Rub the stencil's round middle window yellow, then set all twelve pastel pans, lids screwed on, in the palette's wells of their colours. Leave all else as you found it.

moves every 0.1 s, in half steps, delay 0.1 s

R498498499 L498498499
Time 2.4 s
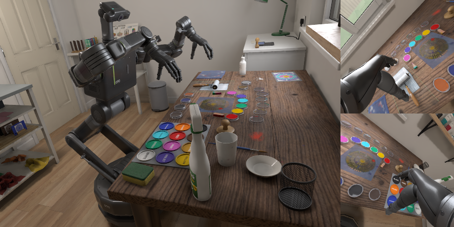C525 R488581523500600500588500452096t515488623i521606624m504606625r487607622l472604602e429539465 L535580610500600500412500547096t515512623i521394624m504394625r487393622l472396602e495576683

B503497500
B511490500
B522480500
B532470499
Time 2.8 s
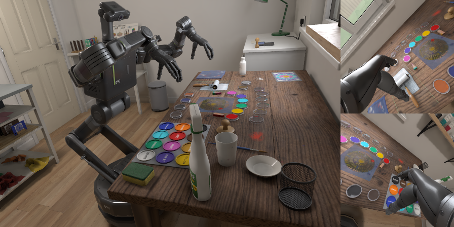C525 R489580521500600499588500452096t515488623i521606624m504606625r487607622l472604602e430539463 L536580608500600499412500547096t515512623i521394624m504394625r487393622l472396602e496576681

L501498487 B539463499
B543460499
B544460500
B541463500
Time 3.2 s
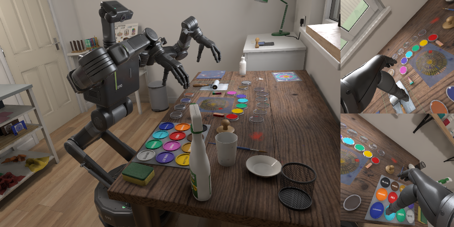C525 R498581493500600500588501452096t515488623i521606624m504606625r487607622l472604602e439540436 L545580580500600500412500548096t515512623i521394624m504394625r487393622l472396602e505576654

B536467500
B526475499
B517484500
hold
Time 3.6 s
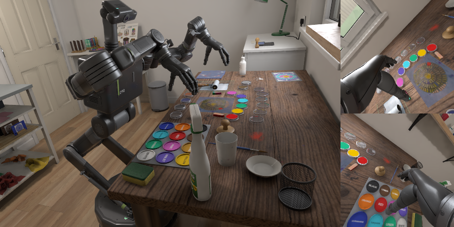C525 R503581478499600501588501452096t515488623i521606624m504606625r487607622l472604602e444539422 L550580565499600500412499548096t515512623i521394624m504394625r487393622l472396602e509576641

hold
hold
hold
R501502494
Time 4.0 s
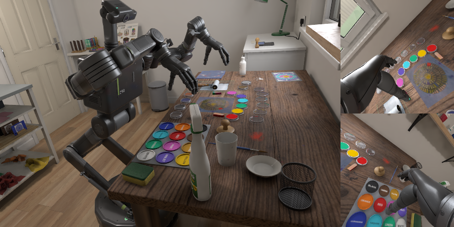C525 R503581479500600500588500452096t515488623i521606624m504606625r487607622l472604602e444539420 L550580566500600500412500548096t515512623i521394624m504394625r487393622l472396602e510576639

hold
hold
hold
hold
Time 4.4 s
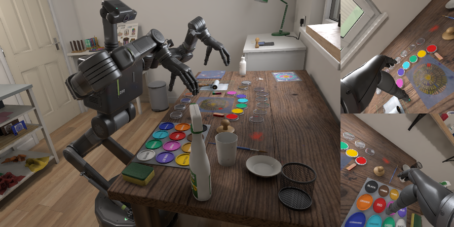C525 R504581478500600500588500452096t515488623i521606624m504606625r487607622l472604602e444539420 L551580565500600500412500548096t515512623i521394624m504394625r487393622l472396602e510576638

hold
hold
Rt514506501i501511495m500512498r499509497l497506496
Rt522516501m500515496l497507495
Rt520529501m500514496
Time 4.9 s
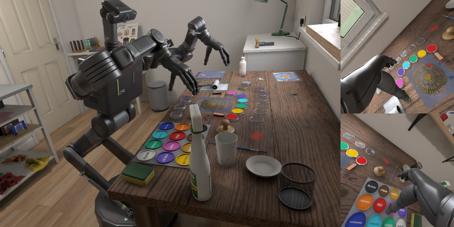C525 R504581478500600500588500452096t523492624i522610622m504613624r487612620l470607601e444539420 L551580565500600500412500548096t515512623i521394624m504394625r487393622l472396602e510576638

Rt512541499m500510497
Rt506543493i501504498
Rt503544484
Rt501540478
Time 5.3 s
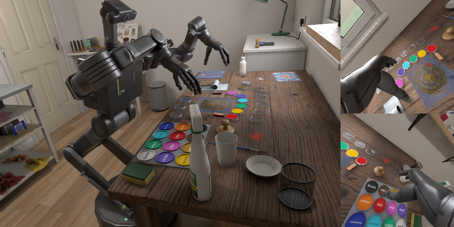C525 R504581478500600500588500452067t540539621i522615620m504626621r487615619l470608600e444539420 L550580565500600500412500548096t515512623i521394624m504394625r487393622l472396602e510576638

Rt498534475
Rt496524476
Rt498513482
Rt507506486
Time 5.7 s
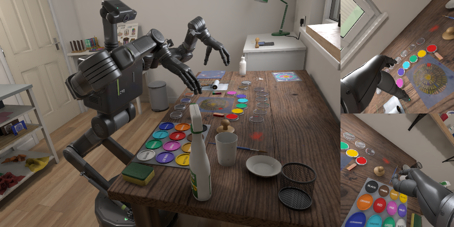C525 R504581478500600500588500452026t540581591i523616620m504626621r487615619l469611598e444539420 L550580565500600500412500548096t515512623i521394624m504394625r487393622l472396602e510576638

Rt510504490
hold
Rt504502496
hold
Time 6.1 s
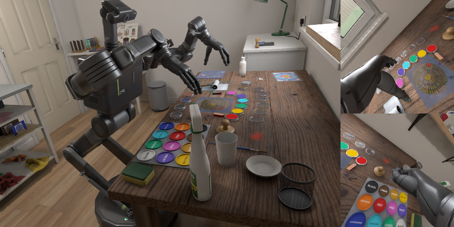C525 R504581478500600500588500452020t550586579i523616620m504626621r487615619l469611597e444539420 L550580565500600500412500548096t515512623i521394624m504394625r487393622l472396602e510576638

R495496498
hold
hold
hold
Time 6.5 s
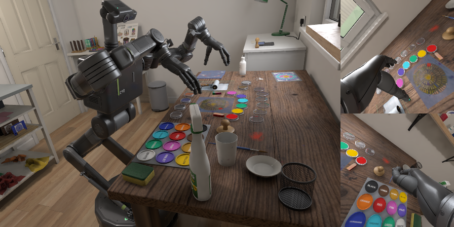C525 R503581478500600500588500452020t551587577i523616620m504626621r487615619l469611597e444539420 L550580565500600500412500548096t515512623i521394624m504394625r487393622l472396602e510576638

hold
Lr500502500
Li501500500m501500500r500520501l501508504
Li502500500r501552487l503537506
Li502500500m502500500r502562457l507561486
Lr502540448l506552460
Lr502513462l504525456
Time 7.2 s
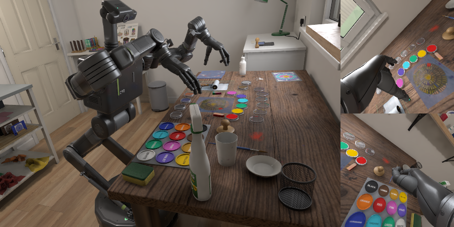C525 R503581478500600500588500452020t551587577i523616620m504626621r487615619l469611597e444539420 L550580565500600500412500548096t515512623i523395624m505394625r489447606l475437607e510576638

Lr501501488l500503475
Lr500500498l500500492
R498500504500498500500 L497500501500504500500t500498501i501506501m500503500r500500497l500500495
R503512519501486498500 L499516513500520500500t500492501i500511501m500508500
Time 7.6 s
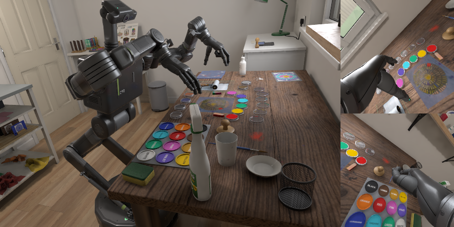C525 R503581478500600500588500452020t551587577i523616620m504626621r487615619l469611597e444539420 L550580565500600500412500548096t515512623i523395624m506394625r490460569l479461563e510576638

R510530537502470495500 L499536526500542500500t500489501i500514501m500512500
R516554562505448493500 L498556539500562500500t500488501i500512500m500512500
R525570581507432490500 L498564543498576499500t500488500i500511500m500512500e396382568
R529582594506422487500 L501568546496580498500t500488500i500511500m500512500
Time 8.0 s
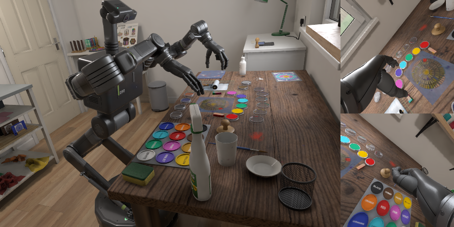C525 R506588487502600502597499475020t551587577i523616620m504626621r487616619l469611597e448547420 L550589570499600501431498572075t515499625i524412626m506408625r490460566l478461560e494562652

R531590599505418485500 L505570548495580498500t500488500i500511500m500512500
R531594599503418484500 L507572549496580498500t500488500i500511500m500512500
R532594597503420484500 L505572548498582499500t500490500i500505500m500510500
R529596592503424484500 L502574549499584497500t500497500i500504500m500505500
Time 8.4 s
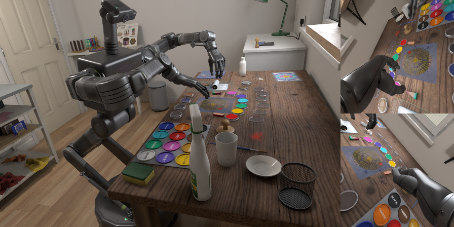C525 R512603504508599507597491522020t551587577i523616620m504626621r487616619l469611597e453559421 L551601579499600499471501596049t515486625i523424626m506421625r490460566l478461560e489557653

R525592581500432485500 L501572546499582497500t500497500m500503500
R518576558501452487500 L500560539501570498500i500502500
R511556535500470491500 L498546530500556500500t501487497i500507498m500507498r500499498l501499498
R504530515500486496500 L496524518501534498500t500498500i500501500m500501500r500499500l501500500
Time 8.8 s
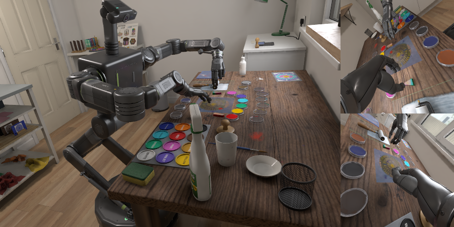C525 R518623521513598512575482564020t551587577i523616620m504626621r487616619l469611597e460573428 L552616589499600499529502596037t515480624i523428626m506428625r490460566l478461560e497569649

R498510504 L497508507i500498500m500499500
L497498501r500500501l500500501
hold
Rt499500500
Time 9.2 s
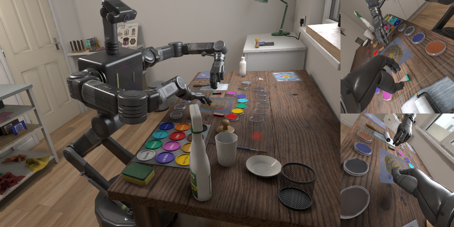C525 R518625522514598512572482567020t551587577i523616620m504626621r487616619l469611597e460574428 L552619590500600499538501592035t515478625i523428625m506428625r490460566l479461560e498571649

hold
hold
R500498500 L496494498
hold
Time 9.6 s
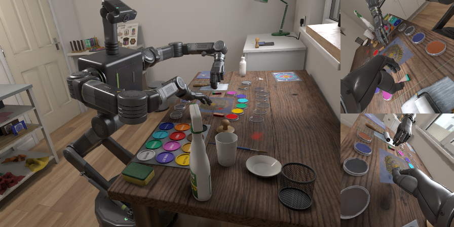C525 R518625522514598512572482567020t550587577i523616620m504626621r487616619l469611597e460574428 L552619590500600499538501592036t515479625i523428625m506428625r490460566l479461560e498571649

hold
hold
L498516499
R498496499 L498536499500502500500
L498546499
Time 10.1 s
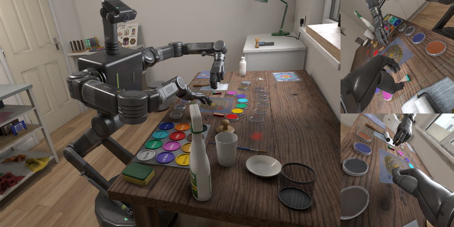C525 R518625522514598512572482567020t550587577i523616620m504626621r487616619l469611597e460574429 L552620590500600499538501592036t515479625i523428625m506428625r490460566l479461560e498571649

L498538499
L498528499
L498518499
L498512499
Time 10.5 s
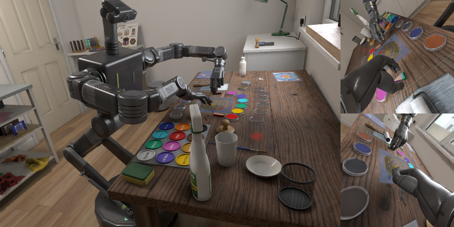C525 R518625522514598512572482567020t550587577i523616620m504626621r487616619l469611597e460574429 L552628590499600499539501592036t515479625i523428625m506428625r490460566l479461560e499572648

L498508499
L496504498
hold
hold
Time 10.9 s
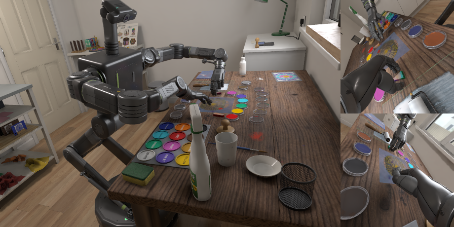C525 R518625522514598512572482567020t550587577i523616620m504626621r487616619l469611597e460574429 L552630590500600499539501592036t515479625i523428625m506428625r490460566l479461560e499573648

hold
L497496501t500493500i500504500m500504500
L497492501
L498492499i500504500m500504500
Lt500495499i500504500m500504500
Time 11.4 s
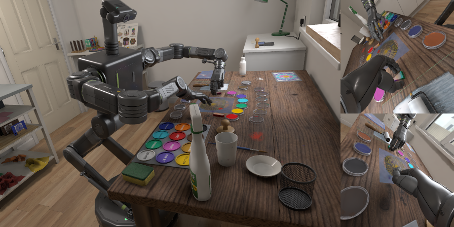C525 R518625522514598512572482567020t550587577i523616620m504626621r487616619l469611597e460574429 L552630590500600499539501592029t515474625i523431625m506431625r490460566l479461560e499573648

Lt500495500i500504500m500504500
Li500504500m500504500
Lt500497500i500504500m500504500
Lt500495500i500505500m500504500
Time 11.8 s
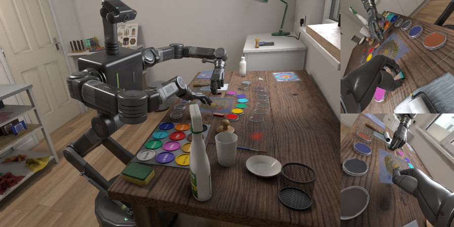C525 R518625522514598512572482567020t550587577i523616620m504626621r487616619l469611597e460574429 L552629590500600499539501592018t515469625i524436625m506436625r490460566l479461560e499573648

Li500505500m500504500
L498494499t500495500i500506500m500504500
L499476493i500506499m500505500
L502458481500498500500t501490497i499506498m500504498
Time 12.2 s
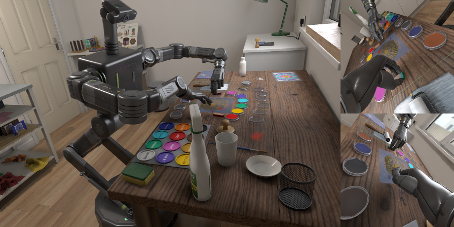C525 R518625522514598512572482567020t550586578i523616620m504626621r487616619l469611597e460574429 L552629590500600499539501592011t515466625i524440626m506440625r490460566l479461560e499573648

L509450445500494500500t503473489i497513495m499511494r500500497l500500498
L515452406500490500500t505464483i497517493m499515492
L522464376500488500500t504471486i497515494m499512494r500500497l501500497
L524474366500486500500t503475488i497514495m500511495r500500497
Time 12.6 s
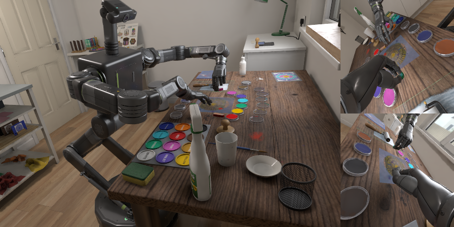C525 R518625522514598512572482567020t550587578i523616620m504626621r487616619l469611597e460574429 L554621580500600499536501593000t515459623i524443625m505445623r490460564l479461558e503577644

L526484363500486500500t503478489i497512495m500510495l501499497e566546415
L526490363500486500500t502481491i498512495m501508496r500500497
L526494363501486498500t501485494i498510496m500507497r500500497l500500498
L525498364501486498500t501487495i498509497m500506498l500500498
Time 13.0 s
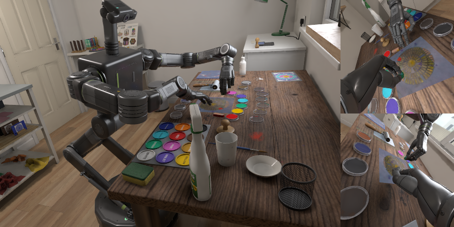C525 R518625522514598512572482567020t550587577i523616620m504626621r487616619l469611597e461574429 L560618551499600499526501597000t516457623i524443625m506444624r491460560l479460555e519589623

L523502368499486497500t501489496i498508497m500506498r500499497l500500498
L522508376498486499500t501490497i499507498m500505498l500499498
L516514404498488499500t501492497i499506498m500504498r499499498
L510514437t501493498i499505499m500503499r499499499l500499499
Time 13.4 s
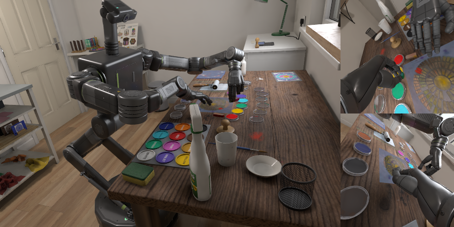C525 R518625522514598512572482567020t550587577i523616620m504626621r487616619l469611597e461574429 L565619525499600499517501599001t515460624i524443625m506444625r491459557l479459552e527592604

L504510471t500494498i499504499m500502499r499498499
L500502489t500496499i500504499r500499501
Lt500496499i500503499m500502499r500500502l500500502
Lt500497499m500502499r500501503l500501503
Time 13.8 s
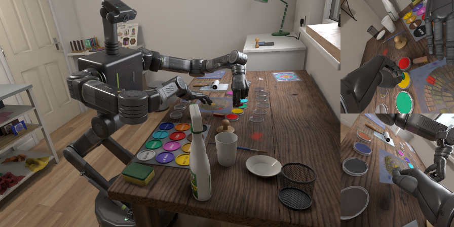C525 R518625522514598512572482567020t550587577i523616620m504626621r487616619l469611597e461574429 L567621520499600499515501599003t515461624i524443626m506443625r490458557l478459552e527593601

Lm500501500r500501503
R498508499 L499506502t500497499i499502499r500501503l501501503
R498524499 L499520502500498500500r500501503
R498534499 L499530502l501501502
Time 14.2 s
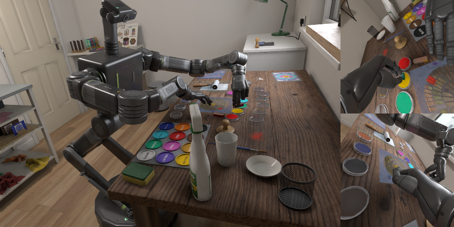C525 R518626522514598512572482567020t550587577i523616620m504626621r487616619l469611597e461575429 L567622520500600499515501599006t514463625i524443626m506443626r490459561l479460555e527594601

R498530499 L499530502r500500502l500500502
R497524501 L503520499
R498518499 L508508497l500500501
R498514499 L501502498r500500501
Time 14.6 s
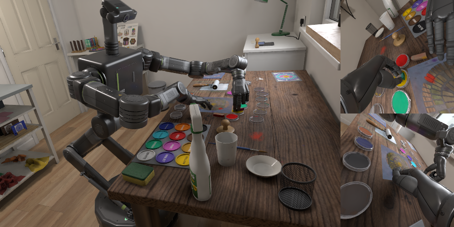C525 R519632522514598512572482567020t550586577i523616620m504626621r487616619l469611597e460578429 L567627520499600499514501599006t514463625i524442626m506443626r490459563l478460558e526596602

L484502502
Lt501495499
L502502501r500500499l501500499
Lm500502499
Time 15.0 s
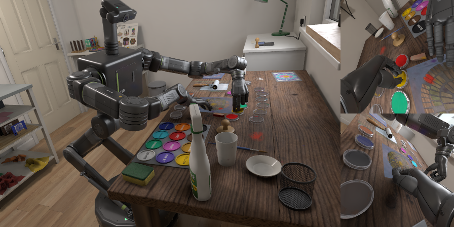C525 R519634522514598513572481567021t550586578i523617619m504627620r487616619l469611597e460580429 L566627520500600499514501599006t514463625i524442626m506443626r490459564l478461558e526596602

L491500500
L487500501t500496499
L503500499
Lr500500501
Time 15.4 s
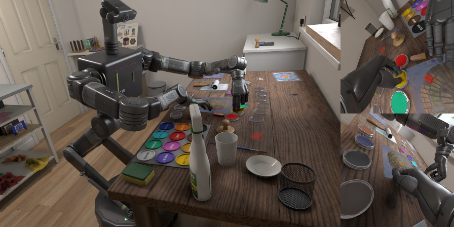C525 R519634522514598513572481567021t550587577i523617619m504627620r487616619l469611597e460580429 L566627520500600499514501599006t514463625i524442626m507443625r490459563l479461557e526596602

L491500500m500501500l500500501e501496507
hold
L502500501t501496499
hold
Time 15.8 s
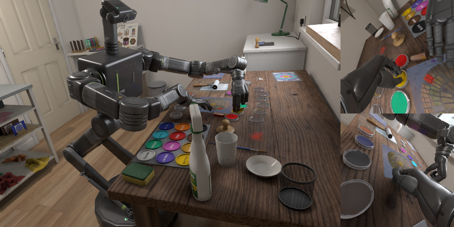C525 R519634522514598513572481567021t550587577i523617619m504627620r487616619l469611597e460580429 L566627520500600499514502599006t514463625i524442626m507443626r490459564l479461558e526595602

L491500500
L482500501
L493500501r500500501
L504492502501500498500
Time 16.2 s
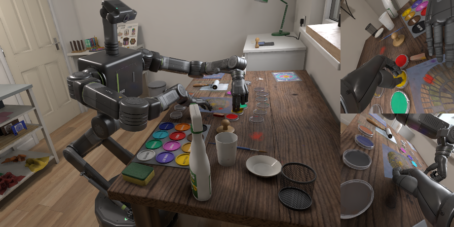C525 R519634522514598513572481567021t550587577i523617619m504627620r487616618l469611597e460580429 L566627520500600499514502599006t514463625i524442626m507442626r490459564l479461558e526596603

L500478504
L483466523496504489500
L458464551487508479500
L435474578481514468500
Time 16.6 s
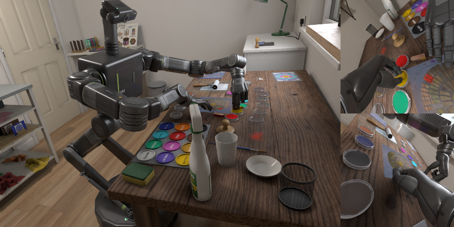C525 R519634522514598513572481567021t550587577i523617619m504627620r487616618l469611597e460580429 L565623523504600497516502599006t515464625i524442626m507442626r490459565l479461558e524595610

L422484592479516462500
L419492593482516461500
L424498587483514464500e403418641
L436500570485512469500
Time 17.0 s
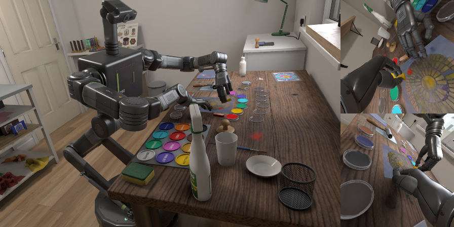C525 R519634522514598513572481567021t550587577i523617619m504627620r487616619l469611597e460580429 L553620538525596484526509596006t515464625i524442626m507442626r490459565l479461558e512591632

L454500550490510478500
L472500529495506487500
L488500512
hold
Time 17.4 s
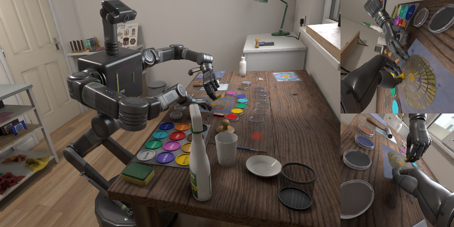C525 R519634522514598513572481567021t550586578i523617619m504627620r487616618l469611597e460580429 L544620549540588475534511593006t515464625i524442626m507442626r490459565l479461558e498572649

L498498499500500500500
hold
hold
hold
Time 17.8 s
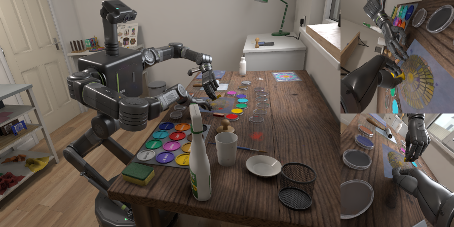C525 R519634522514598513572481567021t550587577i523617619m504627620r487616619l469611597e460580429 L544620549540588475534511593006t515464625i524442626m507442626r490459565l479461558e498572649

hold
L503514499
L506532496
L503540497
L502532496
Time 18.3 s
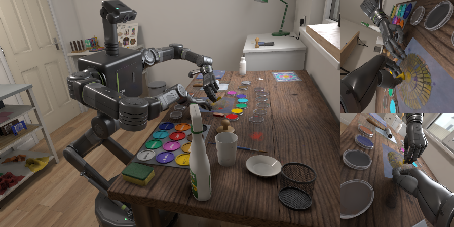C525 R519634522514598513572481567021t550587577i523617619m504627620r487616618l469611597e460580429 L545625548539588475534511593006t515464625i524442626m507442626r490459565l479461558e498575648

L509516495
L513506490
L506500485
L493500482
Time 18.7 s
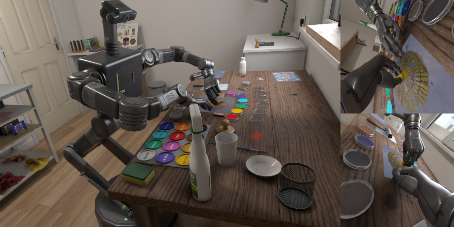C525 R519634522514598513572481567021t550587577i523618619m504627620r487616619l469611597e460580429 L547628547540588475534511593006t514464625i524442626m507442626r490459565l479461558e500578647

L480500485
L473500492t501496499
L472498503i500502500
L475498513
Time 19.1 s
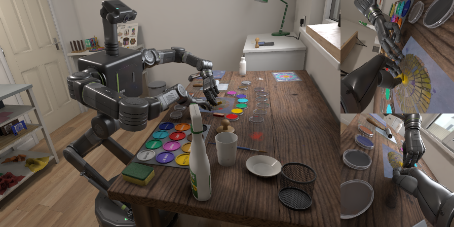C525 R519634522514598513572481567021t550587577i523617619m504627620r487616619l469611597e460580429 L543628545540588475534511593007t513464625i524443626m507442626r490459565l479461558e499578647

L482500521
L491500525
L502500525
L512500523500500500500
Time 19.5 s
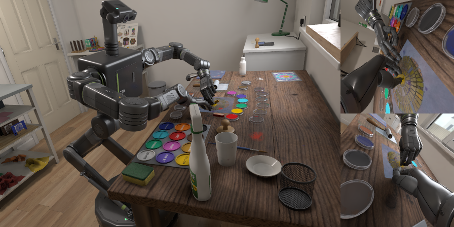C525 R519634522514598513572481567021t550586577i523617619m504627620r487616618l469611597e460580429 L541627550540588475534511593006t513464625i524442626m507442626r490459565l479461558e497571650

L520500515
L525500507
L526500496
L523500488
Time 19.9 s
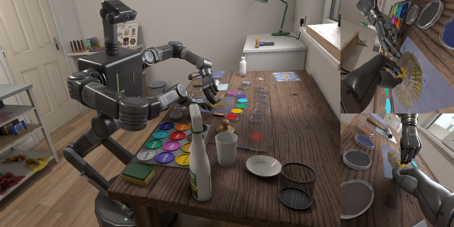C525 R519634522514598513572481567021t550586578i523618619m504628620r487616618l469611597e460580429 L545627551540588475534512593007t515464625i524442626m507442626r490459565l479461558e497572649

L515500480
L510500478
L504500486
L501498503
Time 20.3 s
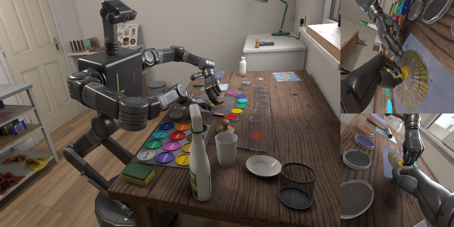C525 R519634522514598513572481567021t550587577i523618619m504627620r487616619l469611597e460580429 L547628548540588475534511593007t514464625i524442626m507442626r490459565l479461558e499577647

L495498515
L491498520
L483500519
L477500512
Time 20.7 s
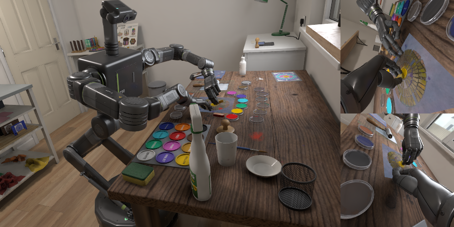C525 R519634522514598513572481567021t550587577i523618619m504628620r487616618l469611597e460580429 L546627550540588475534511593007t514464625i524442626m507442626r490459565l479461558e498575648

L474500504
L475500493
L479502484
L484500478
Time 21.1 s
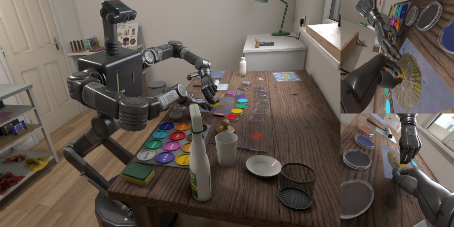C525 R519634522514598513572481567021t550587577i523617619m504627620r486616618l469611597e460580429 L542627551540588475534511593006t513464625i524443626m507442626r490459565l479461558e496570650

L496500474
L505498474
L514500478
L519500487
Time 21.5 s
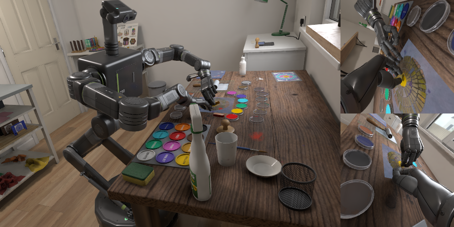C525 R519634522514598513572481567021t550587577i523617619m504627620r486616619l469611597e460580429 L542628546540588475534511593006t513464625i524443626m507442626r490459565l479461558e499577647

L523498497
L524498506
L511498516
L496496520
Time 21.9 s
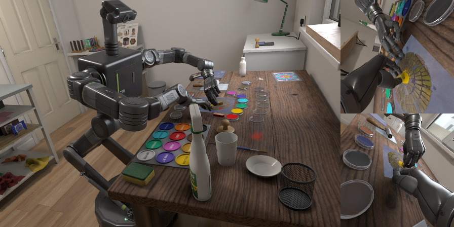C525 R519634522514598513572481567021t550587577i523618619m504627620r486616619l469611597e460580429 L546628546540588475534511593007t514464625i524442626m507442626r490459565l479461558e500579647

L491480520502500501500
L498464525505502504500
L511458555511504516500
L521464592519504526500
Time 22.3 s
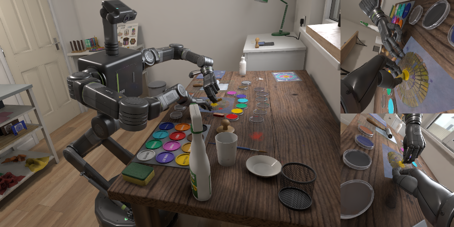C525 R519634522514598513572481567021t550586578i523618619m504627620r486616618l469611597e460580429 L546623553536591477535510593007t514464625i524442626m507442626r490459565l479461558e497572649

L525476616522506534500
L526486625523506536500
L524500624523508536500
L522510614522508534500
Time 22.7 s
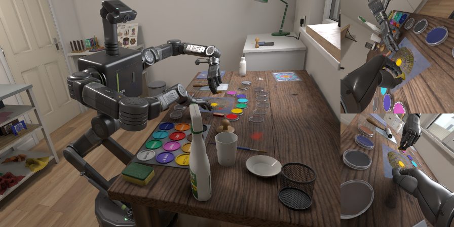C525 R519634522514598513572481567021t550587577i523618619m504627620r486616618l469611597e460580429 L550620577513599490537504593007t514464625i524442626m507442626r490459565l479461558e496568650

L517520586517506525500
L511526555512502516500
L504530526509500509500
L499528508
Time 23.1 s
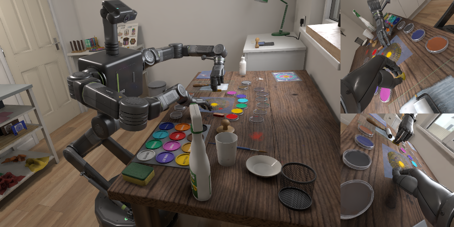C525 R519634522514598513572481567021t550587577i523618619m504627620r486616618l469611597e460580429 L552625590500600498539502592007t514464625i524442626m507442626r490459565l479461558e498573648

L497522501502500501500
L498516499
hold
hold
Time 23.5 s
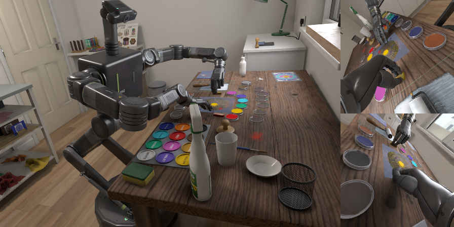C525 R519634522514598513572481567021t550587577i523618619m504627620r486616618l469611597e460580429 L552629590499600499539501592007t514464625i524442626m507442626r490459565l479461558e499575648

hold
L496480494499500497500
L494462484498500495500
L489454451491498485500
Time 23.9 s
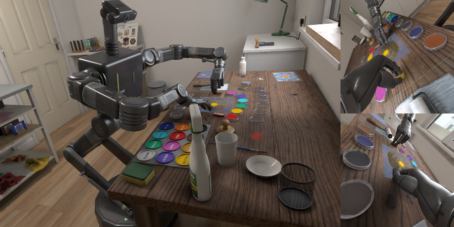C525 R519634522514598513572481567021t550587577i523618619m504627620r486616618l469611597e460580429 L552626589501600498539501592007t514464625i524442626m507442626r490459565l479461558e498573648

L482460418485496476500
L474472390480494467500
L473482379475492463500
L474494381474492465500
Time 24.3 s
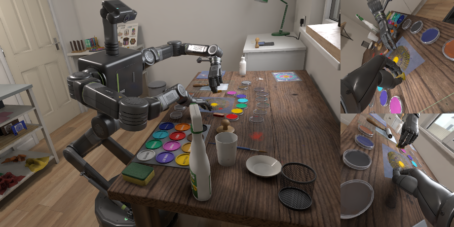C525 R519634522514598513572481567021t550587577i523618619m504627620r486616618l469611597e460580429 L549620570521597487536505593007t514464625i524442626m507442626r490459565l479461558e496568650

L477498389475494467500
L482500413481496474500
L486500437485496480500
L491500466491498490500
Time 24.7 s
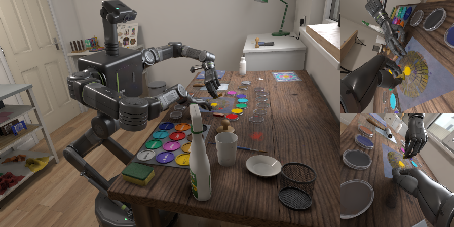C525 R519634522514598513572481567021t550586578i523618619m504627620r486616618l469611597e460580429 L546620552538589476534510593007t514464625i524442626m507442626r490459565l479461558e497572649

hold
hold
hold
L498516499
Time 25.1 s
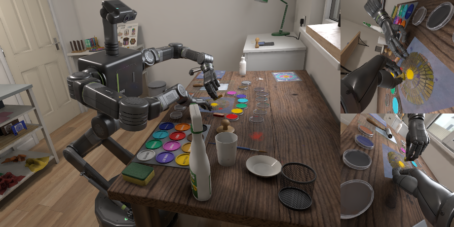C525 R519634522514598513572481567021t550587578i523618619m504627620r486616618l469611597e460580429 L546620550540588475534511593007t514464625i524442626m507442626r490459565l479461558e497572649

L500532500
L499538497
L500530500
L504518502
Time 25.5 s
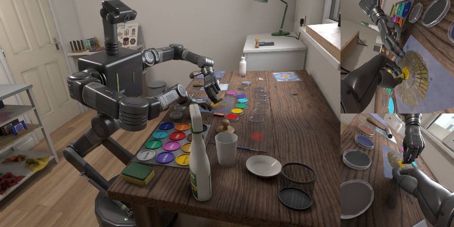C525 R519634522514598513572481567021t550587577i523618619m504627620r486616618l469611597e460580429 L546626550540588475534511593007t514464625i524442626m507442626r490459565l479461558e498574649

L508506506
L503502508
L494500513
L484500511
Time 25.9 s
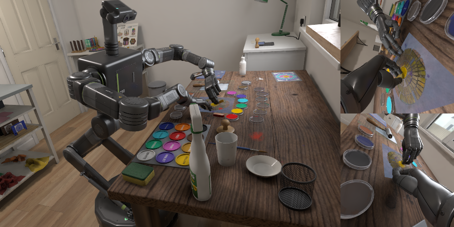C525 R519634522514598513572481567021t550587577i523618619m504628620r486616618l469611597e460580429 L547627551540588474534512593006t514463625i524442626m507442626r490459565l479461558e497574649

L479500508
L478502501
L477502497
L480500491
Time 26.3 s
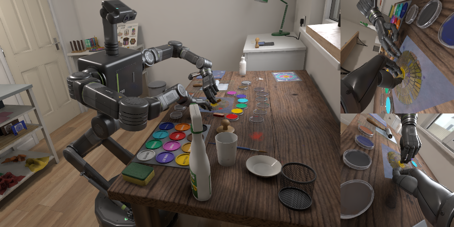C525 R519634522514598513572481567021t550587577i523617619m504627620r486616618l469611597e460580429 L544627552540588475534511593006t513463625i524443626m507442626r490459565l479461558e496570650

L483500488
L490500493
L497500501
L505500509
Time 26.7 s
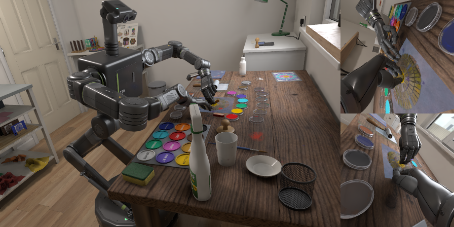C525 R519634522514598513572481567021t550587577i523617619m504627620r486616618l469611597e460580429 L542627551540588475534511593006t513464625i524443626m507442626r490459565l479461558e496570650

L511500509
L515500506
L516500503
L517500497
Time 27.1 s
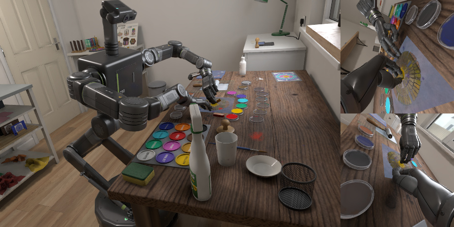C525 R519634522514598513572481567021t550586577i523618619m504627620r486616618l469611597e460580429 L545628552540588475534511593006t514463625i524442626m507442626r490459565l479461558e496570650

L515500491
L505500489
L495496491
L492482499502500501500
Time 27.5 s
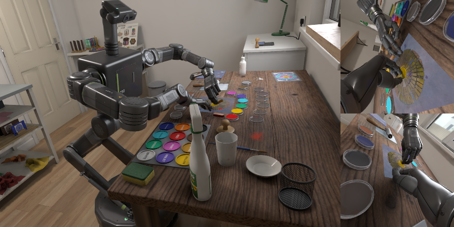C525 R519634522514598513572481567021t550586578i523618619m504627620r486616619l469611597e460580429 L546627551540588475534512593006t514463625i524442626m507442626r490459565l479461558e497574649

L498466514505502504500
L509460550511502514500
L517462586517504525500
L521474612522506534500
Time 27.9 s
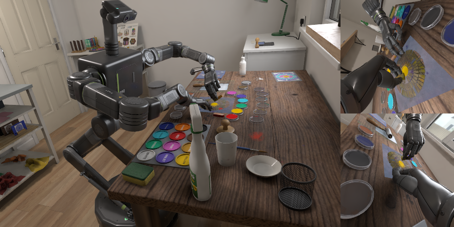C525 R519634522514598513572481567021t550587577i523618619m504627620r486616619l469611597e460580429 L547622560531593480534508594006t514463625i524443626m507442626r490459565l479461558e496568650

L524486620525508537500
L524500618525508537500
L522512608522506534500
L515520581517504525500
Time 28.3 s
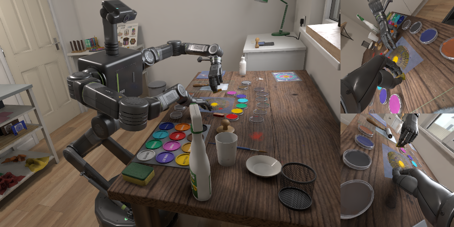C525 R519634522514598513572481567021t550587577i523618619m504627620r486616619l469611597e460580429 L551621583507600494538503593006t514463625i524443626m507442626r490459565l479461558e497570650

L506526551512504516500
L501528522
L499528508
L497524501502500501500
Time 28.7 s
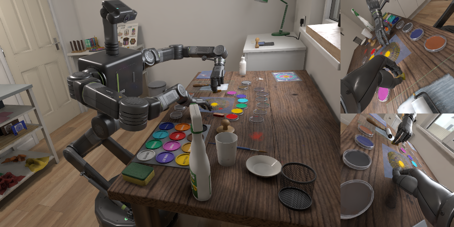C525 R519634522514598513572481567021t550587577i523618619m504627620r486616619l469611597e460580429 L552627590500600499539501592006t514463625i524443626m507442626r490459565l479461558e498575648

L498516499
hold
L498502499
hold
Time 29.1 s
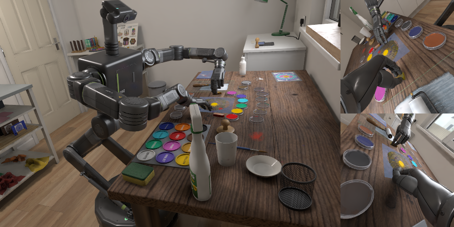C525 R519634522514598513572481567021t550587577i523618619m504627620r486616619l469611597e460580429 L552629590499600499539501592006t514463625i524443626m507442626r490459565l479461558e499576648

hold
R497478497499508502500 L498500499500496500500t501500500i500499500m500498500
R493452490501516503500 L498498499500494500500t500513501i501486501m500486501l500500501
R481422463501528503500 Lt500527500i500475500m500477500r500500501
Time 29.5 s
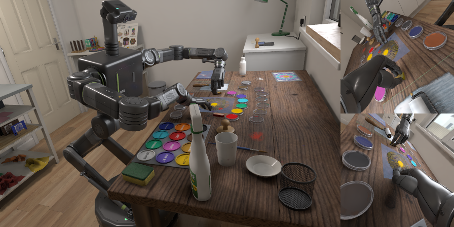C525 R518630521514598512575481563020t550586577i523617619m504627620r486616619l469611597e460579428 L552629590499600499537501593013t515467625i524439626m507438626r490459565l479461558e498575648

R466412433500538504500e464448458 L496494500500496500500t500529499i499473499m500474499l500500501
R454416401500544504500 L496490498t501522498i499481498m500481498
R444426384500546504500 L498484499501496498500
R440436373501544507500 L498480499501494498500t500504500
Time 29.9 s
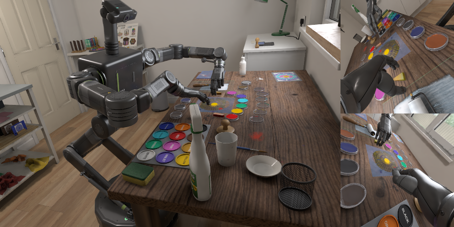C525 R512616508515598510588483543020t550586578i523617619m504627620r486616619l469611597e453572421 L552628590499600499536501593068t515495624i524412625m507412625r490459566l478461559e498574649

R439436370501544507500 L500472496500490500500i500499500
R440438373500544504500 L509464480500480500500t500499500
R438438372500544504500 L522458455500468500500
R436440373499544506500 L538462423500450500500e524534480
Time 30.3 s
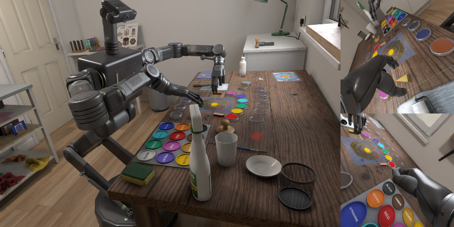C525 R500602480514599506598485511020t550587577i523616619m504627620r486616619l469611597e427563406 L554622586500600499523501597071t515496624i524410625m507410625r490459566l478461559e498573649

R431442373501544507500 L552470398500436500500
R426446376501546507500e369472479 L558478383500426500500
R420450375501546507500 L562484379501422498500
R414452379499546506500 L562488379499420497500
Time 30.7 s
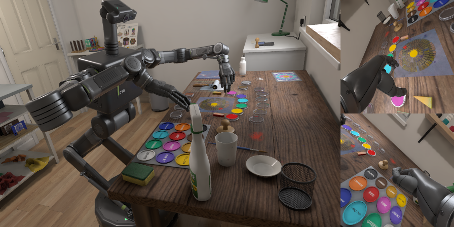C525 R486592455511599503598489481020t550587577i523616619m504627620r486616619l469611597e402558401 L566617565499600500477500597071t515496624i524410625m507410625r490459566l478461559e507583640

R410458382500546504500 L560492378499420497500
R404462386502546505500 L560496378499420497500
R399466388501546507500 L562500379501420498500
R393470391501546507500 L562506379501420498500
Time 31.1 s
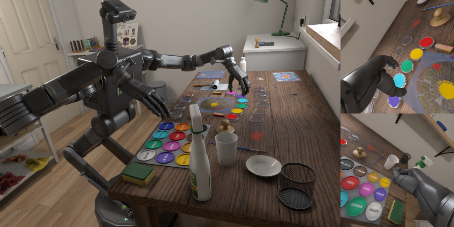C525 R468585433509600501587493452020t550587577i523616619m504627620r486616619l469611597e377561404 L578617542500600499430501572071t515496624i524410625m507410625r490459566l478461559e519592621

R388474396499546506500 L562512379501420498500
R384478401499546506500 L560520384501424498500
R381480404499544506500e407534548 L555526395501430498500
R377484406502544505500e416538551 L539530426501448498500
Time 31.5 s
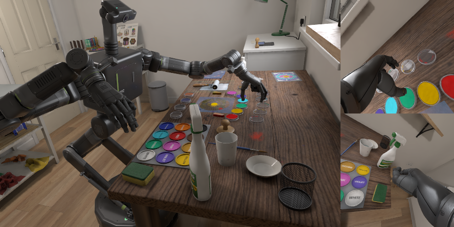C525 R446580413505600499569496428020t550587577i523616619m504627620r486616619l469611597e357567412 L590620519500600499404500529071t515496624i524410625m507410625r490459566l478461559e528596592

R376488410502544505500e427540551 L525532454501468498500
R382488420500542504500 L510522483501486498500
R393490426499538506500
R417492441499530506500
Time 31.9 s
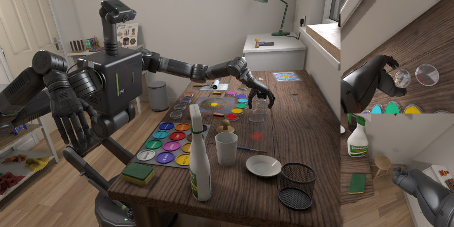C525 R425579398503600499548498412020t550587577i523616619m504627620r486616619l469611597e346572420 L593624513501600500401501515071t515496624i524410625m507410625r490459566l478461559e529597583

R442494459500522504500
R469496480
hold
hold
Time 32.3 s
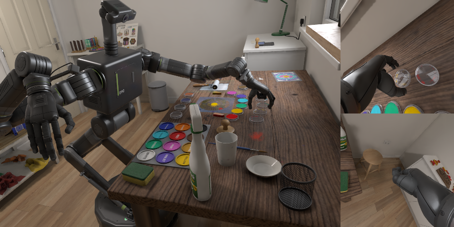C525 R415578390501600500537499407020t550587577i523616619m504627620r486616619l469611597e341574425 L593625513501600500401501515071t515496624i524410625m507410625r490459566l478461559e529597583

hold
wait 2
R502496505 L500498504
hold
hold
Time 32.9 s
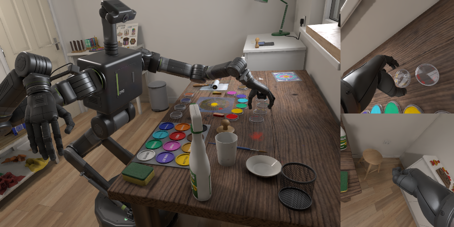C525 R415578390501600499537499407020t550587577i523616619m504627620r486616619l469611597e341574425 L593625513501600500401501515071t515496624i524410625m507410625r490459566l478461559e529597583

L500500504
hold
hold
L499520502t500494500i500506500m500505500
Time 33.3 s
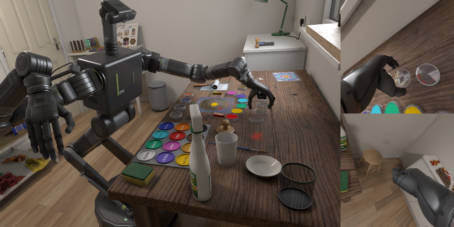C525 R415578390500600499537499407020t550587577i523616619m504627620r486616619l469611597e341574425 L593625513501600500401501515071t515496624i524410625m507410625r490459566l478461559e529597583

L499540502
L499536502500498500500t500495500i500506500m500505500
L501514503t500495500i500506500m500505500
Li500505500m500505500
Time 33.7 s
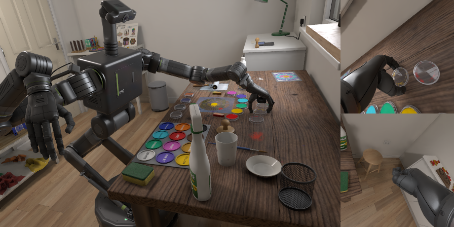C525 R415578390501600499537499407020t550587577i523616619m504627620r486616619l469611597e341574425 L593630513501600500401501514060t515492624i524417625m507416625r490459566l478461559e528599583

Lt500499500i500501500m500505500
Lt500497500i500501500m499500500
Lt500493500i500503500m500501500r500500499l500500499
L499502502t501488500i499505500m500503500r500500497l501500497
Lt501486500i499506500m500505500
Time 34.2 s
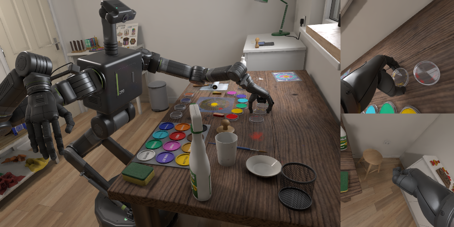C525 R415578390501600499537499407020t550587577i523616619m504627620r486616619l469611597e341574425 L593630513501600500401501514059t515492624i524419625m506418625r490459566l478461559e528599583

Lt501486499m500505499r500500497l501499497
L501500503i500507499m500506499r500500497
L496482505499494497500l500500498
L486460507498484495500m500505499r500500497l500500498
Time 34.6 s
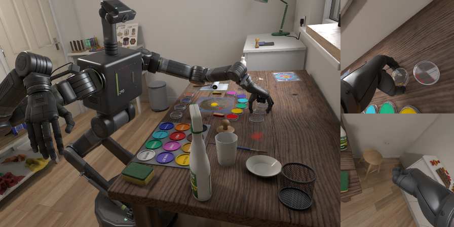C525 R415578390501600499537499407020t550586577i523616619m504627620r486616619l469611597e341574425 L593630513501600500401501514056t515490624i524419625m506419625r490459561l479460555e528599583

L461450513493462490500
L436458520489438486500r500499497l500499498
L421472524485424485500e489524495
L424484523482424486500
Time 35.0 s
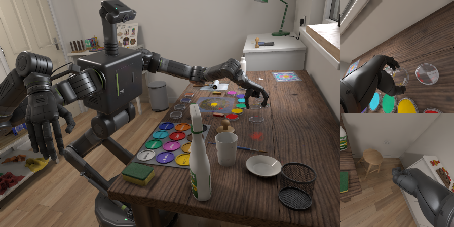C525 R415578390500600499537499407020t550586578i523616619m504627620r486616619l469611597e341574425 L587623515507600497401507491056t515490624i524419625m506419625r490459559l479460553e527600584

L439492519485438489500r499499498l500499498
L459498515487458494500
L469498506491470496500e515470506
L473500508493474497500e534420526
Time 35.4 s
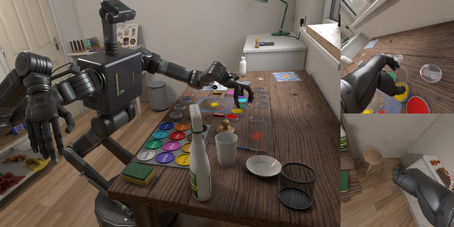C525 R415578390501600499537499407020t550587577i523616619m504627620r486616619l469611597e341574425 L575620518518598491414511450056t515490624i524419625m506419625r490458556l478458551e525605581

L475498513493472497500e540398529
L469502515490470498500e531404518
L460506515486462498500e525406507
L460506515484460497500e517416501
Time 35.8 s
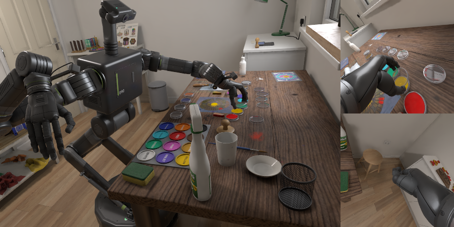C525 R415578391500600499537499407020t550587577i523616619m504627620r486616619l469611597e341574425 L569621520524597489427510432056t515490624i524419625m506419625r490458556l478458551e532585586

L473502512490472498500e510448498
Le503480497
L498500504
hold
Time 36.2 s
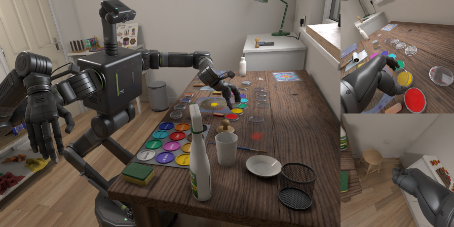C525 R415578390500600499537499407020t550587577i523616619m504627620r486616619l469611597e341574425 L565622521527595487439507421056t515490624i524419625m506419625r490458556l478458551e534578585

hold
L502506501
L502516501499500502500e499498497
Re503504499 L502520501e501494494
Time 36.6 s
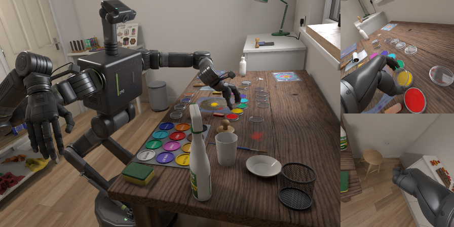C525 R415578390501600499537499407020t550587577i523616619m504627620r486616619l469611597e341574425 L565623521527596487439507421056t515490624i524419625m506419625r490458556l478458551e534578585

L502516501e502490496
L505510498500500500500e502494495
L511502496e501494492
L519498491
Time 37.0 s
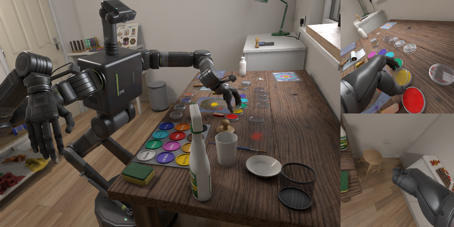C525 R415578390500600499537499407020t550587577i523616619m504627620r486616619l469611597e342575424 L566626521526596487439506421056t515490624i524419625m506419625r490458556l478458551e534577585

L528498486
L533498484
L536498483
L533500484505500509500
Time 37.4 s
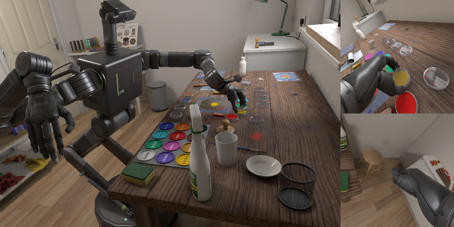C525 R415578390501600499537499407020t550586578i523616619m504627620r486616619l469611597e342575424 L571626518526596488439506421056t515490624i524419625m506419625r490458556l478458551e534577582

L528504486512500523500
L525506489517500531500
L520506489519500532500
L514506493515500526500
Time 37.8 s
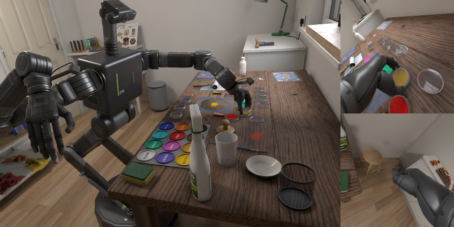C525 R415578390500600499537499407020t550587577i523616619m504627620r486616619l469611597e342575424 L577627515508600498438503421056t515490624i524419625m506419625r490458556l478458551e534576571

L508506497508500517500
L504504502503500508500
hold
hold
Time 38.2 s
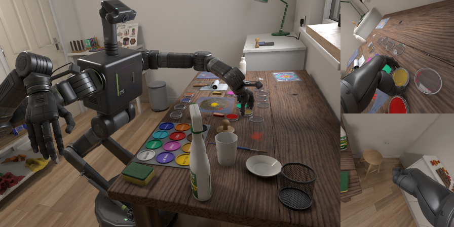C525 R415578390500600499537499407020t550587577i523616619m504627620r486616619l469611597e342575424 L578628514500600501438501422056t515490624i524419625m506419625r490458556l478458551e533575567

hold
L499502502500518500500t502483498i498509499m500508498r500499500l500500501e502492514
L501506503500540500500t503468494i498516498m500514496r500500501
L501506503500572500500t504454487i497524496m500521494
L499508502500598500500t504453486i498524495m500521494r500499500
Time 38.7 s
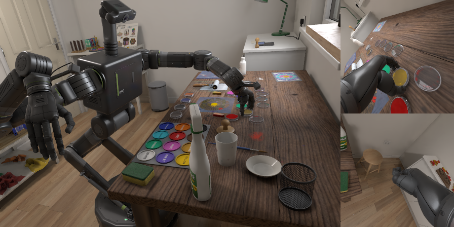C525 R415578390501600500537499407020t550587577i523616619m504627620r486616619l469611597e342574425 L578629514500600502426501433055t515489624i524420625m506420625r490458557l478458551e534574574

L499508502500616500500i498525495m499522494e503490608
L497510501500622500500e495490611
L497510501499624502500l501500499e488492606
L497512501499620502500e484498591
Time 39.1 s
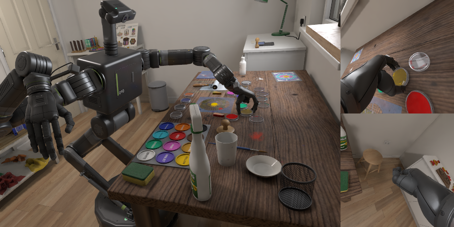C525 R415578391501600499537499407020t550587577i523616619m504627620r486616619l469611597e342574425 L578629514502600501400502503054t515489624i524420625m506420625r490457556l478458552e533572594

L497512501500610500500e486496572
L497514503500598500500e490492548
L497514503499588502500e492496527
L498514504499584502500
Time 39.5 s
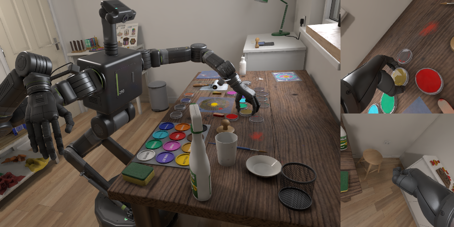C525 R415578391501600499537499407020t550587577i523616619m504627620r486616619l469611597e342575424 L577629514502600500426501568054t513488624i524420625m506420625r490457556l478458551e531570604

L498516504499580502500
L498516504500580500500
L498516504502584501500e506544472
L499516502502586501500e505560454
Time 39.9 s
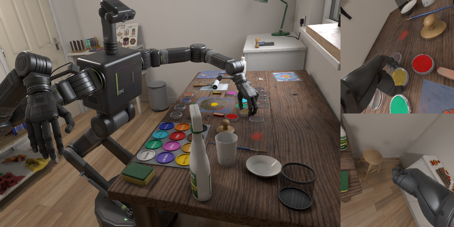C525 R415578391501600499537499407020t550586578i523616619m504627620r486616619l469611597e342574425 L577630514502600499465502594054t513488624i524420625m506420625r490457556l478458551e531572604

L498516504501592503500e507560431
L496516505499600502500
L496518505502604501500
L498516504502598501500
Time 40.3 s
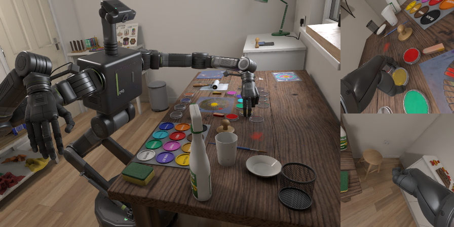C525 R415578391501600499537499407020t550587577i523616619m504627620r486616619l469611597e342574425 L577630514501600498533502594054t516489624i524420625m505420625r490457556l478458551e533581586

L498514504502582501500
L498506504502550501500
L498496505502522501500
L498476504
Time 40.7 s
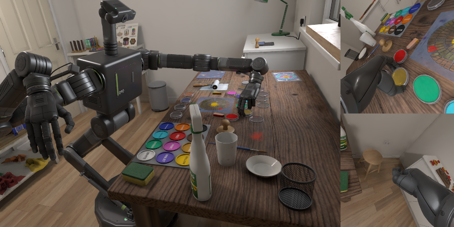C525 R415578390501600499537499407020t550587577i523616619m504627620r486616619l469611597e342574424 L577629514500600498571501570054t516489624i524420625m505420625r490457556l478458551e533578569

L493454497499498502500
L471432472499486502500e506478536
L447426446498474504500e505482553
L426438426498462505500
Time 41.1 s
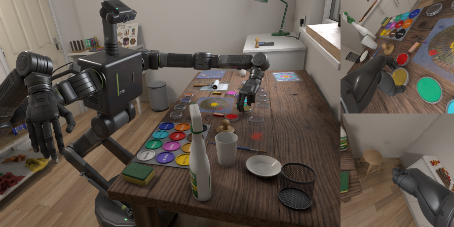C525 R415578390500600499537499407020t550587577i523616619m504627620r486616619l469611597e342574424 L575622512499600498570502572054t515489624i524420625m505420625r490457556l478458551e534576572

L415454415497456507500
L411466408497454507500
L409474405496452509500t503453485m501522493r500500499e500498509
L407482404496452509500e501494498
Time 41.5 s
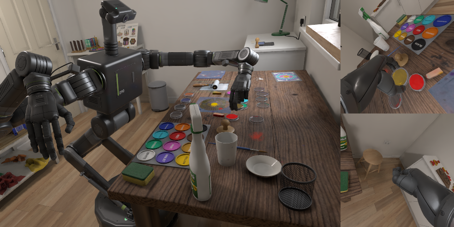C525 R415578390500600499537499407020t550587577i523616619m504627620r486616619l469611597e342574425 L558612493496600496544505589054t515489624i524420625m506420625r490457556l478458551e534575581

L407486404496452509500e501488483
L409490403499452508500
L409492403499452508500
L409498405498452510500
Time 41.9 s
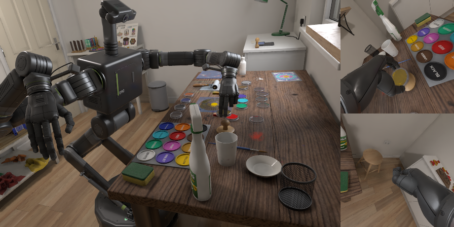C525 R415578390501600499537499407020t550587577i523616619m504627620r486616619l469611597e342574425 L540610474492600494513507599054t513489624i525420625m507420625r490457556l478458550e534572575

L409502405500452511500
L409506405500452511500e485472415
L409508405500450511500
L409512405501450512500
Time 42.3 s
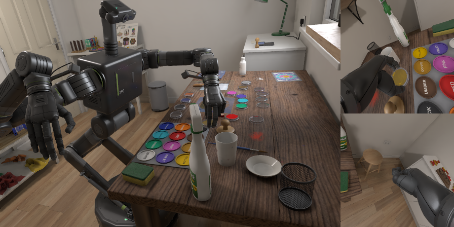C525 R415578390500600499537499407020t550586578i523616619m504627620r486616619l469611597e342574425 L522611454489599491481507598054t513489624i525420625m507420625r490457556l478458550e531567559

L410518406502452510500t506453485
L417528411502456510500
L427534424502460510500e446510400
L448538449501470507500
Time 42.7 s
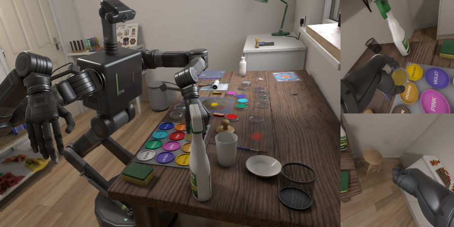C525 R415578390500600499537499407020t550587578i523616619m504627620r486616619l469611597e342574424 L507614438486598489455504589054t514489624i525420625m507420625r490457556l478458550e525568542

L469534471500482504500
L489520491
L496506498t507453485i496525494
hold
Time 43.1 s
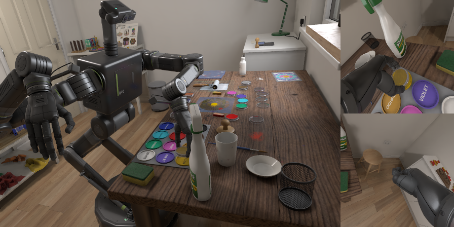C525 R415578390501600499537499407020t550587577i523616619m504627620r486616619l469611597e342574424 L499621430483598487442501582054t514489624i525420625m507420625r490457556l478458550e519571532

hold
L499500502t505454486i497524495m499521494
L501512503t501477497i499512499m500510498
L505522504497500501500t499500500i501500500m501500500
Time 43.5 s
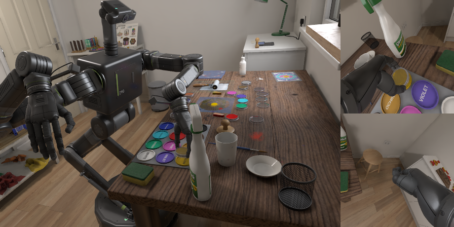C525 R415578390501600499537499407020t550587577i523616619m504627620r486616619l469611597e342574424 L499621430483598487443501582054t516489625i523420625m506420625r490457556l478458550e519571532

L505524504t499501500i500499500m501499500
L503518503t500501500i500498500m500498500
L501510503501500498500
L503504503505500493500t500489500i500505500m499504500r500503510l501503509e492508492
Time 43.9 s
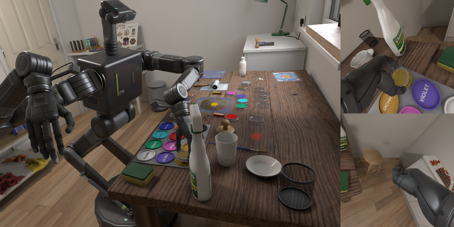C525 R415578390500600499537499407020t550587577i523616619m504627620r486616619l469611597e342575424 L500626430483598486442501582059t516492625i524418625m507418625r490457556l478458550e519574533

L499502502511500485500t500475497i499512499m499511498r500502508l501502507e483506479
L496502500516500479500t502461491i498519497m499519495r500501503l500501503
L493504497514500478500t503459489i498521496m500520494r500500497l500500498
L493502497513500481500t502468493i499517497m500516496r500500497l501500498e474498469
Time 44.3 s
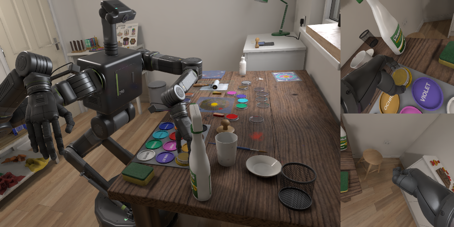C525 R415578390500600499537499407020t550587577i523616619m504627620r486616619l469611597e342574424 L500627430493600494443501582054t515488625i524419625m506419625r490459562l479461556e515574528

L496502500507500488500t501477496i499512499m500511498r500500497l501499498e482506481
Lt501486498i499507499m500506499l501499498
Lt500491499i499505500m500504500r500499497l500500498
Lt500493500i499504500m500503500l500500498
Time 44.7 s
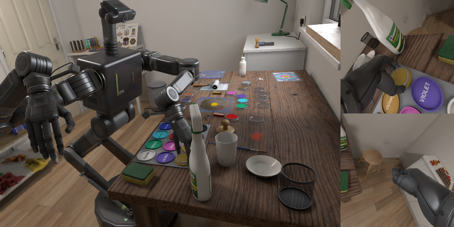C525 R415578390501600499537499407020t550586577i523616619m504627620r486616619l469611597e342574424 L499628430500600498443501582055t515489624i524419625m506419625r490459559l479460554e513574526

Lt500494500i499503500m500502500l500499499
Lt500496500i500502500m500501500
L499500502500496500500t500499500i501500500m500501500r500500501l500500501
L499500502500494500500t500500499i500499500m500499500
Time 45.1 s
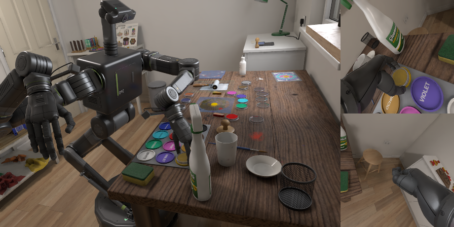C525 R415578390501600499537499407020t550587578i523616619m504627620r486616619l469611597e342574424 L499628430500600498442502582058t515491624i524418625m506419625r490458557l479459552e513574526

L501500503499494502500t500501500i500498500m500498500
L501498503t500501500i500497500m500497500
L501496503t500502500i500497500m500496500
L501490503502496501500t500505500i500494500m500491501r500500502l501501502
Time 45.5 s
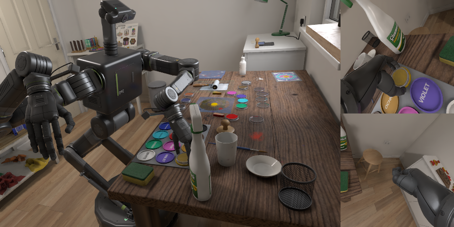C525 R415578390501600499537499407020t550587577i523616619m504627620r486616619l469611597e342574424 L499628430500600498440502580062t515493624i524415625m506416625r490459558l478460553e513574526

L499480502500492500500t500504500m500492501r500500504l500501504
L506464511500490500500m500496500
L517452527500490500500r499500503l500500504
L539448555500488500500m500501500l500500502
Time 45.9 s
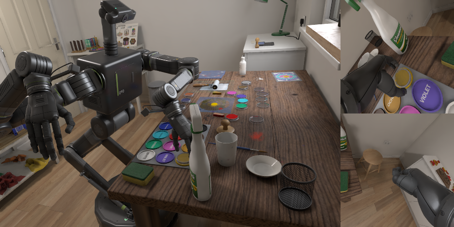C525 R415578390501600499537499407020t550587577i523616619m504627620r486616619l469611597e342574424 L500623431500600498436501577072t515497624i524411625m506410625r490459562l478461557e513573525

L558450582500484500500r500500502l500500502e551470564
L575460603500480500500t500499500r500500502e560472583
L580466610500480500500l501500501e557478593
L582476612502478501500r500501501e549486596
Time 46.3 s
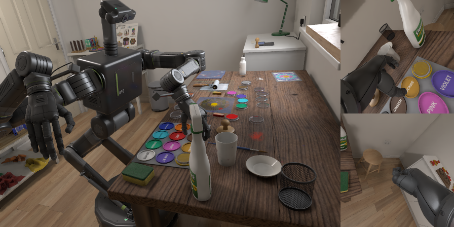C525 R415578391500600499537499407020t550587577i523616619m504627620r486616619l469611597e342574424 L514614449500600498427502568071t515496624i524411625m506410625r490459565l478461559e525567542

L580478612502478501500r500501501e541488599
L581482614502478501500e536490601
L581486614502478501500e530494605
L582490612502478501500e522496604
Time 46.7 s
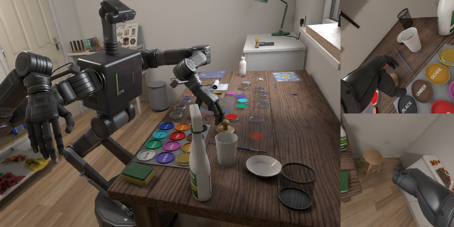C525 R415578390500600500537499407020t550587577i523616619m504627620r486616619l469611597e342575424 L530611471500600498417501556071t515496624i524411625m506410625r490460566l479461559e533565563

L582490612501478498500e515496605
L582492612501478498500e509498604
L583492615500478500500e500498603
L582494612502478501500e495500601
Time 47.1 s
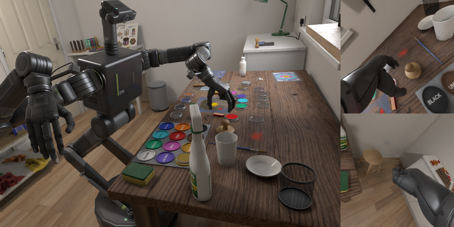C525 R415578390501600499537499407020t550586578i523616619m504627620r486616619l469611597e342575424 L546609493501600498410501543071t515496624i524411625m506410625r490460566l479461559e534565584

L582496612502478501500e488500595
L580500612502478501500e485502589
L582498612500478500500e480502585
L582502612501478498500e477504582
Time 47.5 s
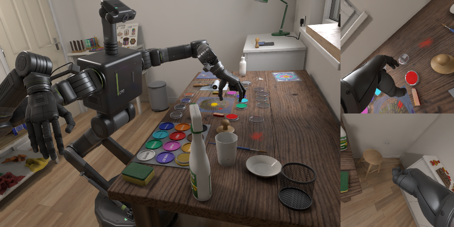C525 R415578391501600499537499407020t550587578i523616619m504627620r486616619l469611597e342574425 L562609515500600499404500529071t515496624i524411625m506410625r490460566l479461559e531565602

L583500613501478498500e475504576
L582504612500478500500e474504569
L582504612500478500500e473504560
L582506612500478500500e475504552
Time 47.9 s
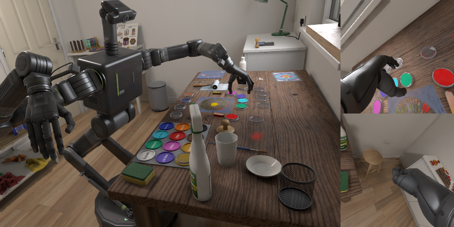C525 R415578391501600499537499407020t550587577i523616619m504627620r486616619l469611597e342575424 L578610537501600499401501514071t515496624i524411625m506410625r490460566l479461559e526566616

L582508612501478498500e476506544
L581514614501476498500e479506537
L582514612501478498500
L582518612500478500500
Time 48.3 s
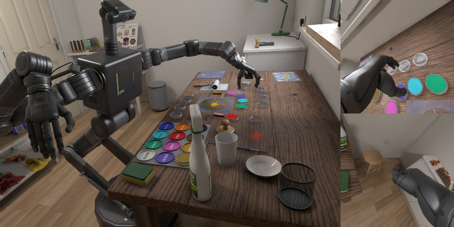C525 R415578391501600499537499407020t550587577i523616619m504627620r486616619l469611597e342574425 L594613559501600500400501499071t515496624i524411625m506410625r490460566l479461559e522567624

L580520610500478500500
L578528606500478500500
L574536600501480498500
L558542580501484498500e506508492
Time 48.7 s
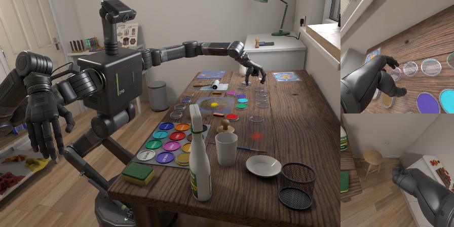C525 R415578391501600499537499407020t550587577i523616619m504627620r486616619l469611597e342574425 L609618580500600500401500485071t515496624i524411625m506410625r490460566l479461559e521569625

L538542552501490498500
L519532526501494498500
hold
hold
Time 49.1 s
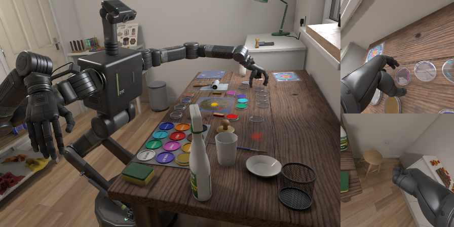C525 R415578391500600499537499407020t550587577i523616619m504627620r486616619l469611597e342575425 L615625588501600500402501480071t515496624i524411625m506410625r490460566l479461559e522570624

L499498497
hold
L500502500t500496500i500503500m500503500
L505522498t500494500i500505500m500505500
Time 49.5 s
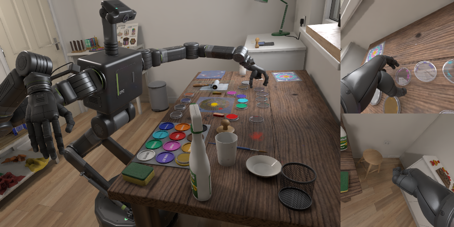C525 R415578391501600499537499407020t550586577i523616619m504627620r486616619l469611597e342575424 L615625588501600500402501480069t515495624i524411625m506411625r490460566l479461559e522571624

L511540496t500494500m500505500
L508534497t500495500i500505500m500505500
L504514500t500495500i500505500m500505500
Li500505500m500505500
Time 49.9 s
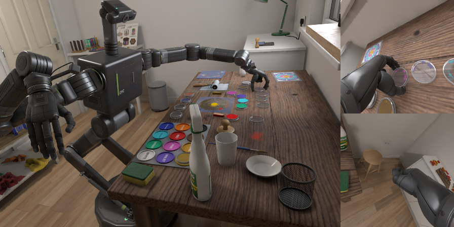C525 R415578391501600499537499407020t550586578i523616619m504627620r486616619l469611597e342575424 L616630587501600500402501480059t515491624i524417625m506417625r490460566l479461559e523573622

Lt500499500i499500500m500501500
Lt500495500i499501500m500501500
Lt501490500i499503500m500503500r500500498l500500498
Lt501486499i500506499m500505499r500500497
Lr500500497l501500497
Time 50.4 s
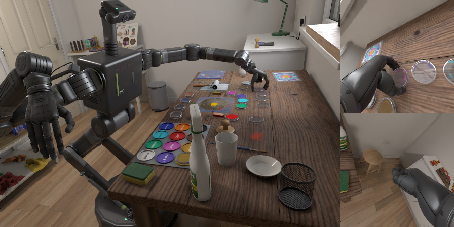C525 R415578391501600499537499407020t550587577i523616619m504627620r486616619l469611597e342575424 L616630587501600500402501480058t515491624i523418626m506418625r490460565l479461558e523573621

Li500506500m500506499r500500497
L499500502t500486499r500500497l501499498
L496484500r500500497l500500498
L487466499501496503500
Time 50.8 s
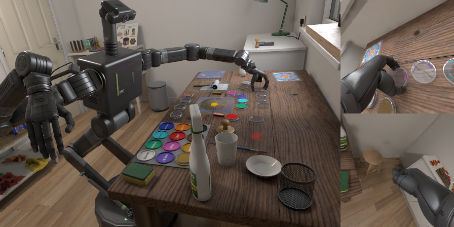C525 R415578391501600499537499407020t550587577i523616619m504627620r486616619l469611597e342575424 L616630587501600500402501480056t515490624i524419626m506418625r490460561l479460555e523573622

L455450493505488509500t501487499r500499497l500500498
L421450487511480516500
L393462481513472519500r500499498l500499498
L382478481516468522500e493480510
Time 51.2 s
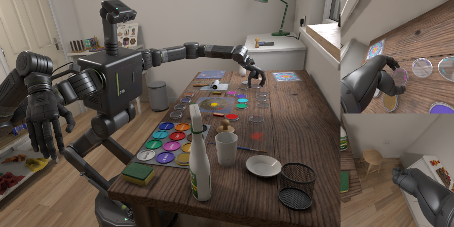C525 R415578391500600499537499407020t550587577i523616619m504627620r486616619l469611597e342575424 L608623586496600503404497473056t515489624i524419626m506418625r490459558l479460553e522570624

L382492481519468521500r500499498l500499498
L390502482519472521500
L414508486514478517500
L441510489510486513500r499499499l500499500
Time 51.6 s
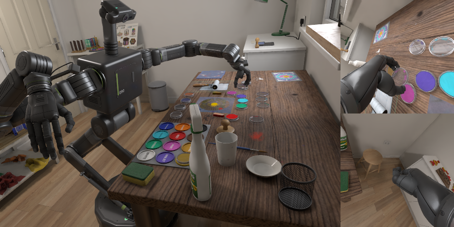C525 R415578391500600499537499407020t550587577i523616619m504627620r486616619l469611597e342574425 L583620582480597513413488452056t515489624i524419626m506418625r490458556l478459551e521567625

L469508495506492507500
hold
hold
hold
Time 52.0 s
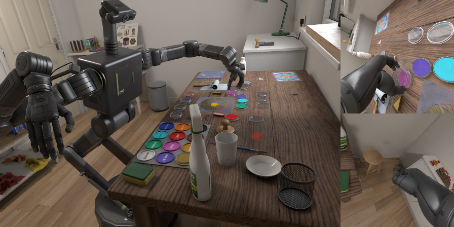C525 R415578391500600499537499407020t550586577i523616619m504627620r486616619l469611597e342574425 L578622581476596515416487447056t515489624i524419626m506418625r489457556l478458551e522568625

hold
hold
hold
L499500497
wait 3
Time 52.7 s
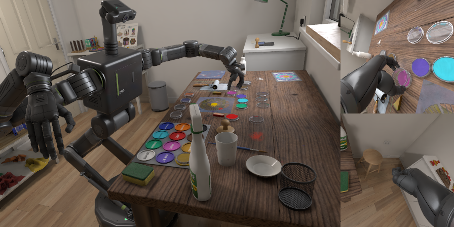C525 R415578391501600499537499407020t550587577i523616619m504627620r486616619l469611597e342574425 L578622581475596515416487447056t515489624i524419626m506418625r489457556l478458551e522568624

L502508501
L502518501
L501520503
L498516504
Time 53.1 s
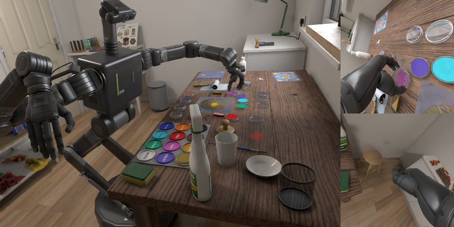C525 R415578391501600499537499407020t550587577i523616619m504627620r486616619l469611597e342574425 L578625581475596515416487447056t515489624i524419626m506418625r489457556l478458551e522569624

L493508506
L489504506
L486498507
L485498509499500497500
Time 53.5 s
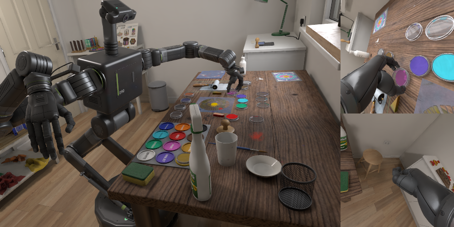C525 R415578391501600499537499407020t550587577i523616619m504627620r486616619l469611597e342574425 L576626582475596515416487447056t515489624i524419626m506418625r489457556l478458551e521569626

L484500511493500486500
L482504512485500474500
L480506511481500468500
L482508512481500470500
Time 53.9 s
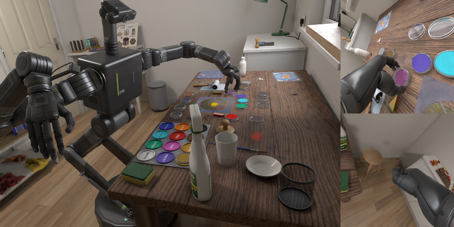C525 R415578391501600499537499407020t550587577i523616619m504627620r486616619l469611597e342574425 L573627583489599507415495448056t515489624i524419626m506418625r489457556l478458551e515570634

L486508507486500476500
L491506505491500485500
L497504501
hold
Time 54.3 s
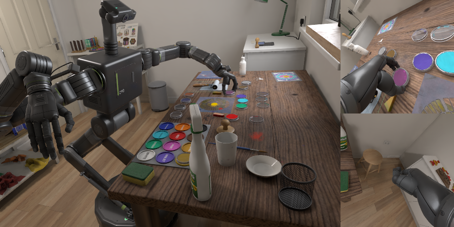C525 R415578391501600499537499407020t550587577i523616619m504627620r486616619l469611597e342574425 L572628584501600501415501448056t515489624i524419626m506418625r489457556l478458551e510570639

hold
hold
hold
L500502500500516500500t502476497i498512498m500511498r500500501
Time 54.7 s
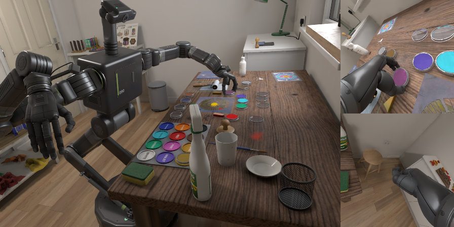C525 R415578391501600499537499407020t550586578i523616619m504627620r486616619l469611597e342574425 L572628584501600500415501448056t515489624i524419626m506418625r489457556l478458551e510570639

L500506500500538500500t503461490i498520496m500519495r500500502l501501501
L500508500500572500500t504454486i498524495m500523493r500500501
L498506499500598500500t504453485i498524495m500523493l501500500
L497506501500604500500r500499499
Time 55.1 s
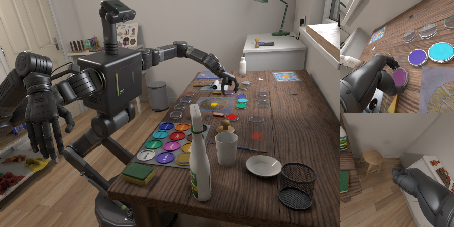C525 R415578391501600499537499407020t550587578i523616619m504627620r486616619l469611597e342574425 L572629584501600500401501487053t515488624i525420625m506419625r490458557l478459552e502569646

L497508501500598500500t505454485
L497510501500590500500l500500499
L499510502500584500500
L499510502499578502500
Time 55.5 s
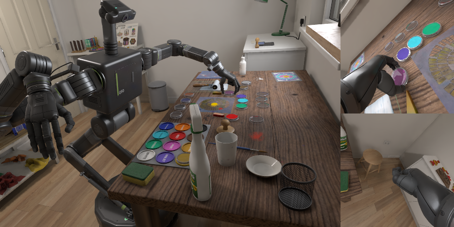C525 R415578391501600499537499407020t550587577i523616619m504627620r486616619l469611597e342574425 L572629584501600500409501542053t515488624i525420625m506419625r490457556l478458551e496568650

L499512502499578502500
L499512502499578502500
L499512502500578500500
L500512500500580500500
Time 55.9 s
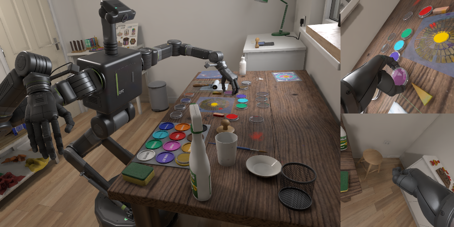C525 R415578391501600499537499407020t550587577i523616619m504627620r486616619l469611597e342574425 L571629584501600499447501585053t515488624i525420625m506419625r490457556l478458551e498568649

L500514500499592502500e551506464
L499514502499604502500
L499516502501614503500
L497516501502622501500
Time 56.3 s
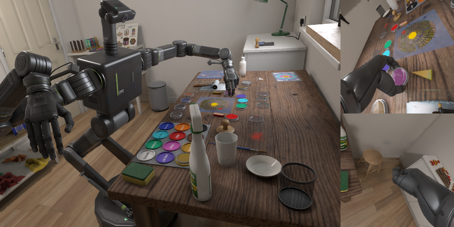C525 R415578391501600499537499407020t550587577i523616619m504627620r486616619l469611597e342574425 L571630584501600499500501600053t515488624i525420625m506419625r490457556l478458551e505569643

L499516502502624501500
L499516502501624503500e576510396
L499516502501610503500e562504405
L499514502503592503500
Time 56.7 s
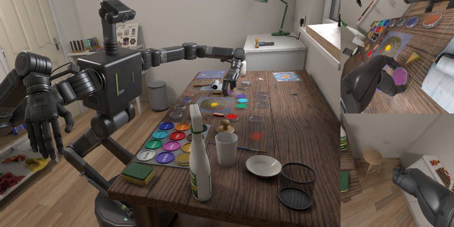C525 R415578391501600499537499407020t550587577i523616619m504627620r486616619l469611597e342574425 L571630584500600498578501563053t517488624i524420625m506419625r490457556l478458551e523571622

L501508503503560503500
L501500503502530501500
L497480501502508501500
L494460493500498500500
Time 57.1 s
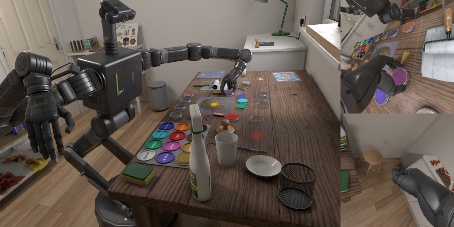C525 R415578391500600499537499407020t550586578i523616619m504627620r486616619l469611597e342574425 L571629584499600499592501540053t517488624i525420625m506419625r490457556l478458551e526571617

L475444463499486502500
L451446428498472504500
L433456400498462505500e479484537
L425466388498456505500
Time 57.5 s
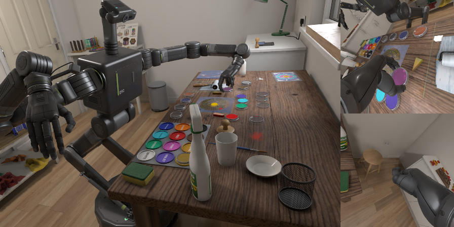C525 R415578391501600499537499407020t550587578i523616619m504627620r486616619l469611597e342574425 L564619572498600498584502554053t516488624i525420625m506419625r490457556l478458551e523568622

L422476385497454507500
L420482384497452507500
L420486384497452507500e493496512
L421488382497452507500e499494502
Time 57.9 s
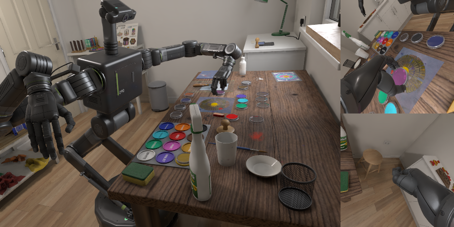C525 R415578391500600499537499407020t550587577i523616619m504627620r486616619l469611597e342574425 L550616552495600497566505575053t516488624i525420625m506419625r490457556l478458551e521568626

L422490380497452507500e506492492
L421494382499452508500
L423494383499454506500
L422498380499452508500
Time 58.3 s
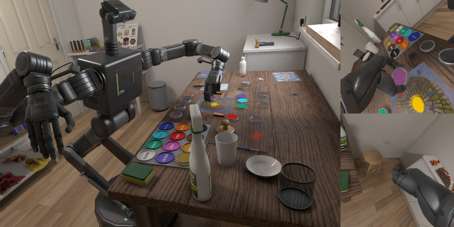C525 R415578391501600499537499407020t550587577i523616619m504627620r486616619l469611597e342575424 L535614529492600495539508592053t516488624i525420625m506419625r490457556l478458551e522566625

L422498380499452508500e531476439
L420500379499452508500e536464419
L423500383499454506500t504453485
L422502385501456507500
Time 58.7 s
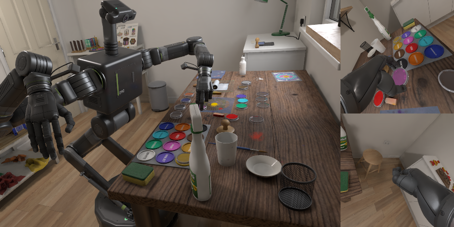C525 R415578391500600499537499407020t550587577i523616619m504627620r486616619l469611597e342574424 L520614506489599492508509599053t516488624i525420625m506419625r490457556l478458551e528562613

L424502385501456507500e531498371
L423504383501454507500e524516357
L424506381500452509500e512522344
L425508382500452509500e497516335
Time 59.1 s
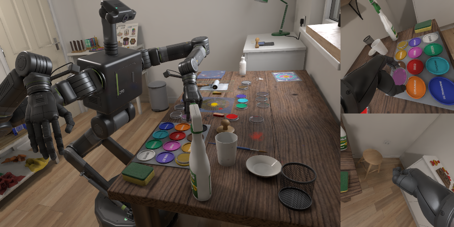C525 R415578390500600499537499407020t550587577i523616619m504627620r486616619l469611597e342574425 L505615483487599491478506597053t516488624i525420625m506419625r490457556l478458551e534560589

L426514386501454507500e481518334
L427516389501456507500e466520339
L440520412501464507500e460520369
L460522441502474505500
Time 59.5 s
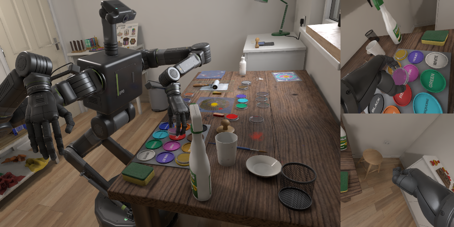C525 R415578390500600499537499407020t550587577i523616619m504627620r486616619l469611597e342575424 L490618461484598488450503587053t516488624i525420625m506419625r490457556l478458551e531563557

L478518471501486503500t505453484
hold
hold
hold
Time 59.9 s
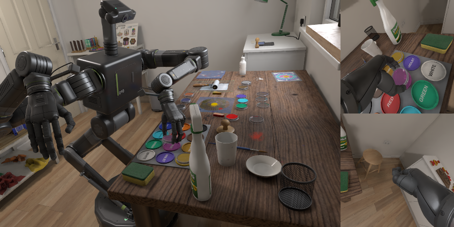C525 R415578391500600499537499407020t550586578i523616619m504627620r486616619l469611597e342574424 L486621455484598487443501582053t518488624i525420625m506419625r490457556l478458551e527566546

hold
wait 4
L503510503t502468493i498516498m499515497
L505522504499500502500t500492500i499504500m500504500
L505526504t500501500i500499500m500499500
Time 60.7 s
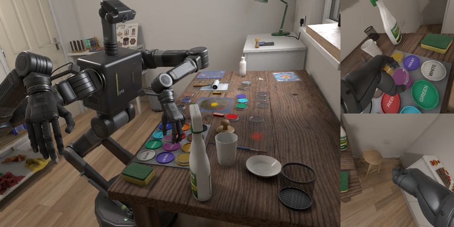C525 R415578390501600499537499407020t550587577i523616619m504627620r486616619l469611597e342574424 L487623455484598487443501582054t518488624i525419625m506419625r490457556l478458551e527568546

L503518503t500501500i500499500m501499500
L502510505501500498500t500501500i500498500m500498500
L502504505503500493500t497495500i499501500m500501500r500503510l501502508
L499502502509500484500t498485499i499507500m500506499r500503508
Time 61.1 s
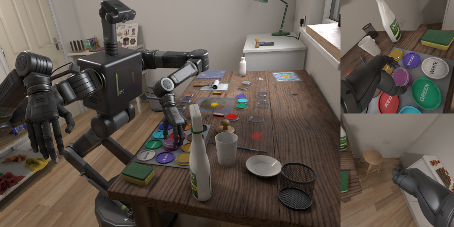C525 R415578390501600499537499407020t550587577i523616619m504627620r486616619l469611597e342574424 L487626455484598488443501582059t518491625i524417626m506417625r490457557l478459551e527569546

L495504498514500478500t500472496i498513499m500513498r500501504l501501504
L493504497514500478500t502461490i498520497m500519495r500500497l500499498
L495502498513500481500t502467492i498517497m500516496l501500498
L497500501507500488500t501476496i499512499m500511498r500500497l501499498
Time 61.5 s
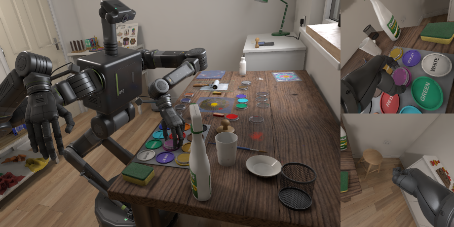C525 R415578390501600499537499407020t550587577i523616619m504627620r486616619l469611597e342574424 L487627455497600496443502582054t516487624i524419626m506418625r490459562l479460556e523566539

Lt501483498i499508499m500508499r500499497l500499498
Lt501487499i499506499m500506499l500500498
Lt501490499i499505499m500504499r500499497l500500498
Lt501493500i499504500m500503500l500499498
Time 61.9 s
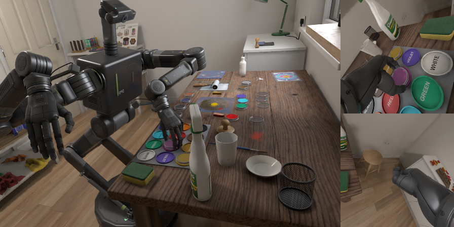C525 R415578390501600499537499407020t550587577i523616619m504627620r486616619l469611597e342574424 L487628455501600498443502582055t516488625i524418625m506418625r490459559l479459554e522565538

L500498500500498500500t500496500i500502500m500502500r500500499l500499499
L500498500500494500500t500499500i500501500m500501500r500500501l500500501e495494491
Lt499500500i500499500m500499500
L499500502500496500500t500501500i500498500m500498500
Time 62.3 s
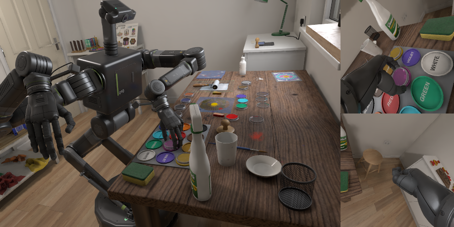C525 R415578390501600499537499407020t550586578i523616619m504627620r486616619l469611597e342574424 L487627455501600498441502581058t517490625i524418625m506418625r490459558l478459553e522564537

L499498502t500501500i500498500m500497500
L499498502500496500500t500502500i500497500m500497500
L501490503500494500500t499507500i500493500m500492500r500501503l500500502
L499480502500492500500t499506500i500495500m500495500r500502503l500500503
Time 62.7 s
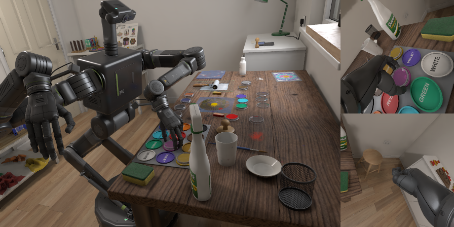C525 R415578390501600499537499407020t550587578i523616619m504627620r486616619l469611597e342574424 L487627455501600498440502580062t516492625i524415625m506415625r490458558l478459553e521564536

L510468511500490500500t499503500r500502503l501502504
L527460527500488500500r500501503
L554460550500482500500l501501503e527472549
L578464571500474500500r500500502l500500502e535474570
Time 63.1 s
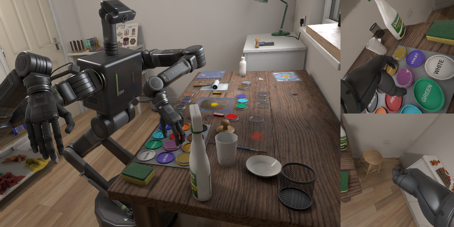C525 R415578390501600499537499407020t550587577i523616619m504627620r486616619l469611597e342574424 L490621458501600499434502575072t515497625i524410625m506410625r490461563l479461558e524560541

L595472586500470500500r500500502e538478587
L602478591500468500500l500500501e538486598
L604484592502466501500r500499501e533492600
L604486592502466501500r500499501e524492598
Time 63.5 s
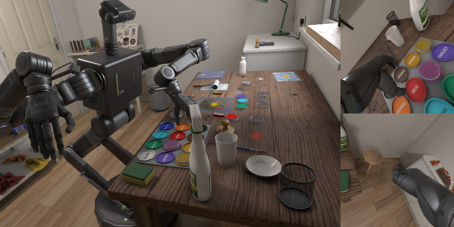C525 R415578391501600499537499407020t550587577i523616619m504627620r486616619l469611597e342574424 L509617474501600498420502560072t515497625i524410625m506410625r490461565l479461559e531557559

L604488592502466501500e519494600
L603490594500466500500e512496597
L603492594500466500500e506500595
L603494594501466498500e501500592
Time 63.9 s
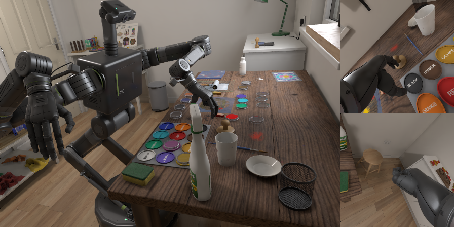C525 R415578390501600499537499407020t550587577i523616619m504627620r486616619l469611597e342574424 L526615490500600499409501542072t515497625i524410625m506410625r490460566l479461560e534557574

L604496592501468498500e496500588
L604496592500468500500e491500579
L604498592500466500500
L606498593500466500500
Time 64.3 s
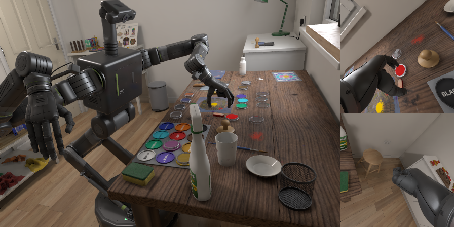C525 R415578391500600499537499407020t550587577i523616619m504627620r486616619l469611597e342574424 L546614508501600499402501521072t515497625i524410625m506410625r490460566l479461560e533557592

L603502594503466499500
L603502594501466498500e487504549
L603502594501466498500e488502543
L603504594500466500500e489504535
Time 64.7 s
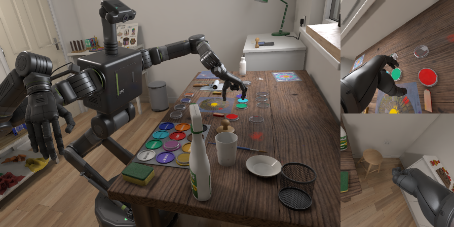C525 R415578390500600499537499407020t550586578i523616619m504627620r486616619l469611597e342574425 L569615528501600500400501495072t515497625i524410625m506410625r490460566l479461560e530559606

L604506592500468500500e491506525
L604508592500468500500
L603510594501466498500
L602516591501466498500
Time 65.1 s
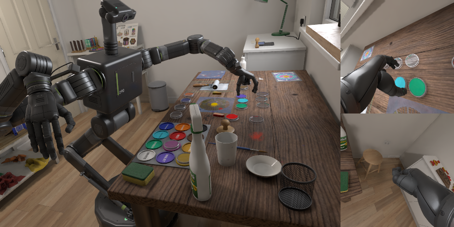C525 R415578391501600499537499407020t550587578i523616619m504627620r486616619l469611597e341574425 L590616546500600500404500473072t515497625i524410625m506410625r490460566l479461560e529560610

L599518587501468498500
L594524583501470498500e510512476
L579528570501474498500
L555532548501482498500
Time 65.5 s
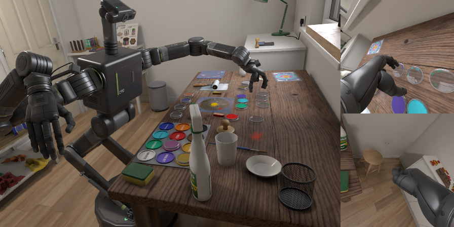C525 R415578391500600499537499407020t550587577i523616619m504627620r486616619l469611597e342575425 L609620563500600501412501453072t515497625i524410625m506410625r490460566l479461560e530563606

L529524524499490497500
L510512511
hold
L498498499
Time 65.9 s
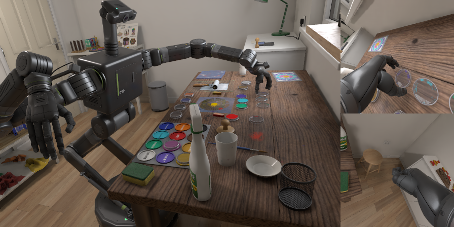C525 R415578391500600499537499407020t550587577i523616619m504627620r486616619l469611597e342574425 L615625568501600500415501447072t515497625i524410625m506410625r490460566l479461560e531565604

hold
hold
hold
hold
L498498499
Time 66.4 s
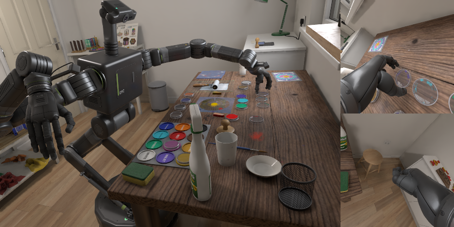C525 R415578391500600499537499407020t550587577i523616619m504627620r486616619l469611597e342574425 L615625568501600500415501447072t515497625i524410625m506410625r490460566l479461560e531565604

hold
hold
hold
L499522502t500499500i500503500m500503500
L498540504t500497500i500505500m500505500
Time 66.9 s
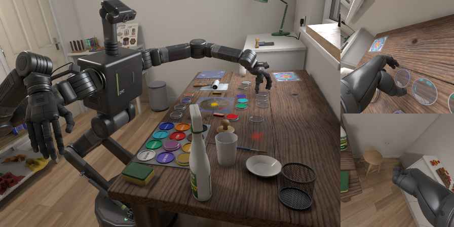C525 R415578391500600499537499407020t550587577i523616619m504627620r486616619l469611597e342574425 L615625568502600500415502448071t515497625i524410625m506410625r490460566l479461560e531566604

L498538504i500505500m500505500
L499514502t500497500i500505500m500505500
Lt500496500i500505500m500505500
Li500505500m500505500
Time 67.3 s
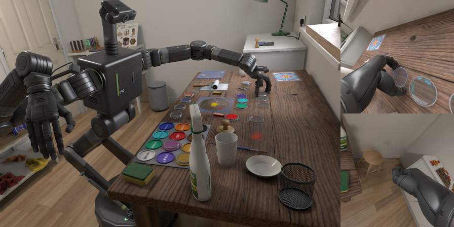C525 R415578391501600499537499407020t550586578i523616619m504627620r486616619l469611597e342574425 L614630568501600500415501448064t515495625i524416625m506415625r490460566l479461560e531568604

Lt500496500i500505500m500505500
Lt500496500i500505500m500505500
Lt501500500i499500500m500505500
Lt500498500i499501500m500501500
Lt500493500i499503500m500502500r500500499l500500499
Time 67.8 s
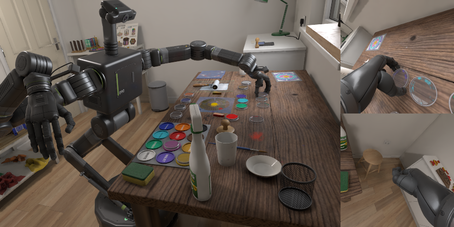C525 R415578391501600499537499407020t550587577i523616619m504627620r486616619l469611597e342574425 L614630568502600500415501448059t515495624i524421625m506421625r490460566l479461560e531568604

L497500501t500488500i500505500m500503499r500500497l501500497
L493482501500494500500t501486500i500506500m500505499
L482460501500484496500r500500497l501499497
L454448500499460488500i499507499m500506499r500500497l501500497e498472510
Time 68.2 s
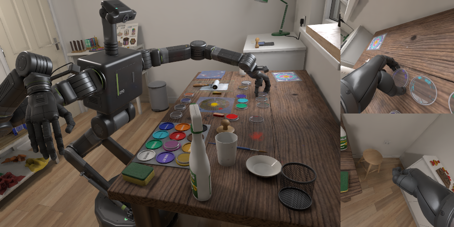C525 R415578391500600499537499407020t550587577i523616619m504627620r486616619l469611597e342575425 L613627568502600500417502444057t515493625i524421626m506421625r490460563l479461557e531567605

L425454497497436483500r500500497l500500498
L408470496494422480500r500500497l500500498
L406484496492418479500
L406494496490418478500t500487499r500499497l500499498e503508493
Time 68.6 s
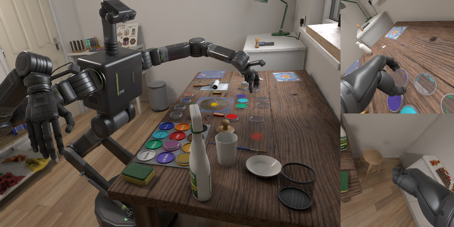C525 R415578391501600499537499407020t550587577i523616619m504627620r486616619l469611597e342574425 L598621567515599500452508413056t515493625i524422626m506421625r491460559l479460554e530564606

L408500496486420478500e502508495
L420504498487432481500
L437508499489446486500i500507499r499499499l500499498
L461508500492468494500
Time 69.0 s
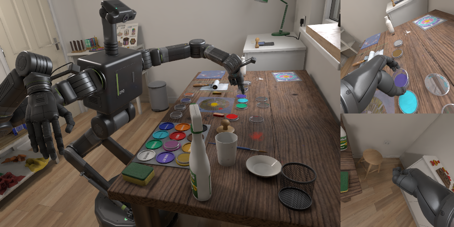C525 R415578391501600499537499407020t550587577i523616619m504627620r486616619l469611597e342574424 L583621566529596502497503400056t514493624i524422626m506421625r490459557l479459552e530566606

hold
Lr500498499
hold
L500500500500500500500
hold
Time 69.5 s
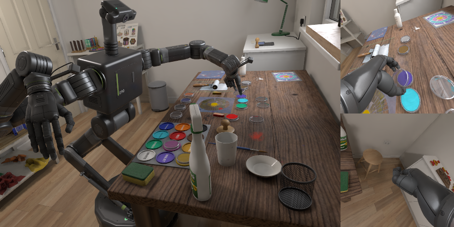C525 R415578391500600499537499407020t550587577i523616619m504627620r486616619l469611597e342574425 L581622566529596502503501400056t514493624i524422625m506421625r490457556l478459551e530567606

hold
L502508505
L505518509
L505522509
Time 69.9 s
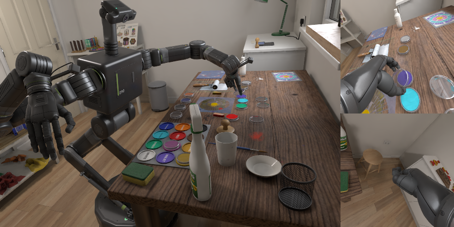C525 R415578391501600499537499407020t550586578i523616619m504627620r486616619l469611597e342574425 L581622566529596502503501400056t514493624i524422625m506421625r490457556l478459551e530567606

L505516504
L508508501
L513502501
L523498502t502487500
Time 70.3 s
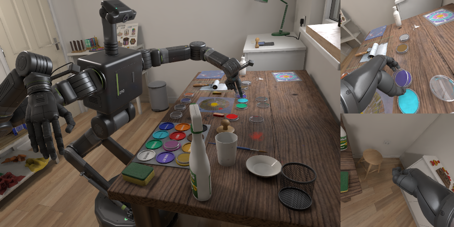C525 R415578391501600499537499407020t550587577i523616619m504627620r486616619l469611597e342574425 L583626567529596502503501400056t514493624i524422625m506421625r490457556l478459551e531569606

L533498504
R499498502 L540498503
L540500503
L536502503499500513500
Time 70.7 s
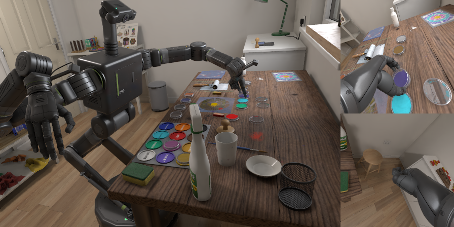C525 R415578391501600499537499407020t550587577i523616619m504627620r486616619l469611597e342574425 L588626567529596502503501400056t515493625i524422625m506421625r490457556l478459551e531569603

L530504502499500528500
L526506501499500537500
L522508501499500537500
L515508500499500528500
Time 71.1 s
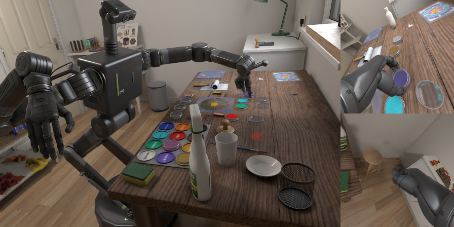C525 R415578391500600499537499407020t550587577i523616619m504627620r486616619l469611597e342574425 L595627567511599502503501400056t515493625i524422625m506421625r490457556l478459551e534570592

L508506501500500515500
L503504503499500506500
hold
hold
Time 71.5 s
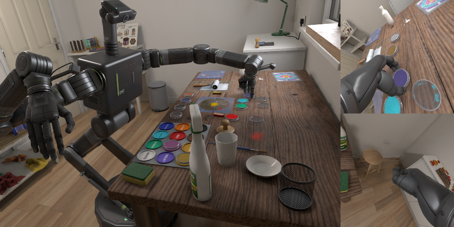C525 R415578390500600499537499407020t550587577i523616619m504627620r486616619l469611597e342574425 L596629567500600501503501400056t515493625i524422625m506422625r490457556l478459551e534570588

hold
hold
L499498502
L499500502500510500500t501475497i498512498m500511497r500500501l500500501e501492507
L500504500500526500500t502460492i498519496m500518495e498490523
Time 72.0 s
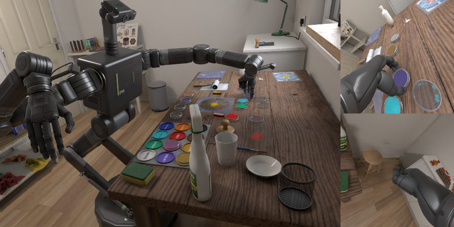C525 R415578390500600499537499407020t550586577i523616619m504627620r486616619l469611597e342574425 L596629567500600501501501400056t515493625i524422625m506422625r490457556l478459551e534570588

L502506501501554498500t503452487i497523494m500521493
L503508499498586499500t504452487i497525494m500523493
L503508499498610499500r500500499e476486603
L503510499500620500500l500500499e468486608
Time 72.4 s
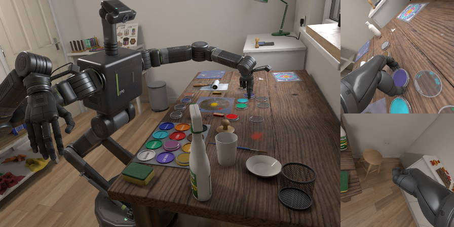C525 R415578390501600500537499407020t550586578i523616619m504627620r486616619l469611597e342574425 L596629567501600501452501412054t514491625i524423625m506422625r490457557l478458552e532567602

L501512498500622500500t505452486e462492606
L499514497499624502500e458500600
L499514497499624502500e452504595
L497516497499624502500e455504578
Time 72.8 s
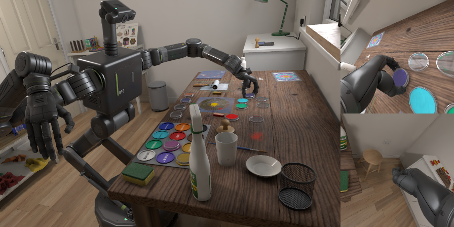C525 R415578391501600499537499407020t550587577i523616619m504627620r486616619l469611597e342575425 L597629566502600500406502465054t514491624i524423625m506422625r490457556l478458551e526566617

L496516498500614500500e464500556
L496516498500598500500e475500537
L496518498499582502500
L496518500499576502500
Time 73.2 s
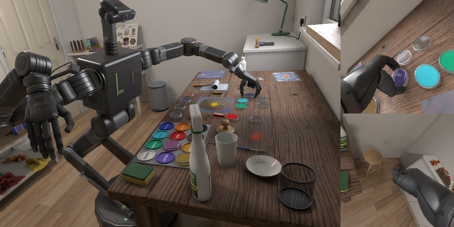C525 R415578391501600499537499407020t550587577i523616619m504627620r486616619l469611597e342574425 L596629565502600499407502536054t514491624i524423625m506422625r490457556l478458551e519565629

L496518500501574503500
L496518500502574501500
L496518500502576501500
L496518500501586503500e520548465
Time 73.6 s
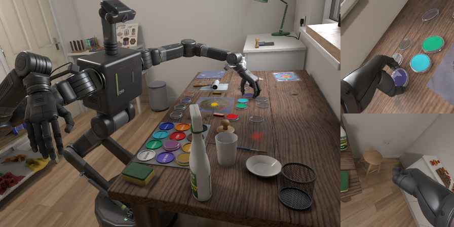C525 R415578391501600499537499407020t550587577i523616619m504627620r486616619l469611597e342574425 L596630565502600499439502580054t514491624i524423625m506422625r490457556l478458551e519569628

L496516500501594503500e531560444
L495518502499594502500e539552427
L495518502501588503500
L495514502502568501500
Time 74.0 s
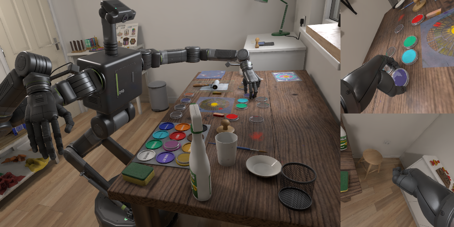C525 R415578391501600499537499407020t550587577i523616619m504627620r486616619l469611597e342574425 L595630565501600498488502599054t516491624i524423625m506422625r490457556l478458551e524576620

L497506503502538501500
L495490502
L494468499501502503500
L476448476501496503500
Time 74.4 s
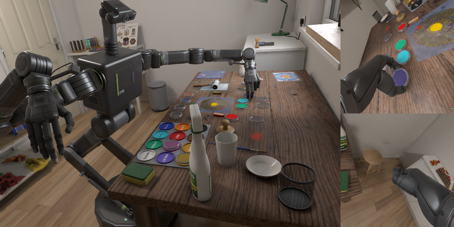C525 R415578391500600499537499407020t550587577i523616619m504627620r486616619l469611597e342575425 L594628565500600499511501599054t516491624i524422625m506422625r490457556l478458551e528576612

L449444442499492502500
L421452412498490504500e479482548
L407464400498488505500e484484537
L404474394498486505500e487490525
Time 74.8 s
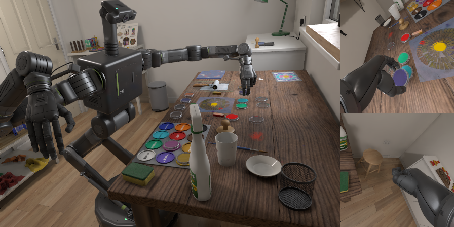C525 R415578391501600499537499407020t550586578i523616619m504627620r486616619l469611597e342575425 L584619553498600498506502600054t516491624i524422625m506422625r490457556l478459551e525574618

L403480392498486505500e493494512
L404486394498486505500e501494498
L403488394498486505500e508492486
L403490392498486505500e513492475
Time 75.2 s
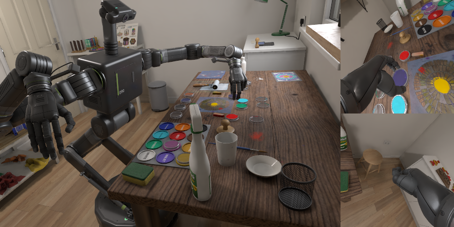C525 R415578391500600499537499407020t550587577i523616619m504627620r486616619l469611597e342574425 L563616529495600497495503600054t516491624i524422625m506422625r490457556l478459551e525571619

L404492394498486505500e519492462
L403492392498486505500e523492453
L403494394498486505500e526492441
L404496394498486505500e527492424
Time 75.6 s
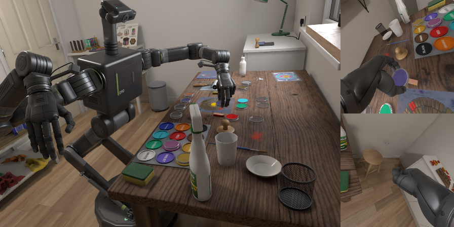C525 R415578391500600499537499407020t550587577i523616619m504627620r486616619l469611597e342574425 L546614511493600495487504599054t516491624i524422625m506422625r490457556l478459551e528570613

L404496394498484505500e526492417
L404498394499484506500e524492401
L404500394499486506500e519494393
L403500394498486505500t502453487e513496386
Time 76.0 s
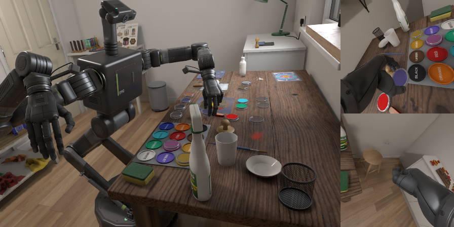C525 R415578390500600499537499407020t550587577i523616619m504627620r486616619l469611597e342574425 L525614487489599494476503597054t516491624i524422625m506422625r490457556l478459551e534568592

L404502394498484505500e505500380
L404502394498484505500e496504371
L406502395499486506500e486504369
L404506396499486506500e475508369
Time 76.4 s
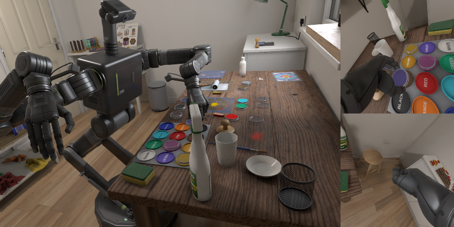C525 R415578390500600499537499407020t550587577i523616619m504627620r486616619l469611597e342574425 L507615465486599492467503594054t514491624i524423625m506422625r490457556l478459551e533568567

L404508396499486506500e462510367
L406512397498486505500e452512372
L410514401498486505500t506453487e442512378
L423518416498488504500e444514399
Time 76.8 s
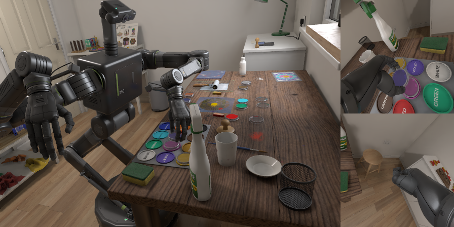C525 R415578390501600499537499407020t550587577i523616619m504627620r486616619l469611597e342574424 L488617445483598490458502591054t514491624i524422625m506422625r490457556l478458551e525570542

L443522440499492502500e454516427
L468518468499494502500e470514458
L488508488
hold
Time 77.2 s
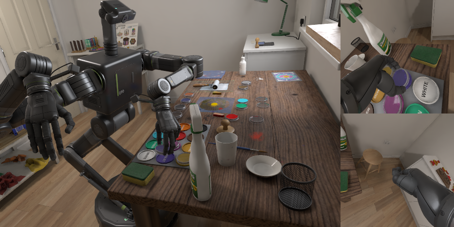C525 R415578390501600499537499407020t550586578i523616619m504627620r486616619l469611597e342574424 L480621436482598490454501589054t515491624i524422625m506422625r490457556l478459551e518573532

hold
hold
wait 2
L502496505
hold
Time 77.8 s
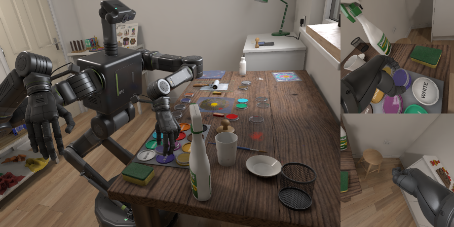C525 R415578390501600499537499407020t550587577i523616619m504627620r486616619l469611597e342574424 L480621436482598489454501589054t515491624i524422625m506422625r490457556l478458551e518573532

hold
hold
L503510499t503464493i498519496m499518495
L506524496t501487499i499507499m500506499
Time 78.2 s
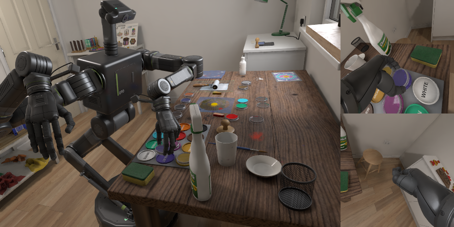C525 R415578390501600499537499407020t550587577i523616619m504627620r486616619l469611597e342574424 L481621436482598489454501589054t515491624i525422625m506422625r490457556l478459551e518573532

L505528498t500501500i500499500m501500500
L504520502t500501500i500498500m501499500
L503510503502500496500t500501500i500498500m500498500
L505504504503500493500t500495500i499502500m500502500r500503510l501502508
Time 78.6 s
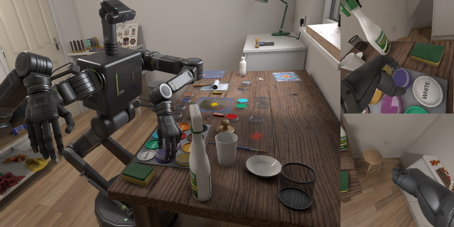C525 R415578390501600499537499407020t550587577i523616619m504627620r486616619l469611597e342574424 L482626435483598490454501589059t515494624i525420625m506420626r490457556l478459551e518576532

L499502502507500484500t501485499i498507499m500507498r500502508e485496480
L496502500510500476500t502473497i498513498m500513497r500501504l501501504e474502469
L490504498512500477500t502465494i498517497m499517495r500500497l501499498e470506465
L492504499511500481500t501471496i499515498m499514497r500500497e473506468
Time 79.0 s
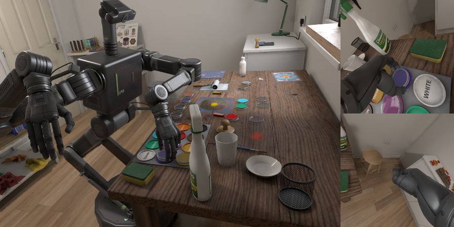C525 R415578390501600499537499407020t550587577i523616619m504627620r486616619l469611597e342574424 L481627435495600496454501589055t515491624i524421625m506422625r490460562l479460556e514576528

L496502500t501476497i499512498m500511497r500500497l500499498e483504479
L497500501502500495500t500481498i499509499m500508498r500500497l500500498e491502490
Lt500485499i499507499m501506499l500500498
Lt500488499i499506499m500505499r500499497l500499498
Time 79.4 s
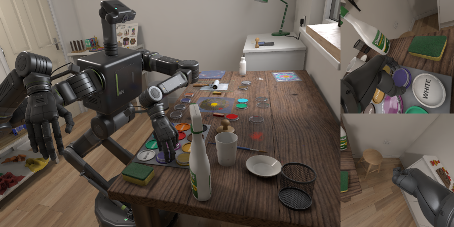C525 R415578391501600499537499407020t550587577i523616619m504627620r486616619l469611597e342575424 L481628435501600499454501589055t515492624i524422625m506422625r490460559l479460553e513576525

Lt500489500i499505500m500504500l500499498
Lt500490500
Lr499499499
Lt501486499i499507499m500506499
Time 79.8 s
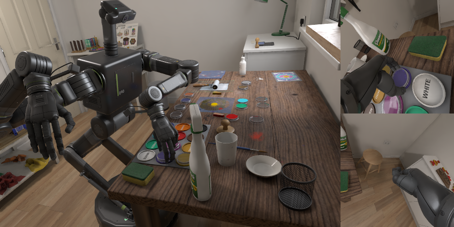C525 R415578390501600499537499407020t550586578i523616619m504627620r486616619l469611597e342575424 L481628435501600499454501589056t514492624i524421626m506421625r490458556l478459551e513576525

Lt501482499i499509499m500508498r500498499
hold
Lt501483499i499508499
Lt501484499m500507499
Lt501488499i499506499m500505499
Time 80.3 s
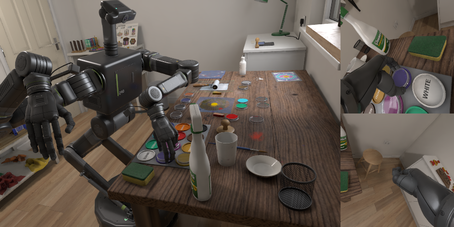C525 R415578390501600499537499407020t550587577i523616619m504627620r486616619l469611597e342575424 L481628435501600499454501589056t514492624i524422625m506422625r490457556l478459551e513576525

L501498503500498500500t500495500i500502500m500502500
L501498503500496500500t500501500i500499500m500499500
L499498502500494500500t500501500i500499500m500499500
Lt500501500i500498500m500498500
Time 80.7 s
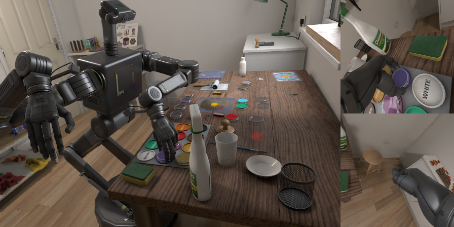C525 R415578390501600499537499407020t550587577i523616619m504627620r486616619l469611597e342575424 L481628435501600499453501588058t514494624i524420626m506421625r490457556l478459551e512576525

Lt500502500i500498500m500498500
L501496503500498500500t500505500i500494500m500493500r500501501l500500501
L501486503500494500500t501505500i500491500m500489500r500502504
L503474503500490500500t501502500r500501503l501502505
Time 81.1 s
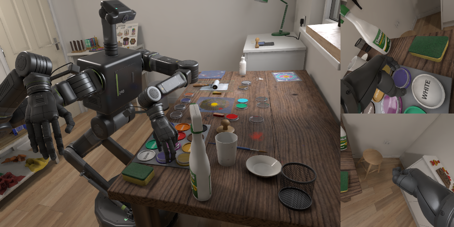C525 R415578390501600499537499407020t550587577i523616619m504627620r486616619l469611597e342575424 L481627435501600499450501587070t514498624i524414626m506413625r490458557l478459552e512576525

L513458515500488500500t501498500m500496500r500501506l500501503
L530446531500484500500l501502504
L561444555500476500500t500498500m500501500l501502503
L584452577500468500500r500500502l501501503e548472559
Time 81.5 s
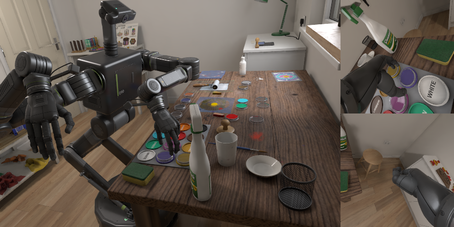C525 R415578390501600499537499407020t550587577i523616619m504627620r486616619l469611597e342575424 L487618440501600499441501581072t515497624i524410626m506410625r490459563l479461557e516572528

L598462589500462500500r500500502e553474574
L600470595500460500500e549480576
L604476596500458500500r500500502l500500501e545488581
L606482597502458501500r500501501e542492584
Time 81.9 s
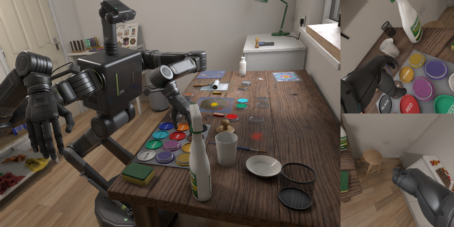C525 R415578391501600499537499407020t550587577i523616619m504627620r486616619l469611597e342574424 L504612456501600499424502565071t515497624i524410626m506410625r490459565l479461559e524568540

L606484597502458501500e534492583
L604488596502458501500e529494583
L602490595500460500500e525496583
L604492596501460498500e520498583
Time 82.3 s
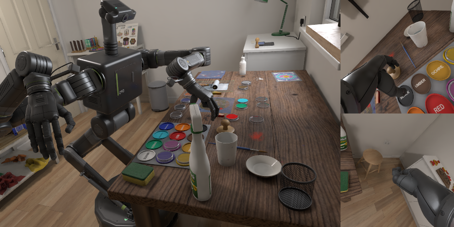C525 R415578390500600500537499407020t550586578i523616619m504627620r486616619l469611597e342574424 L527610477501600499407501538071t515497624i524410626m506410625r491460566l479461559e532567561

L604494596501458498500e515498579
L606494597500458500500e510498577
L606498597500458500500e506502575
L606498597500458500500e502500569
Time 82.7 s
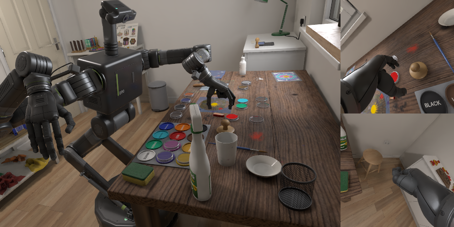C525 R415578390501600499537499407020t550587577i523616619m504627620r486616619l469611597e342575424 L548609496501600499401501511071t515497624i524410626m506410625r491460566l479461559e534567577

L604504596503458499500e499502561
L605506599503458499500e497502556
L604506596500458500500e496504549
L602508595500460500500e496504544
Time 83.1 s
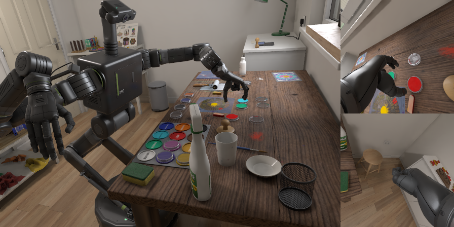C525 R415578390501600499537499407020t550587577i523616619m504627620r486616619l469611597e342574425 L566610512501600501401501486071t515497624i524410626m506410625r491460566l479461559e534567586

L604512596500458500500e495504535
L604516596501458498500e496506529
L604518596501458498500e497508516
L602524595501460498500e499510508
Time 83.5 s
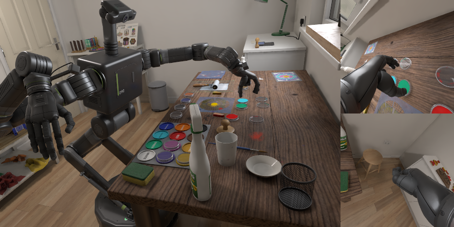C525 R415578390500600499537499407020t550587577i523616619m504627620r486616619l469611597e342575425 L589613533501600501411501455071t515497624i524410626m506410625r491460566l479461559e533568594

L596530588498462499500e500512496
L588542583498464499500e502516486
L566544560501474498500
L538544537501484498500
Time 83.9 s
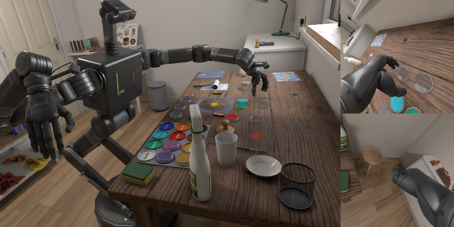C525 R415578391501600499537499407020t550587577i523616619m504627620r486616619l469611597e342574425 L604620548500600500422500437071t515497624i524410626m506410625r491460566l479461559e533570593

L516526514
hold
L500498500
hold
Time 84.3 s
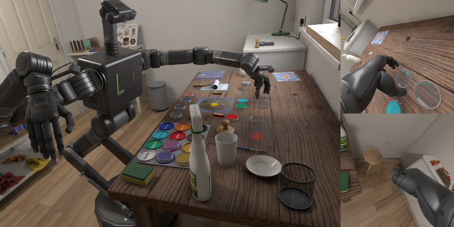C525 R415578391501600499537499407020t550587577i523616619m504627620r486616619l469611597e342574425 L608624551501600501425501433071t515497624i524410626m506410625r491460566l479461559e534573591

hold
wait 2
L498498499
hold
hold
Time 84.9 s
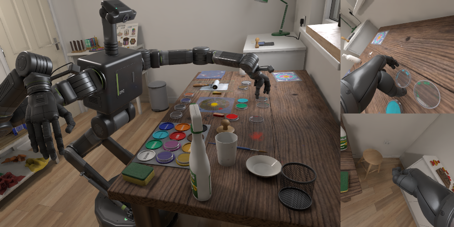C525 R415578390500600499537499407020t550586578i523616619m504627620r486616619l469611597e342574425 L608624550501600501425501434071t515497624i524410626m506410625r491460566l479461559e534573591

hold
L498522504t500497500i500502500m500502500
L498542504t500494500i500505500m500505500
L498538504
L499514502t500495500i500505500m500505500
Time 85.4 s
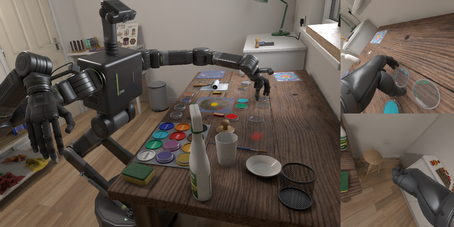C525 R415578390500600499537499407020t550587577i523616619m504627620r486616619l469611597e342574425 L608630551501600501425501434064t515493624i524414625m506413625r491460566l479461559e533576591

Lt500495500i500505500m500505500
Li500505500
Lt500499500i500505500m500505500
Li499500500m501501500
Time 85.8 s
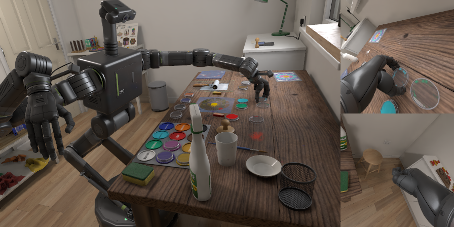C525 R415578390501600499537499407020t550587577i523616619m504627620r486616619l469611597e342574425 L608630550501600500425501434059t515492624i524419626m506418625r491460566l479461559e533576591

Lt501494500i499502500
Lt501489500i499503500m500502500r499499498l500499498
Lt501486499i500506499m500505499r500500497l501500497
L500500504r500500497l501500497
L497484503501496498500t501487499i499507499m500506499r500500497l501500497
L489466504502490496500r500500497
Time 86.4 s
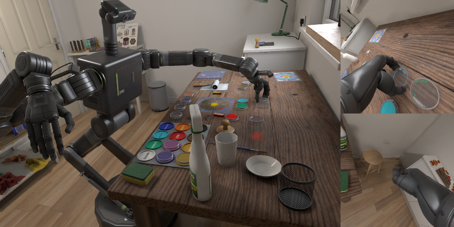C525 R415578390501600499537499407020t550587577i523616619m504627620r486616619l469611597e342574425 L607630550501600500425501434057t515490624i524419625m506419625r490460563l479461557e533576591

L464452502500470489500r500500497l500500498
L438454501497448483500r500500497l500500498e500486509
L419468499494434478500e499496506
L414480501493430477500i500507500r500499498l500499498e499504502
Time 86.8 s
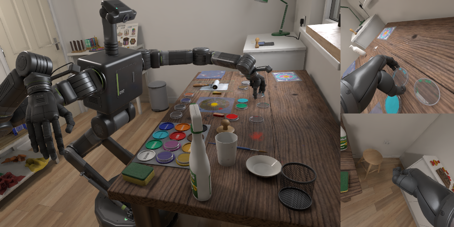C525 R415578391500600499537499407020t550587577i523616619m504627620r486616619l469611597e342575425 L602623550507600501439505421057t515490624i524419625m506419625r490460560l479461554e533574592

L414492501491428476500e498500499
L417498500488430477500e501472498
L428504501487440481500r499499499l500499499e503458499
L444506504489454486500e502464501
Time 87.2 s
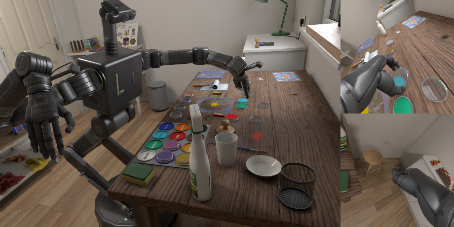C525 R415578391500600499537499407020t550586578i523616619m504627620r486616619l469611597e342574425 L586621550523597501482506402056t515490624i524419625m506419625r491459558l479460552e533572593

L468506503494474493500e500482500
L486502502r500499499l500499499e501492498
L497500501499498502500
hold
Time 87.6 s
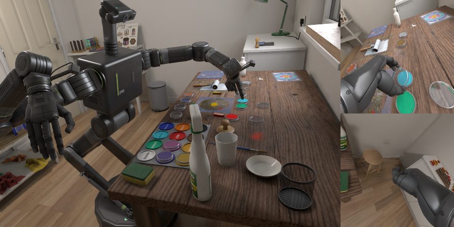C525 R415578390500600499537499407020t550587578i523616619m504627620r486616619l469611597e342575425 L579622550530595503503502400056t515490624i524419625m506419625r490458556l478459551e534567593

hold
L501508503499500497500
L502518505
L504522506
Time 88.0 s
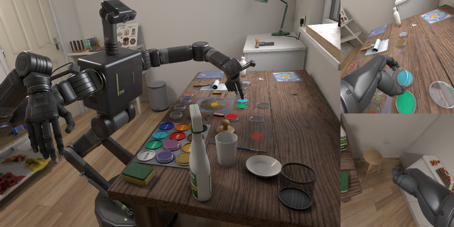C525 R415578390501600499537499407020t550587577i523616619m504627620r486616619l469611597e342575425 L579622550530595502503501400056t515490624i524419625m506419625r490458556l478458550e534568593

L505516504
L507508503
L513502501
L517498501
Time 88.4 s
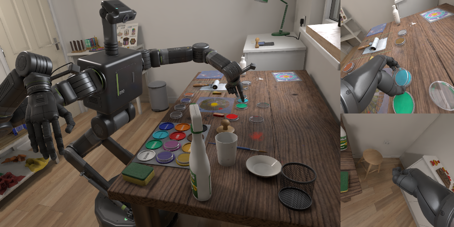C525 R415578390501600499537499407020t550587577i523616619m504627620r486616619l469611597e342575425 L580626551530595502503501400056t515490624i524419625m506419625r490458556l478458550e534569592

L521500503499500502500
L523502502498500514500
L525504502499500528500
L525506502499500537500
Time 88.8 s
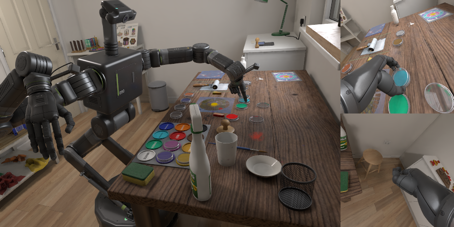C525 R415578390501600499537499407020t550587577i523616619m504627620r486616619l469611597e342575425 L584626551527596502503501400056t515490624i524419625m506419625r490458556l478458550e534569591

L523508502500500535500
L516506503499500526500
L508506501500502515500
hold
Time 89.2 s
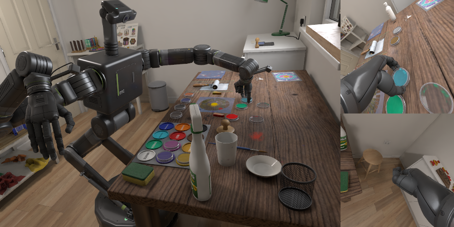C525 R415578390500600499537499407020t550587577i523616619m504627620r486616619l469611597e342575425 L588628551503600502503501400056t515490624i524419625m506419625r490458556l478458550e534570581

L499500502499500502500
hold
hold
hold
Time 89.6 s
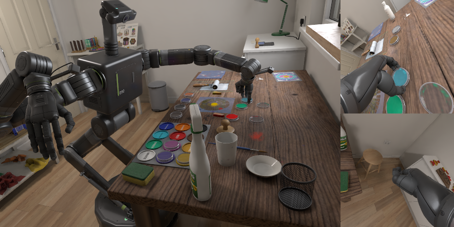C525 R415578390501600499537499407020t550586577i523616619m504627620r486616619l469611597e342575425 L588628551501600501503501400056t515490624i524419625m506419625r490458556l478458550e534571581

hold
L501502503500518500500t501476497i498512499m500511498r500500501l501500501
L501504503500540500500t503461491i498520497m500518496e499490532
L501506503500572500500t504454486i498524495m499522494l500500501
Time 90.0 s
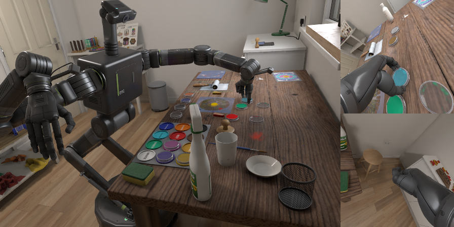C525 R415578390500600499537499407020t550586578i523616619m504627620r486616619l469611597e342575425 L588629551502600501496501400055t515489624i524419626m506419625r490458557l478458551e534570581

L501508503498598499500t504453486i497525495m499523494r500499499
L499510502498616499500e485482603
L499510502500620500500l500500499e477484608
L497512501499622502500t504453485e470490607
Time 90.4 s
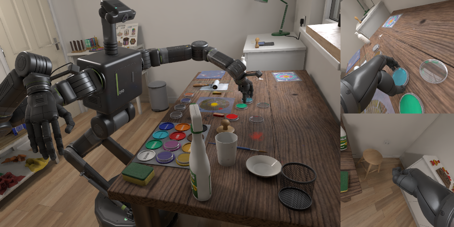C525 R415578391501600499537499407020t550587577i523616619m504627620r486616619l469611597e342574425 L588629550503600500435502424054t515488624i524420625m504420625r490457556l478458551e533567596

L497512501499622502500e464498606
L497514501499624502500e458502600
L497514501500620500500e458504586
L497514503499608502500e466498562
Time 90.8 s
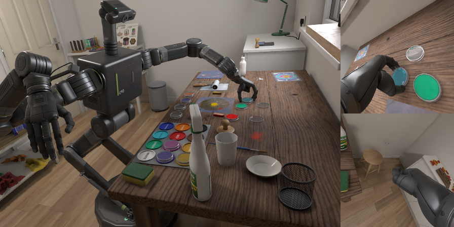C525 R415578391501600499537499407020t550587577i523616619m504627620r486616619l469611597e342574425 L588629550502600499400502505053t514488624i524419625m504420625r490457556l478458551e524565620

L497516503499594502500e479500539
L497516501499584502500e485500524
L497516503501578503500
L498516504501574503500
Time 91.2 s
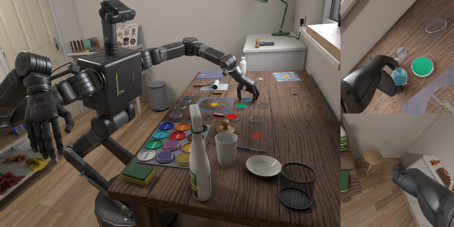C525 R415578391501600499537499407020t550587577i523616619m504627620r486616619l469611597e342574425 L588630550501600498420502560053t513488624i524419625m504419625r490457556l478458551e521565626

L499518502501572503500
L499516502502576501500e508538486
L497516501502580501500e517552472
L497516501499584502500e520560461
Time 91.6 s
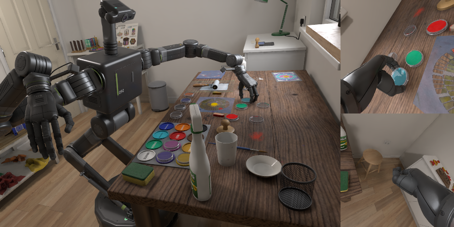C525 R415578391501600499537499407020t550587577i523616619m504627620r486616619l469611597e342574425 L588630550501600499458501591053t515488624i524419625m504420625r490457556l478458551e522571623

L497516503499584502500e526550446
L497516503501580503500
L497510503501560503500
L497502503501530503500
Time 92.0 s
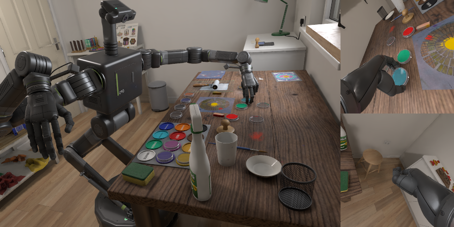C525 R415578391501600499537499407020t550586577i523616619m504627620r486616619l469611597e342575425 L588630550499600498507502600053t515488624i524419625m504420625r490457556l478458551e527577613

L497484503
L496464500
L471446483499496502500
L434442462498488504500
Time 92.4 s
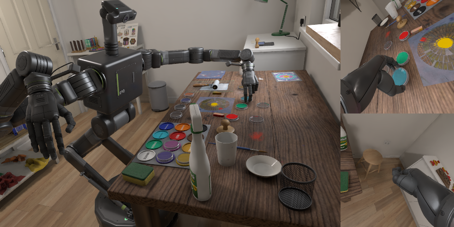C525 R415578391500600499537499407020t550586578i523616619m504627620r486616619l469611597e342575424 L587626550498600498511502599053t515488624i524419625m504420625r490457556l478458551e528576612

L404452445498482504500t503454485m502523493e477476553
L391464434498480504500
L386474432498480505500
L385482429497480507500
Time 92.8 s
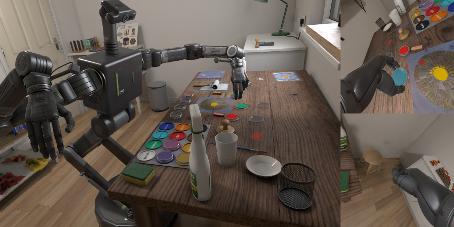C525 R415578391501600499537499407020t550587577i523616619m504627620r486616619l469611597e342574425 L569617539497600497499503600054t514488624i525420625m506419625r490457556l478458551e523572621

L387486430497478507500
L383488429497478507500e499488502
L384490431497478507500e506486492
L382494430497480507500
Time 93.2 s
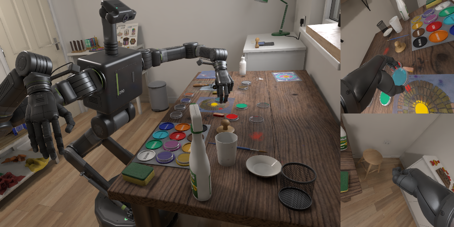C525 R415578391500600499537499407020t550587577i523616619m504627620r486616619l469611597e342574425 L546615525493600495484504599054t513488624i525420625m506419625r490457556l478458551e522570624

L385498429497480507500
L385498429497478507500
L387500430499478508500
L385500429499478508500
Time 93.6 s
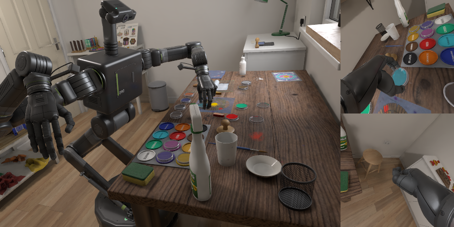C525 R415578391501600499537499407020t550587577i523616619m504627620r486616619l469611597e342574425 L521614509490599492469504595054t513488624i525420625m506419625r490457556l478458551e527569614

L385502429499478508500t506454485i496525494e537504392
L387504430498478505500e533506375
L387506430499478506500e524510356
L387510430499478508500e512518344
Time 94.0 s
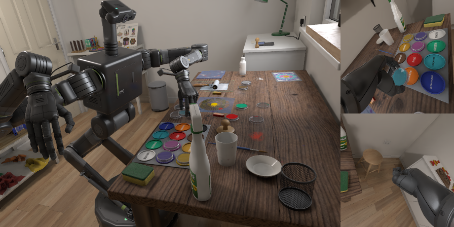C525 R415578391500600499537499407020t550587577i523616619m504627620r486616619l469611597e342575425 L501615496488599490457504590054t514488624i524420625m506419625r490457556l478458551e533570597

L389512434499480508500
L394518438499480506500
L417520450499484506500
L445524467498490504500
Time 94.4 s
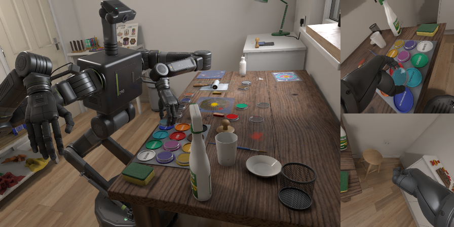C525 R415578390501600499537499407020t550587577i523616619m504627620r486616619l469611597e342574424 L477618482484598488444501583054t514488624i524420625m506419625r490457556l478458551e532576561

L472518485499494502500
L489508495
L497500501
hold
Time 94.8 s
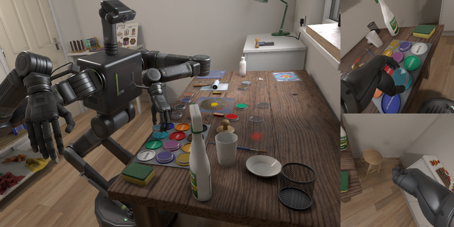C525 R415578391501600499537499407020t550586578i523616619m504627620r486616619l469611597e342574424 L474621479484598487442501582054t514488624i524420625m506419625r490457556l478458551e530578555

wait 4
L503500503
hold
hold
Lt506454485
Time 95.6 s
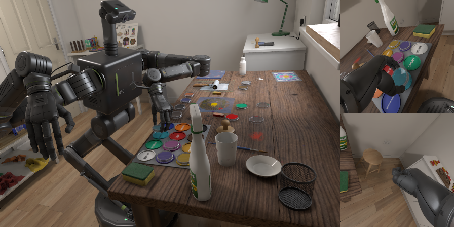C525 R415578390501600499537499407020t550587577i523616619m504627620r486616619l469611597e342574424 L474621479484598487442501582054t514488624i524420625m506419625r490457556l478458551e530578556

hold
L499502502499500502500t504468493i498517497m500515496
L501514503496500505500t500492500i499504500m500504500
L503524503495500507500t498501500i500499500m500499500e502518516
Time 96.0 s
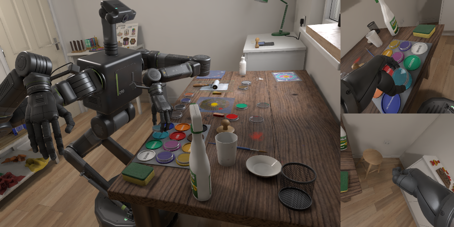C525 R415578390501600499537499407020t550587577i523616619m504627620r486616619l469611597e342574424 L474622479483598487442501582054t516489624i524419625m506419625r490457556l478458551e530579557

L503524503t498501500i500499500m500498500
L504516502t499501500i500498500m500498500
L503508503502500496500t501493500i499502500m501502500r500503510l501503509
L503504503506500492500t502482499i499508500m500508499r500503508l501502507
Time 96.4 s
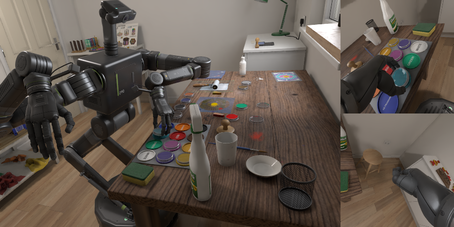C525 R415578391501600499537499407020t550587577i523616619m504627620r486616619l469611597e342575424 L474626480481597485442501582060t514492624i525417625m506417625r490457556l478458551e530582559

L499502502512500483500t503469494i498515498m500515496r500501504l501501504
L495504498516500479500t503459489i498522496m500521494r500500497l501499498
L493504497514500478500t503463491i498520497m500519495
L495504498512500483500t502472494i498514498m500514497r500500497l501499498
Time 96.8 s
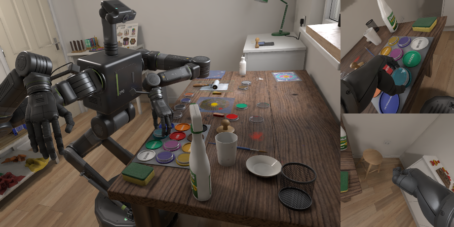C525 R415578391501600499537499407020t550587577i523616619m504627620r486616619l469611597e342575424 L474627480490599492442501582054t515488624i524418625m506419625r490459562l479460556e529579553

L496502498507500490500t501481497i498510499m500509498r500500497l500500498
Lt500490499i499505500m501505500l500500498
Lt500493500i499503500m501503500r500499497l500500498
L501500503t500494500m501502500l500499498
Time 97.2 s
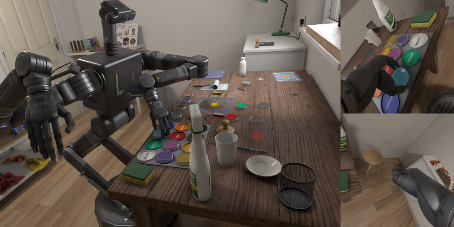C525 R415578391501600499537499407020t550586578i523616619m504627620r486616619l469611597e342575424 L474627479498600497442502582056t515489624i524418626m506419625r490460558l479460553e526577546

Lt500492500i499504500m500503500r499498500l500499500
Lt500485498i499507499m500506499
Lm500507499
L501500503499498502500t500495500i500503500m500503500r500501500
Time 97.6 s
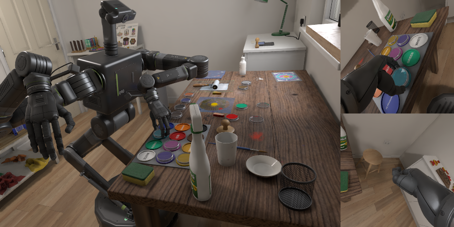C525 R415578390501600499537499407020t550587578i523616619m504627620r486616619l469611597e342575424 L474627479498600497443502582056t514489624i524418625m506418625r490458558l478459553e526577546

L501500503499494502500t501501500i500499500m500499500r501501499l500500499
Lt501502500i500498500
L499500502502496501500t500502500i500498500m500498500
L500498500502496501500t500503500i500497500m500497500
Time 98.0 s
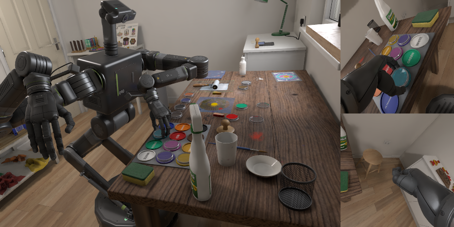C525 R415578391501600499537499407020t550587577i523616619m504627620r486616619l469611597e342575424 L474628479498600497440501580060t514492624i524416625m506417625r491459557l478459552e526578546

L500496500t500505500i500495500m500493500r500500501l500501501
L501488503500494500500i500495500m500492500r500502503l501501504
L503476503500492500500m500495500r499501506l500501503
L521462512500486500500i499498500m500499500
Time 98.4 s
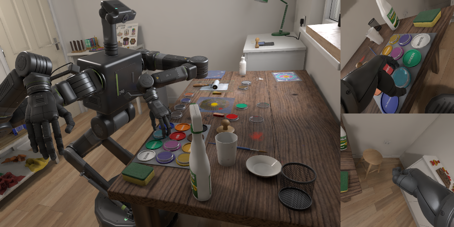C525 R415578390501600499537499407020t550587577i523616619m504627620r486616619l469611597e342575424 L474626479498600497438501578070t514496624i524411625m506410625r491460559l479460554e526577545

L549454522500482500500t501500500l500500502e517468531
L587456536500472500500r500500502e529468563
L615464546500464500500r500500502e534472587
L633474554502458501500r500500502l500500502e530482601
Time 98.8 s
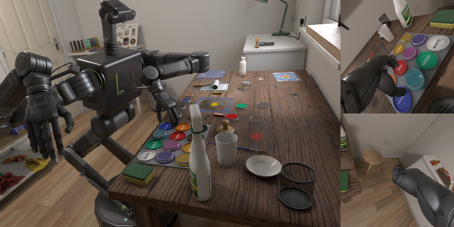C525 R415578391501600499537499407020t550587577i523616619m504627620r486616619l469611597e342575424 L489618485498600497425501566071t515496624i523410625m506410625r490460564l478460557e531571556

L637480556503456499500r500500502e524486600
L635486555503456499500e517490595
L637488556503456499500l501500501e511492590
L637490556501456498500e506494581
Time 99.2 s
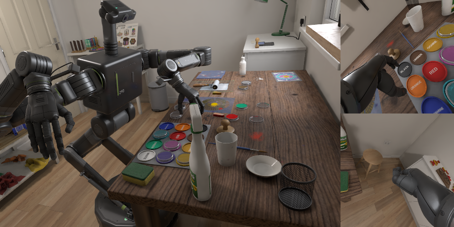C525 R415578391500600499537499407020t550587577i523616619m504627620r486616619l469611597e342574425 L515615496499600498409500541071t515496624i523410625m506410625r490460566l478460558e534569575

L637492556501456498500e501494572
L637498556501456498500l500501501e499496563
L635498555503458499500
L637502556503456499500
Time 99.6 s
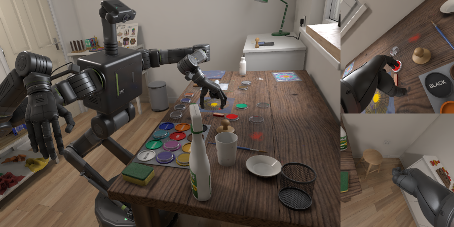C525 R415578391501600499537499407020t550586577i523616619m504627620r486616619l469611597e342574425 L539614505500600498401500516071t515496624i523410625m506410625r490460566l479461559e534568586

L638502554501456498500
L638506554501456498500
L635508555501456498500e499498506
L635512555501456498500e501498494
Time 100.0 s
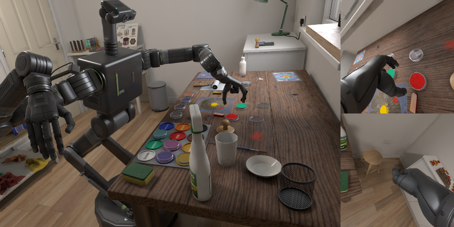C525 R415578390501600499537499407020t550586578i523616619m504627620r486616619l469611597e342574425 L566615516500600500401500486071t515496624i523410625m506410625r490460566l478461560e534569592

L633514554501458498500e502500481
L630522553501460498500
L622528550501460498500
L593534537501470498500
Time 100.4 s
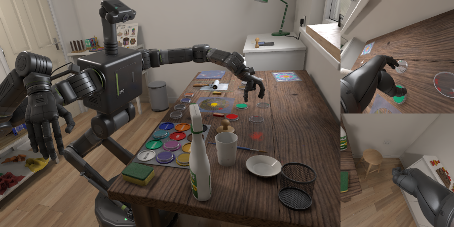C525 R415578390501600499537499407020t550587577i523616619m504627620r486616619l469611597e342574425 L595620528500600501411500455071t515496624i523410625m506410625r490460566l478461560e534570587

L558534523499480497500
L526524509
L509510504
hold
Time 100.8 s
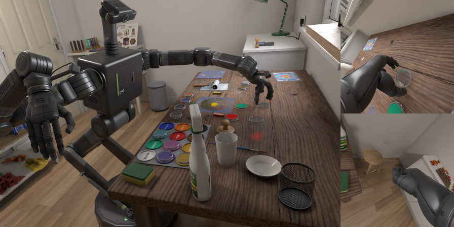C525 R415578390500600499537499407020t550587577i523616619m504627620r486616619l469611597e342574425 L603625531500600500415500447071t515496624i523410625m506410625r490460566l478461560e534573582

L497498501501500498500
hold
hold
L500522500t500495500i500505500m500505500
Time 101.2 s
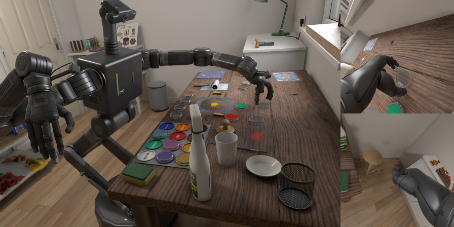C525 R415578390500600499537499407020t550587577i523616619m504627620r486616619l469611597e342574425 L603625531501600501415501447071t515496624i523410625m506410625r490460566l478461560e534573582

L498540499
L498536499t500495500i500505500m500505500
L499514502t500495500i500505500m500505500
Lt500495500i500505500m500505500
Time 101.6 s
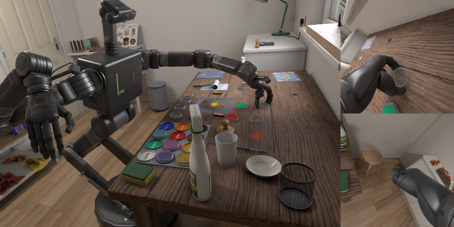C525 R415578390501600499537499407020t550587577i523616619m504627620r486616619l469611597e342574425 L603630531501600500415501447061t515492624i523416625m506416625r490460566l478461560e534576581

Li500505500m500505500
Lt500499500i501500500m501500500
Lt500494500i500501500m500501500r500500499l500500499
Lt501489500i500503500m500503500r500500497l501500497
Lt501486499i499505499m500505499
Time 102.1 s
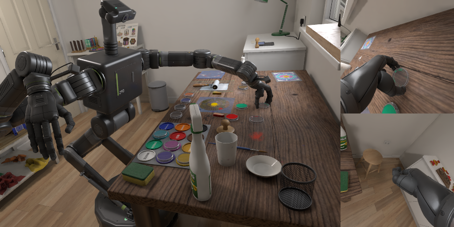C525 R415578390501600499537499407020t550586578i523616619m504627620r486616619l469611597e342574425 L603630531501600500415501447058t515491624i524418625m506418625r490460565l479461558e534576582

Lr500500497l501499497
L499500502t501486499i499506499m500506499r500500497l501499497
L496484505500498500500i500506500r500500497
L486464507496492500500r500500497l500500498e502478514
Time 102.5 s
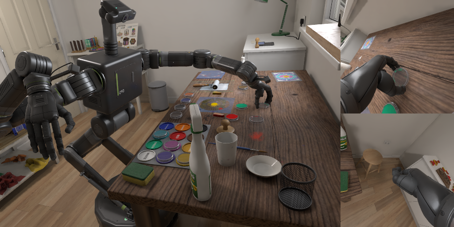C525 R415578390500600499537499407020t550587578i523616619m504627620r486616619l469611597e342574425 L603630531501600500415501447056t515490624i524419625m506419625r490460561l479460555e534576582

L456450516485474500500r500500497l500500498
L421452524475456502500
L399468532469444506500r500499498l500499498
L395486535467442510500
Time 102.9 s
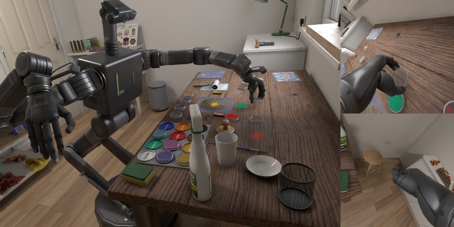C525 R415578390501600499537499407020t550587577i523616619m504627620r486616619l469611597e342574425 L590621534502599486431491428056t515490624i524419625m506419625r490460558l479460552e533573592

L413500529471450511500e488512556
L439504519481466509500r500499499l500499499
L467504510490482507500
hold
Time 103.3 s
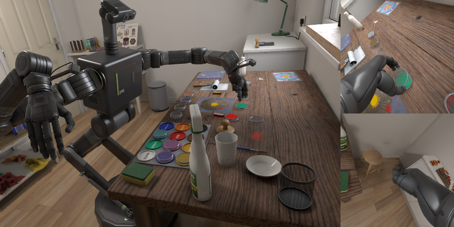C525 R415578391501600499537499407020t550587577i523616619m504627620r486616619l469611597e342574425 L577622537502596472451477416056t515490624i524419625m506419625r490459557l478458551e532575600

Lr499499499
hold
L499498502
hold
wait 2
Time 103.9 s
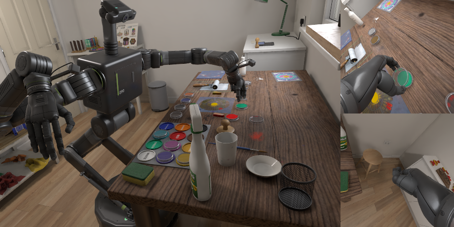C525 R415578390501600499537499407020t550587577i523616619m504627620r486616619l469611597e342574425 L577622537501596472452476415056t515490624i524419625m506419625r490458556l478458551e532575600

L497498501
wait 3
L501510503
L503520503
L504524502
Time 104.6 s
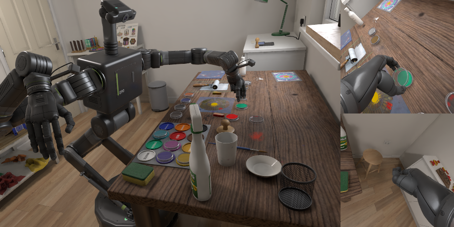C525 R415578390501600499537499407020t550586577i523616619m504627620r486616619l469611597e342574425 L576623537501596472452476415056t515490624i524419625m506419625r490458556l478458551e531576601

L503516499
L501508494
L500502489498500499500
L500500485
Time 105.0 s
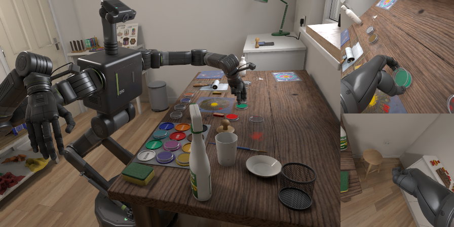C525 R415578391501600499537499407020t550586578i523616619m504627620r486616619l469611597e342574425 L577626536501596472452476415056t515490624i524419625m506419625r490458556l478458551e532577599

L498498484502500501500
L499500482515500500500
L500504480529500500500
L501506478537500501500e513482421
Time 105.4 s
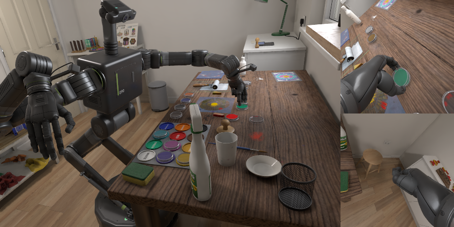C525 R415578391501600499537499407020t550587577i523616619m504627620r486616619l469611597e342574425 L577626533501597478452481414056t515490624i524419625m506419625r490458556l478458551e533577592

L499508482537500501500e510474423
L499506487528500501500e504474441
L501504494516500498500e501484463
L500502500507500499500
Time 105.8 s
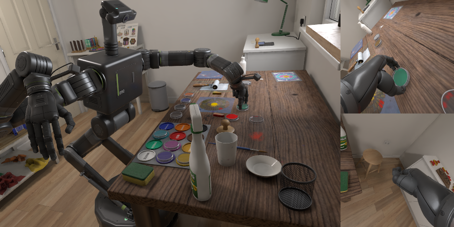C525 R415578390501600499537499407020t550587577i523616619m504627620r486616619l469611597e342574425 L577628530500600499452499412056t515490624i524419625m506419625r490458556l478458551e534573580

hold
hold
hold
L499502502500516500500t502483498i498509499m500508498r500499500e501482512
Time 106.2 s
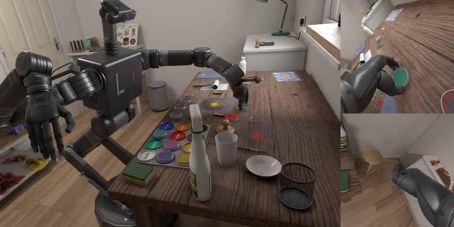C525 R415578391500600499537499407020t550587577i523616619m504627620r486616619l469611597e342574425 L577629530501600501452501412056t515490624i524419625m506419625r490458556l478458551e534573579

L499506502500538500500t503468494i498516498m500515497r500499501l500500501
L499506502500572500500t505454487i498524496m500522494e499476563
L499508502499598502500t504454486i498524495r500499500
L499508502499616502500t504453485i498525495m499523493
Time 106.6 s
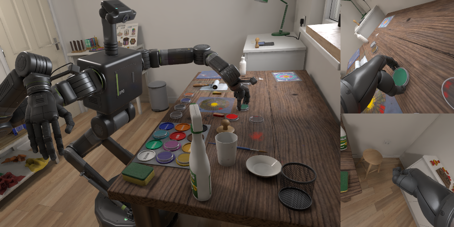C525 R415578390501600500537499407020t550587577i523616619m504627620r486616619l469611597e342575425 L577629530501600501432502426054t516489624i524419625m506420625r490457557l478458552e534569585

L499510502499622502500r500500499l501500499
L497510501500622500500r500500499
L497512501500622500500
L497512501500612500500e471498577
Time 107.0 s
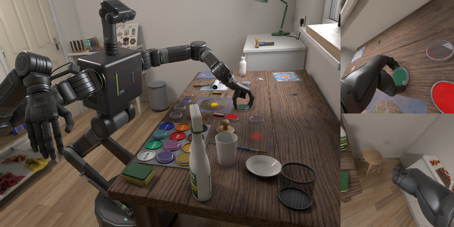C525 R415578391501600499537499407020t550587577i523616619m504627620r486616619l469611597e342575425 L577629530501600500400501506053t515488624i524419625m505420625r490457556l478458551e529568609

L497514503499602502500e475496557
L497514503499592502500e484498537
L497514503499584502500e490504522
L498516504499578502500e496508509
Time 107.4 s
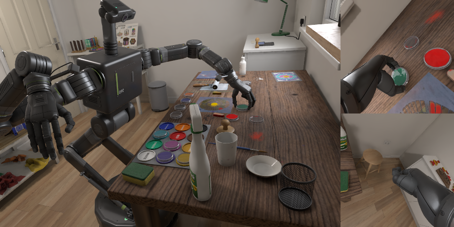C525 R415578391501600499537499407020t550586578i523616619m504627620r486616619l469611597e341574425 L577630530501600500421501562053t514488624i524419625m505420625r490457556l478458551e526567616

L498516504500574500500
L498516504500576500500
L498516504502578501500e508544477
L498516504501582503500e512560462
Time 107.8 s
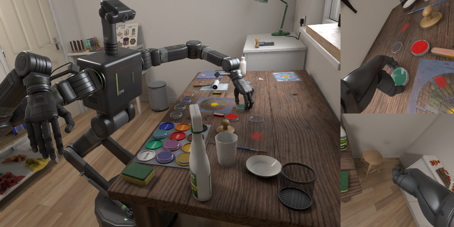C525 R415578391501600499537499407020t550587577i523616619m504627620r486616619l469611597e342574425 L577630530501600499468502595053t514488624i524419625m505420625r490457556l478458551e527571615

L498516504501596503500e519558438
L498516504499610502500
L497516503500606500500
L497514503500586500500
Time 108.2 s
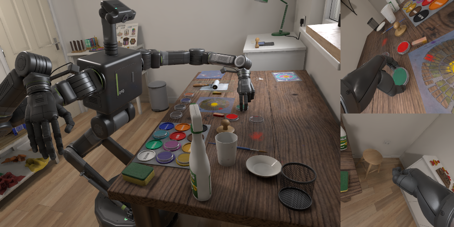C525 R415578391501600499537499407020t550587577i523616619m504627620r486616619l469611597e342575425 L577630530500600498532502595053t517488624i524419625m505420625r490457556l478458551e531579601

L498506504502552501500
L500496504
L497476503
L488454497499498502500
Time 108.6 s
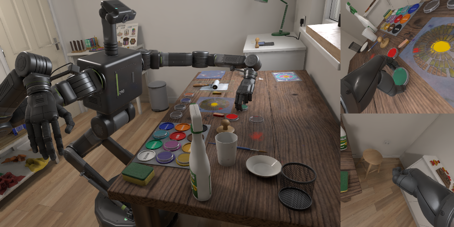C525 R415578390501600499537499407020t550587577i523616619m504627620r486616619l469611597e342575424 L576630530500600499559501581053t517488624i524419625m505420625r490457556l478458551e533579593

L455440474499486502500e494476539
L419444451498474504500e489480559
L389454434498466505500t502454485m501522493e485486563
L382468430497462507500e487492549
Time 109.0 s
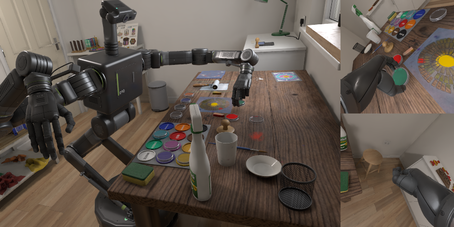C525 R415578391500600499537499407020t550587577i523616619m504627620r486616619l469611597e342575425 L566619523499600498549502587053t516488624i524419625m505420625r490457556l478458551e531574602

L379476427496460509500e489492535
L379484427496458509500e495490517
L376488424497458507500e501486503
L376490424497460507500e507484484
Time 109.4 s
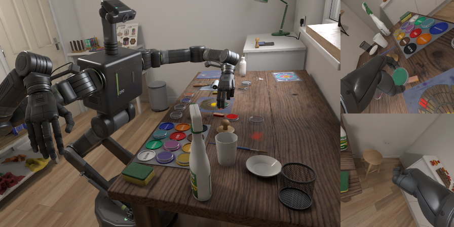C525 R415578391500600499537499407020t550587577i523616619m504627620r486616619l469611597e342574425 L543615508495600496524505597053t514488624i525420625m507420625r490457556l478458551e530572606

L376492424496460509500e512482464
L378494424498460510500
L380498425498460510500
L380500425500458509500
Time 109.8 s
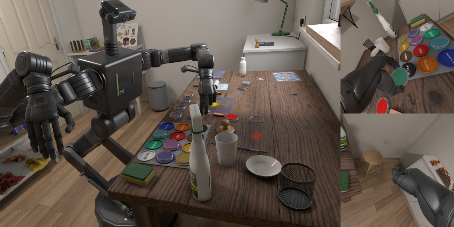C525 R415578390501600499537499407020t550586578i523616619m504627620r486616619l469611597e342575424 L518614493491599493498507600053t514488624i525420625m507420625r490457556l478458551e533569596

L380502425500458509500t506454485
L380502425500458509500
L380506425500458511500
L382508426500458511500
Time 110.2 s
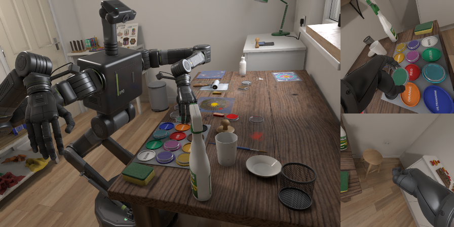C525 R415578390500600499537499407020t550587578i523616619m504627620r486616619l469611597e342575424 L498615480488599491474505596053t514488624i525420625m507420625r490457556l478458551e534569578

L384514427500460511500e457518339
L392518433500464509500
L418522448501472507500
L444524469500482504500t506454485i496526494
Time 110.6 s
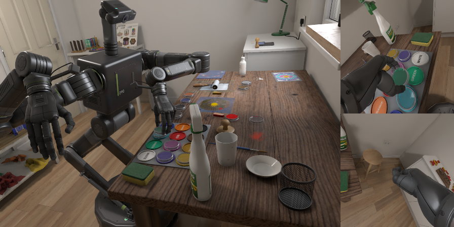C525 R415578390500600499537499407020t550587577i523616619m504627620r486616619l469611597e342575424 L475618465485598488449503586053t515488624i525420625m507420625r490457556l478458551e528573548

L473516486499490502500
hold
hold
hold
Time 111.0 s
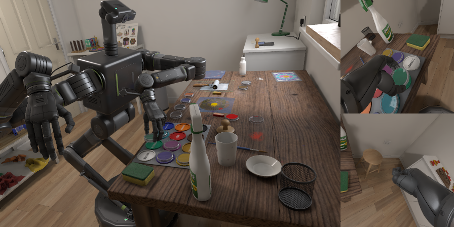C525 R415578391501600499537499407020t550587577i523616619m504627620r486616619l469611597e342574424 L468621460484598487442502581054t517488624i523419625m506420625r490457556l478458551e522576538

hold
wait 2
L503498503t503454485i498526495m500522494
hold
hold
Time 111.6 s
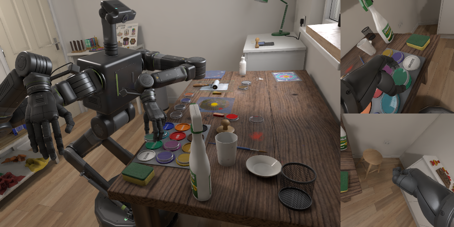C525 R415578390501600499537499407020t550587577i523616619m504627620r486616619l469611597e342574424 L468621460484598487442502581054t517488624i524419625m506420625r490457556l478458551e522576539

hold
L503514503498500504500t502464492i497520497m500517496
L507526505498500505500t500487499i499507500m500506499
L507530505t500501500i500499500m500499500
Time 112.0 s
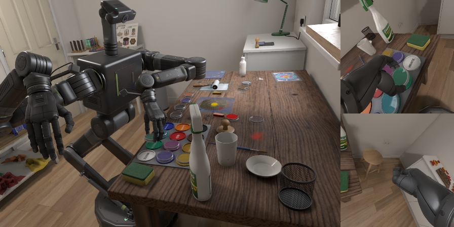C525 R415578390501600499537499407020t550587577i523616619m504627620r486616619l469611597e342575424 L468623461483598486442501581054t516488624i524419626m507420625r490457556l478458551e523579540

L504520502t500501500i500499500
L503512503501500498500t501501500i500498500m500498500
L503504503502500495500t499495500i499501500m500501500r500503510l500503508
L501502503508500486500t500484498i499506499m500506499r500502508
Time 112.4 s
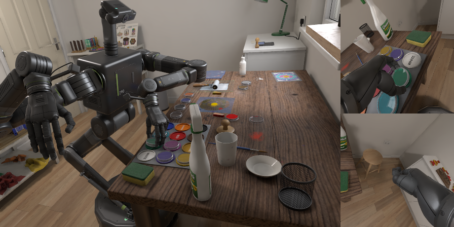C525 R415578390501600499537499407020t550586578i523616619m504627620r486616619l469611597e342575424 L469627461482597486442501581059t516491624i524417626m507418625r490457556l478458551e523580541

L496502498514500478500t501471495i499513498m499513497r500501504l500501504
L493504497517500477500t502461490i498520497m499519495r500500497l501499498e470492454
L493502497513500481500t501468493i499517498m500516496r500500497e471504461
L496502498507500490500t501477496i499512499m500511498r500500497l501499498e482508477
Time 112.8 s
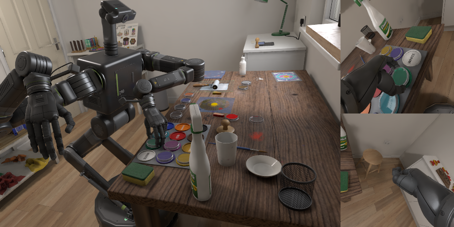C525 R415578390501600499537499407020t550587577i523616619m504627620r486616619l469611597e342574424 L469627461494600494442501581054t516487624i524418625m506419625r490459562l478461557e520578535

Lt501486499i499507500m500507500r500499497l500499498
L501500503t501490499i499505500m500505500l500500498
Lt500492500i499504500m500503500r500499497l500499498
L501500503502500501500t500493500i500503500l500499498
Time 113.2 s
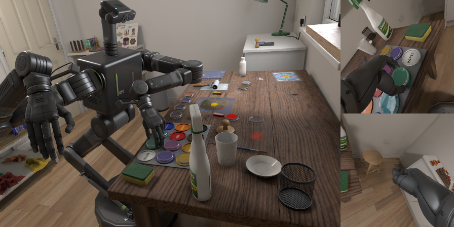C525 R415578391501600499537499407020t550587577i523616619m504627620r486616619l469611597e342574424 L468628461498600497442502581056t515489624i524417625m506418625r490459558l479460553e518579532

Lt500490499i500505499m500505499r500499499
Lt501484498i499508499m500507499
Lt501476496i499512499m500511498
Lt500488499i499506500m500505499
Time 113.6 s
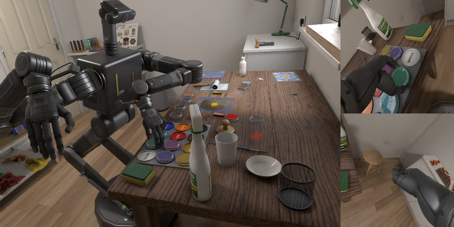C525 R415578390501600499537499407020t550587577i523616619m504627620r486616619l469611597e342574424 L469628461498600497442501581055t515488624i524418625m506419625r490458557l478459552e518579532

L499500502500496500500t500501500i500500501m500500501
L499500502500494500500t500502500i500499500m500499500
Lt500502500i500498500m500498500
L501500503499496502500t500502500i500497500m500497500
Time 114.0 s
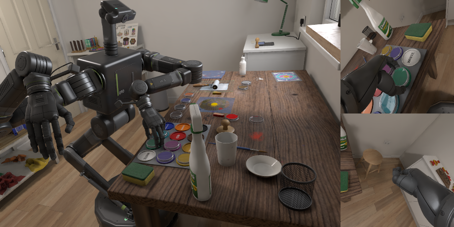C525 R415578391501600499537499407020t550587577i523616619m504627620r486616619l469611597e342574424 L468628461499600497440502580059t515491624i524417626m506418625r490458557l478459552e517579531

L501498503t500503500i500497500m500496500
L502492501500496500500t500505500i500495500m500492501r500501502l500501501
L500480500500492500500m500492501r500500504l501503503
L507464503500490500500m500496500r500501504l500502505
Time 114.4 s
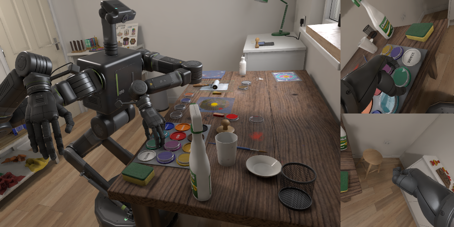C525 R415578391501600499537499407020t550587577i523616619m504627620r486616619l469611597e342574424 L469627461498600497439501579066t515494624i524413626m506413625r490458557l478459552e517579531

L525448509500490500500l500500504
L553442519500486500500m500501500r500500502l500500503e522458525
L586444527500478500500r500500502l501501502e535436544
L612452534502470501500l501501502e541442560
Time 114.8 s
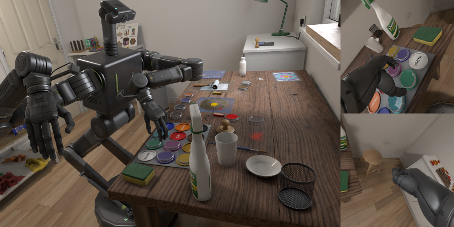C525 R415578390501600499537499407020t550586578i523616619m504627620r486616619l469611597e342574424 L475618463499600497431501573071t515496624i524411626m506410625r490459562l478461557e521571536

L621464538502466501500r500500502e540466568
L626472540502466501500r500500502e535482570
L629480539501466498500l500499501
L629484539501466498500r500501501
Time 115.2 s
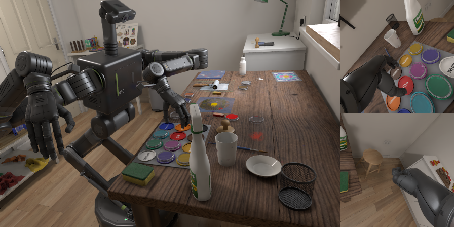C525 R415578391501600499537499407020t550587578i523616619m504627620r486616619l469611597e342574424 L499611470499600498417500556071t515496624i524410626m506410625r490459565l479462559e528566550

L629488539501464498500r500501501
L626492540503466499500
L628498541503466499500e513494550
L629500539501466498500e511494544
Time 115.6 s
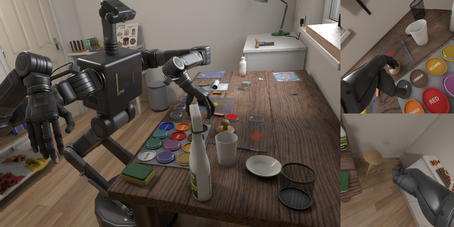C525 R415578390501600499537499407020t550587577i523616619m504627620r486616619l469611597e342574425 L524609477500600499406500535071t515496624i524410626m506410625r490460566l479461560e532566562

L629502539501464498500e508498536
L629508539501464498500e505504528
L626512540500466500500e504506521
L625518540500466500500e502508514
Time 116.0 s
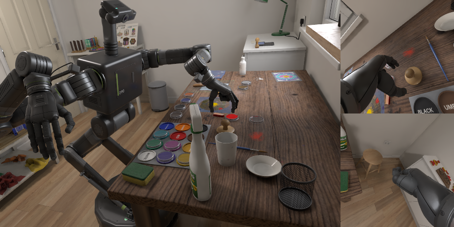C525 R415578390501600499537499407020t550587577i523616619m504627620r486616619l469611597e342574425 L547610484500600499401500514071t515496624i524410626m506410625r490460566l479461560e533565567

L625522540501466498500e500516504
L619530537499468497500e499526493
L612542534499470497500e498530486
L586550527501476498500
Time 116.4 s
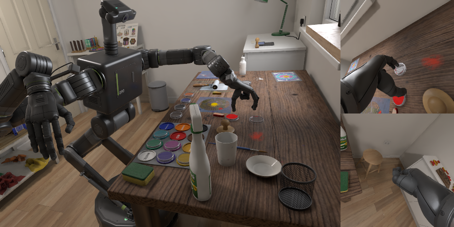C525 R415578390501600499537499407020t550587577i523616619m504627620r486616619l469611597e342574425 L571615491500600500400500492071t515496624i524410626m506410625r490460566l479461560e533568568

L552548516501486498500
L523534508499494497500
L507516503499498497500
hold
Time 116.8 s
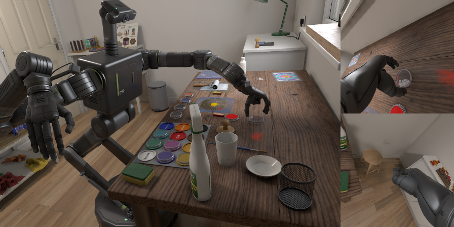C525 R415578390500600499537499407020t550587577i523616619m504627620r486616619l469611597e342574425 L584625495501600500402501480071t515496624i524410626m506410625r490460566l479461560e533574566

hold
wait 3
L497498501
hold
hold
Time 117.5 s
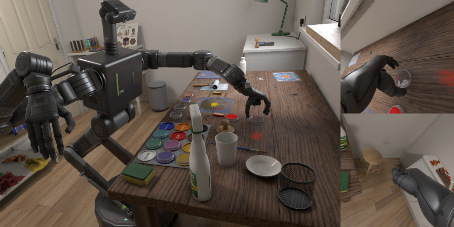C525 R415578390500600499537499407020t550587578i523616619m504627620r486616619l469611597e342574425 L584625495501600500402501480071t515496624i524410626m506410625r490460566l479461560e533574566

hold
L498520504t500497500i500502500m500503500
L498540504t500495500i500504500m500505500
L498536504t500495500i500504500m500505500
Lt500495500i500504500m500505500
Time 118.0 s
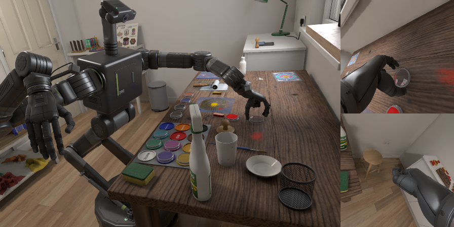C525 R415578390500600499537499407020t550587577i523616619m504627620r486616619l469611597e342574425 L584630495501600500402501480065t515493624i524413626m506413625r490460566l479461560e533577566

Lt500495500i500504500m500505500
Li500505500m500505500
Lt500495500i500505500m500505500
Lt500499500i499500500m500501500
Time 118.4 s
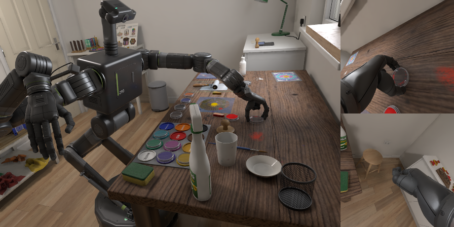C525 R415578390501600499537499407020t550587577i523616619m504627620r486616619l469611597e342574425 L584630495501600500402501480059t515492624i524418626m506418625r490460566l479461560e533577566

Lt500494500i499501500m500502500l500500499
Lt501489500i499503500m500504499r500500497l500500497
Lt501486499i500505499m500505499
L498498504r500500497l501499497
L498482505498498499500i500506499m500506499r500500497l501499498
L489462510496494500500l501499498
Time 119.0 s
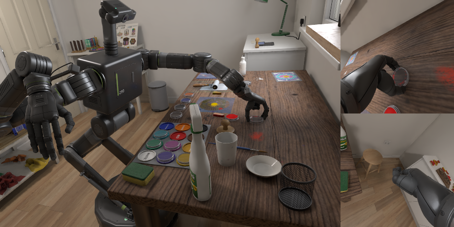C525 R415578390500600499537499407020t550587577i523616619m504627620r486616619l469611597e342574425 L583630495501600500402501480057t515490624i524418625m506418625r491460562l479460556e533576566

L457448527485482504500t500488499r500500497l500500498e509478543
L424452548476470509500l500500498e510486572
L404470565470462513500r499500497l500500498e507504588
L402486564469460515500e500518585
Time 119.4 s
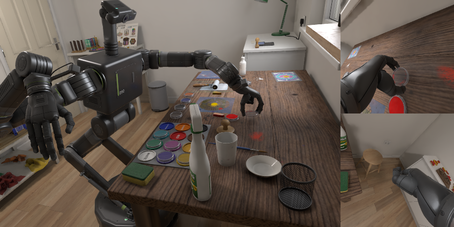C525 R415578390500600500537499407020t550587577i523616619m504627620r486616619l469611597e342575425 L576622499499600491405496470056t515490624i524418625m506418625r491460559l479460554e534574574

L420500552475468513500r500499498l500499498
L445504535482478512500
L470506519492488508500
Lr499498499
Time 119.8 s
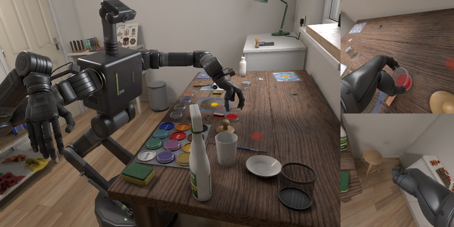C525 R415578391501600499537499407020t550586578i523616619m504627620r486616619l469611597e342574425 L560621509495596472415482451056t515490624i524418625m506418625r490459557l479459551e533578588

hold
hold
hold
hold
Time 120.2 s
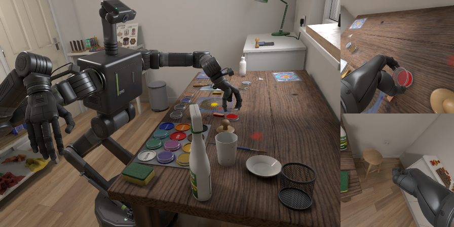C525 R415578390501600499537499407020t550587577i523616619m504627620r486616619l469611597e342574425 L559622509494596473415481450056t515490624i524418625m506418625r490458556l478459551e533578588

hold
L501500503
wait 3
L500508500
L500518500
L500522500
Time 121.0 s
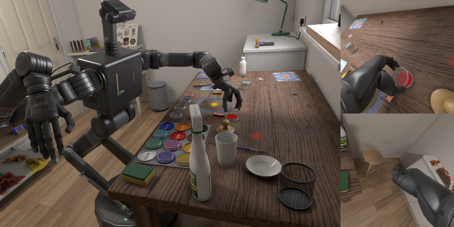C525 R415578390501600499537499407020t550587577i523616619m504627620r486616619l469611597e342574425 L559622509494596473415481450056t515490624i524418625m506418625r490458556l478459551e533578588

L500516500
L498508495
L495502487
L493498475
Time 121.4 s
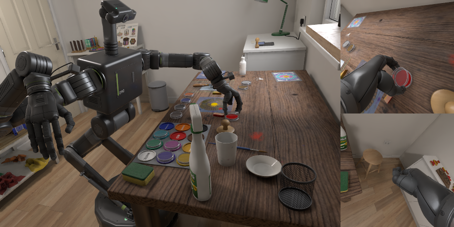C525 R415578390501600499537499407020t550587577i523616619m504627620r486616619l469611597e342574425 L559626508494596473416481450056t515490624i524418625m506418625r490458556l478459551e533580587

L492498468
L492502468512500497500
L492504473527500492500
L493506475537500490500e498478416
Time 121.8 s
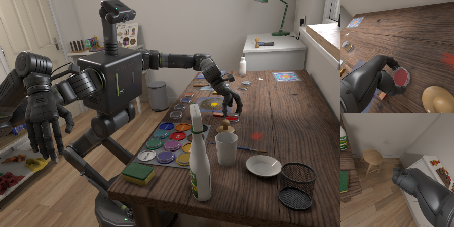C525 R415578390501600499537499407020t550587577i523616619m504627620r486616619l469611597e342574425 L557626502496597477415484449056t515490624i524418625m506418625r490458556l478459551e533580577

L494506480536500492500e496470420
L495506487527500494500e495472441
L496506494515500496500e496482465
hold
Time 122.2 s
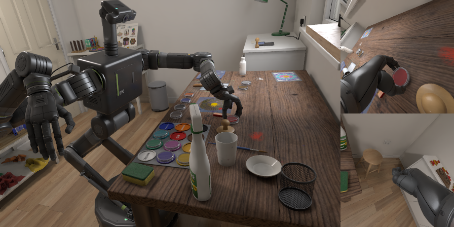C525 R415578390500600499537499407020t550586578i523616619m504627620r486616619l469611597e342575424 L557628499500600499415500448056t515490624i524418625m506418625r490458556l478459551e533575565

hold
L501498503500500500500
hold
hold
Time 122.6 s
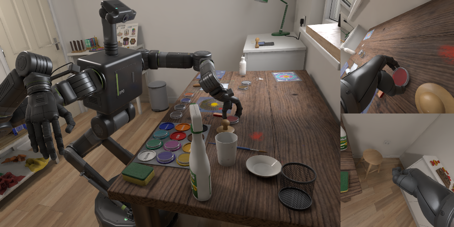C525 R415578391501600499537499407020t550587578i523616619m504627620r486616619l469611597e342574424 L557628499501600500415501448056t515490624i524418625m506418625r490458556l478459551e533575564

hold
L499500502500518500500t501476497i499512500m500512498r500500501l500500501
L499504502500538500500t503461491i498519498m500519495
L498506504500572500500t504454486i498523496m500522493e510488561
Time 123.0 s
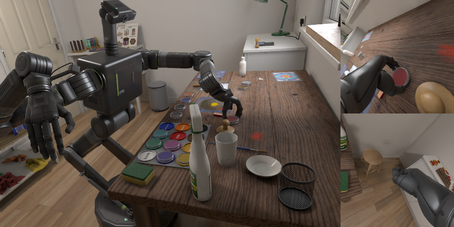C525 R415578390501600500537499407020t550587577i523616619m504627620r486616619l469611597e342574424 L557629499501600500409501458055t515489624i524419626m506419625r490458557l478458552e533574567

L498508504500598500500t504453485i498524495m500523493r500499499l500500499
L498508504500616500500i498525495
L498508504500620500500e500492605
L498510504500620500500m500524493e494490598
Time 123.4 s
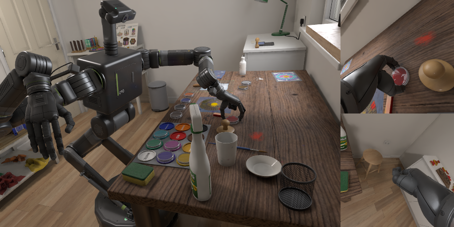C525 R415578391501600499537499407020t550587577i523616619m504627620r486616619l469611597e342574424 L557629499501600500404501527053t515488624i525419626m506419625r490457556l478458551e534572585

L497512503500618500500e491488584
L497512503500606500500e492484558
L498512504499592502500e495488537
L498514505499582502500e496496520
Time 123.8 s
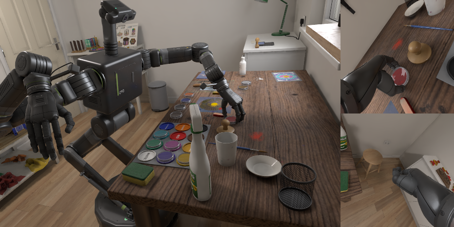C525 R415578391501600499537499407020t550587577i523616619m504627620r486616619l469611597e342574425 L556629499501600500445501584053t514488624i525419626m506419625r490457556l478459551e533568597

L500514504499578502500
L500514504500576500500
L500514504500576500500t506455486i496525495e501546487
L498514504500582500500e500570471
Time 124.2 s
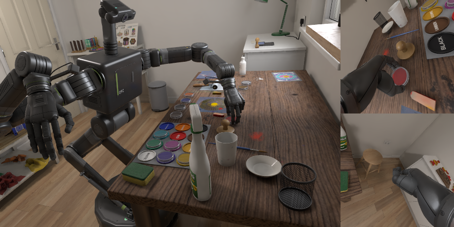C525 R415578391501600499537499407020t550587577i523616619m504627620r486616619l469611597e341574425 L557630499501600499487501599053t514487624i525419626m507419625r490457556l478459551e533569597

L500516504499592502500e499574447
L499516506501602503500e502552422
L499516506501612503500e503526394
L498516505501614503500e498506377
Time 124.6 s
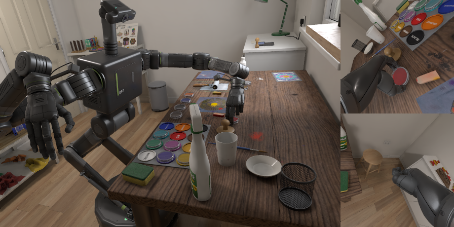C525 R415578391501600499537499407020t550586577i523616619m504627620r486616619l469611597e342574425 L557630499501600499548501588054t516488624i524419626m506420625r490457556l478459551e533580588

L498514504501602503500e491496376
L498512504502580501500e487492396
L498504504502546501500e491492437
L498492504
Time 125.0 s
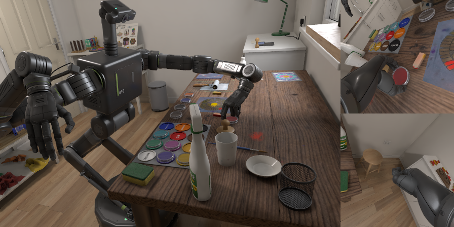C525 R415578390501600499537499407020t550586578i523616619m504627620r486616619l469611597e342574425 L557630499499600499590501544053t518488624i524419626m506421625r490457556l478459551e532579566

L497468503t500454485m500522494
L484446497499492502500
L453430483498468504500
L419432471499446508500e512492582
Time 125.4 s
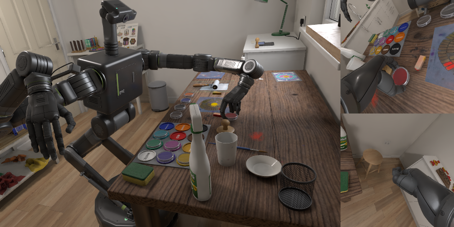C525 R415578390500600499537499407020t550587577i523616619m504627620r486616619l469611597e342574424 L555623498499600499590502544053t515488624i524419626m506420625r490457556l478459551e532577565

L394446462500428511500e509496589
L382462456501420513500e504496580
L378478455501418513500e500494564
L380488454501422513500e499486541
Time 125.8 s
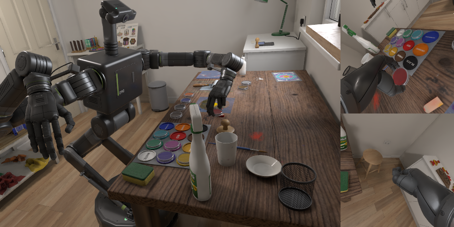C525 R415578391501600499537499407020t550587577i523616619m504627620r486616619l469611597e342575425 L531614489493600498553506585053t515488624i524419626m506420626r490457556l478459551e534575584

L391496459501428513500e500478520
L401502463502434514500
L406506465503436512500
L406512465505438513500e502502457
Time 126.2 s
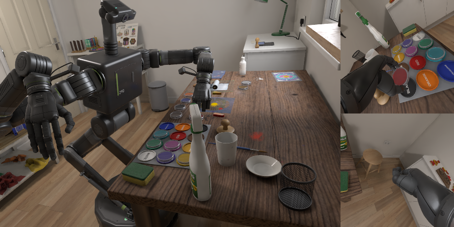C525 R415578390500600499537499407020t550587577i523616619m504627620r486616619l469611597e342574425 L511614481487599495510506599053t515488624i524419626m506420626r490457556l478459551e534570584

L404520464505436513500e496544435
L416526467505442513500e490576428
L441528474503456508500e485572439
L465528485502472505500
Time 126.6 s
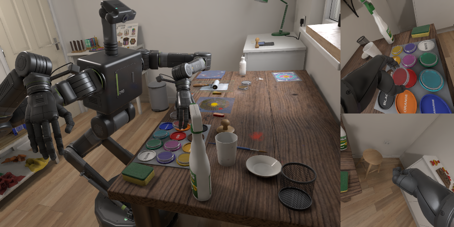C525 R415578390501600499537499407020t550587577i523616619m504627620r486616619l469611597e342574424 L495619474481598493473502596053t515488624i524419626m506420626r490457556l478459551e533581572

L485516495501486503500
hold
hold
hold
L504514502t503462491i498520497m500519495
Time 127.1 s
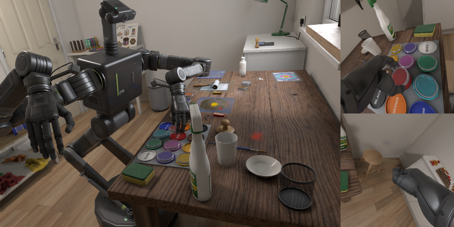C525 R415578391501600499537499407020t550586577i523616619m504627620r486616619l469611597e342574424 L493621473481598492467501594053t515488624i524419626m506420626r490457556l478459551e532584570

L508528501t501485498i499508499m500507498
L507532503t500501500i500499500m500499500
L505520504t500501500m500499500
L503510503501500498500t500501500i500498500m500499500
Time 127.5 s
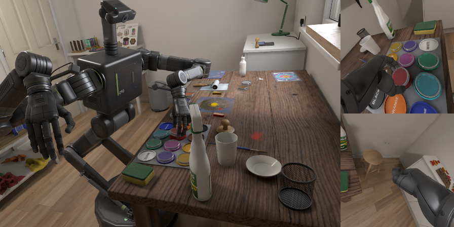C525 R415578390500600499537499407020t550586578i523616619m504627620r486616619l469611597e342574425 L494626473481598492467501594057t515490624i524418626m506418626r490457556l478459551e532587571

L503504503503500493500t500495500i499501500m500501500r500503510l501502509
L499502502505500483500t501485499i499506500m500506499r500503508l501502507
L494504499509500475500t502474496i499512498m500512497r500501504l501501503
L492504499509500475500t503464492i499518497m500518495r500500497l501499498
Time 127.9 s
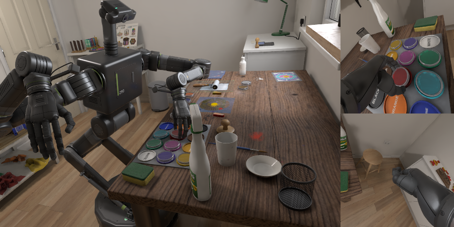C525 R415578391501600499537499407020t550587577i523616619m504627620r486616619l469611597e342574425 L494627474486599494467501594057t515489624i524417626m506418626r490460563l479461557e532586570

L492502499507500479500t502470494i499515498m500515496
L496502500504500486500t501479497i499510499m500509498r500500497l501499498
Lt501484498i499507500m500507499r500499497l500500498
Lt500488499i499505500m500505500l500500498
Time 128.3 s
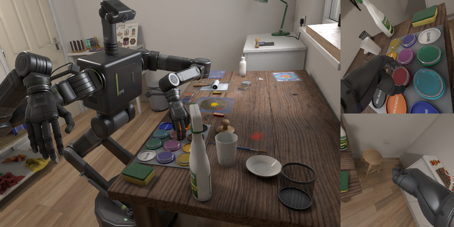C525 R415578390501600499537499407020t550587577i523616619m504627620r486616619l469611597e342574425 L494628473501600499467502594055t515488624i524418625m506419625r490460560l479459555e531584563

Lt500491499i499504500m500504500r500499497l500500498
Li499505500m500504500l500499498
Lt500489499i499506499m500506499r500499498
Lt500494500i500503500m500503500r500499500
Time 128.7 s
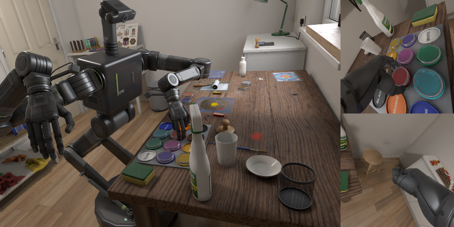C525 R415578391501600499537499407020t550587577i523616619m504627620r486616619l469611597e342574425 L494628473501600499467502594056t515489624i524417625m506419625r490459557l478459552e531584563

L499500502500504500500t500499500i500499500m500500501r500500501l500501501
L499500502500506500500t500501500m500499500
Lt500501500i500498500m500498500r500501501
L501500503501504503500t500502500i500497500m500497500
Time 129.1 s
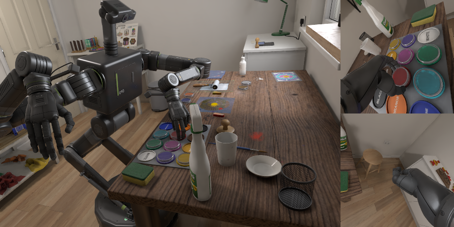C525 R415578391501600499537499407020t550587577i523616619m504627620r486616619l469611597e342574424 L494628473501600498470502595059t515491624i524416625m506418625r490458558l478460553e531583563

L501498503t500502500i500497500m500496500
L501492503500504500500t500506500i500494500m500491500r500500502l501500502
L500480500500508500500t500505500i500496500m501491500r500501504l500500503
L500468515500516500500t500503500m501495500l500500503
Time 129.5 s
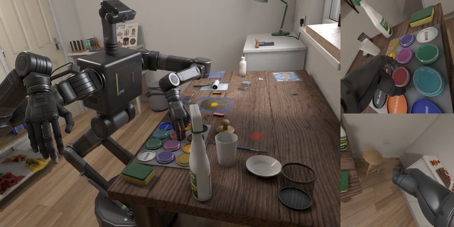C525 R415578390501600499537499407020t550587577i523616619m504627620r486616619l469611597e342574425 L494627473501600499471501596066t515493624i524413625m506413625r490459559l478460553e531583564

L498462543500526500500m500500501r500502503l500500503e514468548
L498464584500540500500r500500502e517466591
L496472618500556500500r500500502l500500502e513470630
L495484640500568500500m500501500r500500502
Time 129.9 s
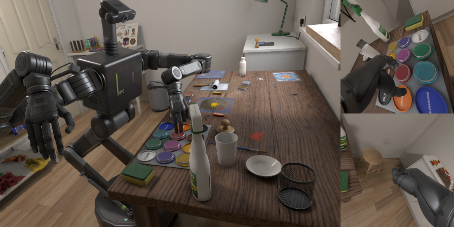C525 R415578390501600500537499407020t550586578i523616619m504627620r486616619l469611597e342574424 L493621484501600499492501600072t515497624i524410625m506409626r490461563l478460557e534577580

L494492646499574502500r500500502
L495502644501572503500r500499502l501501502
L494512642501570503500
L495520620502560501500
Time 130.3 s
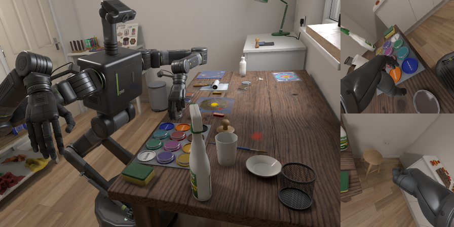C525 R415578391501600499537499407020t550587577i523616619m504627620r486616619l469611597e342574425 L492620511500600499539501592072t515497624i524410625m506410626r490460566l479461559e529575610

L497526586500544500500
L498526549502526501500
hold
hold
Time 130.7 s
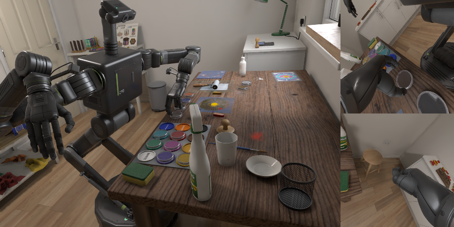C525 R415578391501600499537499407020t550587577i523616619m504627620r486616619l469611597e342574425 L491624526500600498562501579072t515497624i524410625m506410626r491460566l479461560e524576620

hold
hold
L501518503t500497500i499503500m500503500
L504532502t500495500i499505500m500505500
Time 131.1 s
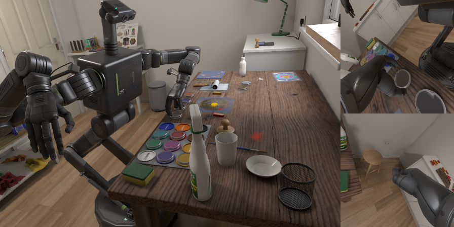C525 R415578391501600499537499407020t550587577i523616619m504627620r486616619l469611597e342574425 L491624526499600499562501579072t515497624i524410625m506410626r491460566l479461560e524576620

L501528503t500495500i500505500m500505500
L502512501t500495500i500505500m500505500
Lt500495500i500505500m500505500
Lt500495500i500505500m500505500
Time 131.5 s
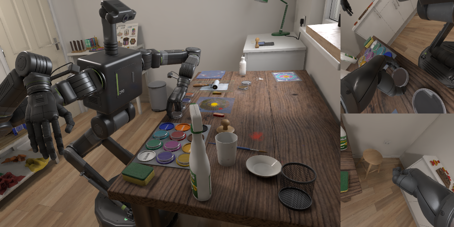C525 R415578391501600499537499407020t550587577i523616619m504627620r486616619l469611597e342574425 L492629527499600499562501579059t515491624i524417625m506416626r490460566l479461560e524578620

Lt500499500i500501500m500501499
Lt501488500i500504500m500505499r500500498l500500498
Lt502477497i499510499m500510498r500500497
Lt502470494i499514498m500514497l501500497
Lr500500497
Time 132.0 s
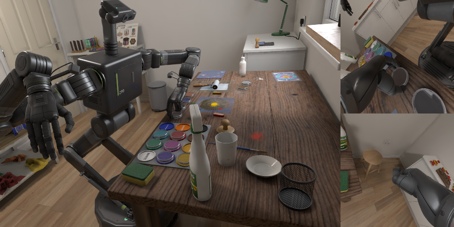C525 R415578391501600499537499407020t550587577i523616619m504627620r486616619l469611597e342574425 L492629527499600499562501579055t515488624i524418625m506418625r491460564l479461558e524578620

L502494501t501471494i498516498m500517496r499500497l501500497
L503476493499496502500i498516498
L510458478498490504500r500500497l500500498
L522452440498472505500m500516496l500500498e523480458
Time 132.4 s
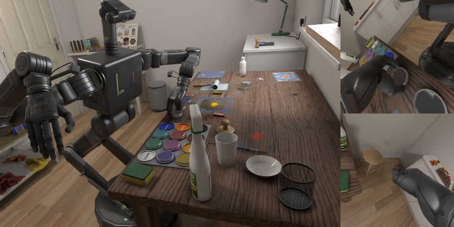C525 R415578391501600499537499407020t550586578i523616619m504627620r486616619l469611597e342574425 L492627526499600499560501580054t515488624i524419625m506418625r490460561l479461555e524578620

L535456402498452510500r500499497l500500498e533482429
L544466375499438513500
L548480366500434515500r500499498l500499498
L550490362500432515500
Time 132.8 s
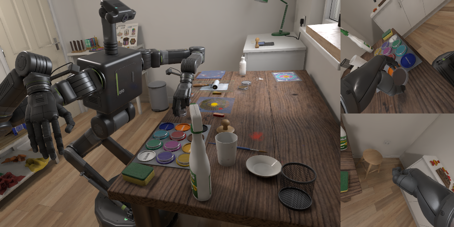C525 R415578390501600499537499407020t550587577i523616619m504627620r486616619l469611597e342574425 L500619503491600497526505596054t515488624i524419625m506418625r490459558l479460553e531575603

L548496362500432515500
L546502365502434514500t502470494r499499499l500499499
L544506375505438513500e505502384
L534512403504450511500e498502405
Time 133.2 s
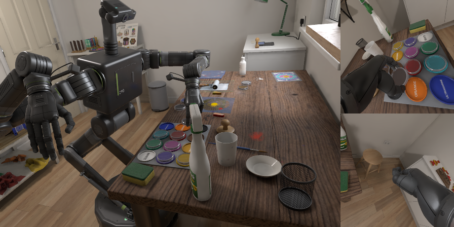C525 R415578390500600499537499407020t550587577i523616619m504627620r486616619l469611597e342574425 L508619479484599494487504599054t515488624i524419625m506418625r490458556l478459551e534576585

L525514434501464507500r500498499l500499500
L514510469
hold
L499498502500498500500
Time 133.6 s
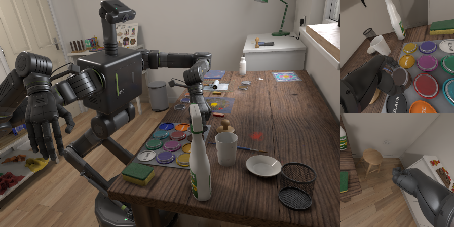C525 R415578390500600499537499407020t550587577i523616619m504627620r486616619l469611597e342574425 L512621467481598492467501594054t515488624i524419625m506418625r490457556l478458551e533577571

L499498502
hold
L500506500t501485498i499508499m500508498
L500518500499500502500t500501500i500501500m500501500
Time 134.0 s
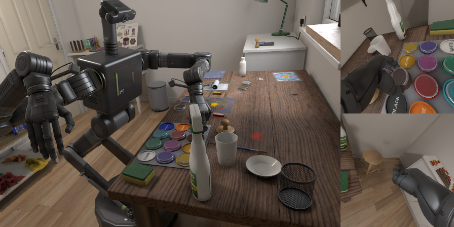C525 R415578390501600499537499407020t550587577i523616619m504627620r486616619l469611597e342574425 L512621467481598492466501594055t515488624i524419625m506418625r490457556l478458551e533577571

L500526500i500499500m500499500
L501524503t500499500m500500501
L503516503t500495500i500501500m500501500r500503510l501503509
L505506504500500496500t501486499i499507500m500507499r500503509l501503507
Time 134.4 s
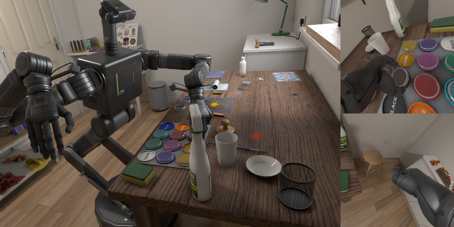C525 R415578390500600499537499407020t550587577i523616619m504627620r486616619l469611597e342574425 L512626467480598492466501594058t515490624i524418625m506417626r490458558l478459553e533580571

L503502503503500488500t502476497i499513499m500512497r500501504l501501503
L496502500507500479500t502470494i498516498m500515496r500500497l501499498
L492504499509500474500t501477497i499512499m500511498r500500497
L492504499509500475500t501480497i499510499m500510498r500500497l501499498
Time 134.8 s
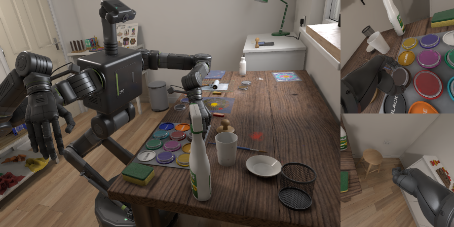C525 R415578390501600499537499407020t550586578i523616619m504627620r486616619l469611597e342574425 L512627467491600496467501594055t515488624i524419626m506418625r490459561l479460556e533578568

L493502501505500483500t501483498i499508499m500508499r500500497l500500498
Lt501485498i499507499m500507499l500500498
Lt500487499i499506499m500506499r500499497l500500498
Lt500490499i499505499m500504499l500499498
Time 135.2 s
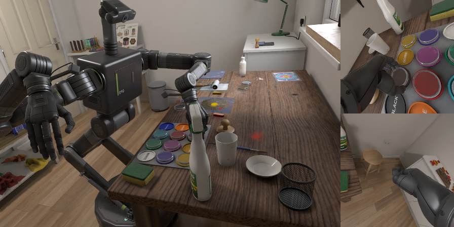C525 R415578390501600499537499407020t550587578i523616619m504627620r486616619l469611597e342574425 L512628467499600498467502594055t515489624i524419625m506418625r490459558l479460553e532577565

Lt500489499i499506500m500506499
Lt500491500i499505500m500505500
L499500502500504500500t500497500i500502500m500502500
L499500502500506500500t500501500i500499500m500499500r500500501l500501501
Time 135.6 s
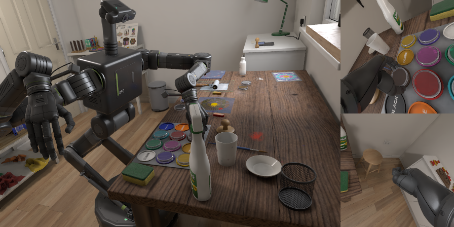C525 R415578390501600499537499407020t550587577i523616619m504627620r486616619l469611597e342574425 L512628467499600498467502594056t515490624i524419625m506418625r490458557l478459552e532577565

L501500503500506500500i500498500m500498500
Lt500501500i500498500m500497500
L502496501500502500500t500502500i500497500m500497500
L500494500502502501500t500505500i500494500m500494501r500501501l501500501
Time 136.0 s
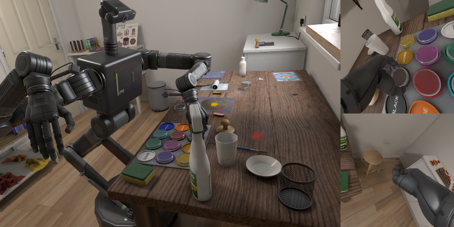C525 R415578390501600499537499407020t550587577i523616619m504627620r486616619l469611597e342574425 L512628467499600498470502595061t515492624i524416625m506416625r490458558l478460553e532577566

L499484502500506500500t500505500i500494500m500492501r500501504l500500503
L498474505500510500500m500496500e503478503
L496464524500516500500
L492460549500522500500r500500502l500500502
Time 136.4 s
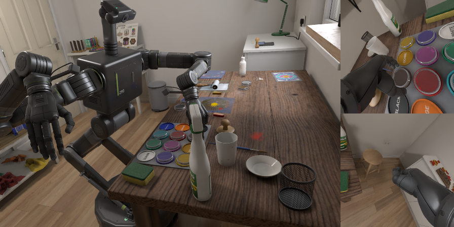C525 R415578390501600499537499407020t550587577i523616619m504627620r486616619l469611597e342574425 L512625467499600498475501597071t515496624i524411625m506409625r490459561l478460555e533575566

L487462584498532499500r500500502
L481470612498540499500
L478478628500546500500r500500502l501500502
L477486632500550500500r500500502
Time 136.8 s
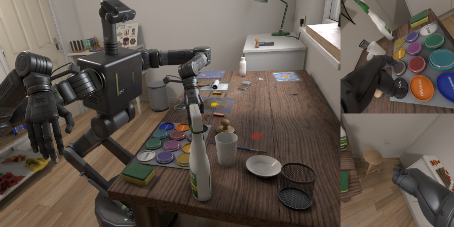C525 R415578391501600499537499407020t550587577i523616619m504627620r486616619l469611597e342574425 L508618487499600498501502600072t515497624i524410625m506410625r490459563l478460557e534571587

L477492632500550500500r500500502
L476496634502550501500r500500502l500501501e469494624
L477500632502550501500
L477502632502552501500
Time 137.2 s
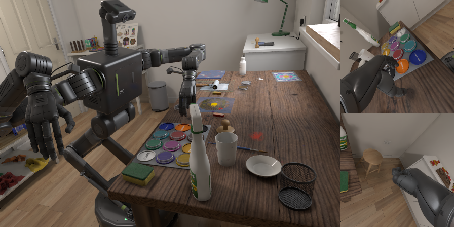C525 R415578391501600499537499407020t550586578i523616619m504627620r486616619l469611597e342575425 L504617513499600498534502594072t515497624i524410625m506410625r490460566l478461559e528570612

L479506633500552500500
L478512630502550501500
L480520625502548501500
L481526612502544501500
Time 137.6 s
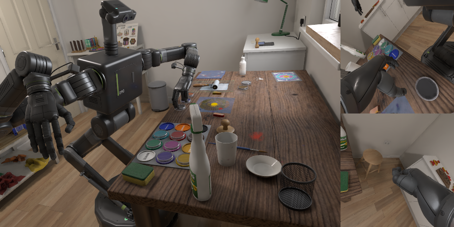C525 R415578391501600499537499407020t550587578i523616619m504627620r486616619l469611597e342575425 L500618535500600498560502580072t515497624i524410625m506410625r490460566l478461559e519571628

L486530586502532501500
L492530553502520501500
L498520525502510501500
hold
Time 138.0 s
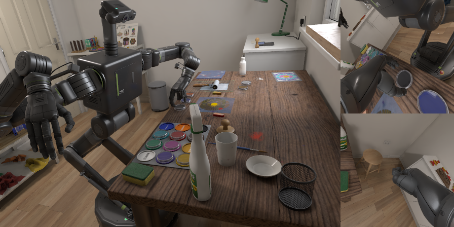C525 R415578391501600499537499407020t550587577i523616619m504627620r486616619l469611597e342575425 L497624549499600499574502567072t515497624i524410625m506410625r490460566l478461559e509572640

L502502501
hold
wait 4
L503500499
hold
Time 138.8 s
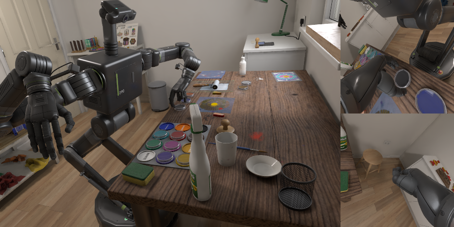C525 R415578391501600499537499407020t550587577i523616619m504627620r486616619l469611597e342575425 L497625550499600499575501566072t515497624i524410625m506410625r490460566l478461559e509572640

hold
hold
L500516500t500495500i500505500m500505500
L500530500
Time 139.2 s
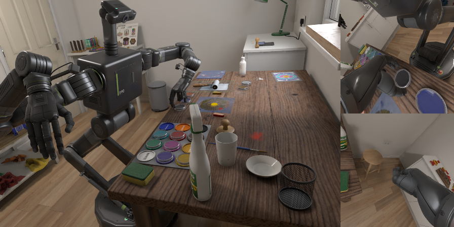C525 R415578391501600499537499407020t550587577i523616619m504627620r486616619l469611597e342575425 L497625550499600499575501566071t515497624i524410625m506410625r490460566l478461559e509572640

L499526502t500495500i500505500m500505500
Lt500496500i500505500m500505500
Lt500496500i500505500m500505500
L502500501t500496500i500505500m500505500
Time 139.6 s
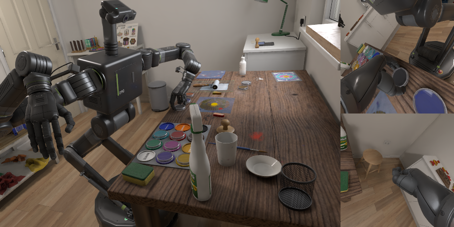C525 R415578391501600499537499407020t550586578i523616619m504627620r486616619l469611597e342575425 L497629550499600499575501566058t515491624i524418625m506418625r490460566l478461559e509573639

Lt500495500i500502500m500502500
Lt501483499i499507500m500506499r500500498l501500498
Lt502473496i499512499m500511498r500500497
Lt502470495i498514498m500513497l501499497
Lt502470494i498517497m500515496r500500497
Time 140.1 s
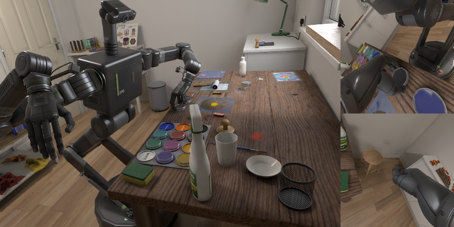C525 R415578391501600499537499407020t550587578i523616619m504627620r486616619l469611597e342575425 L497629550499600499575501566055t515488624i524418626m506418625r490460564l479461557e509573639

L501496498m500516496r500500497l500500498
L502480495500498500500l500500498
L507462484499492502500i499516498m500515497r500500497l500500498
L517454451498474504500e524488476
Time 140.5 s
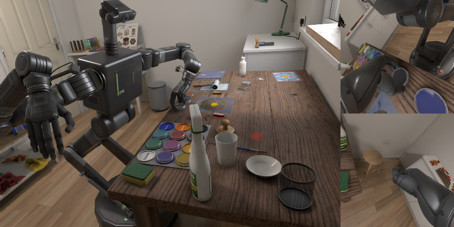C525 R415578391501600499537499407020t550587577i523616619m504627620r486616619l469611597e342575425 L497626548499600499573502568055t515489624i524419625m506419625r491460560l479460554e510572639

L528456416499454508500m500514497r499500497l500499498
L538466390500442511500
L541476378499436513500
L542486374499434513500r500499498l500499498
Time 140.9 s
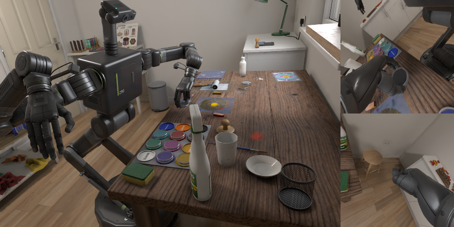C525 R415578391501600499537499407020t550587577i523616619m504627620r486616619l469611597e342575425 L504619529493600498545505589054t515489624i524419625m506419625r490460558l478459552e520572628

L542492374501432513500
L542496374502432514500e550492402
L542500374503432512500r500498499
L540506380503436512500
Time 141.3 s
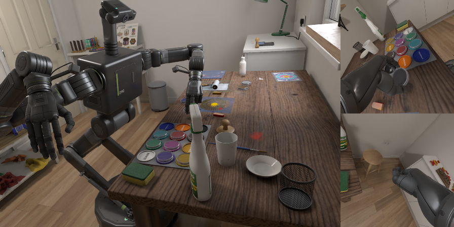C525 R415578391501600499537499407020t550587577i523616619m504627620r486616619l469611597e342574425 L512618505485599495501505600054t515489624i524419625m506419625r490458556l478458551e529571609

L538510390504440511500
L531512415503454508500
L521514443502468505500
L509510474501484503500
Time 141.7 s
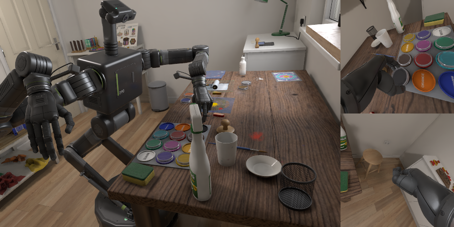C525 R415578390500600499537499407020t550587577i523616619m504627620r486616619l469611597e342574425 L518620486481598492470502595054t515489624i524419625m506419625r490457556l478458551e534572592

hold
hold
hold
hold
hold
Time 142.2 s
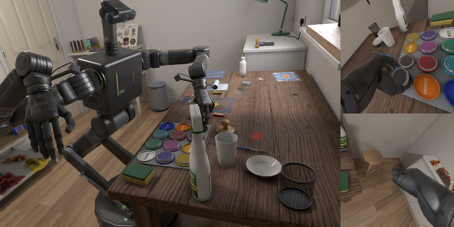C525 R415578390501600499537499407020t550587578i523616619m504627620r486616619l469611597e342574425 L518621485481598492467501594054t515489624i524419625m506419625r490457556l478458551e534573590

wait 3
L501512503499500502500t501484498i499508499m500507498
L503524503498500504500t500499500i500501500m500501500
L503526503t500499500i500499500m500500501
L503520503t500499500i500501500m500501500
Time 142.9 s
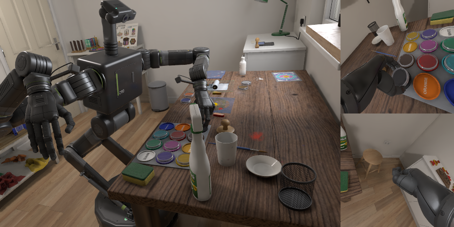C525 R415578390501600499537499407020t550587577i523616619m504627620r486616619l469611597e342574425 L518625485479597492467501594058t514491624i524418625m506418626r490457556l478458551e533575591

L504510502501500498500t501492500i499503500m500502500r500502510l501502509
L505504504503500493500t501483498i499508499m500507498r500502508l501502507
L499502502505500483500t502473496i498512499m500512497r500501503l500501503
L494504499509500475500t502470494i498515498m500514496r500500497l500500498
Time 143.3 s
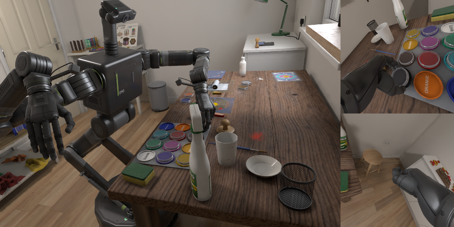C525 R415578390501600499537499407020t550587577i523616619m504627620r486616619l469611597e342574425 L519627486484599494467501594055t515488624i524418625m506418625r490459563l479460557e534575590

L492504499509500474500t501475496i499513498m500512497e504484471
L492502499507500479500t501483498i499509499m500508498r500500497l501499498e503486473
L496502500504500486500t501485499i499507500m500507499l501499498e502492486
L497500501t501486499i499506500m500506499r500499497l500499498
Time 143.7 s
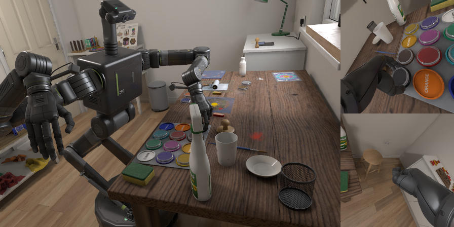C525 R415578390501600499537499407020t550587577i523616619m504627620r486616619l469611597e342574425 L518628485498600498467501595055t515489624i524419625m506419625r490459559l479460554e534573586

Lt501487499m500505500l500500498
Lt501485498i499508499m500506499l500499498
Lt501484498m500507499r499499499
Lt500492500i500504500m500504500r500499500
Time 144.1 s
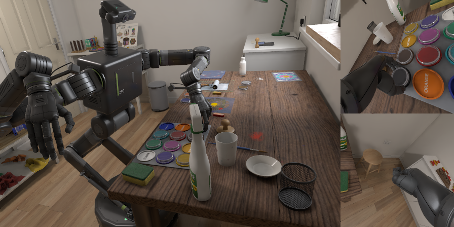C525 R415578391501600499537499407020t550587577i523616619m504627620r486616619l469611597e342574425 L518628485499600499467501595056t515489624i524418625m506418625r490458557l478459552e534573585

L499500502499504502500t500501500i500500501m500501500r500500501l500501501
L501500503499506502500t500501500i500499500m500499500l500501501
L501500503t500501500i500498500m500498500
L501498503500502500500t500501500i500498500m500497500
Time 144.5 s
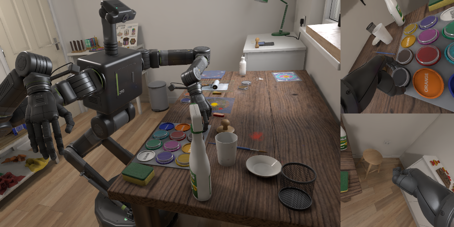C525 R415578391501600499537499407020t550586577i523616619m504627620r486616619l469611597e342574425 L518628485499600498470501595059t515491624i524417626m506417625r490458558l478459552e534573585

L499496502500502500500t500502500i500497500m500497500
L499490502500504500500t500506500i500494500m500492500r500500502l501501502
L499480502500508500500t500505500m501494500r500500504l501501504
L508468512500512500500r500501504l500501503
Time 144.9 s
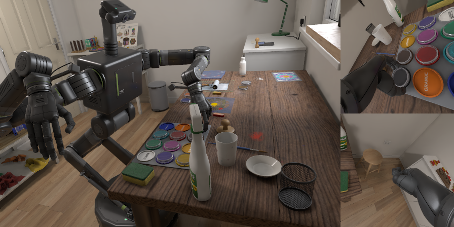C525 R415578390501600499537499407020t550586578i523616619m504627620r486616619l469611597e342574425 L518627485499600498472501596068t515495624i524412626m506412625r490458559l479460554e534573586

L519456532500514500500i499499500r500500503
L528454565500520500500l500500502
L530462601500528500500r500500502
L525474627498532499500e465484633
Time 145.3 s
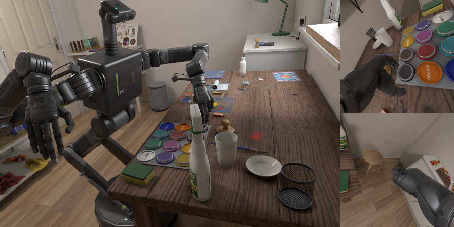C525 R415578390501600500537499407020t550587577i523616619m504627620r486616619l469611597e342574425 L522619493499600499483501599072t515497624i524410626m507410625r490459563l478461557e534568593

L511486638498532499500r500500502l500500502
L496494643501530498500r500500502
L482500641503528499500
L474502639502526501500r500501501l501500501
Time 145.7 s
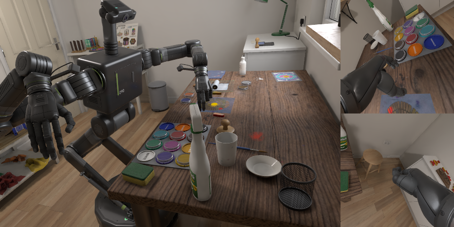C525 R415578391501600499537499407020t550587577i523616619m504627620r486616619l469611597e342574425 L523617523500600498506502600072t515497624i523410626m507410625r490459565l478461559e521567626

L465506638502524501500
L461510638500522500500
L455512636500522500500
L453518630502520501500
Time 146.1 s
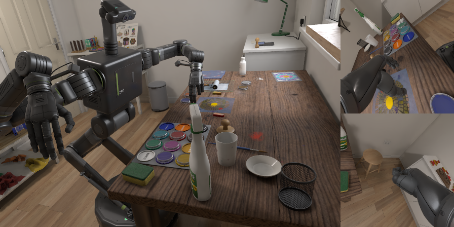C525 R415578391501600499537499407020t550587577i523616619m504627620r486616619l469611597e342574425 L516618546500600498519502598072t515497624i523410626m507410625r490460566l479461560e506568643

L450522624504518502500e374494573
L457526601502514501500e390498552
L469528571502510501500
L484524541502506501500
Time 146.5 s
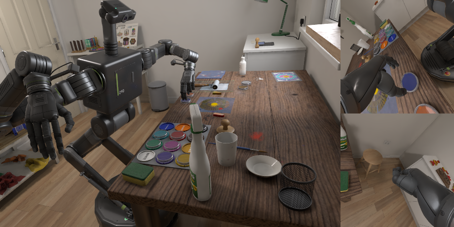C525 R415578391501600499537499407020t550587577i523616619m504627620r486616619l469611597e342574425 L507623570501600498530502595072t515497624i523410626m507410625r490460566l479461560e478567658

L495514517
hold
hold
hold
hold
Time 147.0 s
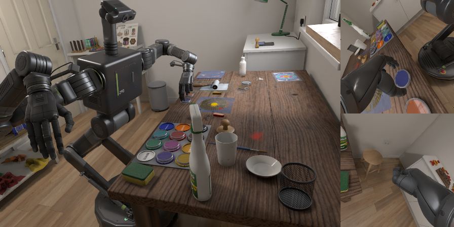C525 R415578391501600499537499407020t550586577i523616619m504627620r486616619l469611597e342574425 L506624572500600498531501595072t515497624i523410626m507410625r490460566l479461560e476566659

hold
L503502497
hold
hold
hold
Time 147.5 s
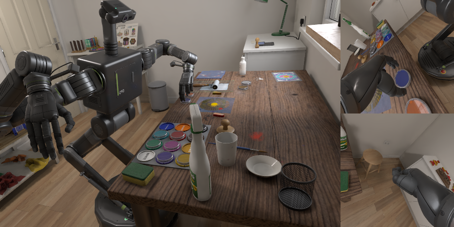C525 R415578391501600499537499407020t550587578i523616619m504627620r486616619l469611597e342574425 L506625572500600499531501595072t515497624i523410626m507410625r490460566l479461560e477566659

L503516499t500497500i500501500m500503500
L503530499t500495500i500503500m500505500
L502528501m500505500
Lt500496500i500503500m500505500
Lt500496500i500503500m500505500
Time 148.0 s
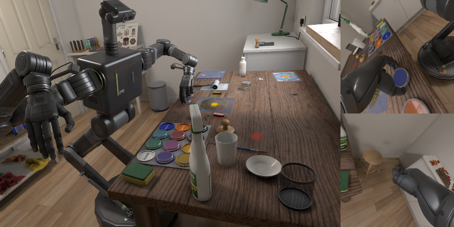C525 R415578391501600499537499407020t550587577i523616619m504627620r486616619l469611597e342574425 L506629572500600499531501595064t515492624i523412626m507415625r490460566l479461560e478566659

Lt500496500i500503500m500505500
L501498498t500501500i500504500m500500501
Lt500501500i500504500m500499500
Li500504500
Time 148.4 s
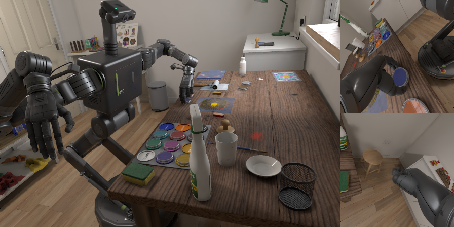C525 R415578391501600499537499407020t550587577i523616619m504627620r486616619l469611597e342574425 L506629572500600499531501595060t515492624i523417626m506416626r490460566l479461560e478566659

Li500504500
Lt501489499m500505499r500500499l500500499
L503496499t501477498i500508499m500511498r500500497l500500497
L503480493t502469495i499513498m499514497
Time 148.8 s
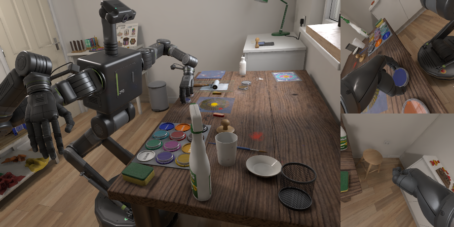C525 R415578391501600499537499407020t550587577i523616619m504627620r486616619l469611597e342574425 L506629572500600499531501595057t515490624i524418626m506418625r490460565l479461559e478566659

L503464477501498503500i499514498r500500497l501500497
L507456440500490504500t502470495i498516498m500516497r500500497
L510460404499484506500l501499498
L507468374498480505500r500500497l500500498
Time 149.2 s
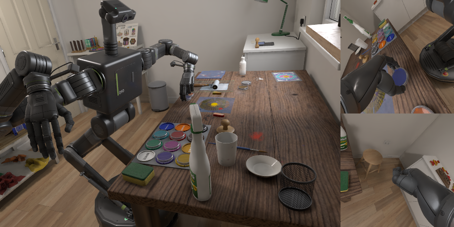C525 R415578391501600499537499407020t550587577i523616619m504627620r486616619l469611597e342574425 L507622562498600499526502597055t515489625i524420626m506419625r491460561l479460555e487567655

L503476366497476507500
L493482363498474510500t502469494r499500497l500500498
L485486365498472510500e616500396
L474490366498470510500
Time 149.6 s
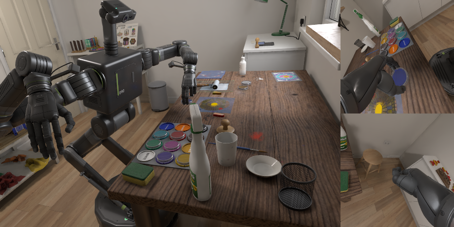C525 R415578391500600499537499407020t550586578i523616619m504627620r486616619l469611597e342574425 L506618535492600497510504599055t514489624i524420626m506419625r490460558l479460553e511569638

L463494370498466510500r500499499l500499499
L448498376500464511500
L433502385500464511500
L419508401500466511500t503470494r500499499l500499499
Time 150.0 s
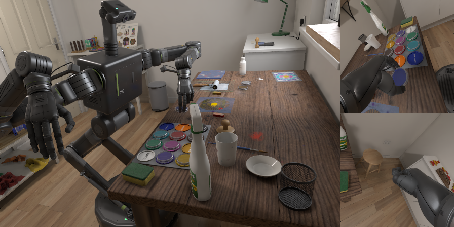C525 R415578391500600499537499407020t550586578i523616619m504627620r486616619l469611597e342575425 L498617513487599495490503599055t514489624i524420626m506419625r490459557l478459552e525568618

L414512418500466511500
L426516445500474509500
L448516468499482506500r500498499e508522418
L474510489500490504500
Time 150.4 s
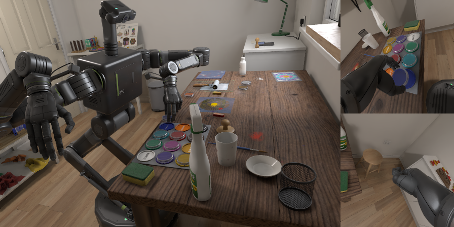C525 R415578390501600499537499407020t550587577i523616619m504627620r486616619l469611597e342575424 L482620498481598493470501595055t515489624i524420626m506419625r490458556l478458551e534575587

hold
hold
hold
hold
hold
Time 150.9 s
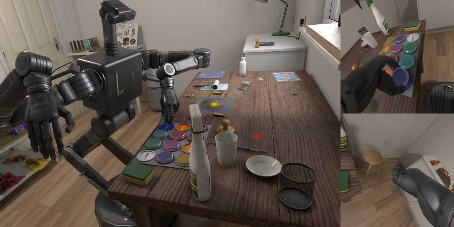C525 R415578391501600499537499407020t550587577i523616619m504627620r486616619l469611597e342575424 L480621497481598492468501595055t515489624i524420626m506419625r490457556l478458551e534575585

hold
L500500504
hold
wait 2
L500510500498500504500t502477497i499511499m500511498
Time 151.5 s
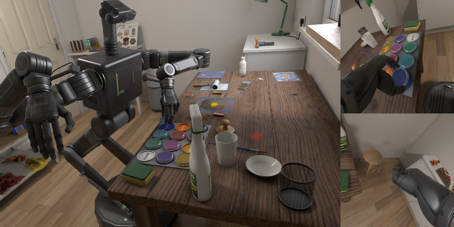C525 R415578391501600499537499407020t550587577i523616619m504627620r486616619l469611597e342575424 L480621498481598492468501595055t515489624i524420626m506419625r490457556l478458551e534575585

L502522501498500505500t500492500i500504500m500504500
L502526501498500505500t500501500i500499500m500499500
L504520502t500499500i499500500m500501500
L504512502501500498500t500496500i500501500r500503510l501503508
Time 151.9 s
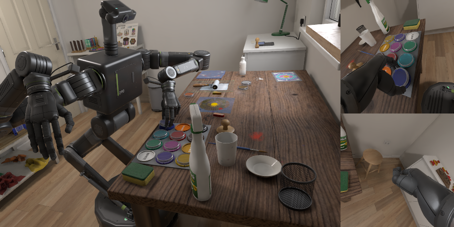C525 R415578391501600499537499407020t550587577i523616619m504627620r486616619l469611597e342575424 L480625497478597491468501595058t515491625i524418626m507418626r490457556l478458551e533579587

L505506502501500492500t501486499i500506499m500506499r500503509l501502507
L499502502505500483500t501476497i499512499m500511498r500501504l501501503
L494504499509500475500t502468494i498516498m499515496r500500497l500499498
L492504499509500475500t502471495i498515498r500500497
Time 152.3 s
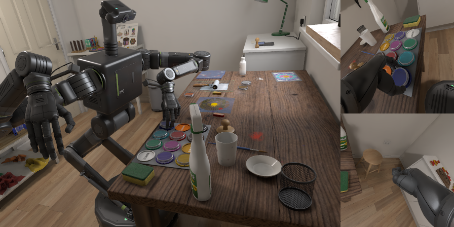C525 R415578391501600499537499407020t550586578i523616619m504627620r486616619l469611597e342575424 L481627497487599495468501595055t515489624i524420625m506419625r490459562l479460556e534579582

L492504499507500479500t502475496i499512498m500513497r500500497l500499498
L496502500504500486500t502478497i499510499m500510498r500500497l501499498
Lt501481498i499508499m500508499l500499498
Lt501484498i499507499m500507499r500499497l500499498
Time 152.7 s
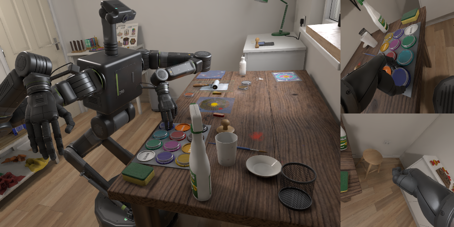C525 R415578390501600499537499407020t550587578i523616619m504627620r486616619l469611597e342575424 L480628497497600498468501595055t515489624i524420625m506419625r491460559l479459554e534578575

L501500503t501485498i499506499m500506499l500500498
Lt500486499l500499498
Lr499499499
L501500503500502500500t500493500i500503500m500503500r500499500
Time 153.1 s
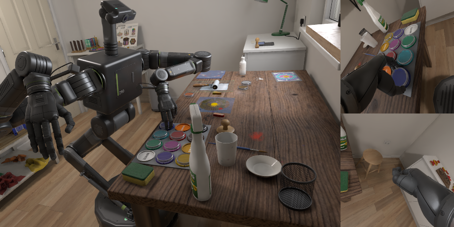C525 R415578391501600499537499407020t550587577i523616619m504627620r486616619l469611597e342575424 L480628497498600498468501595056t515490624i524419625m506419625r490458556l478458551e534578575

L501500503500504500500t501500500i500500501m500501500r500500501l500501501
L501500503500506500500t500501500i500499500m500499500l500501501
Lt500501500i500498500m500498500
L500498500t500501500i500498500m500497500
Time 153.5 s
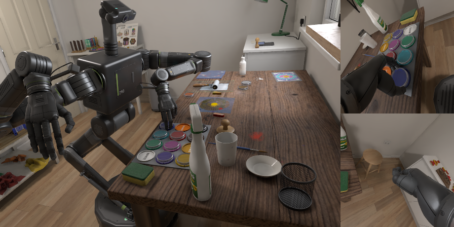C525 R415578391501600499537499407020t550587577i523616619m504627620r486616619l469611597e342575424 L480628497498600498471502596059t515492624i524418625m506418625r490458557l478459552e534578576

L500496500502502501500t500502500i500497500m500496500
L500490500500504500500t500505500i500493500m500492501r500500502l500500502
L499480502499508502500t500504500m500494501l500500503
L512468512499512502500t500502500r500501506l500500503
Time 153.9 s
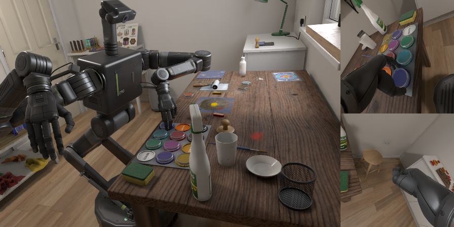C525 R415578390501600499537499407020t550587577i523616619m504627620r486616619l469611597e342575424 L480626497497600498473501596070t515496624i524411625m506411626r490459559l478459554e534576576

L532458527500516500500r500500504l501502505e504454565
L556458551501522498500r499500504l501502503e497450615
L577464578499530497500l501501503e478454663
L588472602498534499500r500500502
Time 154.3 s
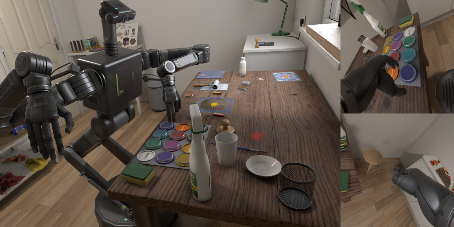C525 R415578390501600499537499407020t550587577i523616619m504627620r486616619l469611597e342574424 L487619504498600499485501599072t515497624i524410625m506410626r490459564l479461558e534570588

L585480614498538499500
L577486622500540500500r500501501l500500501
L566490628501540498500r500501501
L557496634501538498500
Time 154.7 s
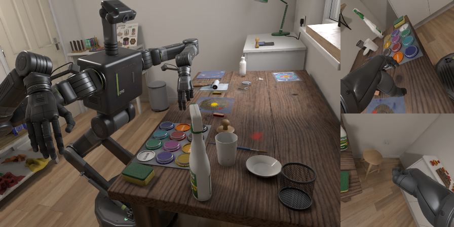C525 R415578391501600499537499407020t550586578i523616619m504627620r486616619l469611597e342575425 L505616529498600498513502599072t515497624i524410625m506410626r490460566l479461559e517566631

L544500638501538498500
L534504642500538500500
L527506643500538500500
L518510643503536499500
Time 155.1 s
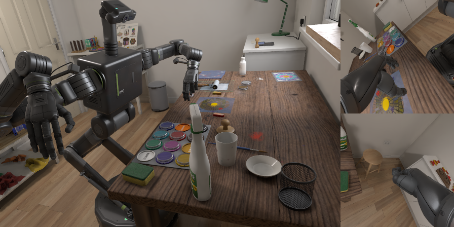C525 R415578391501600499537499407020t550587578i523616619m504627620r486616619l469611597e342575425 L512616553499600497533503594072t515497624i524410625m506410626r490460566l479461560e501567647

L510516646503534499500
L502520643503532499500e412504540
L496526638504530500500e418506532
L494530613504526500500e441506520
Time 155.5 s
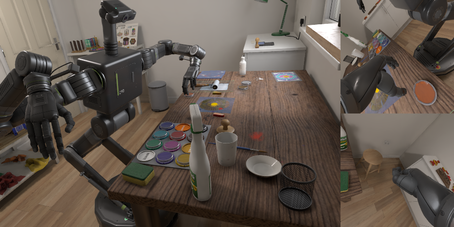C525 R415578391501600499537499407020t550587577i523616619m504627620r486616619l469611597e342574425 L513619583500600497555503584072t515497624i524410625m506410626r490460566l479461560e478568659

L494536583504520502500
L498528545504512502500
L498516519
L500504504
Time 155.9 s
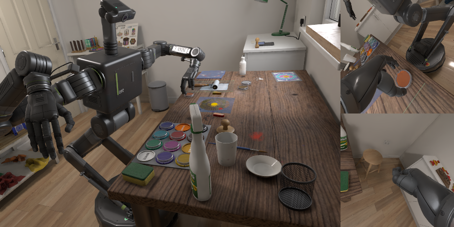C525 R415578391501600499537499407020t550587577i523616619m504627620r486616619l469611597e341574425 L512625595499600498562502579072t515497624i524410625m506410626r490460566l479461560e473568660

hold
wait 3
L503500497
hold
hold
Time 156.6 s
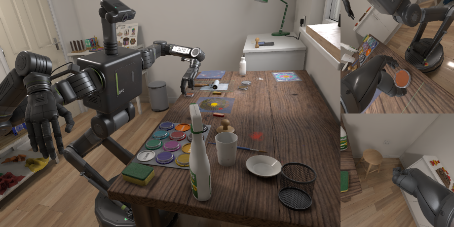C525 R415578391501600499537499407020t550587577i523616619m504627620r486616619l469611597e341574425 L512625595499600499562501578072t515497624i524410625m506410626r490460566l479461560e473568660

hold
L501516498t500497500i500503500m500502500
L501530498t500495500i500505500m500505500
L503528499i500505500
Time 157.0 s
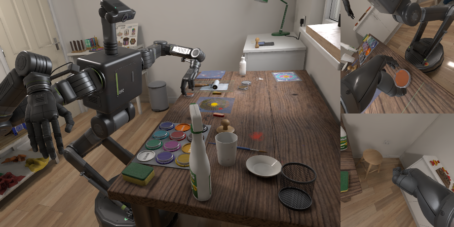C525 R415578391501600499537499407020t550587577i523616619m504627620r486616619l469611597e341574425 L512626595499600499562501579069t515495624i524412625m506411626r490460566l479461560e473568660

Lt500496500i500505500m500505500
Lt500496500i500505500m500505500
Lt500496500i500505500m500505500
Lt500501500i499500500m501505500
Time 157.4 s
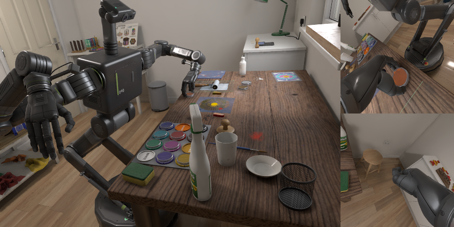C525 R415578391501600499537499407020t550586578i523616619m504627620r486616619l469611597e341574425 L512629595499600499562501578058t515491624i524418625m506418626r490460566l479461560e474567660

Lt500495500i500502500m500503499
Lt501483498i499507499m500507498r500499498l500500498
Lt502471496i499513499m500511497r500500497l501500497
Lt502470495i499514498m500513497r500500497
L501496498t502469494i499516498m500516496r500500497l501499497
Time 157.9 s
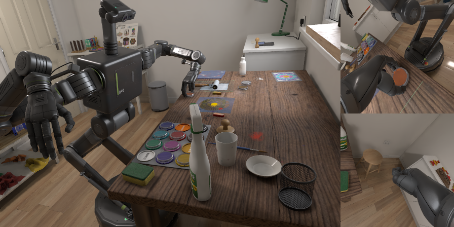C525 R415578391501600499537499407020t550587577i523616619m504627620r486616619l469611597e341574425 L512629595499600499562501578055t515489624i524419625m506419625r490459564l479461558e474567660

L501480492r500500497
L504462480500496500500r500500497l500500498
L515454446499488502500r500500497l500500498
L523456408498480504500
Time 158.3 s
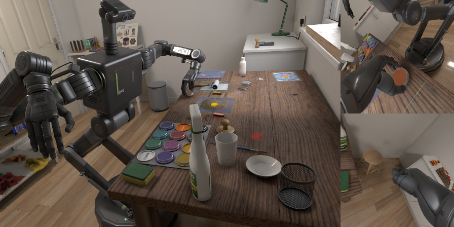C525 R415578391501600499537499407020t550587577i523616619m504627620r486616619l469611597e341574425 L513626593499600499561501579054t515489624i524419625m506419625r490460561l479460555e474567660

L527464381499476506500r500499497l500499498
L525470369499472506500
L520478367499470506500
L514484364498468505500r499499499l500499499
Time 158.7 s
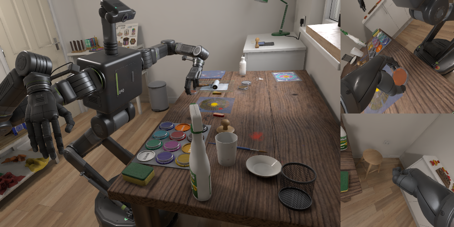C525 R415578391501600499537499407020t550587577i523616619m504627620r486616619l469611597e341574425 L517618569496600499546503589054t515489624i524419625m506419625r490459557l479459552e493567652

L509488366497466507500
L503490364499464508500
L496494365499464508500r500498499l500500499e584494423
L488496364499462506500e582488414
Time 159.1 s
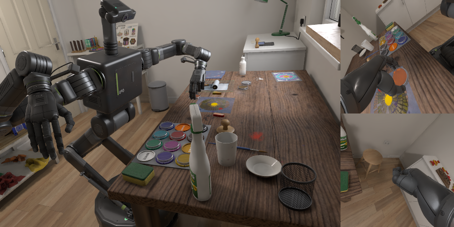C525 R415578391501600499537499407020t550587577i523616619m504627620r486616619l469611597e341574425 L519616543491600497525505597054t515489624i524419625m506419625r490458556l478458551e511567638

L478498366501460507500e578484403
L469500366500460509500e574484393
L458504372500460509500
L449508377500460509500
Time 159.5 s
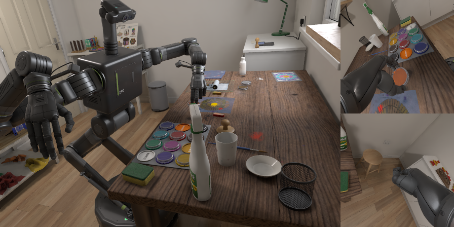C525 R415578391501600499537499407020t550587577i523616619m504627620r486616619l469611597e342574425 L514616517486599495499505600054t515489624i524419625m506419625r490457556l478458551e525564618

L441512386502460510500
L440518399502462510500
L449522427502470505500
L466522454501480503500
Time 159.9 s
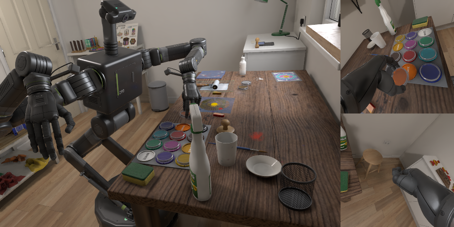C525 R415578390500600499537499407020t550586578i523616619m504627620r486616619l469611597e342574425 L503618495481598493474502597054t515489624i524419625m506419625r490457556l478458551e533565594

L482514481499490502500e505508465
hold
L499500502
hold
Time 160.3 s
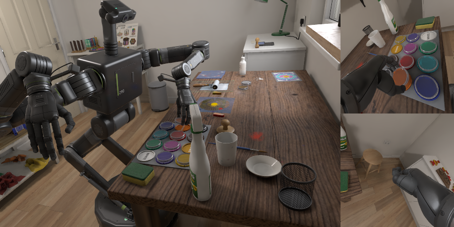C525 R415578391501600499537499407020t550587577i523616619m504627620r486616619l469611597e342574424 L499621491480598492468501595054t515489624i524419625m506419625r490457556l478458551e534566590

hold
hold
L501498503
L500498504
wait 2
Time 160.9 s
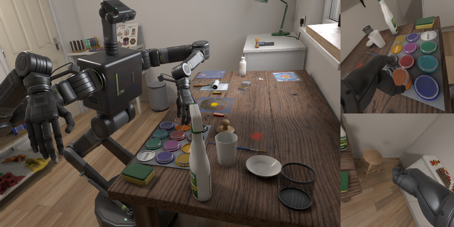C525 R415578390501600499537499407020t550587577i523616619m504627620r486616619l469611597e342574425 L499621491481598492468501595054t515489624i524419625m506419625r490457556l478458551e534566590

hold
L503512503t501485498i499508499m500508498
L505524504t500501500i500501500m500501500
L505528504i500499500m500499500
L503520503t500499500
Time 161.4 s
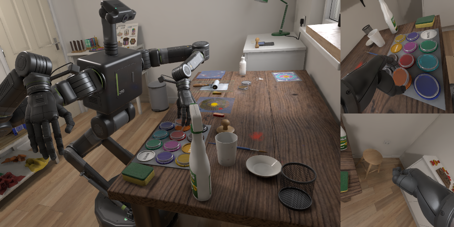C525 R415578390501600499537499407020t550587577i523616619m504627620r486616619l469611597e342574425 L499624491481598492468501595057t515491624i524419625m506419625r490457556l478458551e534568590

L503512503502500496500t500495500i499502500m500501500r500503510l501503509
L503504503503500493500t500486499i499507500m500507499r500503509l501502508
L499502502505500483500t501476497i499512499m500512498r500501504l501501503
L496504500509500475500t502469495i499516498m500515497r500500497l501499498
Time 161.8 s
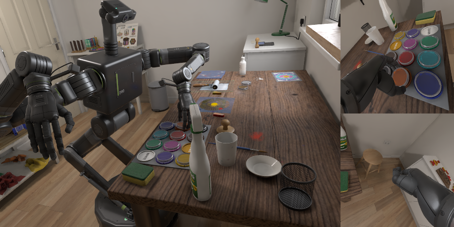C525 R415578391501600499537499407020t550587577i523616619m504627620r486616619l469611597e342574425 L500627492484598493468501595056t515490624i524419626m506419625r490460564l479461558e534569589

L492506499509500474500t501473496i498514498m500514497r500500497
L494504499507500479500t501477497i498512499m500511498r500500497l500499498
L496502500503500488500t501481498i498509499m500509498r500500497l500500498
Lt500484498i499508499m500507498l500500498
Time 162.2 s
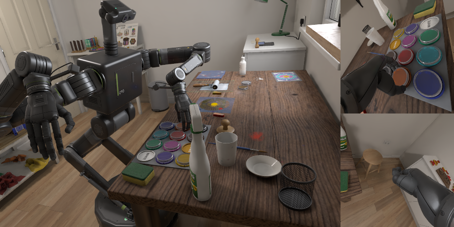C525 R415578390501600499537499407020t550586578i523616619m504627620r486616619l469611597e342574425 L500627491499600499468501595055t515489624i524419626m506419625r490459560l479460555e534567582

Lt500486499i499507499m500506499r500499497l500499498
Lt500487499l500499498
hold
L499500502500498500500t500493500i500503500m500503500
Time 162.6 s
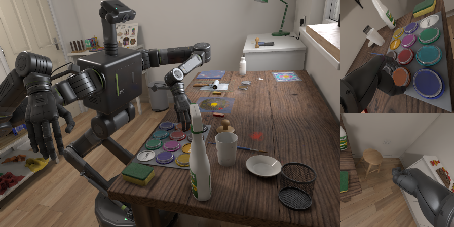C525 R415578391501600499537499407020t550587578i523616619m504627620r486616619l469611597e342574425 L499628491500600499468501595056t515490624i524419625m506419625r490458557l478459552e534568582

L499500502500496500500t500499500i500499500m501500500r500501501l500501501
L499500502500494500500t500501500m500499500
Lt500501500i500498500m500498500l500500501
L501498503t500501500i500498500m500497500
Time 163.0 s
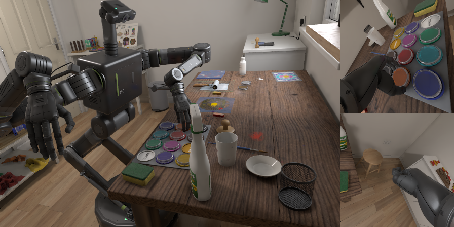C525 R415578391501600499537499407020t550587577i523616619m504627620r486616619l469611597e342574425 L499628491501600499466502594058t515491625i524418625m506418625r490459558l478460552e534568581

L502496501500498500500t500502500i500497500m500497500
L502490501500496500500t500506500i500493500m500492500r500500502l501501502
L500480500500492500500t500504500l501501504e500482491
L508468512500492500500m500496501r500499504
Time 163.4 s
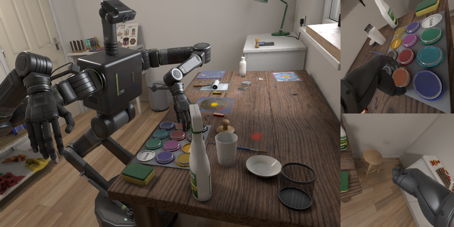C525 R415578390501600499537499407020t550587577i523616619m504627620r486616619l469611597e342574425 L500627491501600499464501593068t515496625i524412625m506412625r490459559l478460554e534567580

L524458530r500500504l500500503
L549458557r500500504
L573462582l500500502
L587470600r500500502e469482650
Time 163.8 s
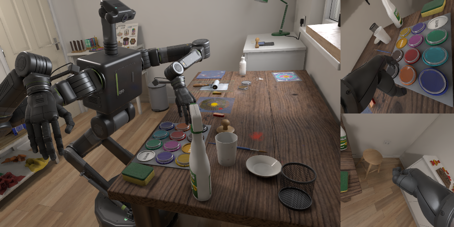C525 R415578390501600500537499407020t550587577i523616619m504627620r486616619l469611597e342574425 L506619498501600499461501592072t515497625i524410625m506410626r490459564l478460558e533562595

L591478606r500500502e454488653
L592482608500502500500l500500501e441496638
L595486607
L595490607
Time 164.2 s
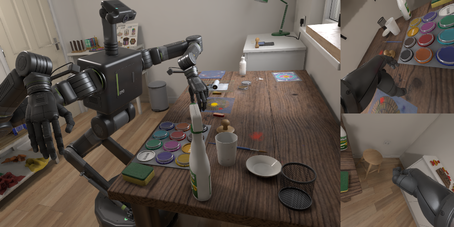C525 R415578391501600499537499407020t550587577i523616619m504627620r486616619l469611597e342574425 L523615519501600498461502592072t515497625i524410625m506410626r490459566l478460559e522561623

L593494607l501501500
L593494607
L595496607
L595498607
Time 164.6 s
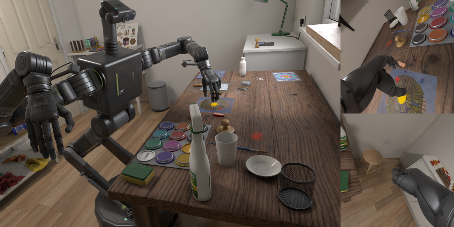C525 R415578391501600499537499407020t550586577i523616619m504627620r486616619l469611597e342574425 L539614537500600498461502592072t515497625i524410625m506410626r490459566l479461559e512564636

L595500607502502501500
L596502606
L594504605501502498500
L596506606501502498500
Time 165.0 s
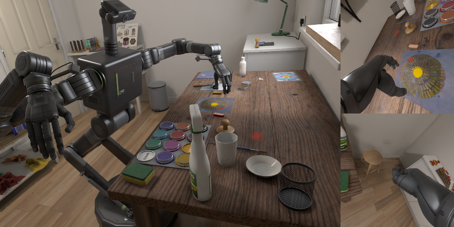C525 R415578391501600499537499407020t550586578i523616619m504627620r486616619l469611597e342574425 L558614558500600499462501592072t515497625i524410625m506410626r490459566l479461559e505566644

L595508607
L596512606e516494489
L592516604
L591518601
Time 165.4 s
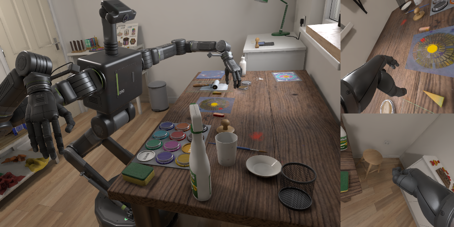C525 R415578391501600499537499407020t550587577i523616619m504627620r486616619l469611597e342574425 L576616579500600498462501593072t515497625i524410625m506410626r490459566l479461559e505566644

L587526600
L573532582501502498500
L551534558
L526528529
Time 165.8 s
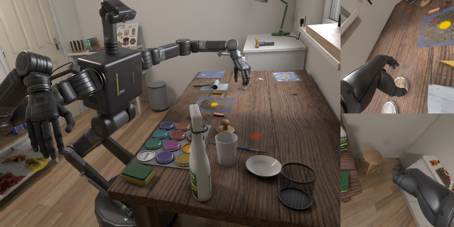C525 R415578391501600499537499407020t550587577i523616619m504627620r486616619l469611597e342574425 L594622599500600498464502593072t515497625i524410625m506410626r490459566l479461559e514568635

L510512511
L503502503
hold
hold
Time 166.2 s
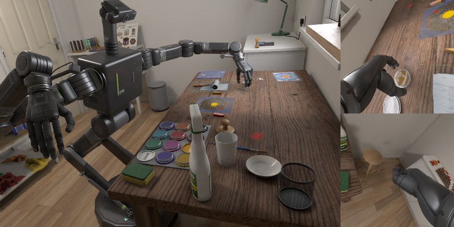C525 R415578391501600499537499407020t550587577i523616619m504627620r486616619l469611597e342574425 L596625602500600499464501593072t515497625i524410625m506410626r490459566l479461559e515568634

hold
hold
L498498499
L497496497
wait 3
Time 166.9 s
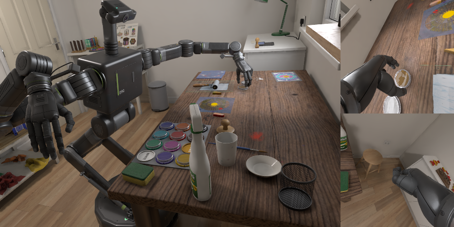C525 R415578391500600499537499407020t550587577i523616619m504627620r486616619l469611597e342574425 L596624601501600499464501593072t515497625i524410625m506410626r490459566l479461559e515568634

L501518503t500498500i500503500m500503500
L501532503t500496500i500505500m500505500
L499530502t500496500i500505500
Lt500496500i500505500m500505500
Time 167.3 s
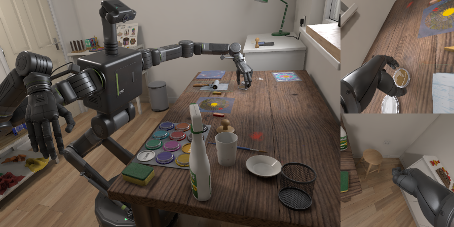C525 R415578391500600499537499407020t550586578i523616619m504627620r486616619l469611597e342574425 L596628602500600499463501593065t515494625i524414625m506414626r490459566l479461559e515570634

Lt500496500i500505500m500505500
Lt500496500i500505500m500505500
Lt500501500i500505500m500506500
L500498500t500494500i499502500m500503499
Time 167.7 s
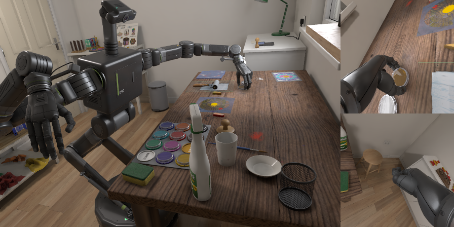C525 R415578391501600499537499407020t550587578i523616619m504627620r486616619l469611597e342574425 L596629602501600499463501593059t515492625i524418625m506418626r490459566l479461559e515570634

Lt501481498i499506499m500507498r500500497l500499498
Lt502470496i499511499m500510497l500500497
Lt502470495i499513498m500513497r500500497l501500497
L499494497t502470494i498516498m500516496r500500497l501500498
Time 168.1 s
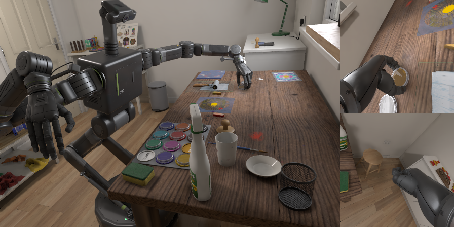C525 R415578391500600499537499407020t550587577i523616619m504627620r486616619l469611597e342574425 L596629602501600499463501593055t515489624i524419625m506419625r490459564l479461558e515570634

L494478493l501499498
L488460482i498517498r500500497l500500498e493482512
L470450450499500502500l500500498e482476521
L451452417498500504500r499500497l500500498
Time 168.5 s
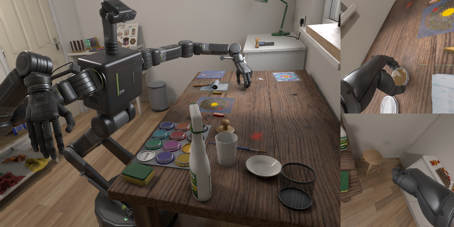C525 R415578391500600499537499407020t550587577i523616619m504627620r486616619l469611597e342575425 L595625600500600499463501593055t515489624i524420625m506419625r491460560l479461554e513567636

L438462394498500504500
L432472387498500504500
L430478382498502505500r500499498l500499499
L430482382498502505500
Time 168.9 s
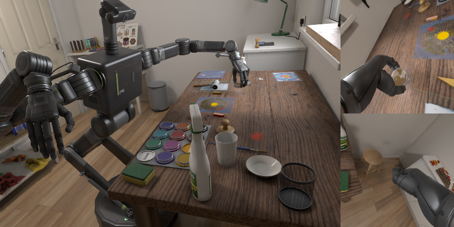C525 R415578391500600499537499407020t550587577i523616619m504627620r486616619l469611597e342574425 L583618579498600498464501593055t515489624i524420626m506419625r490460558l479460553e510566639

L432484382498502505500e512488488
L430486382498502505500r500499499l500499499e520484478
L430488382
L428492381498500505500
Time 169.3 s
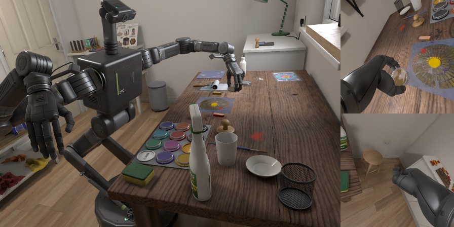C525 R415578391500600499537499407020t550587577i523616619m504627620r486616619l469611597e342574425 L569615556495600497465501594055t515489624i524420626m506419625r490458557l478459551e513563636

L430494382498500505500t501470494r500498499
L430494382498500505500e538482449
L430496382498502505500e543482438
L431496384e543476427
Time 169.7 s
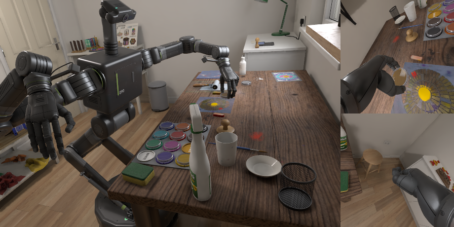C525 R415578391501600499537499407020t550586578i523616619m504627620r486616619l469611597e341574425 L555614532492600496465501594055t515489624i525420626m506419625r490457556l478459551e521560626

L429500383498502505500
L432496382
L429500383498500505500
L432500382498500505500e533480395
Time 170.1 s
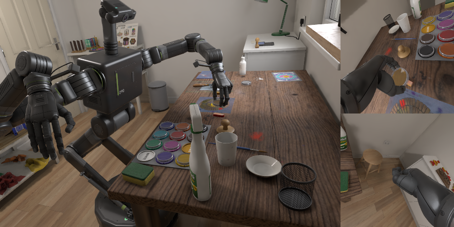C525 R415578391500600499537499407020t550587578i523616619m504627620r486616619l469611597e342574425 L541614509489599495466501594055t515489624i525420626m506419625r490457556l478459551e529557609

L432500382
L431502384498500504500
L429504383498500505500
L431506384496502505500e505500380
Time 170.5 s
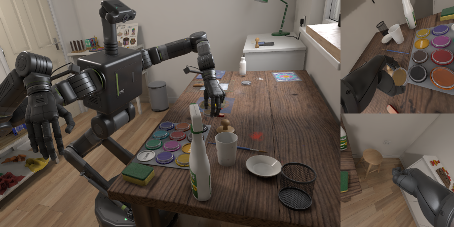C525 R415578390500600499537499407020t550587577i523616619m504627620r486616619l469611597e342574425 L528615485485599495467500594055t515489624i525420626m506419625r490457556l478459551e533555586

L430506386497502503500e496502376
L430508386497502503500e487504376
L433512389498500505500e480510382
L439516396e474514390
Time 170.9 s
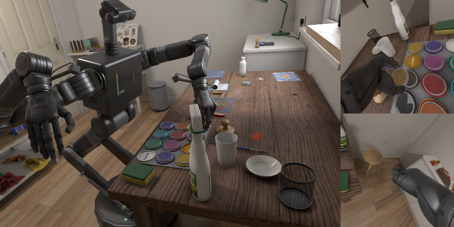C525 R415578390500600499537499407020t550587577i523616619m504627620r486616619l469611597e342574425 L514617462483598494468500595055t515489624i525420626m506419625r490457556l478459551e531556562

L453518423497500503500e476520415
L469518451t503470494e482518446
L486512478
hold
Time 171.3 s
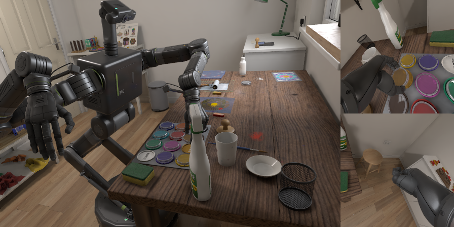C525 R415578390501600499537499407020t550587577i523616619m504627620r486616619l469611597e342574424 L506620447480598492468501595055t515489624i525420626m506419625r490457556l478459551e528559550

hold
hold
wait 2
L500496504
hold
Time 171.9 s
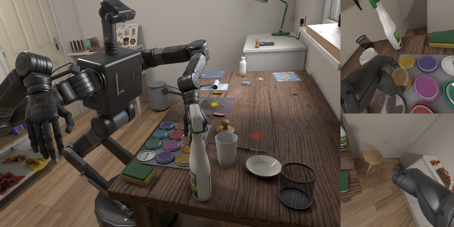C525 R415578390500600499537499407020t550587577i523616619m504627620r486616619l469611597e342574425 L505621447481598492468501595055t515489624i525420626m506419625r490457556l478459551e528559550

L500496504
hold
hold
L501512503t502477497i498512498m500512498
L503526503499500502500t501492500i499504500m500504500
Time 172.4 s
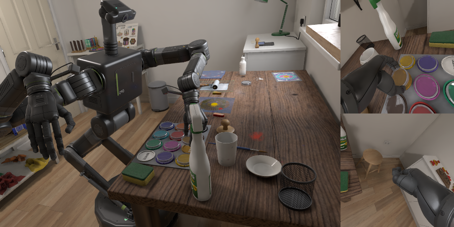C525 R415578390500600499537499407020t550586578i523616619m504627620r486616619l469611597e342574425 L505621447481598492468501595055t515489624i525420626m506419625r490457556l478459551e528559550

L503528503t500501500i500499500m500499500
L503518503
L503510503501500498500t500499500
L505504504503500493500t500491500i499504500m500505499r500503510l501502508
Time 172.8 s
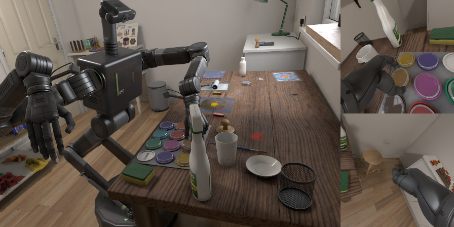C525 R415578390500600499537499407020t550587577i523616619m504627620r486616619l469611597e342574425 L506626448480598492468501595059t515492624i525418626m506418626r490457556l478459551e528562550

L499502502505500483500t501481498i498509499m500510498r500503508l501502506
L494504499507500475500t501471495i498515498m500515497r500501503l500501502
L491504500509500475500t501470495i498516498r500500497l500500498
L491502500507500479500t501474496i499514498m500513497
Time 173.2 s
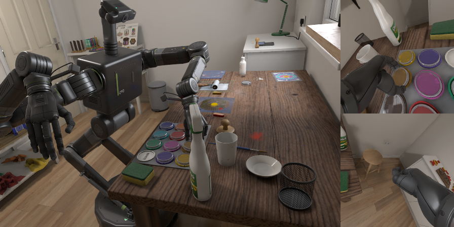C525 R415578390501600499537499407020t550587577i523616619m504627620r486616619l469611597e342574425 L506627448492600496468501595055t515489624i524419625m506419625r490459562l478460556e526559546

L495502502504500486500t501482498i499509499m500509498r500500497l501499498e489486480
Lt501489499i499506500m500506499l501499498
L499500502i499505499m501505499r500499497l500499498
Ll500499498
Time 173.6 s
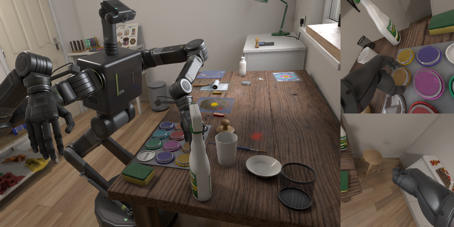C525 R415578390501600499537499407020t550587577i523616619m504627620r486616619l469611597e342574424 L506628448500600498468502595056t515489624i524419625m506419625r490459559l479460553e525557544

Lt500486499i499507499m501507499
Lt500484498m500507499r499499499l500499499
Lt500487499m500506499
L499498502502498501500t500495500i500502500m500502500r500499500
L499498502502494501500t500501500i500499500m500499500r501501501l500501501
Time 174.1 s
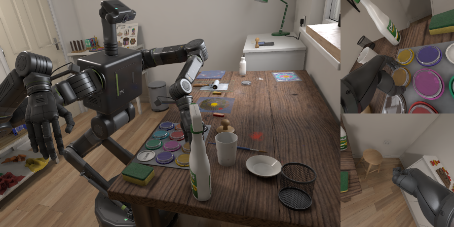C525 R415578390501600499537499407020t550587577i523616619m504627620r486616619l469611597e342574424 L506628448500600498468502595056t515490624i524419625m506419625r490458556l478458551e525557543

Lt500501500i500499500m500499500
L501498503500496500500t500502500i500498500m500498500
Lt500502500i500497500m500497500
L501496503500498500500t500505500i500494500m500494500
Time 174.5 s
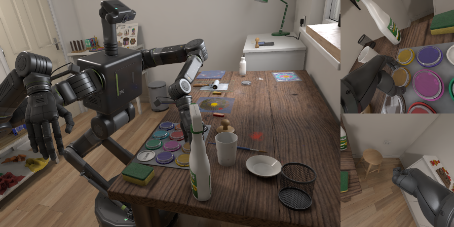C525 R415578390501600499537499407020t550587577i523616619m504627620r486616619l469611597e342574424 L506628448500600499465501594060t515492624i525417625m506417625r491459557l478459552e525557543

L499486502500494500500i499494500m501492500r499501504l500500502
L500474504500492500500m501495500l501502503
L509458519498492499500t500501500l501501505
L522448540498492499500r500500502l500500503e513464541
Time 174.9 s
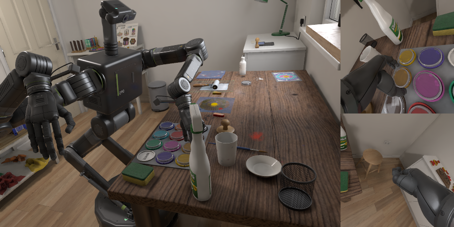C525 R415578390501600499537499407020t550586578i523616619m504627620r486616619l469611597e342574424 L506625448500600499461501592071t515497624i524411625m507410625r490460561l479461555e525555544

L544446574500490500500r500500502l500500503e524460574
L558454602502490501500r500500502e528460600
L568464619502488501500r500500502l501501502e529472618
L570470623500486500500r500500502e522480623
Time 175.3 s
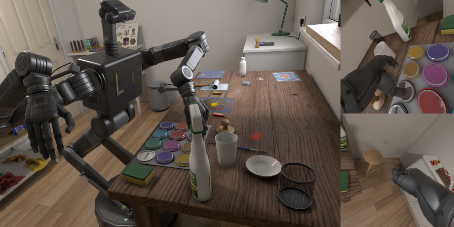C525 R415578390501600500537499407020t550587577i523616619m504627620r486616619l469611597e342574424 L513616460500600499456501590072t515497624i524410625m507410625r490460563l478461558e529549556

L570478623500486500500r500500502e515490629
L570482623500488500500e504492629
L570484625502488501500
L570488625502486501500
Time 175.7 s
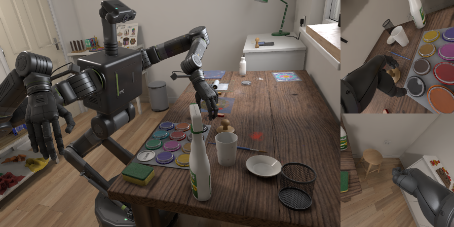C525 R415578390501600499537499407020t550587577i523616619m504627620r486616619l469611597e342574424 L529611487500600498447502585072t515497624i524410625m507410625r490460566l479461559e531546588

L571488626502486501500e478512624
L571492626502486501500e469512624
L572492624500486500500e462516616
L570496623500486500500e458524610
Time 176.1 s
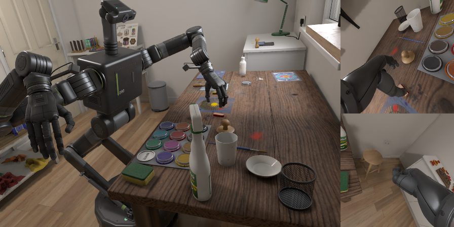C525 R415578391501600499537499407020t550587577i523616619m504627620r486616619l469611597e342574425 L542609511500600499439501580072t515497624i524410625m507410625r490460566l479461559e526549613

L570496623501486498500e453528602
L572498624503486499500e451530592
L572498624502486501500e449532580
L574500624500486500500e449532571
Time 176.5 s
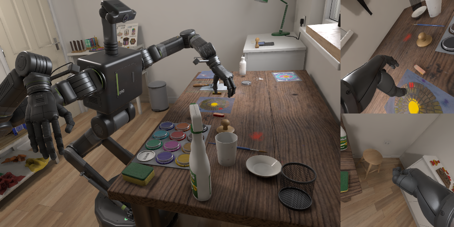C525 R415578391501600499537499407020t550587577i523616619m504627620r486616619l469611597e342574425 L556609535500600499432501574072t515497624i524410625m507410625r490460566l479461559e516555631

L573500626500488500500e450530563
L572502624501488498500e456526550
L572506624502486501500e460522541
L572508624502486501500
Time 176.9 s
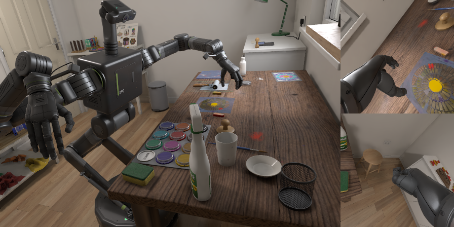C525 R415578391501600499537499407020t550587577i523616619m504627620r486616619l469611597e342574425 L570609560501600499426501567072t515497624i524410625m507410625r490460566l479461559e507561642

L571508621500486500500
L570510623501486498500
L570512623501486498500
L573514622501486498500
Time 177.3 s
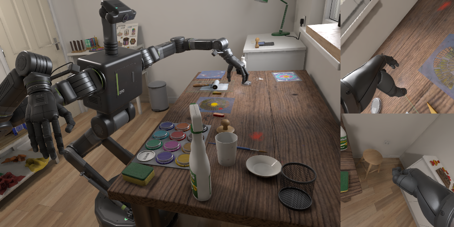C525 R415578391501600499537499407020t550586578i523616619m504627620r486616619l469611597e342574425 L582611581500600499421501561072t515497624i524410625m507410625r490460566l479461559e503563645

L573520622501486498500
L570524618501486498500
L567530615502488501500e524494480
L561538604502488501500e533492471
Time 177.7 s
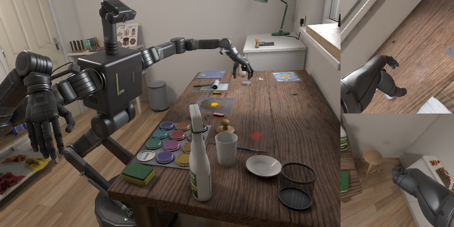C525 R415578391501600499537499407020t550587578i523616619m504627620r486616619l469611597e342574425 L598616608501600499415501552072t515497624i524410625m507410625r490460566l479461559e505564644

L549540578501490498500
L529540548
L514528524
hold
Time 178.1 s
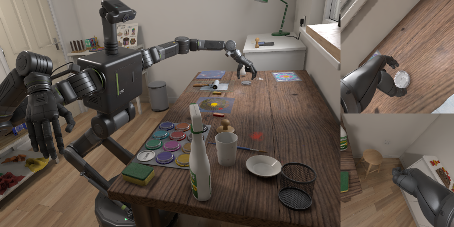C525 R415578391501600499537499407020t550587577i523616619m504627620r486616619l469611597e342574425 L606624622501600499412501548072t515497624i524410625m507410625r490460566l479461559e510564639

hold
hold
hold
hold
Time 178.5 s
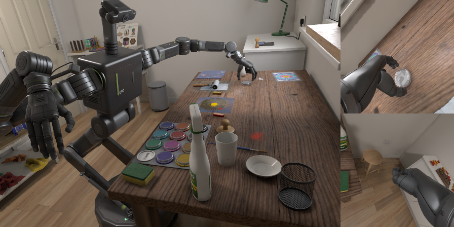C525 R415578391501600499537499407020t550587577i523616619m504627620r486616619l469611597e342574425 L607625622501600499412501548072t515497624i524410625m507410625r490460566l479461559e510565639

L499498497
L500498496
hold
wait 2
L498516499t500498500i500504500m500502500
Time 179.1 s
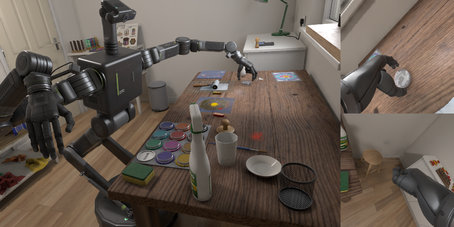C525 R415578391500600499537499407020t550587577i523616619m504627620r486616619l469611597e342574425 L607625622501600499412501548072t515497624i524410625m507410625r490460566l479461559e510565639

L498532499t500495500i500506500m500505500
L498528499t500495500i500506500
Lt500495500i500506500m500505500
Lt500495500i500505500m500505500
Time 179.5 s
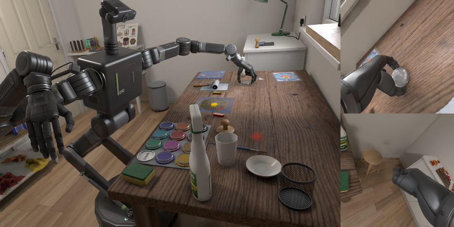C525 R415578391500600499537499407020t550587577i523616619m504627620r486616619l469611597e342574425 L606629622501600499412501548062t515492624i524416625m507414625r490460566l479461559e510566639

Li500505500m500505500
Lt500501500i500500501m500505500
Lt501490500i499504500m500503500r500500499
Lt501477498i499510499m499507499r500500497l500500498
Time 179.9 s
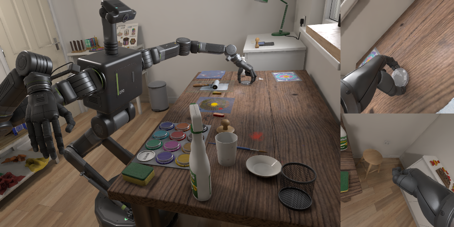C525 R415578391501600499537499407020t550586578i523616619m504627620r486616619l469611597e342574425 L606629622501600499412501548058t515492624i524419625m507418625r490460566l479461559e510566639

Lt502468495i499514498m499512498l501500497
L500498500i499514498m500513497r500500497
L498496499t502470494i499516498m500515497r500500497l501499497
L492478492r500500497
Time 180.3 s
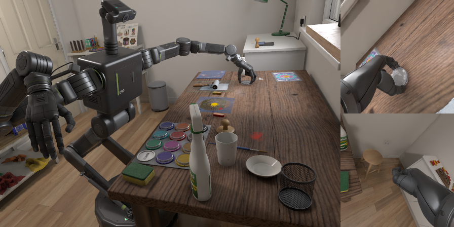C525 R415578391500600499537499407020t550587577i523616619m504627620r486616619l469611597e342574425 L606629622501600499412501548054t515488625i524420626m506418625r490460562l479461556e510566639

L483460479500502500500r500500497l500500498
L460452447501506503500i498516497r500499497l500500498
L433456418500510504500
L418464398498512504500
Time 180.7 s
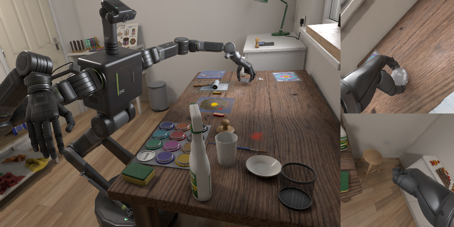C525 R415578391500600499537499407020t550587577i523616619m504627620r486616619l469611597e342574425 L601623615500600499413500550054t515488625i524420625m506419625r490460558l479461553e505565644

L412472391498512504500r500499498l500499499
L410480386498514504500
L410484386498514504500
L410486386498514505500r499499499l500499499
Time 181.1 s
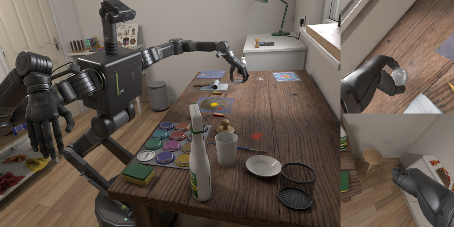C525 R415578391500600499537499407020t550587577i523616619m504627620r486616619l469611597e342574425 L584618594498600499418499557054t515489625i524420625m506419625r490459557l479460552e499566648

L409488385498514505500
L408490387498514505500
L410492388497514503500
L410494388497514503500
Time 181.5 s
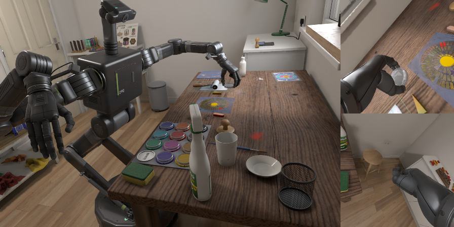C525 R415578391500600499537499407020t550587577i523616619m504627620r486616619l469611597e342574425 L568616575496600498423498564054t515489625i524420625m506419625r490458556l478459551e499566648

L410494386498514505500
L412494387498514505500
L411496389498514505500
L411496389497514503500
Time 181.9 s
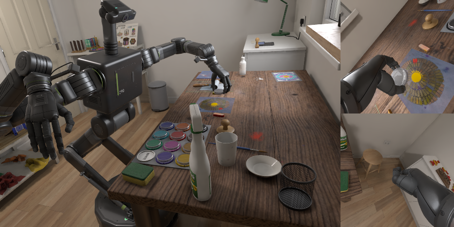C525 R415578391501600499537499407020t550587577i523616619m504627620r486616619l469611597e342574425 L549614550493600497430497571054t515489625i524420625m506419625r490458556l478459551e508564641

L410496388497514503500e563446427
L410496388496514505500e563432412
L411496389497512503500e562440399
L411500391498512505500e561466387
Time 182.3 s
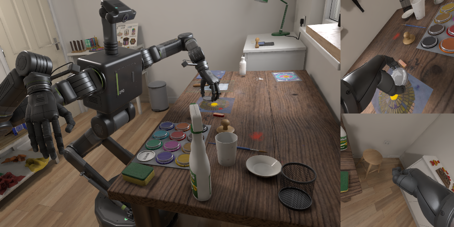C525 R415578391501600499537499407020t550586578i523616619m504627620r486616619l469611597e342574425 L531614527491599496437497578054t515489625i524420625m506419625r490458556l478459551e520554625

L410500388496512505500e557474376
L410500388496514505500e548480366
L410500388497514503500e539484358
L410500388497514503500e529492355
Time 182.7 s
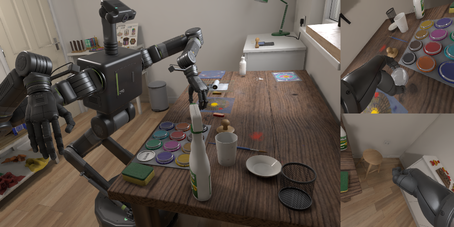C525 R415578391500600499537499407020t550587578i523616619m504627620r486616619l469611597e342574425 L513614505488599495444497583054t515489625i524420625m506419625r490458556l478459551e530549598

L411500391495512502500e514498353
L411504391494512504500e501500354
L411504391496514505500
L411504391497514503500
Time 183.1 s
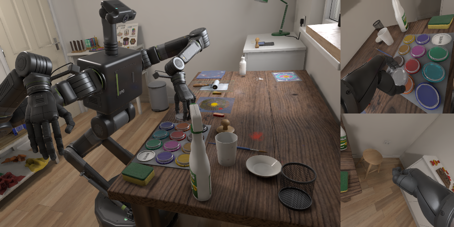C525 R415578390501600499537499407020t550587577i523616619m504627620r486616619l469611597e342574425 L495615483485599494452498588054t515489625i524420625m506419625r490458556l478459551e532549570

L411504391497512503500e471514367
L411506391495512502500e459514370
L411508391494514504500e449518377
L413512394495514502500e448534390
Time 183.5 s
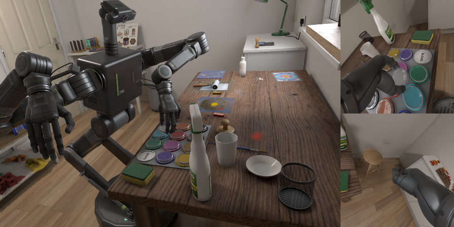C525 R415578390500600499537499407020t550587577i523616619m504627620r486616619l469611597e342574424 L480616463483598494459498591054t515489625i524420625m506419625r490458556l478459551e527551550

L419514401495512502500e450572401
L439518425495508502500e460586428
L461518450497506503500e472578455
L484512478e486544478
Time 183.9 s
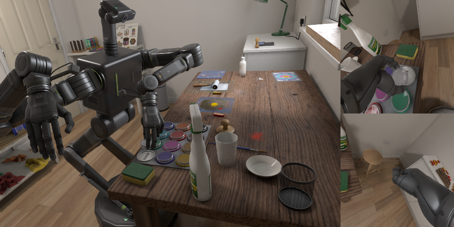C525 R415578390501600499537499407020t550587577i523616619m504627620r486616619l469611597e342574424 L463620443481598493467500594054t515489625i524420625m506419625r490458556l478459551e516565529

Le493520490
hold
hold
hold
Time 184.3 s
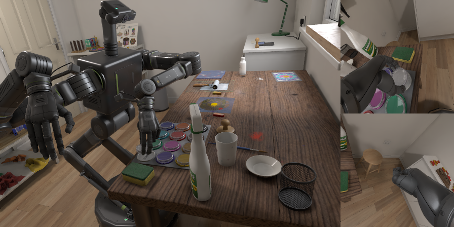C525 R415578390501600499537499407020t550587577i523616619m504627620r486616619l469611597e342574424 L462621441480598493468501595054t515489625i524420625m506419625r490458556l478459551e516567528

hold
hold
L503498503
L502498505
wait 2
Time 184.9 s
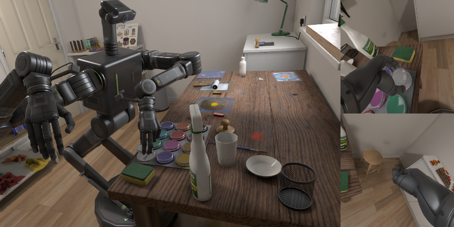C525 R415578390501600499537499407020t550586578i523616619m504627620r486616619l469611597e342574424 L462621441480598493468501595054t515489625i524420625m506419625r490458556l478459551e516567529

hold
L500512500t501485498i499508499m500508498e495524496
L498524499t500501500i500501500m500501500e495546498
L497526501i500499500m500499500e495552498
L499518502498500499500t500498500i500499500m500499500e496540500
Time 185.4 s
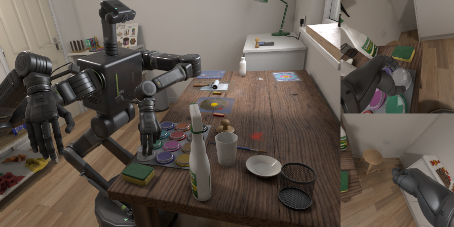C525 R415578390501600499537499407020t550587577i523616619m504627620r486616619l469611597e342574424 L462624441480598493468501595057t515491624i524420625m506419625r490458556l478459551e516574529

L503510503500500496500t500495500i499501500m500501500r500502510l501502508e496526498
L505504504501500492500t501486499i499508500m500507499r500502508l501502507e493516495
L499504502505500483500t502476497i499513499m500513498r500500504l500501503e482500481
L494504499509500475500t502470495i499516498m500515497r500500497l500500498e473496468
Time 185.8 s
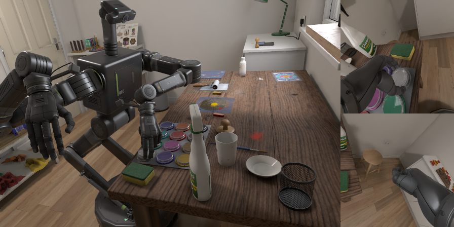C525 R415578390501600499537499407020t550587577i523616619m504627620r486616619l469611597e342574424 L462627441484598493468501595056t515490624i524420626m506419625r490460564l479461558e514578528

L492504499509500474500t501478497i499511498m500511497r500500497e467498466
L494502499507500479500t501481498i499509499m500508498r500500497l501499498e472504470
L496500500504500486500t501484498i499507499m500506499r500499497l501499498
Lt500486499i499506499l501499498
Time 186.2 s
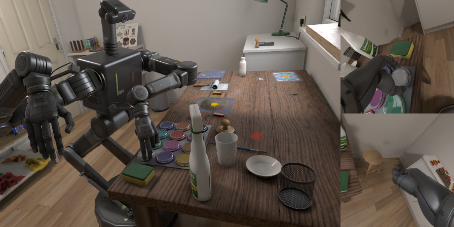C525 R415578390501600499537499407020t550587577i523616619m504627620r486616619l469611597e342574424 L462627441498600498468501595055t515490624i524421625m506420625r490460560l478460555e510577523

Lt500487499m500505499r500499497l500499498
Ll500499498
Li499506500r500499498
Lm500506499r500499499l500499499
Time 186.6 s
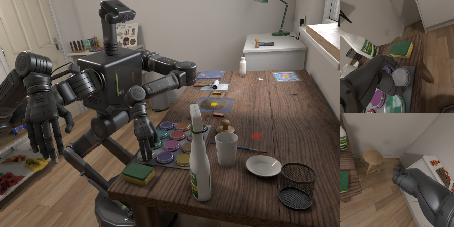C525 R415578391501600499537499407020t550587577i523616619m504627620r486616619l469611597e342574424 L461628441501600499468501595055t515490624i524420625m506419625r490458557l478459552e509577522

hold
L499500502
hold
hold
hold
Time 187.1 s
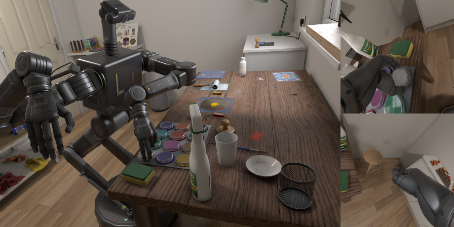C525 R415578391501600499537499407020t550586578i523616619m504627620r486616619l469611597e342574424 L461628441501600499468502595055t515490624i524420626m506419625r490458556l478458551e509577522

L499500502499496502500t501490499i499505499m500505499
L499500502499494502500t500497500i500502500m500502500
Lt500501500i500499500m500499500
L499498502502496501500t500501500i500498500
Lt500501500i500498500m500498500
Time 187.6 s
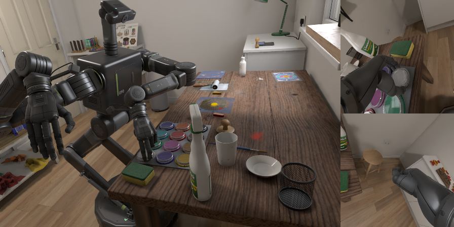C525 R415578390501600499537499407020t550587578i523616619m504627620r486616619l469611597e342574424 L461628441500600498465502594058t514492624i524419626m506418625r490458556l478458551e509578522

L501494503t500502500i500497500m500497500
L501486503500494500500t500505500i500493500m500493500r500501501l500501501
L502474505500492500500i500492500m500493501r500503503
L513458521t500502500i500495500r500501506l500501503
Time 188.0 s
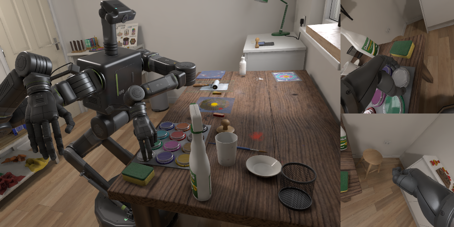C525 R415578390501600499537499407020t550587577i523616619m504627620r486616619l469611597e342574424 L461626441500600499462501593067t514495624i524414626m506413625r490458557l478458552e508577521

L532446542r500501505l501502506
L556442571
L573444593r500500502l500500503e570470583
L583450609r500500502l500500502e575470603
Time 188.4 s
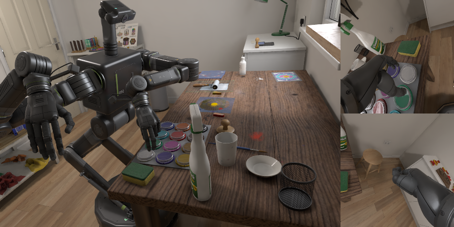C525 R415578390501600499537499407020t550587577i523616619m504627620r486616619l469611597e342574424 L468617450500600499461501592071t514496624i524410626m506410626r490460563l479461558e518572532

L584454611500502500500r500500502e569474616
L584458611r500500502e561482625
L585458614r500500502e551482636
L585462614e539486644
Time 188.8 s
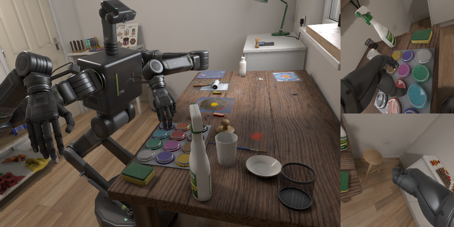C525 R415578391501600499537499407020t550587577i523616619m504627620r486616619l469611597e342574424 L485608472500600498462502592071t514496624i524410626m506410626r490460565l478461559e531568557

L585464614e527488652
L585466614503502499500e513490654
L587468615e500494659
L584468611500502500500e483496657
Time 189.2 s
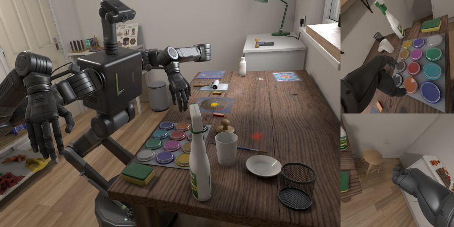C525 R415578391501600500537499407020t550587577i523616619m504627620r486616619l469611597e342574425 L499602491500600499462501592071t514496624i524410626m506410626r490460566l478461559e534566580

L577470602e472496643
L562476582
L543484556
L524492530
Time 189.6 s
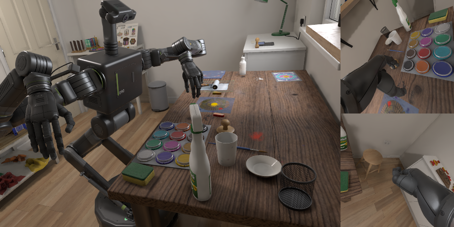C525 R415578391501600499537499407020t550586577i523616619m504627620r486616619l469611597e342574425 L514596511500600498463502593071t514496624i524410626m506410626r490460566l478461559e530566608

hold
hold
hold
hold
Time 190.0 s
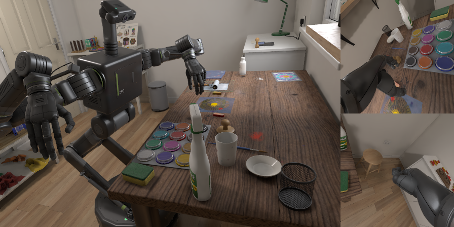C525 R415578391501600499537499407020t550586578i523616619m504627620r486616619l469611597e342574425 L517595514500600499463501593071t514496624i524410626m506410626r490460566l478461559e528566612

hold
hold
hold
hold
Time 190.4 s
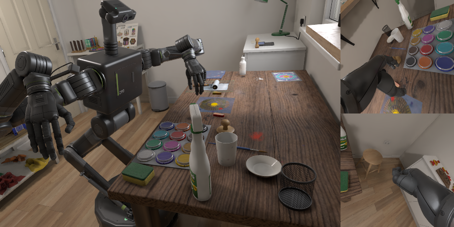C525 R415578391501600499537499407020t550587577i523616619m504627620r486616619l469611597e342574425 L517595514500600499463501593071t514496624i524410626m506410626r490460566l478461559e528566612

hold
hold
hold
hold
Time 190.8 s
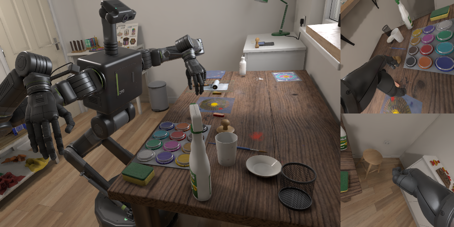C525 R415578391501600499537499407020t550587577i523616619m504627620r486616619l469611597e342574425 L517595514500600499463501593071t514496624i524410626m506410626r490460566l478461559e528566612

done
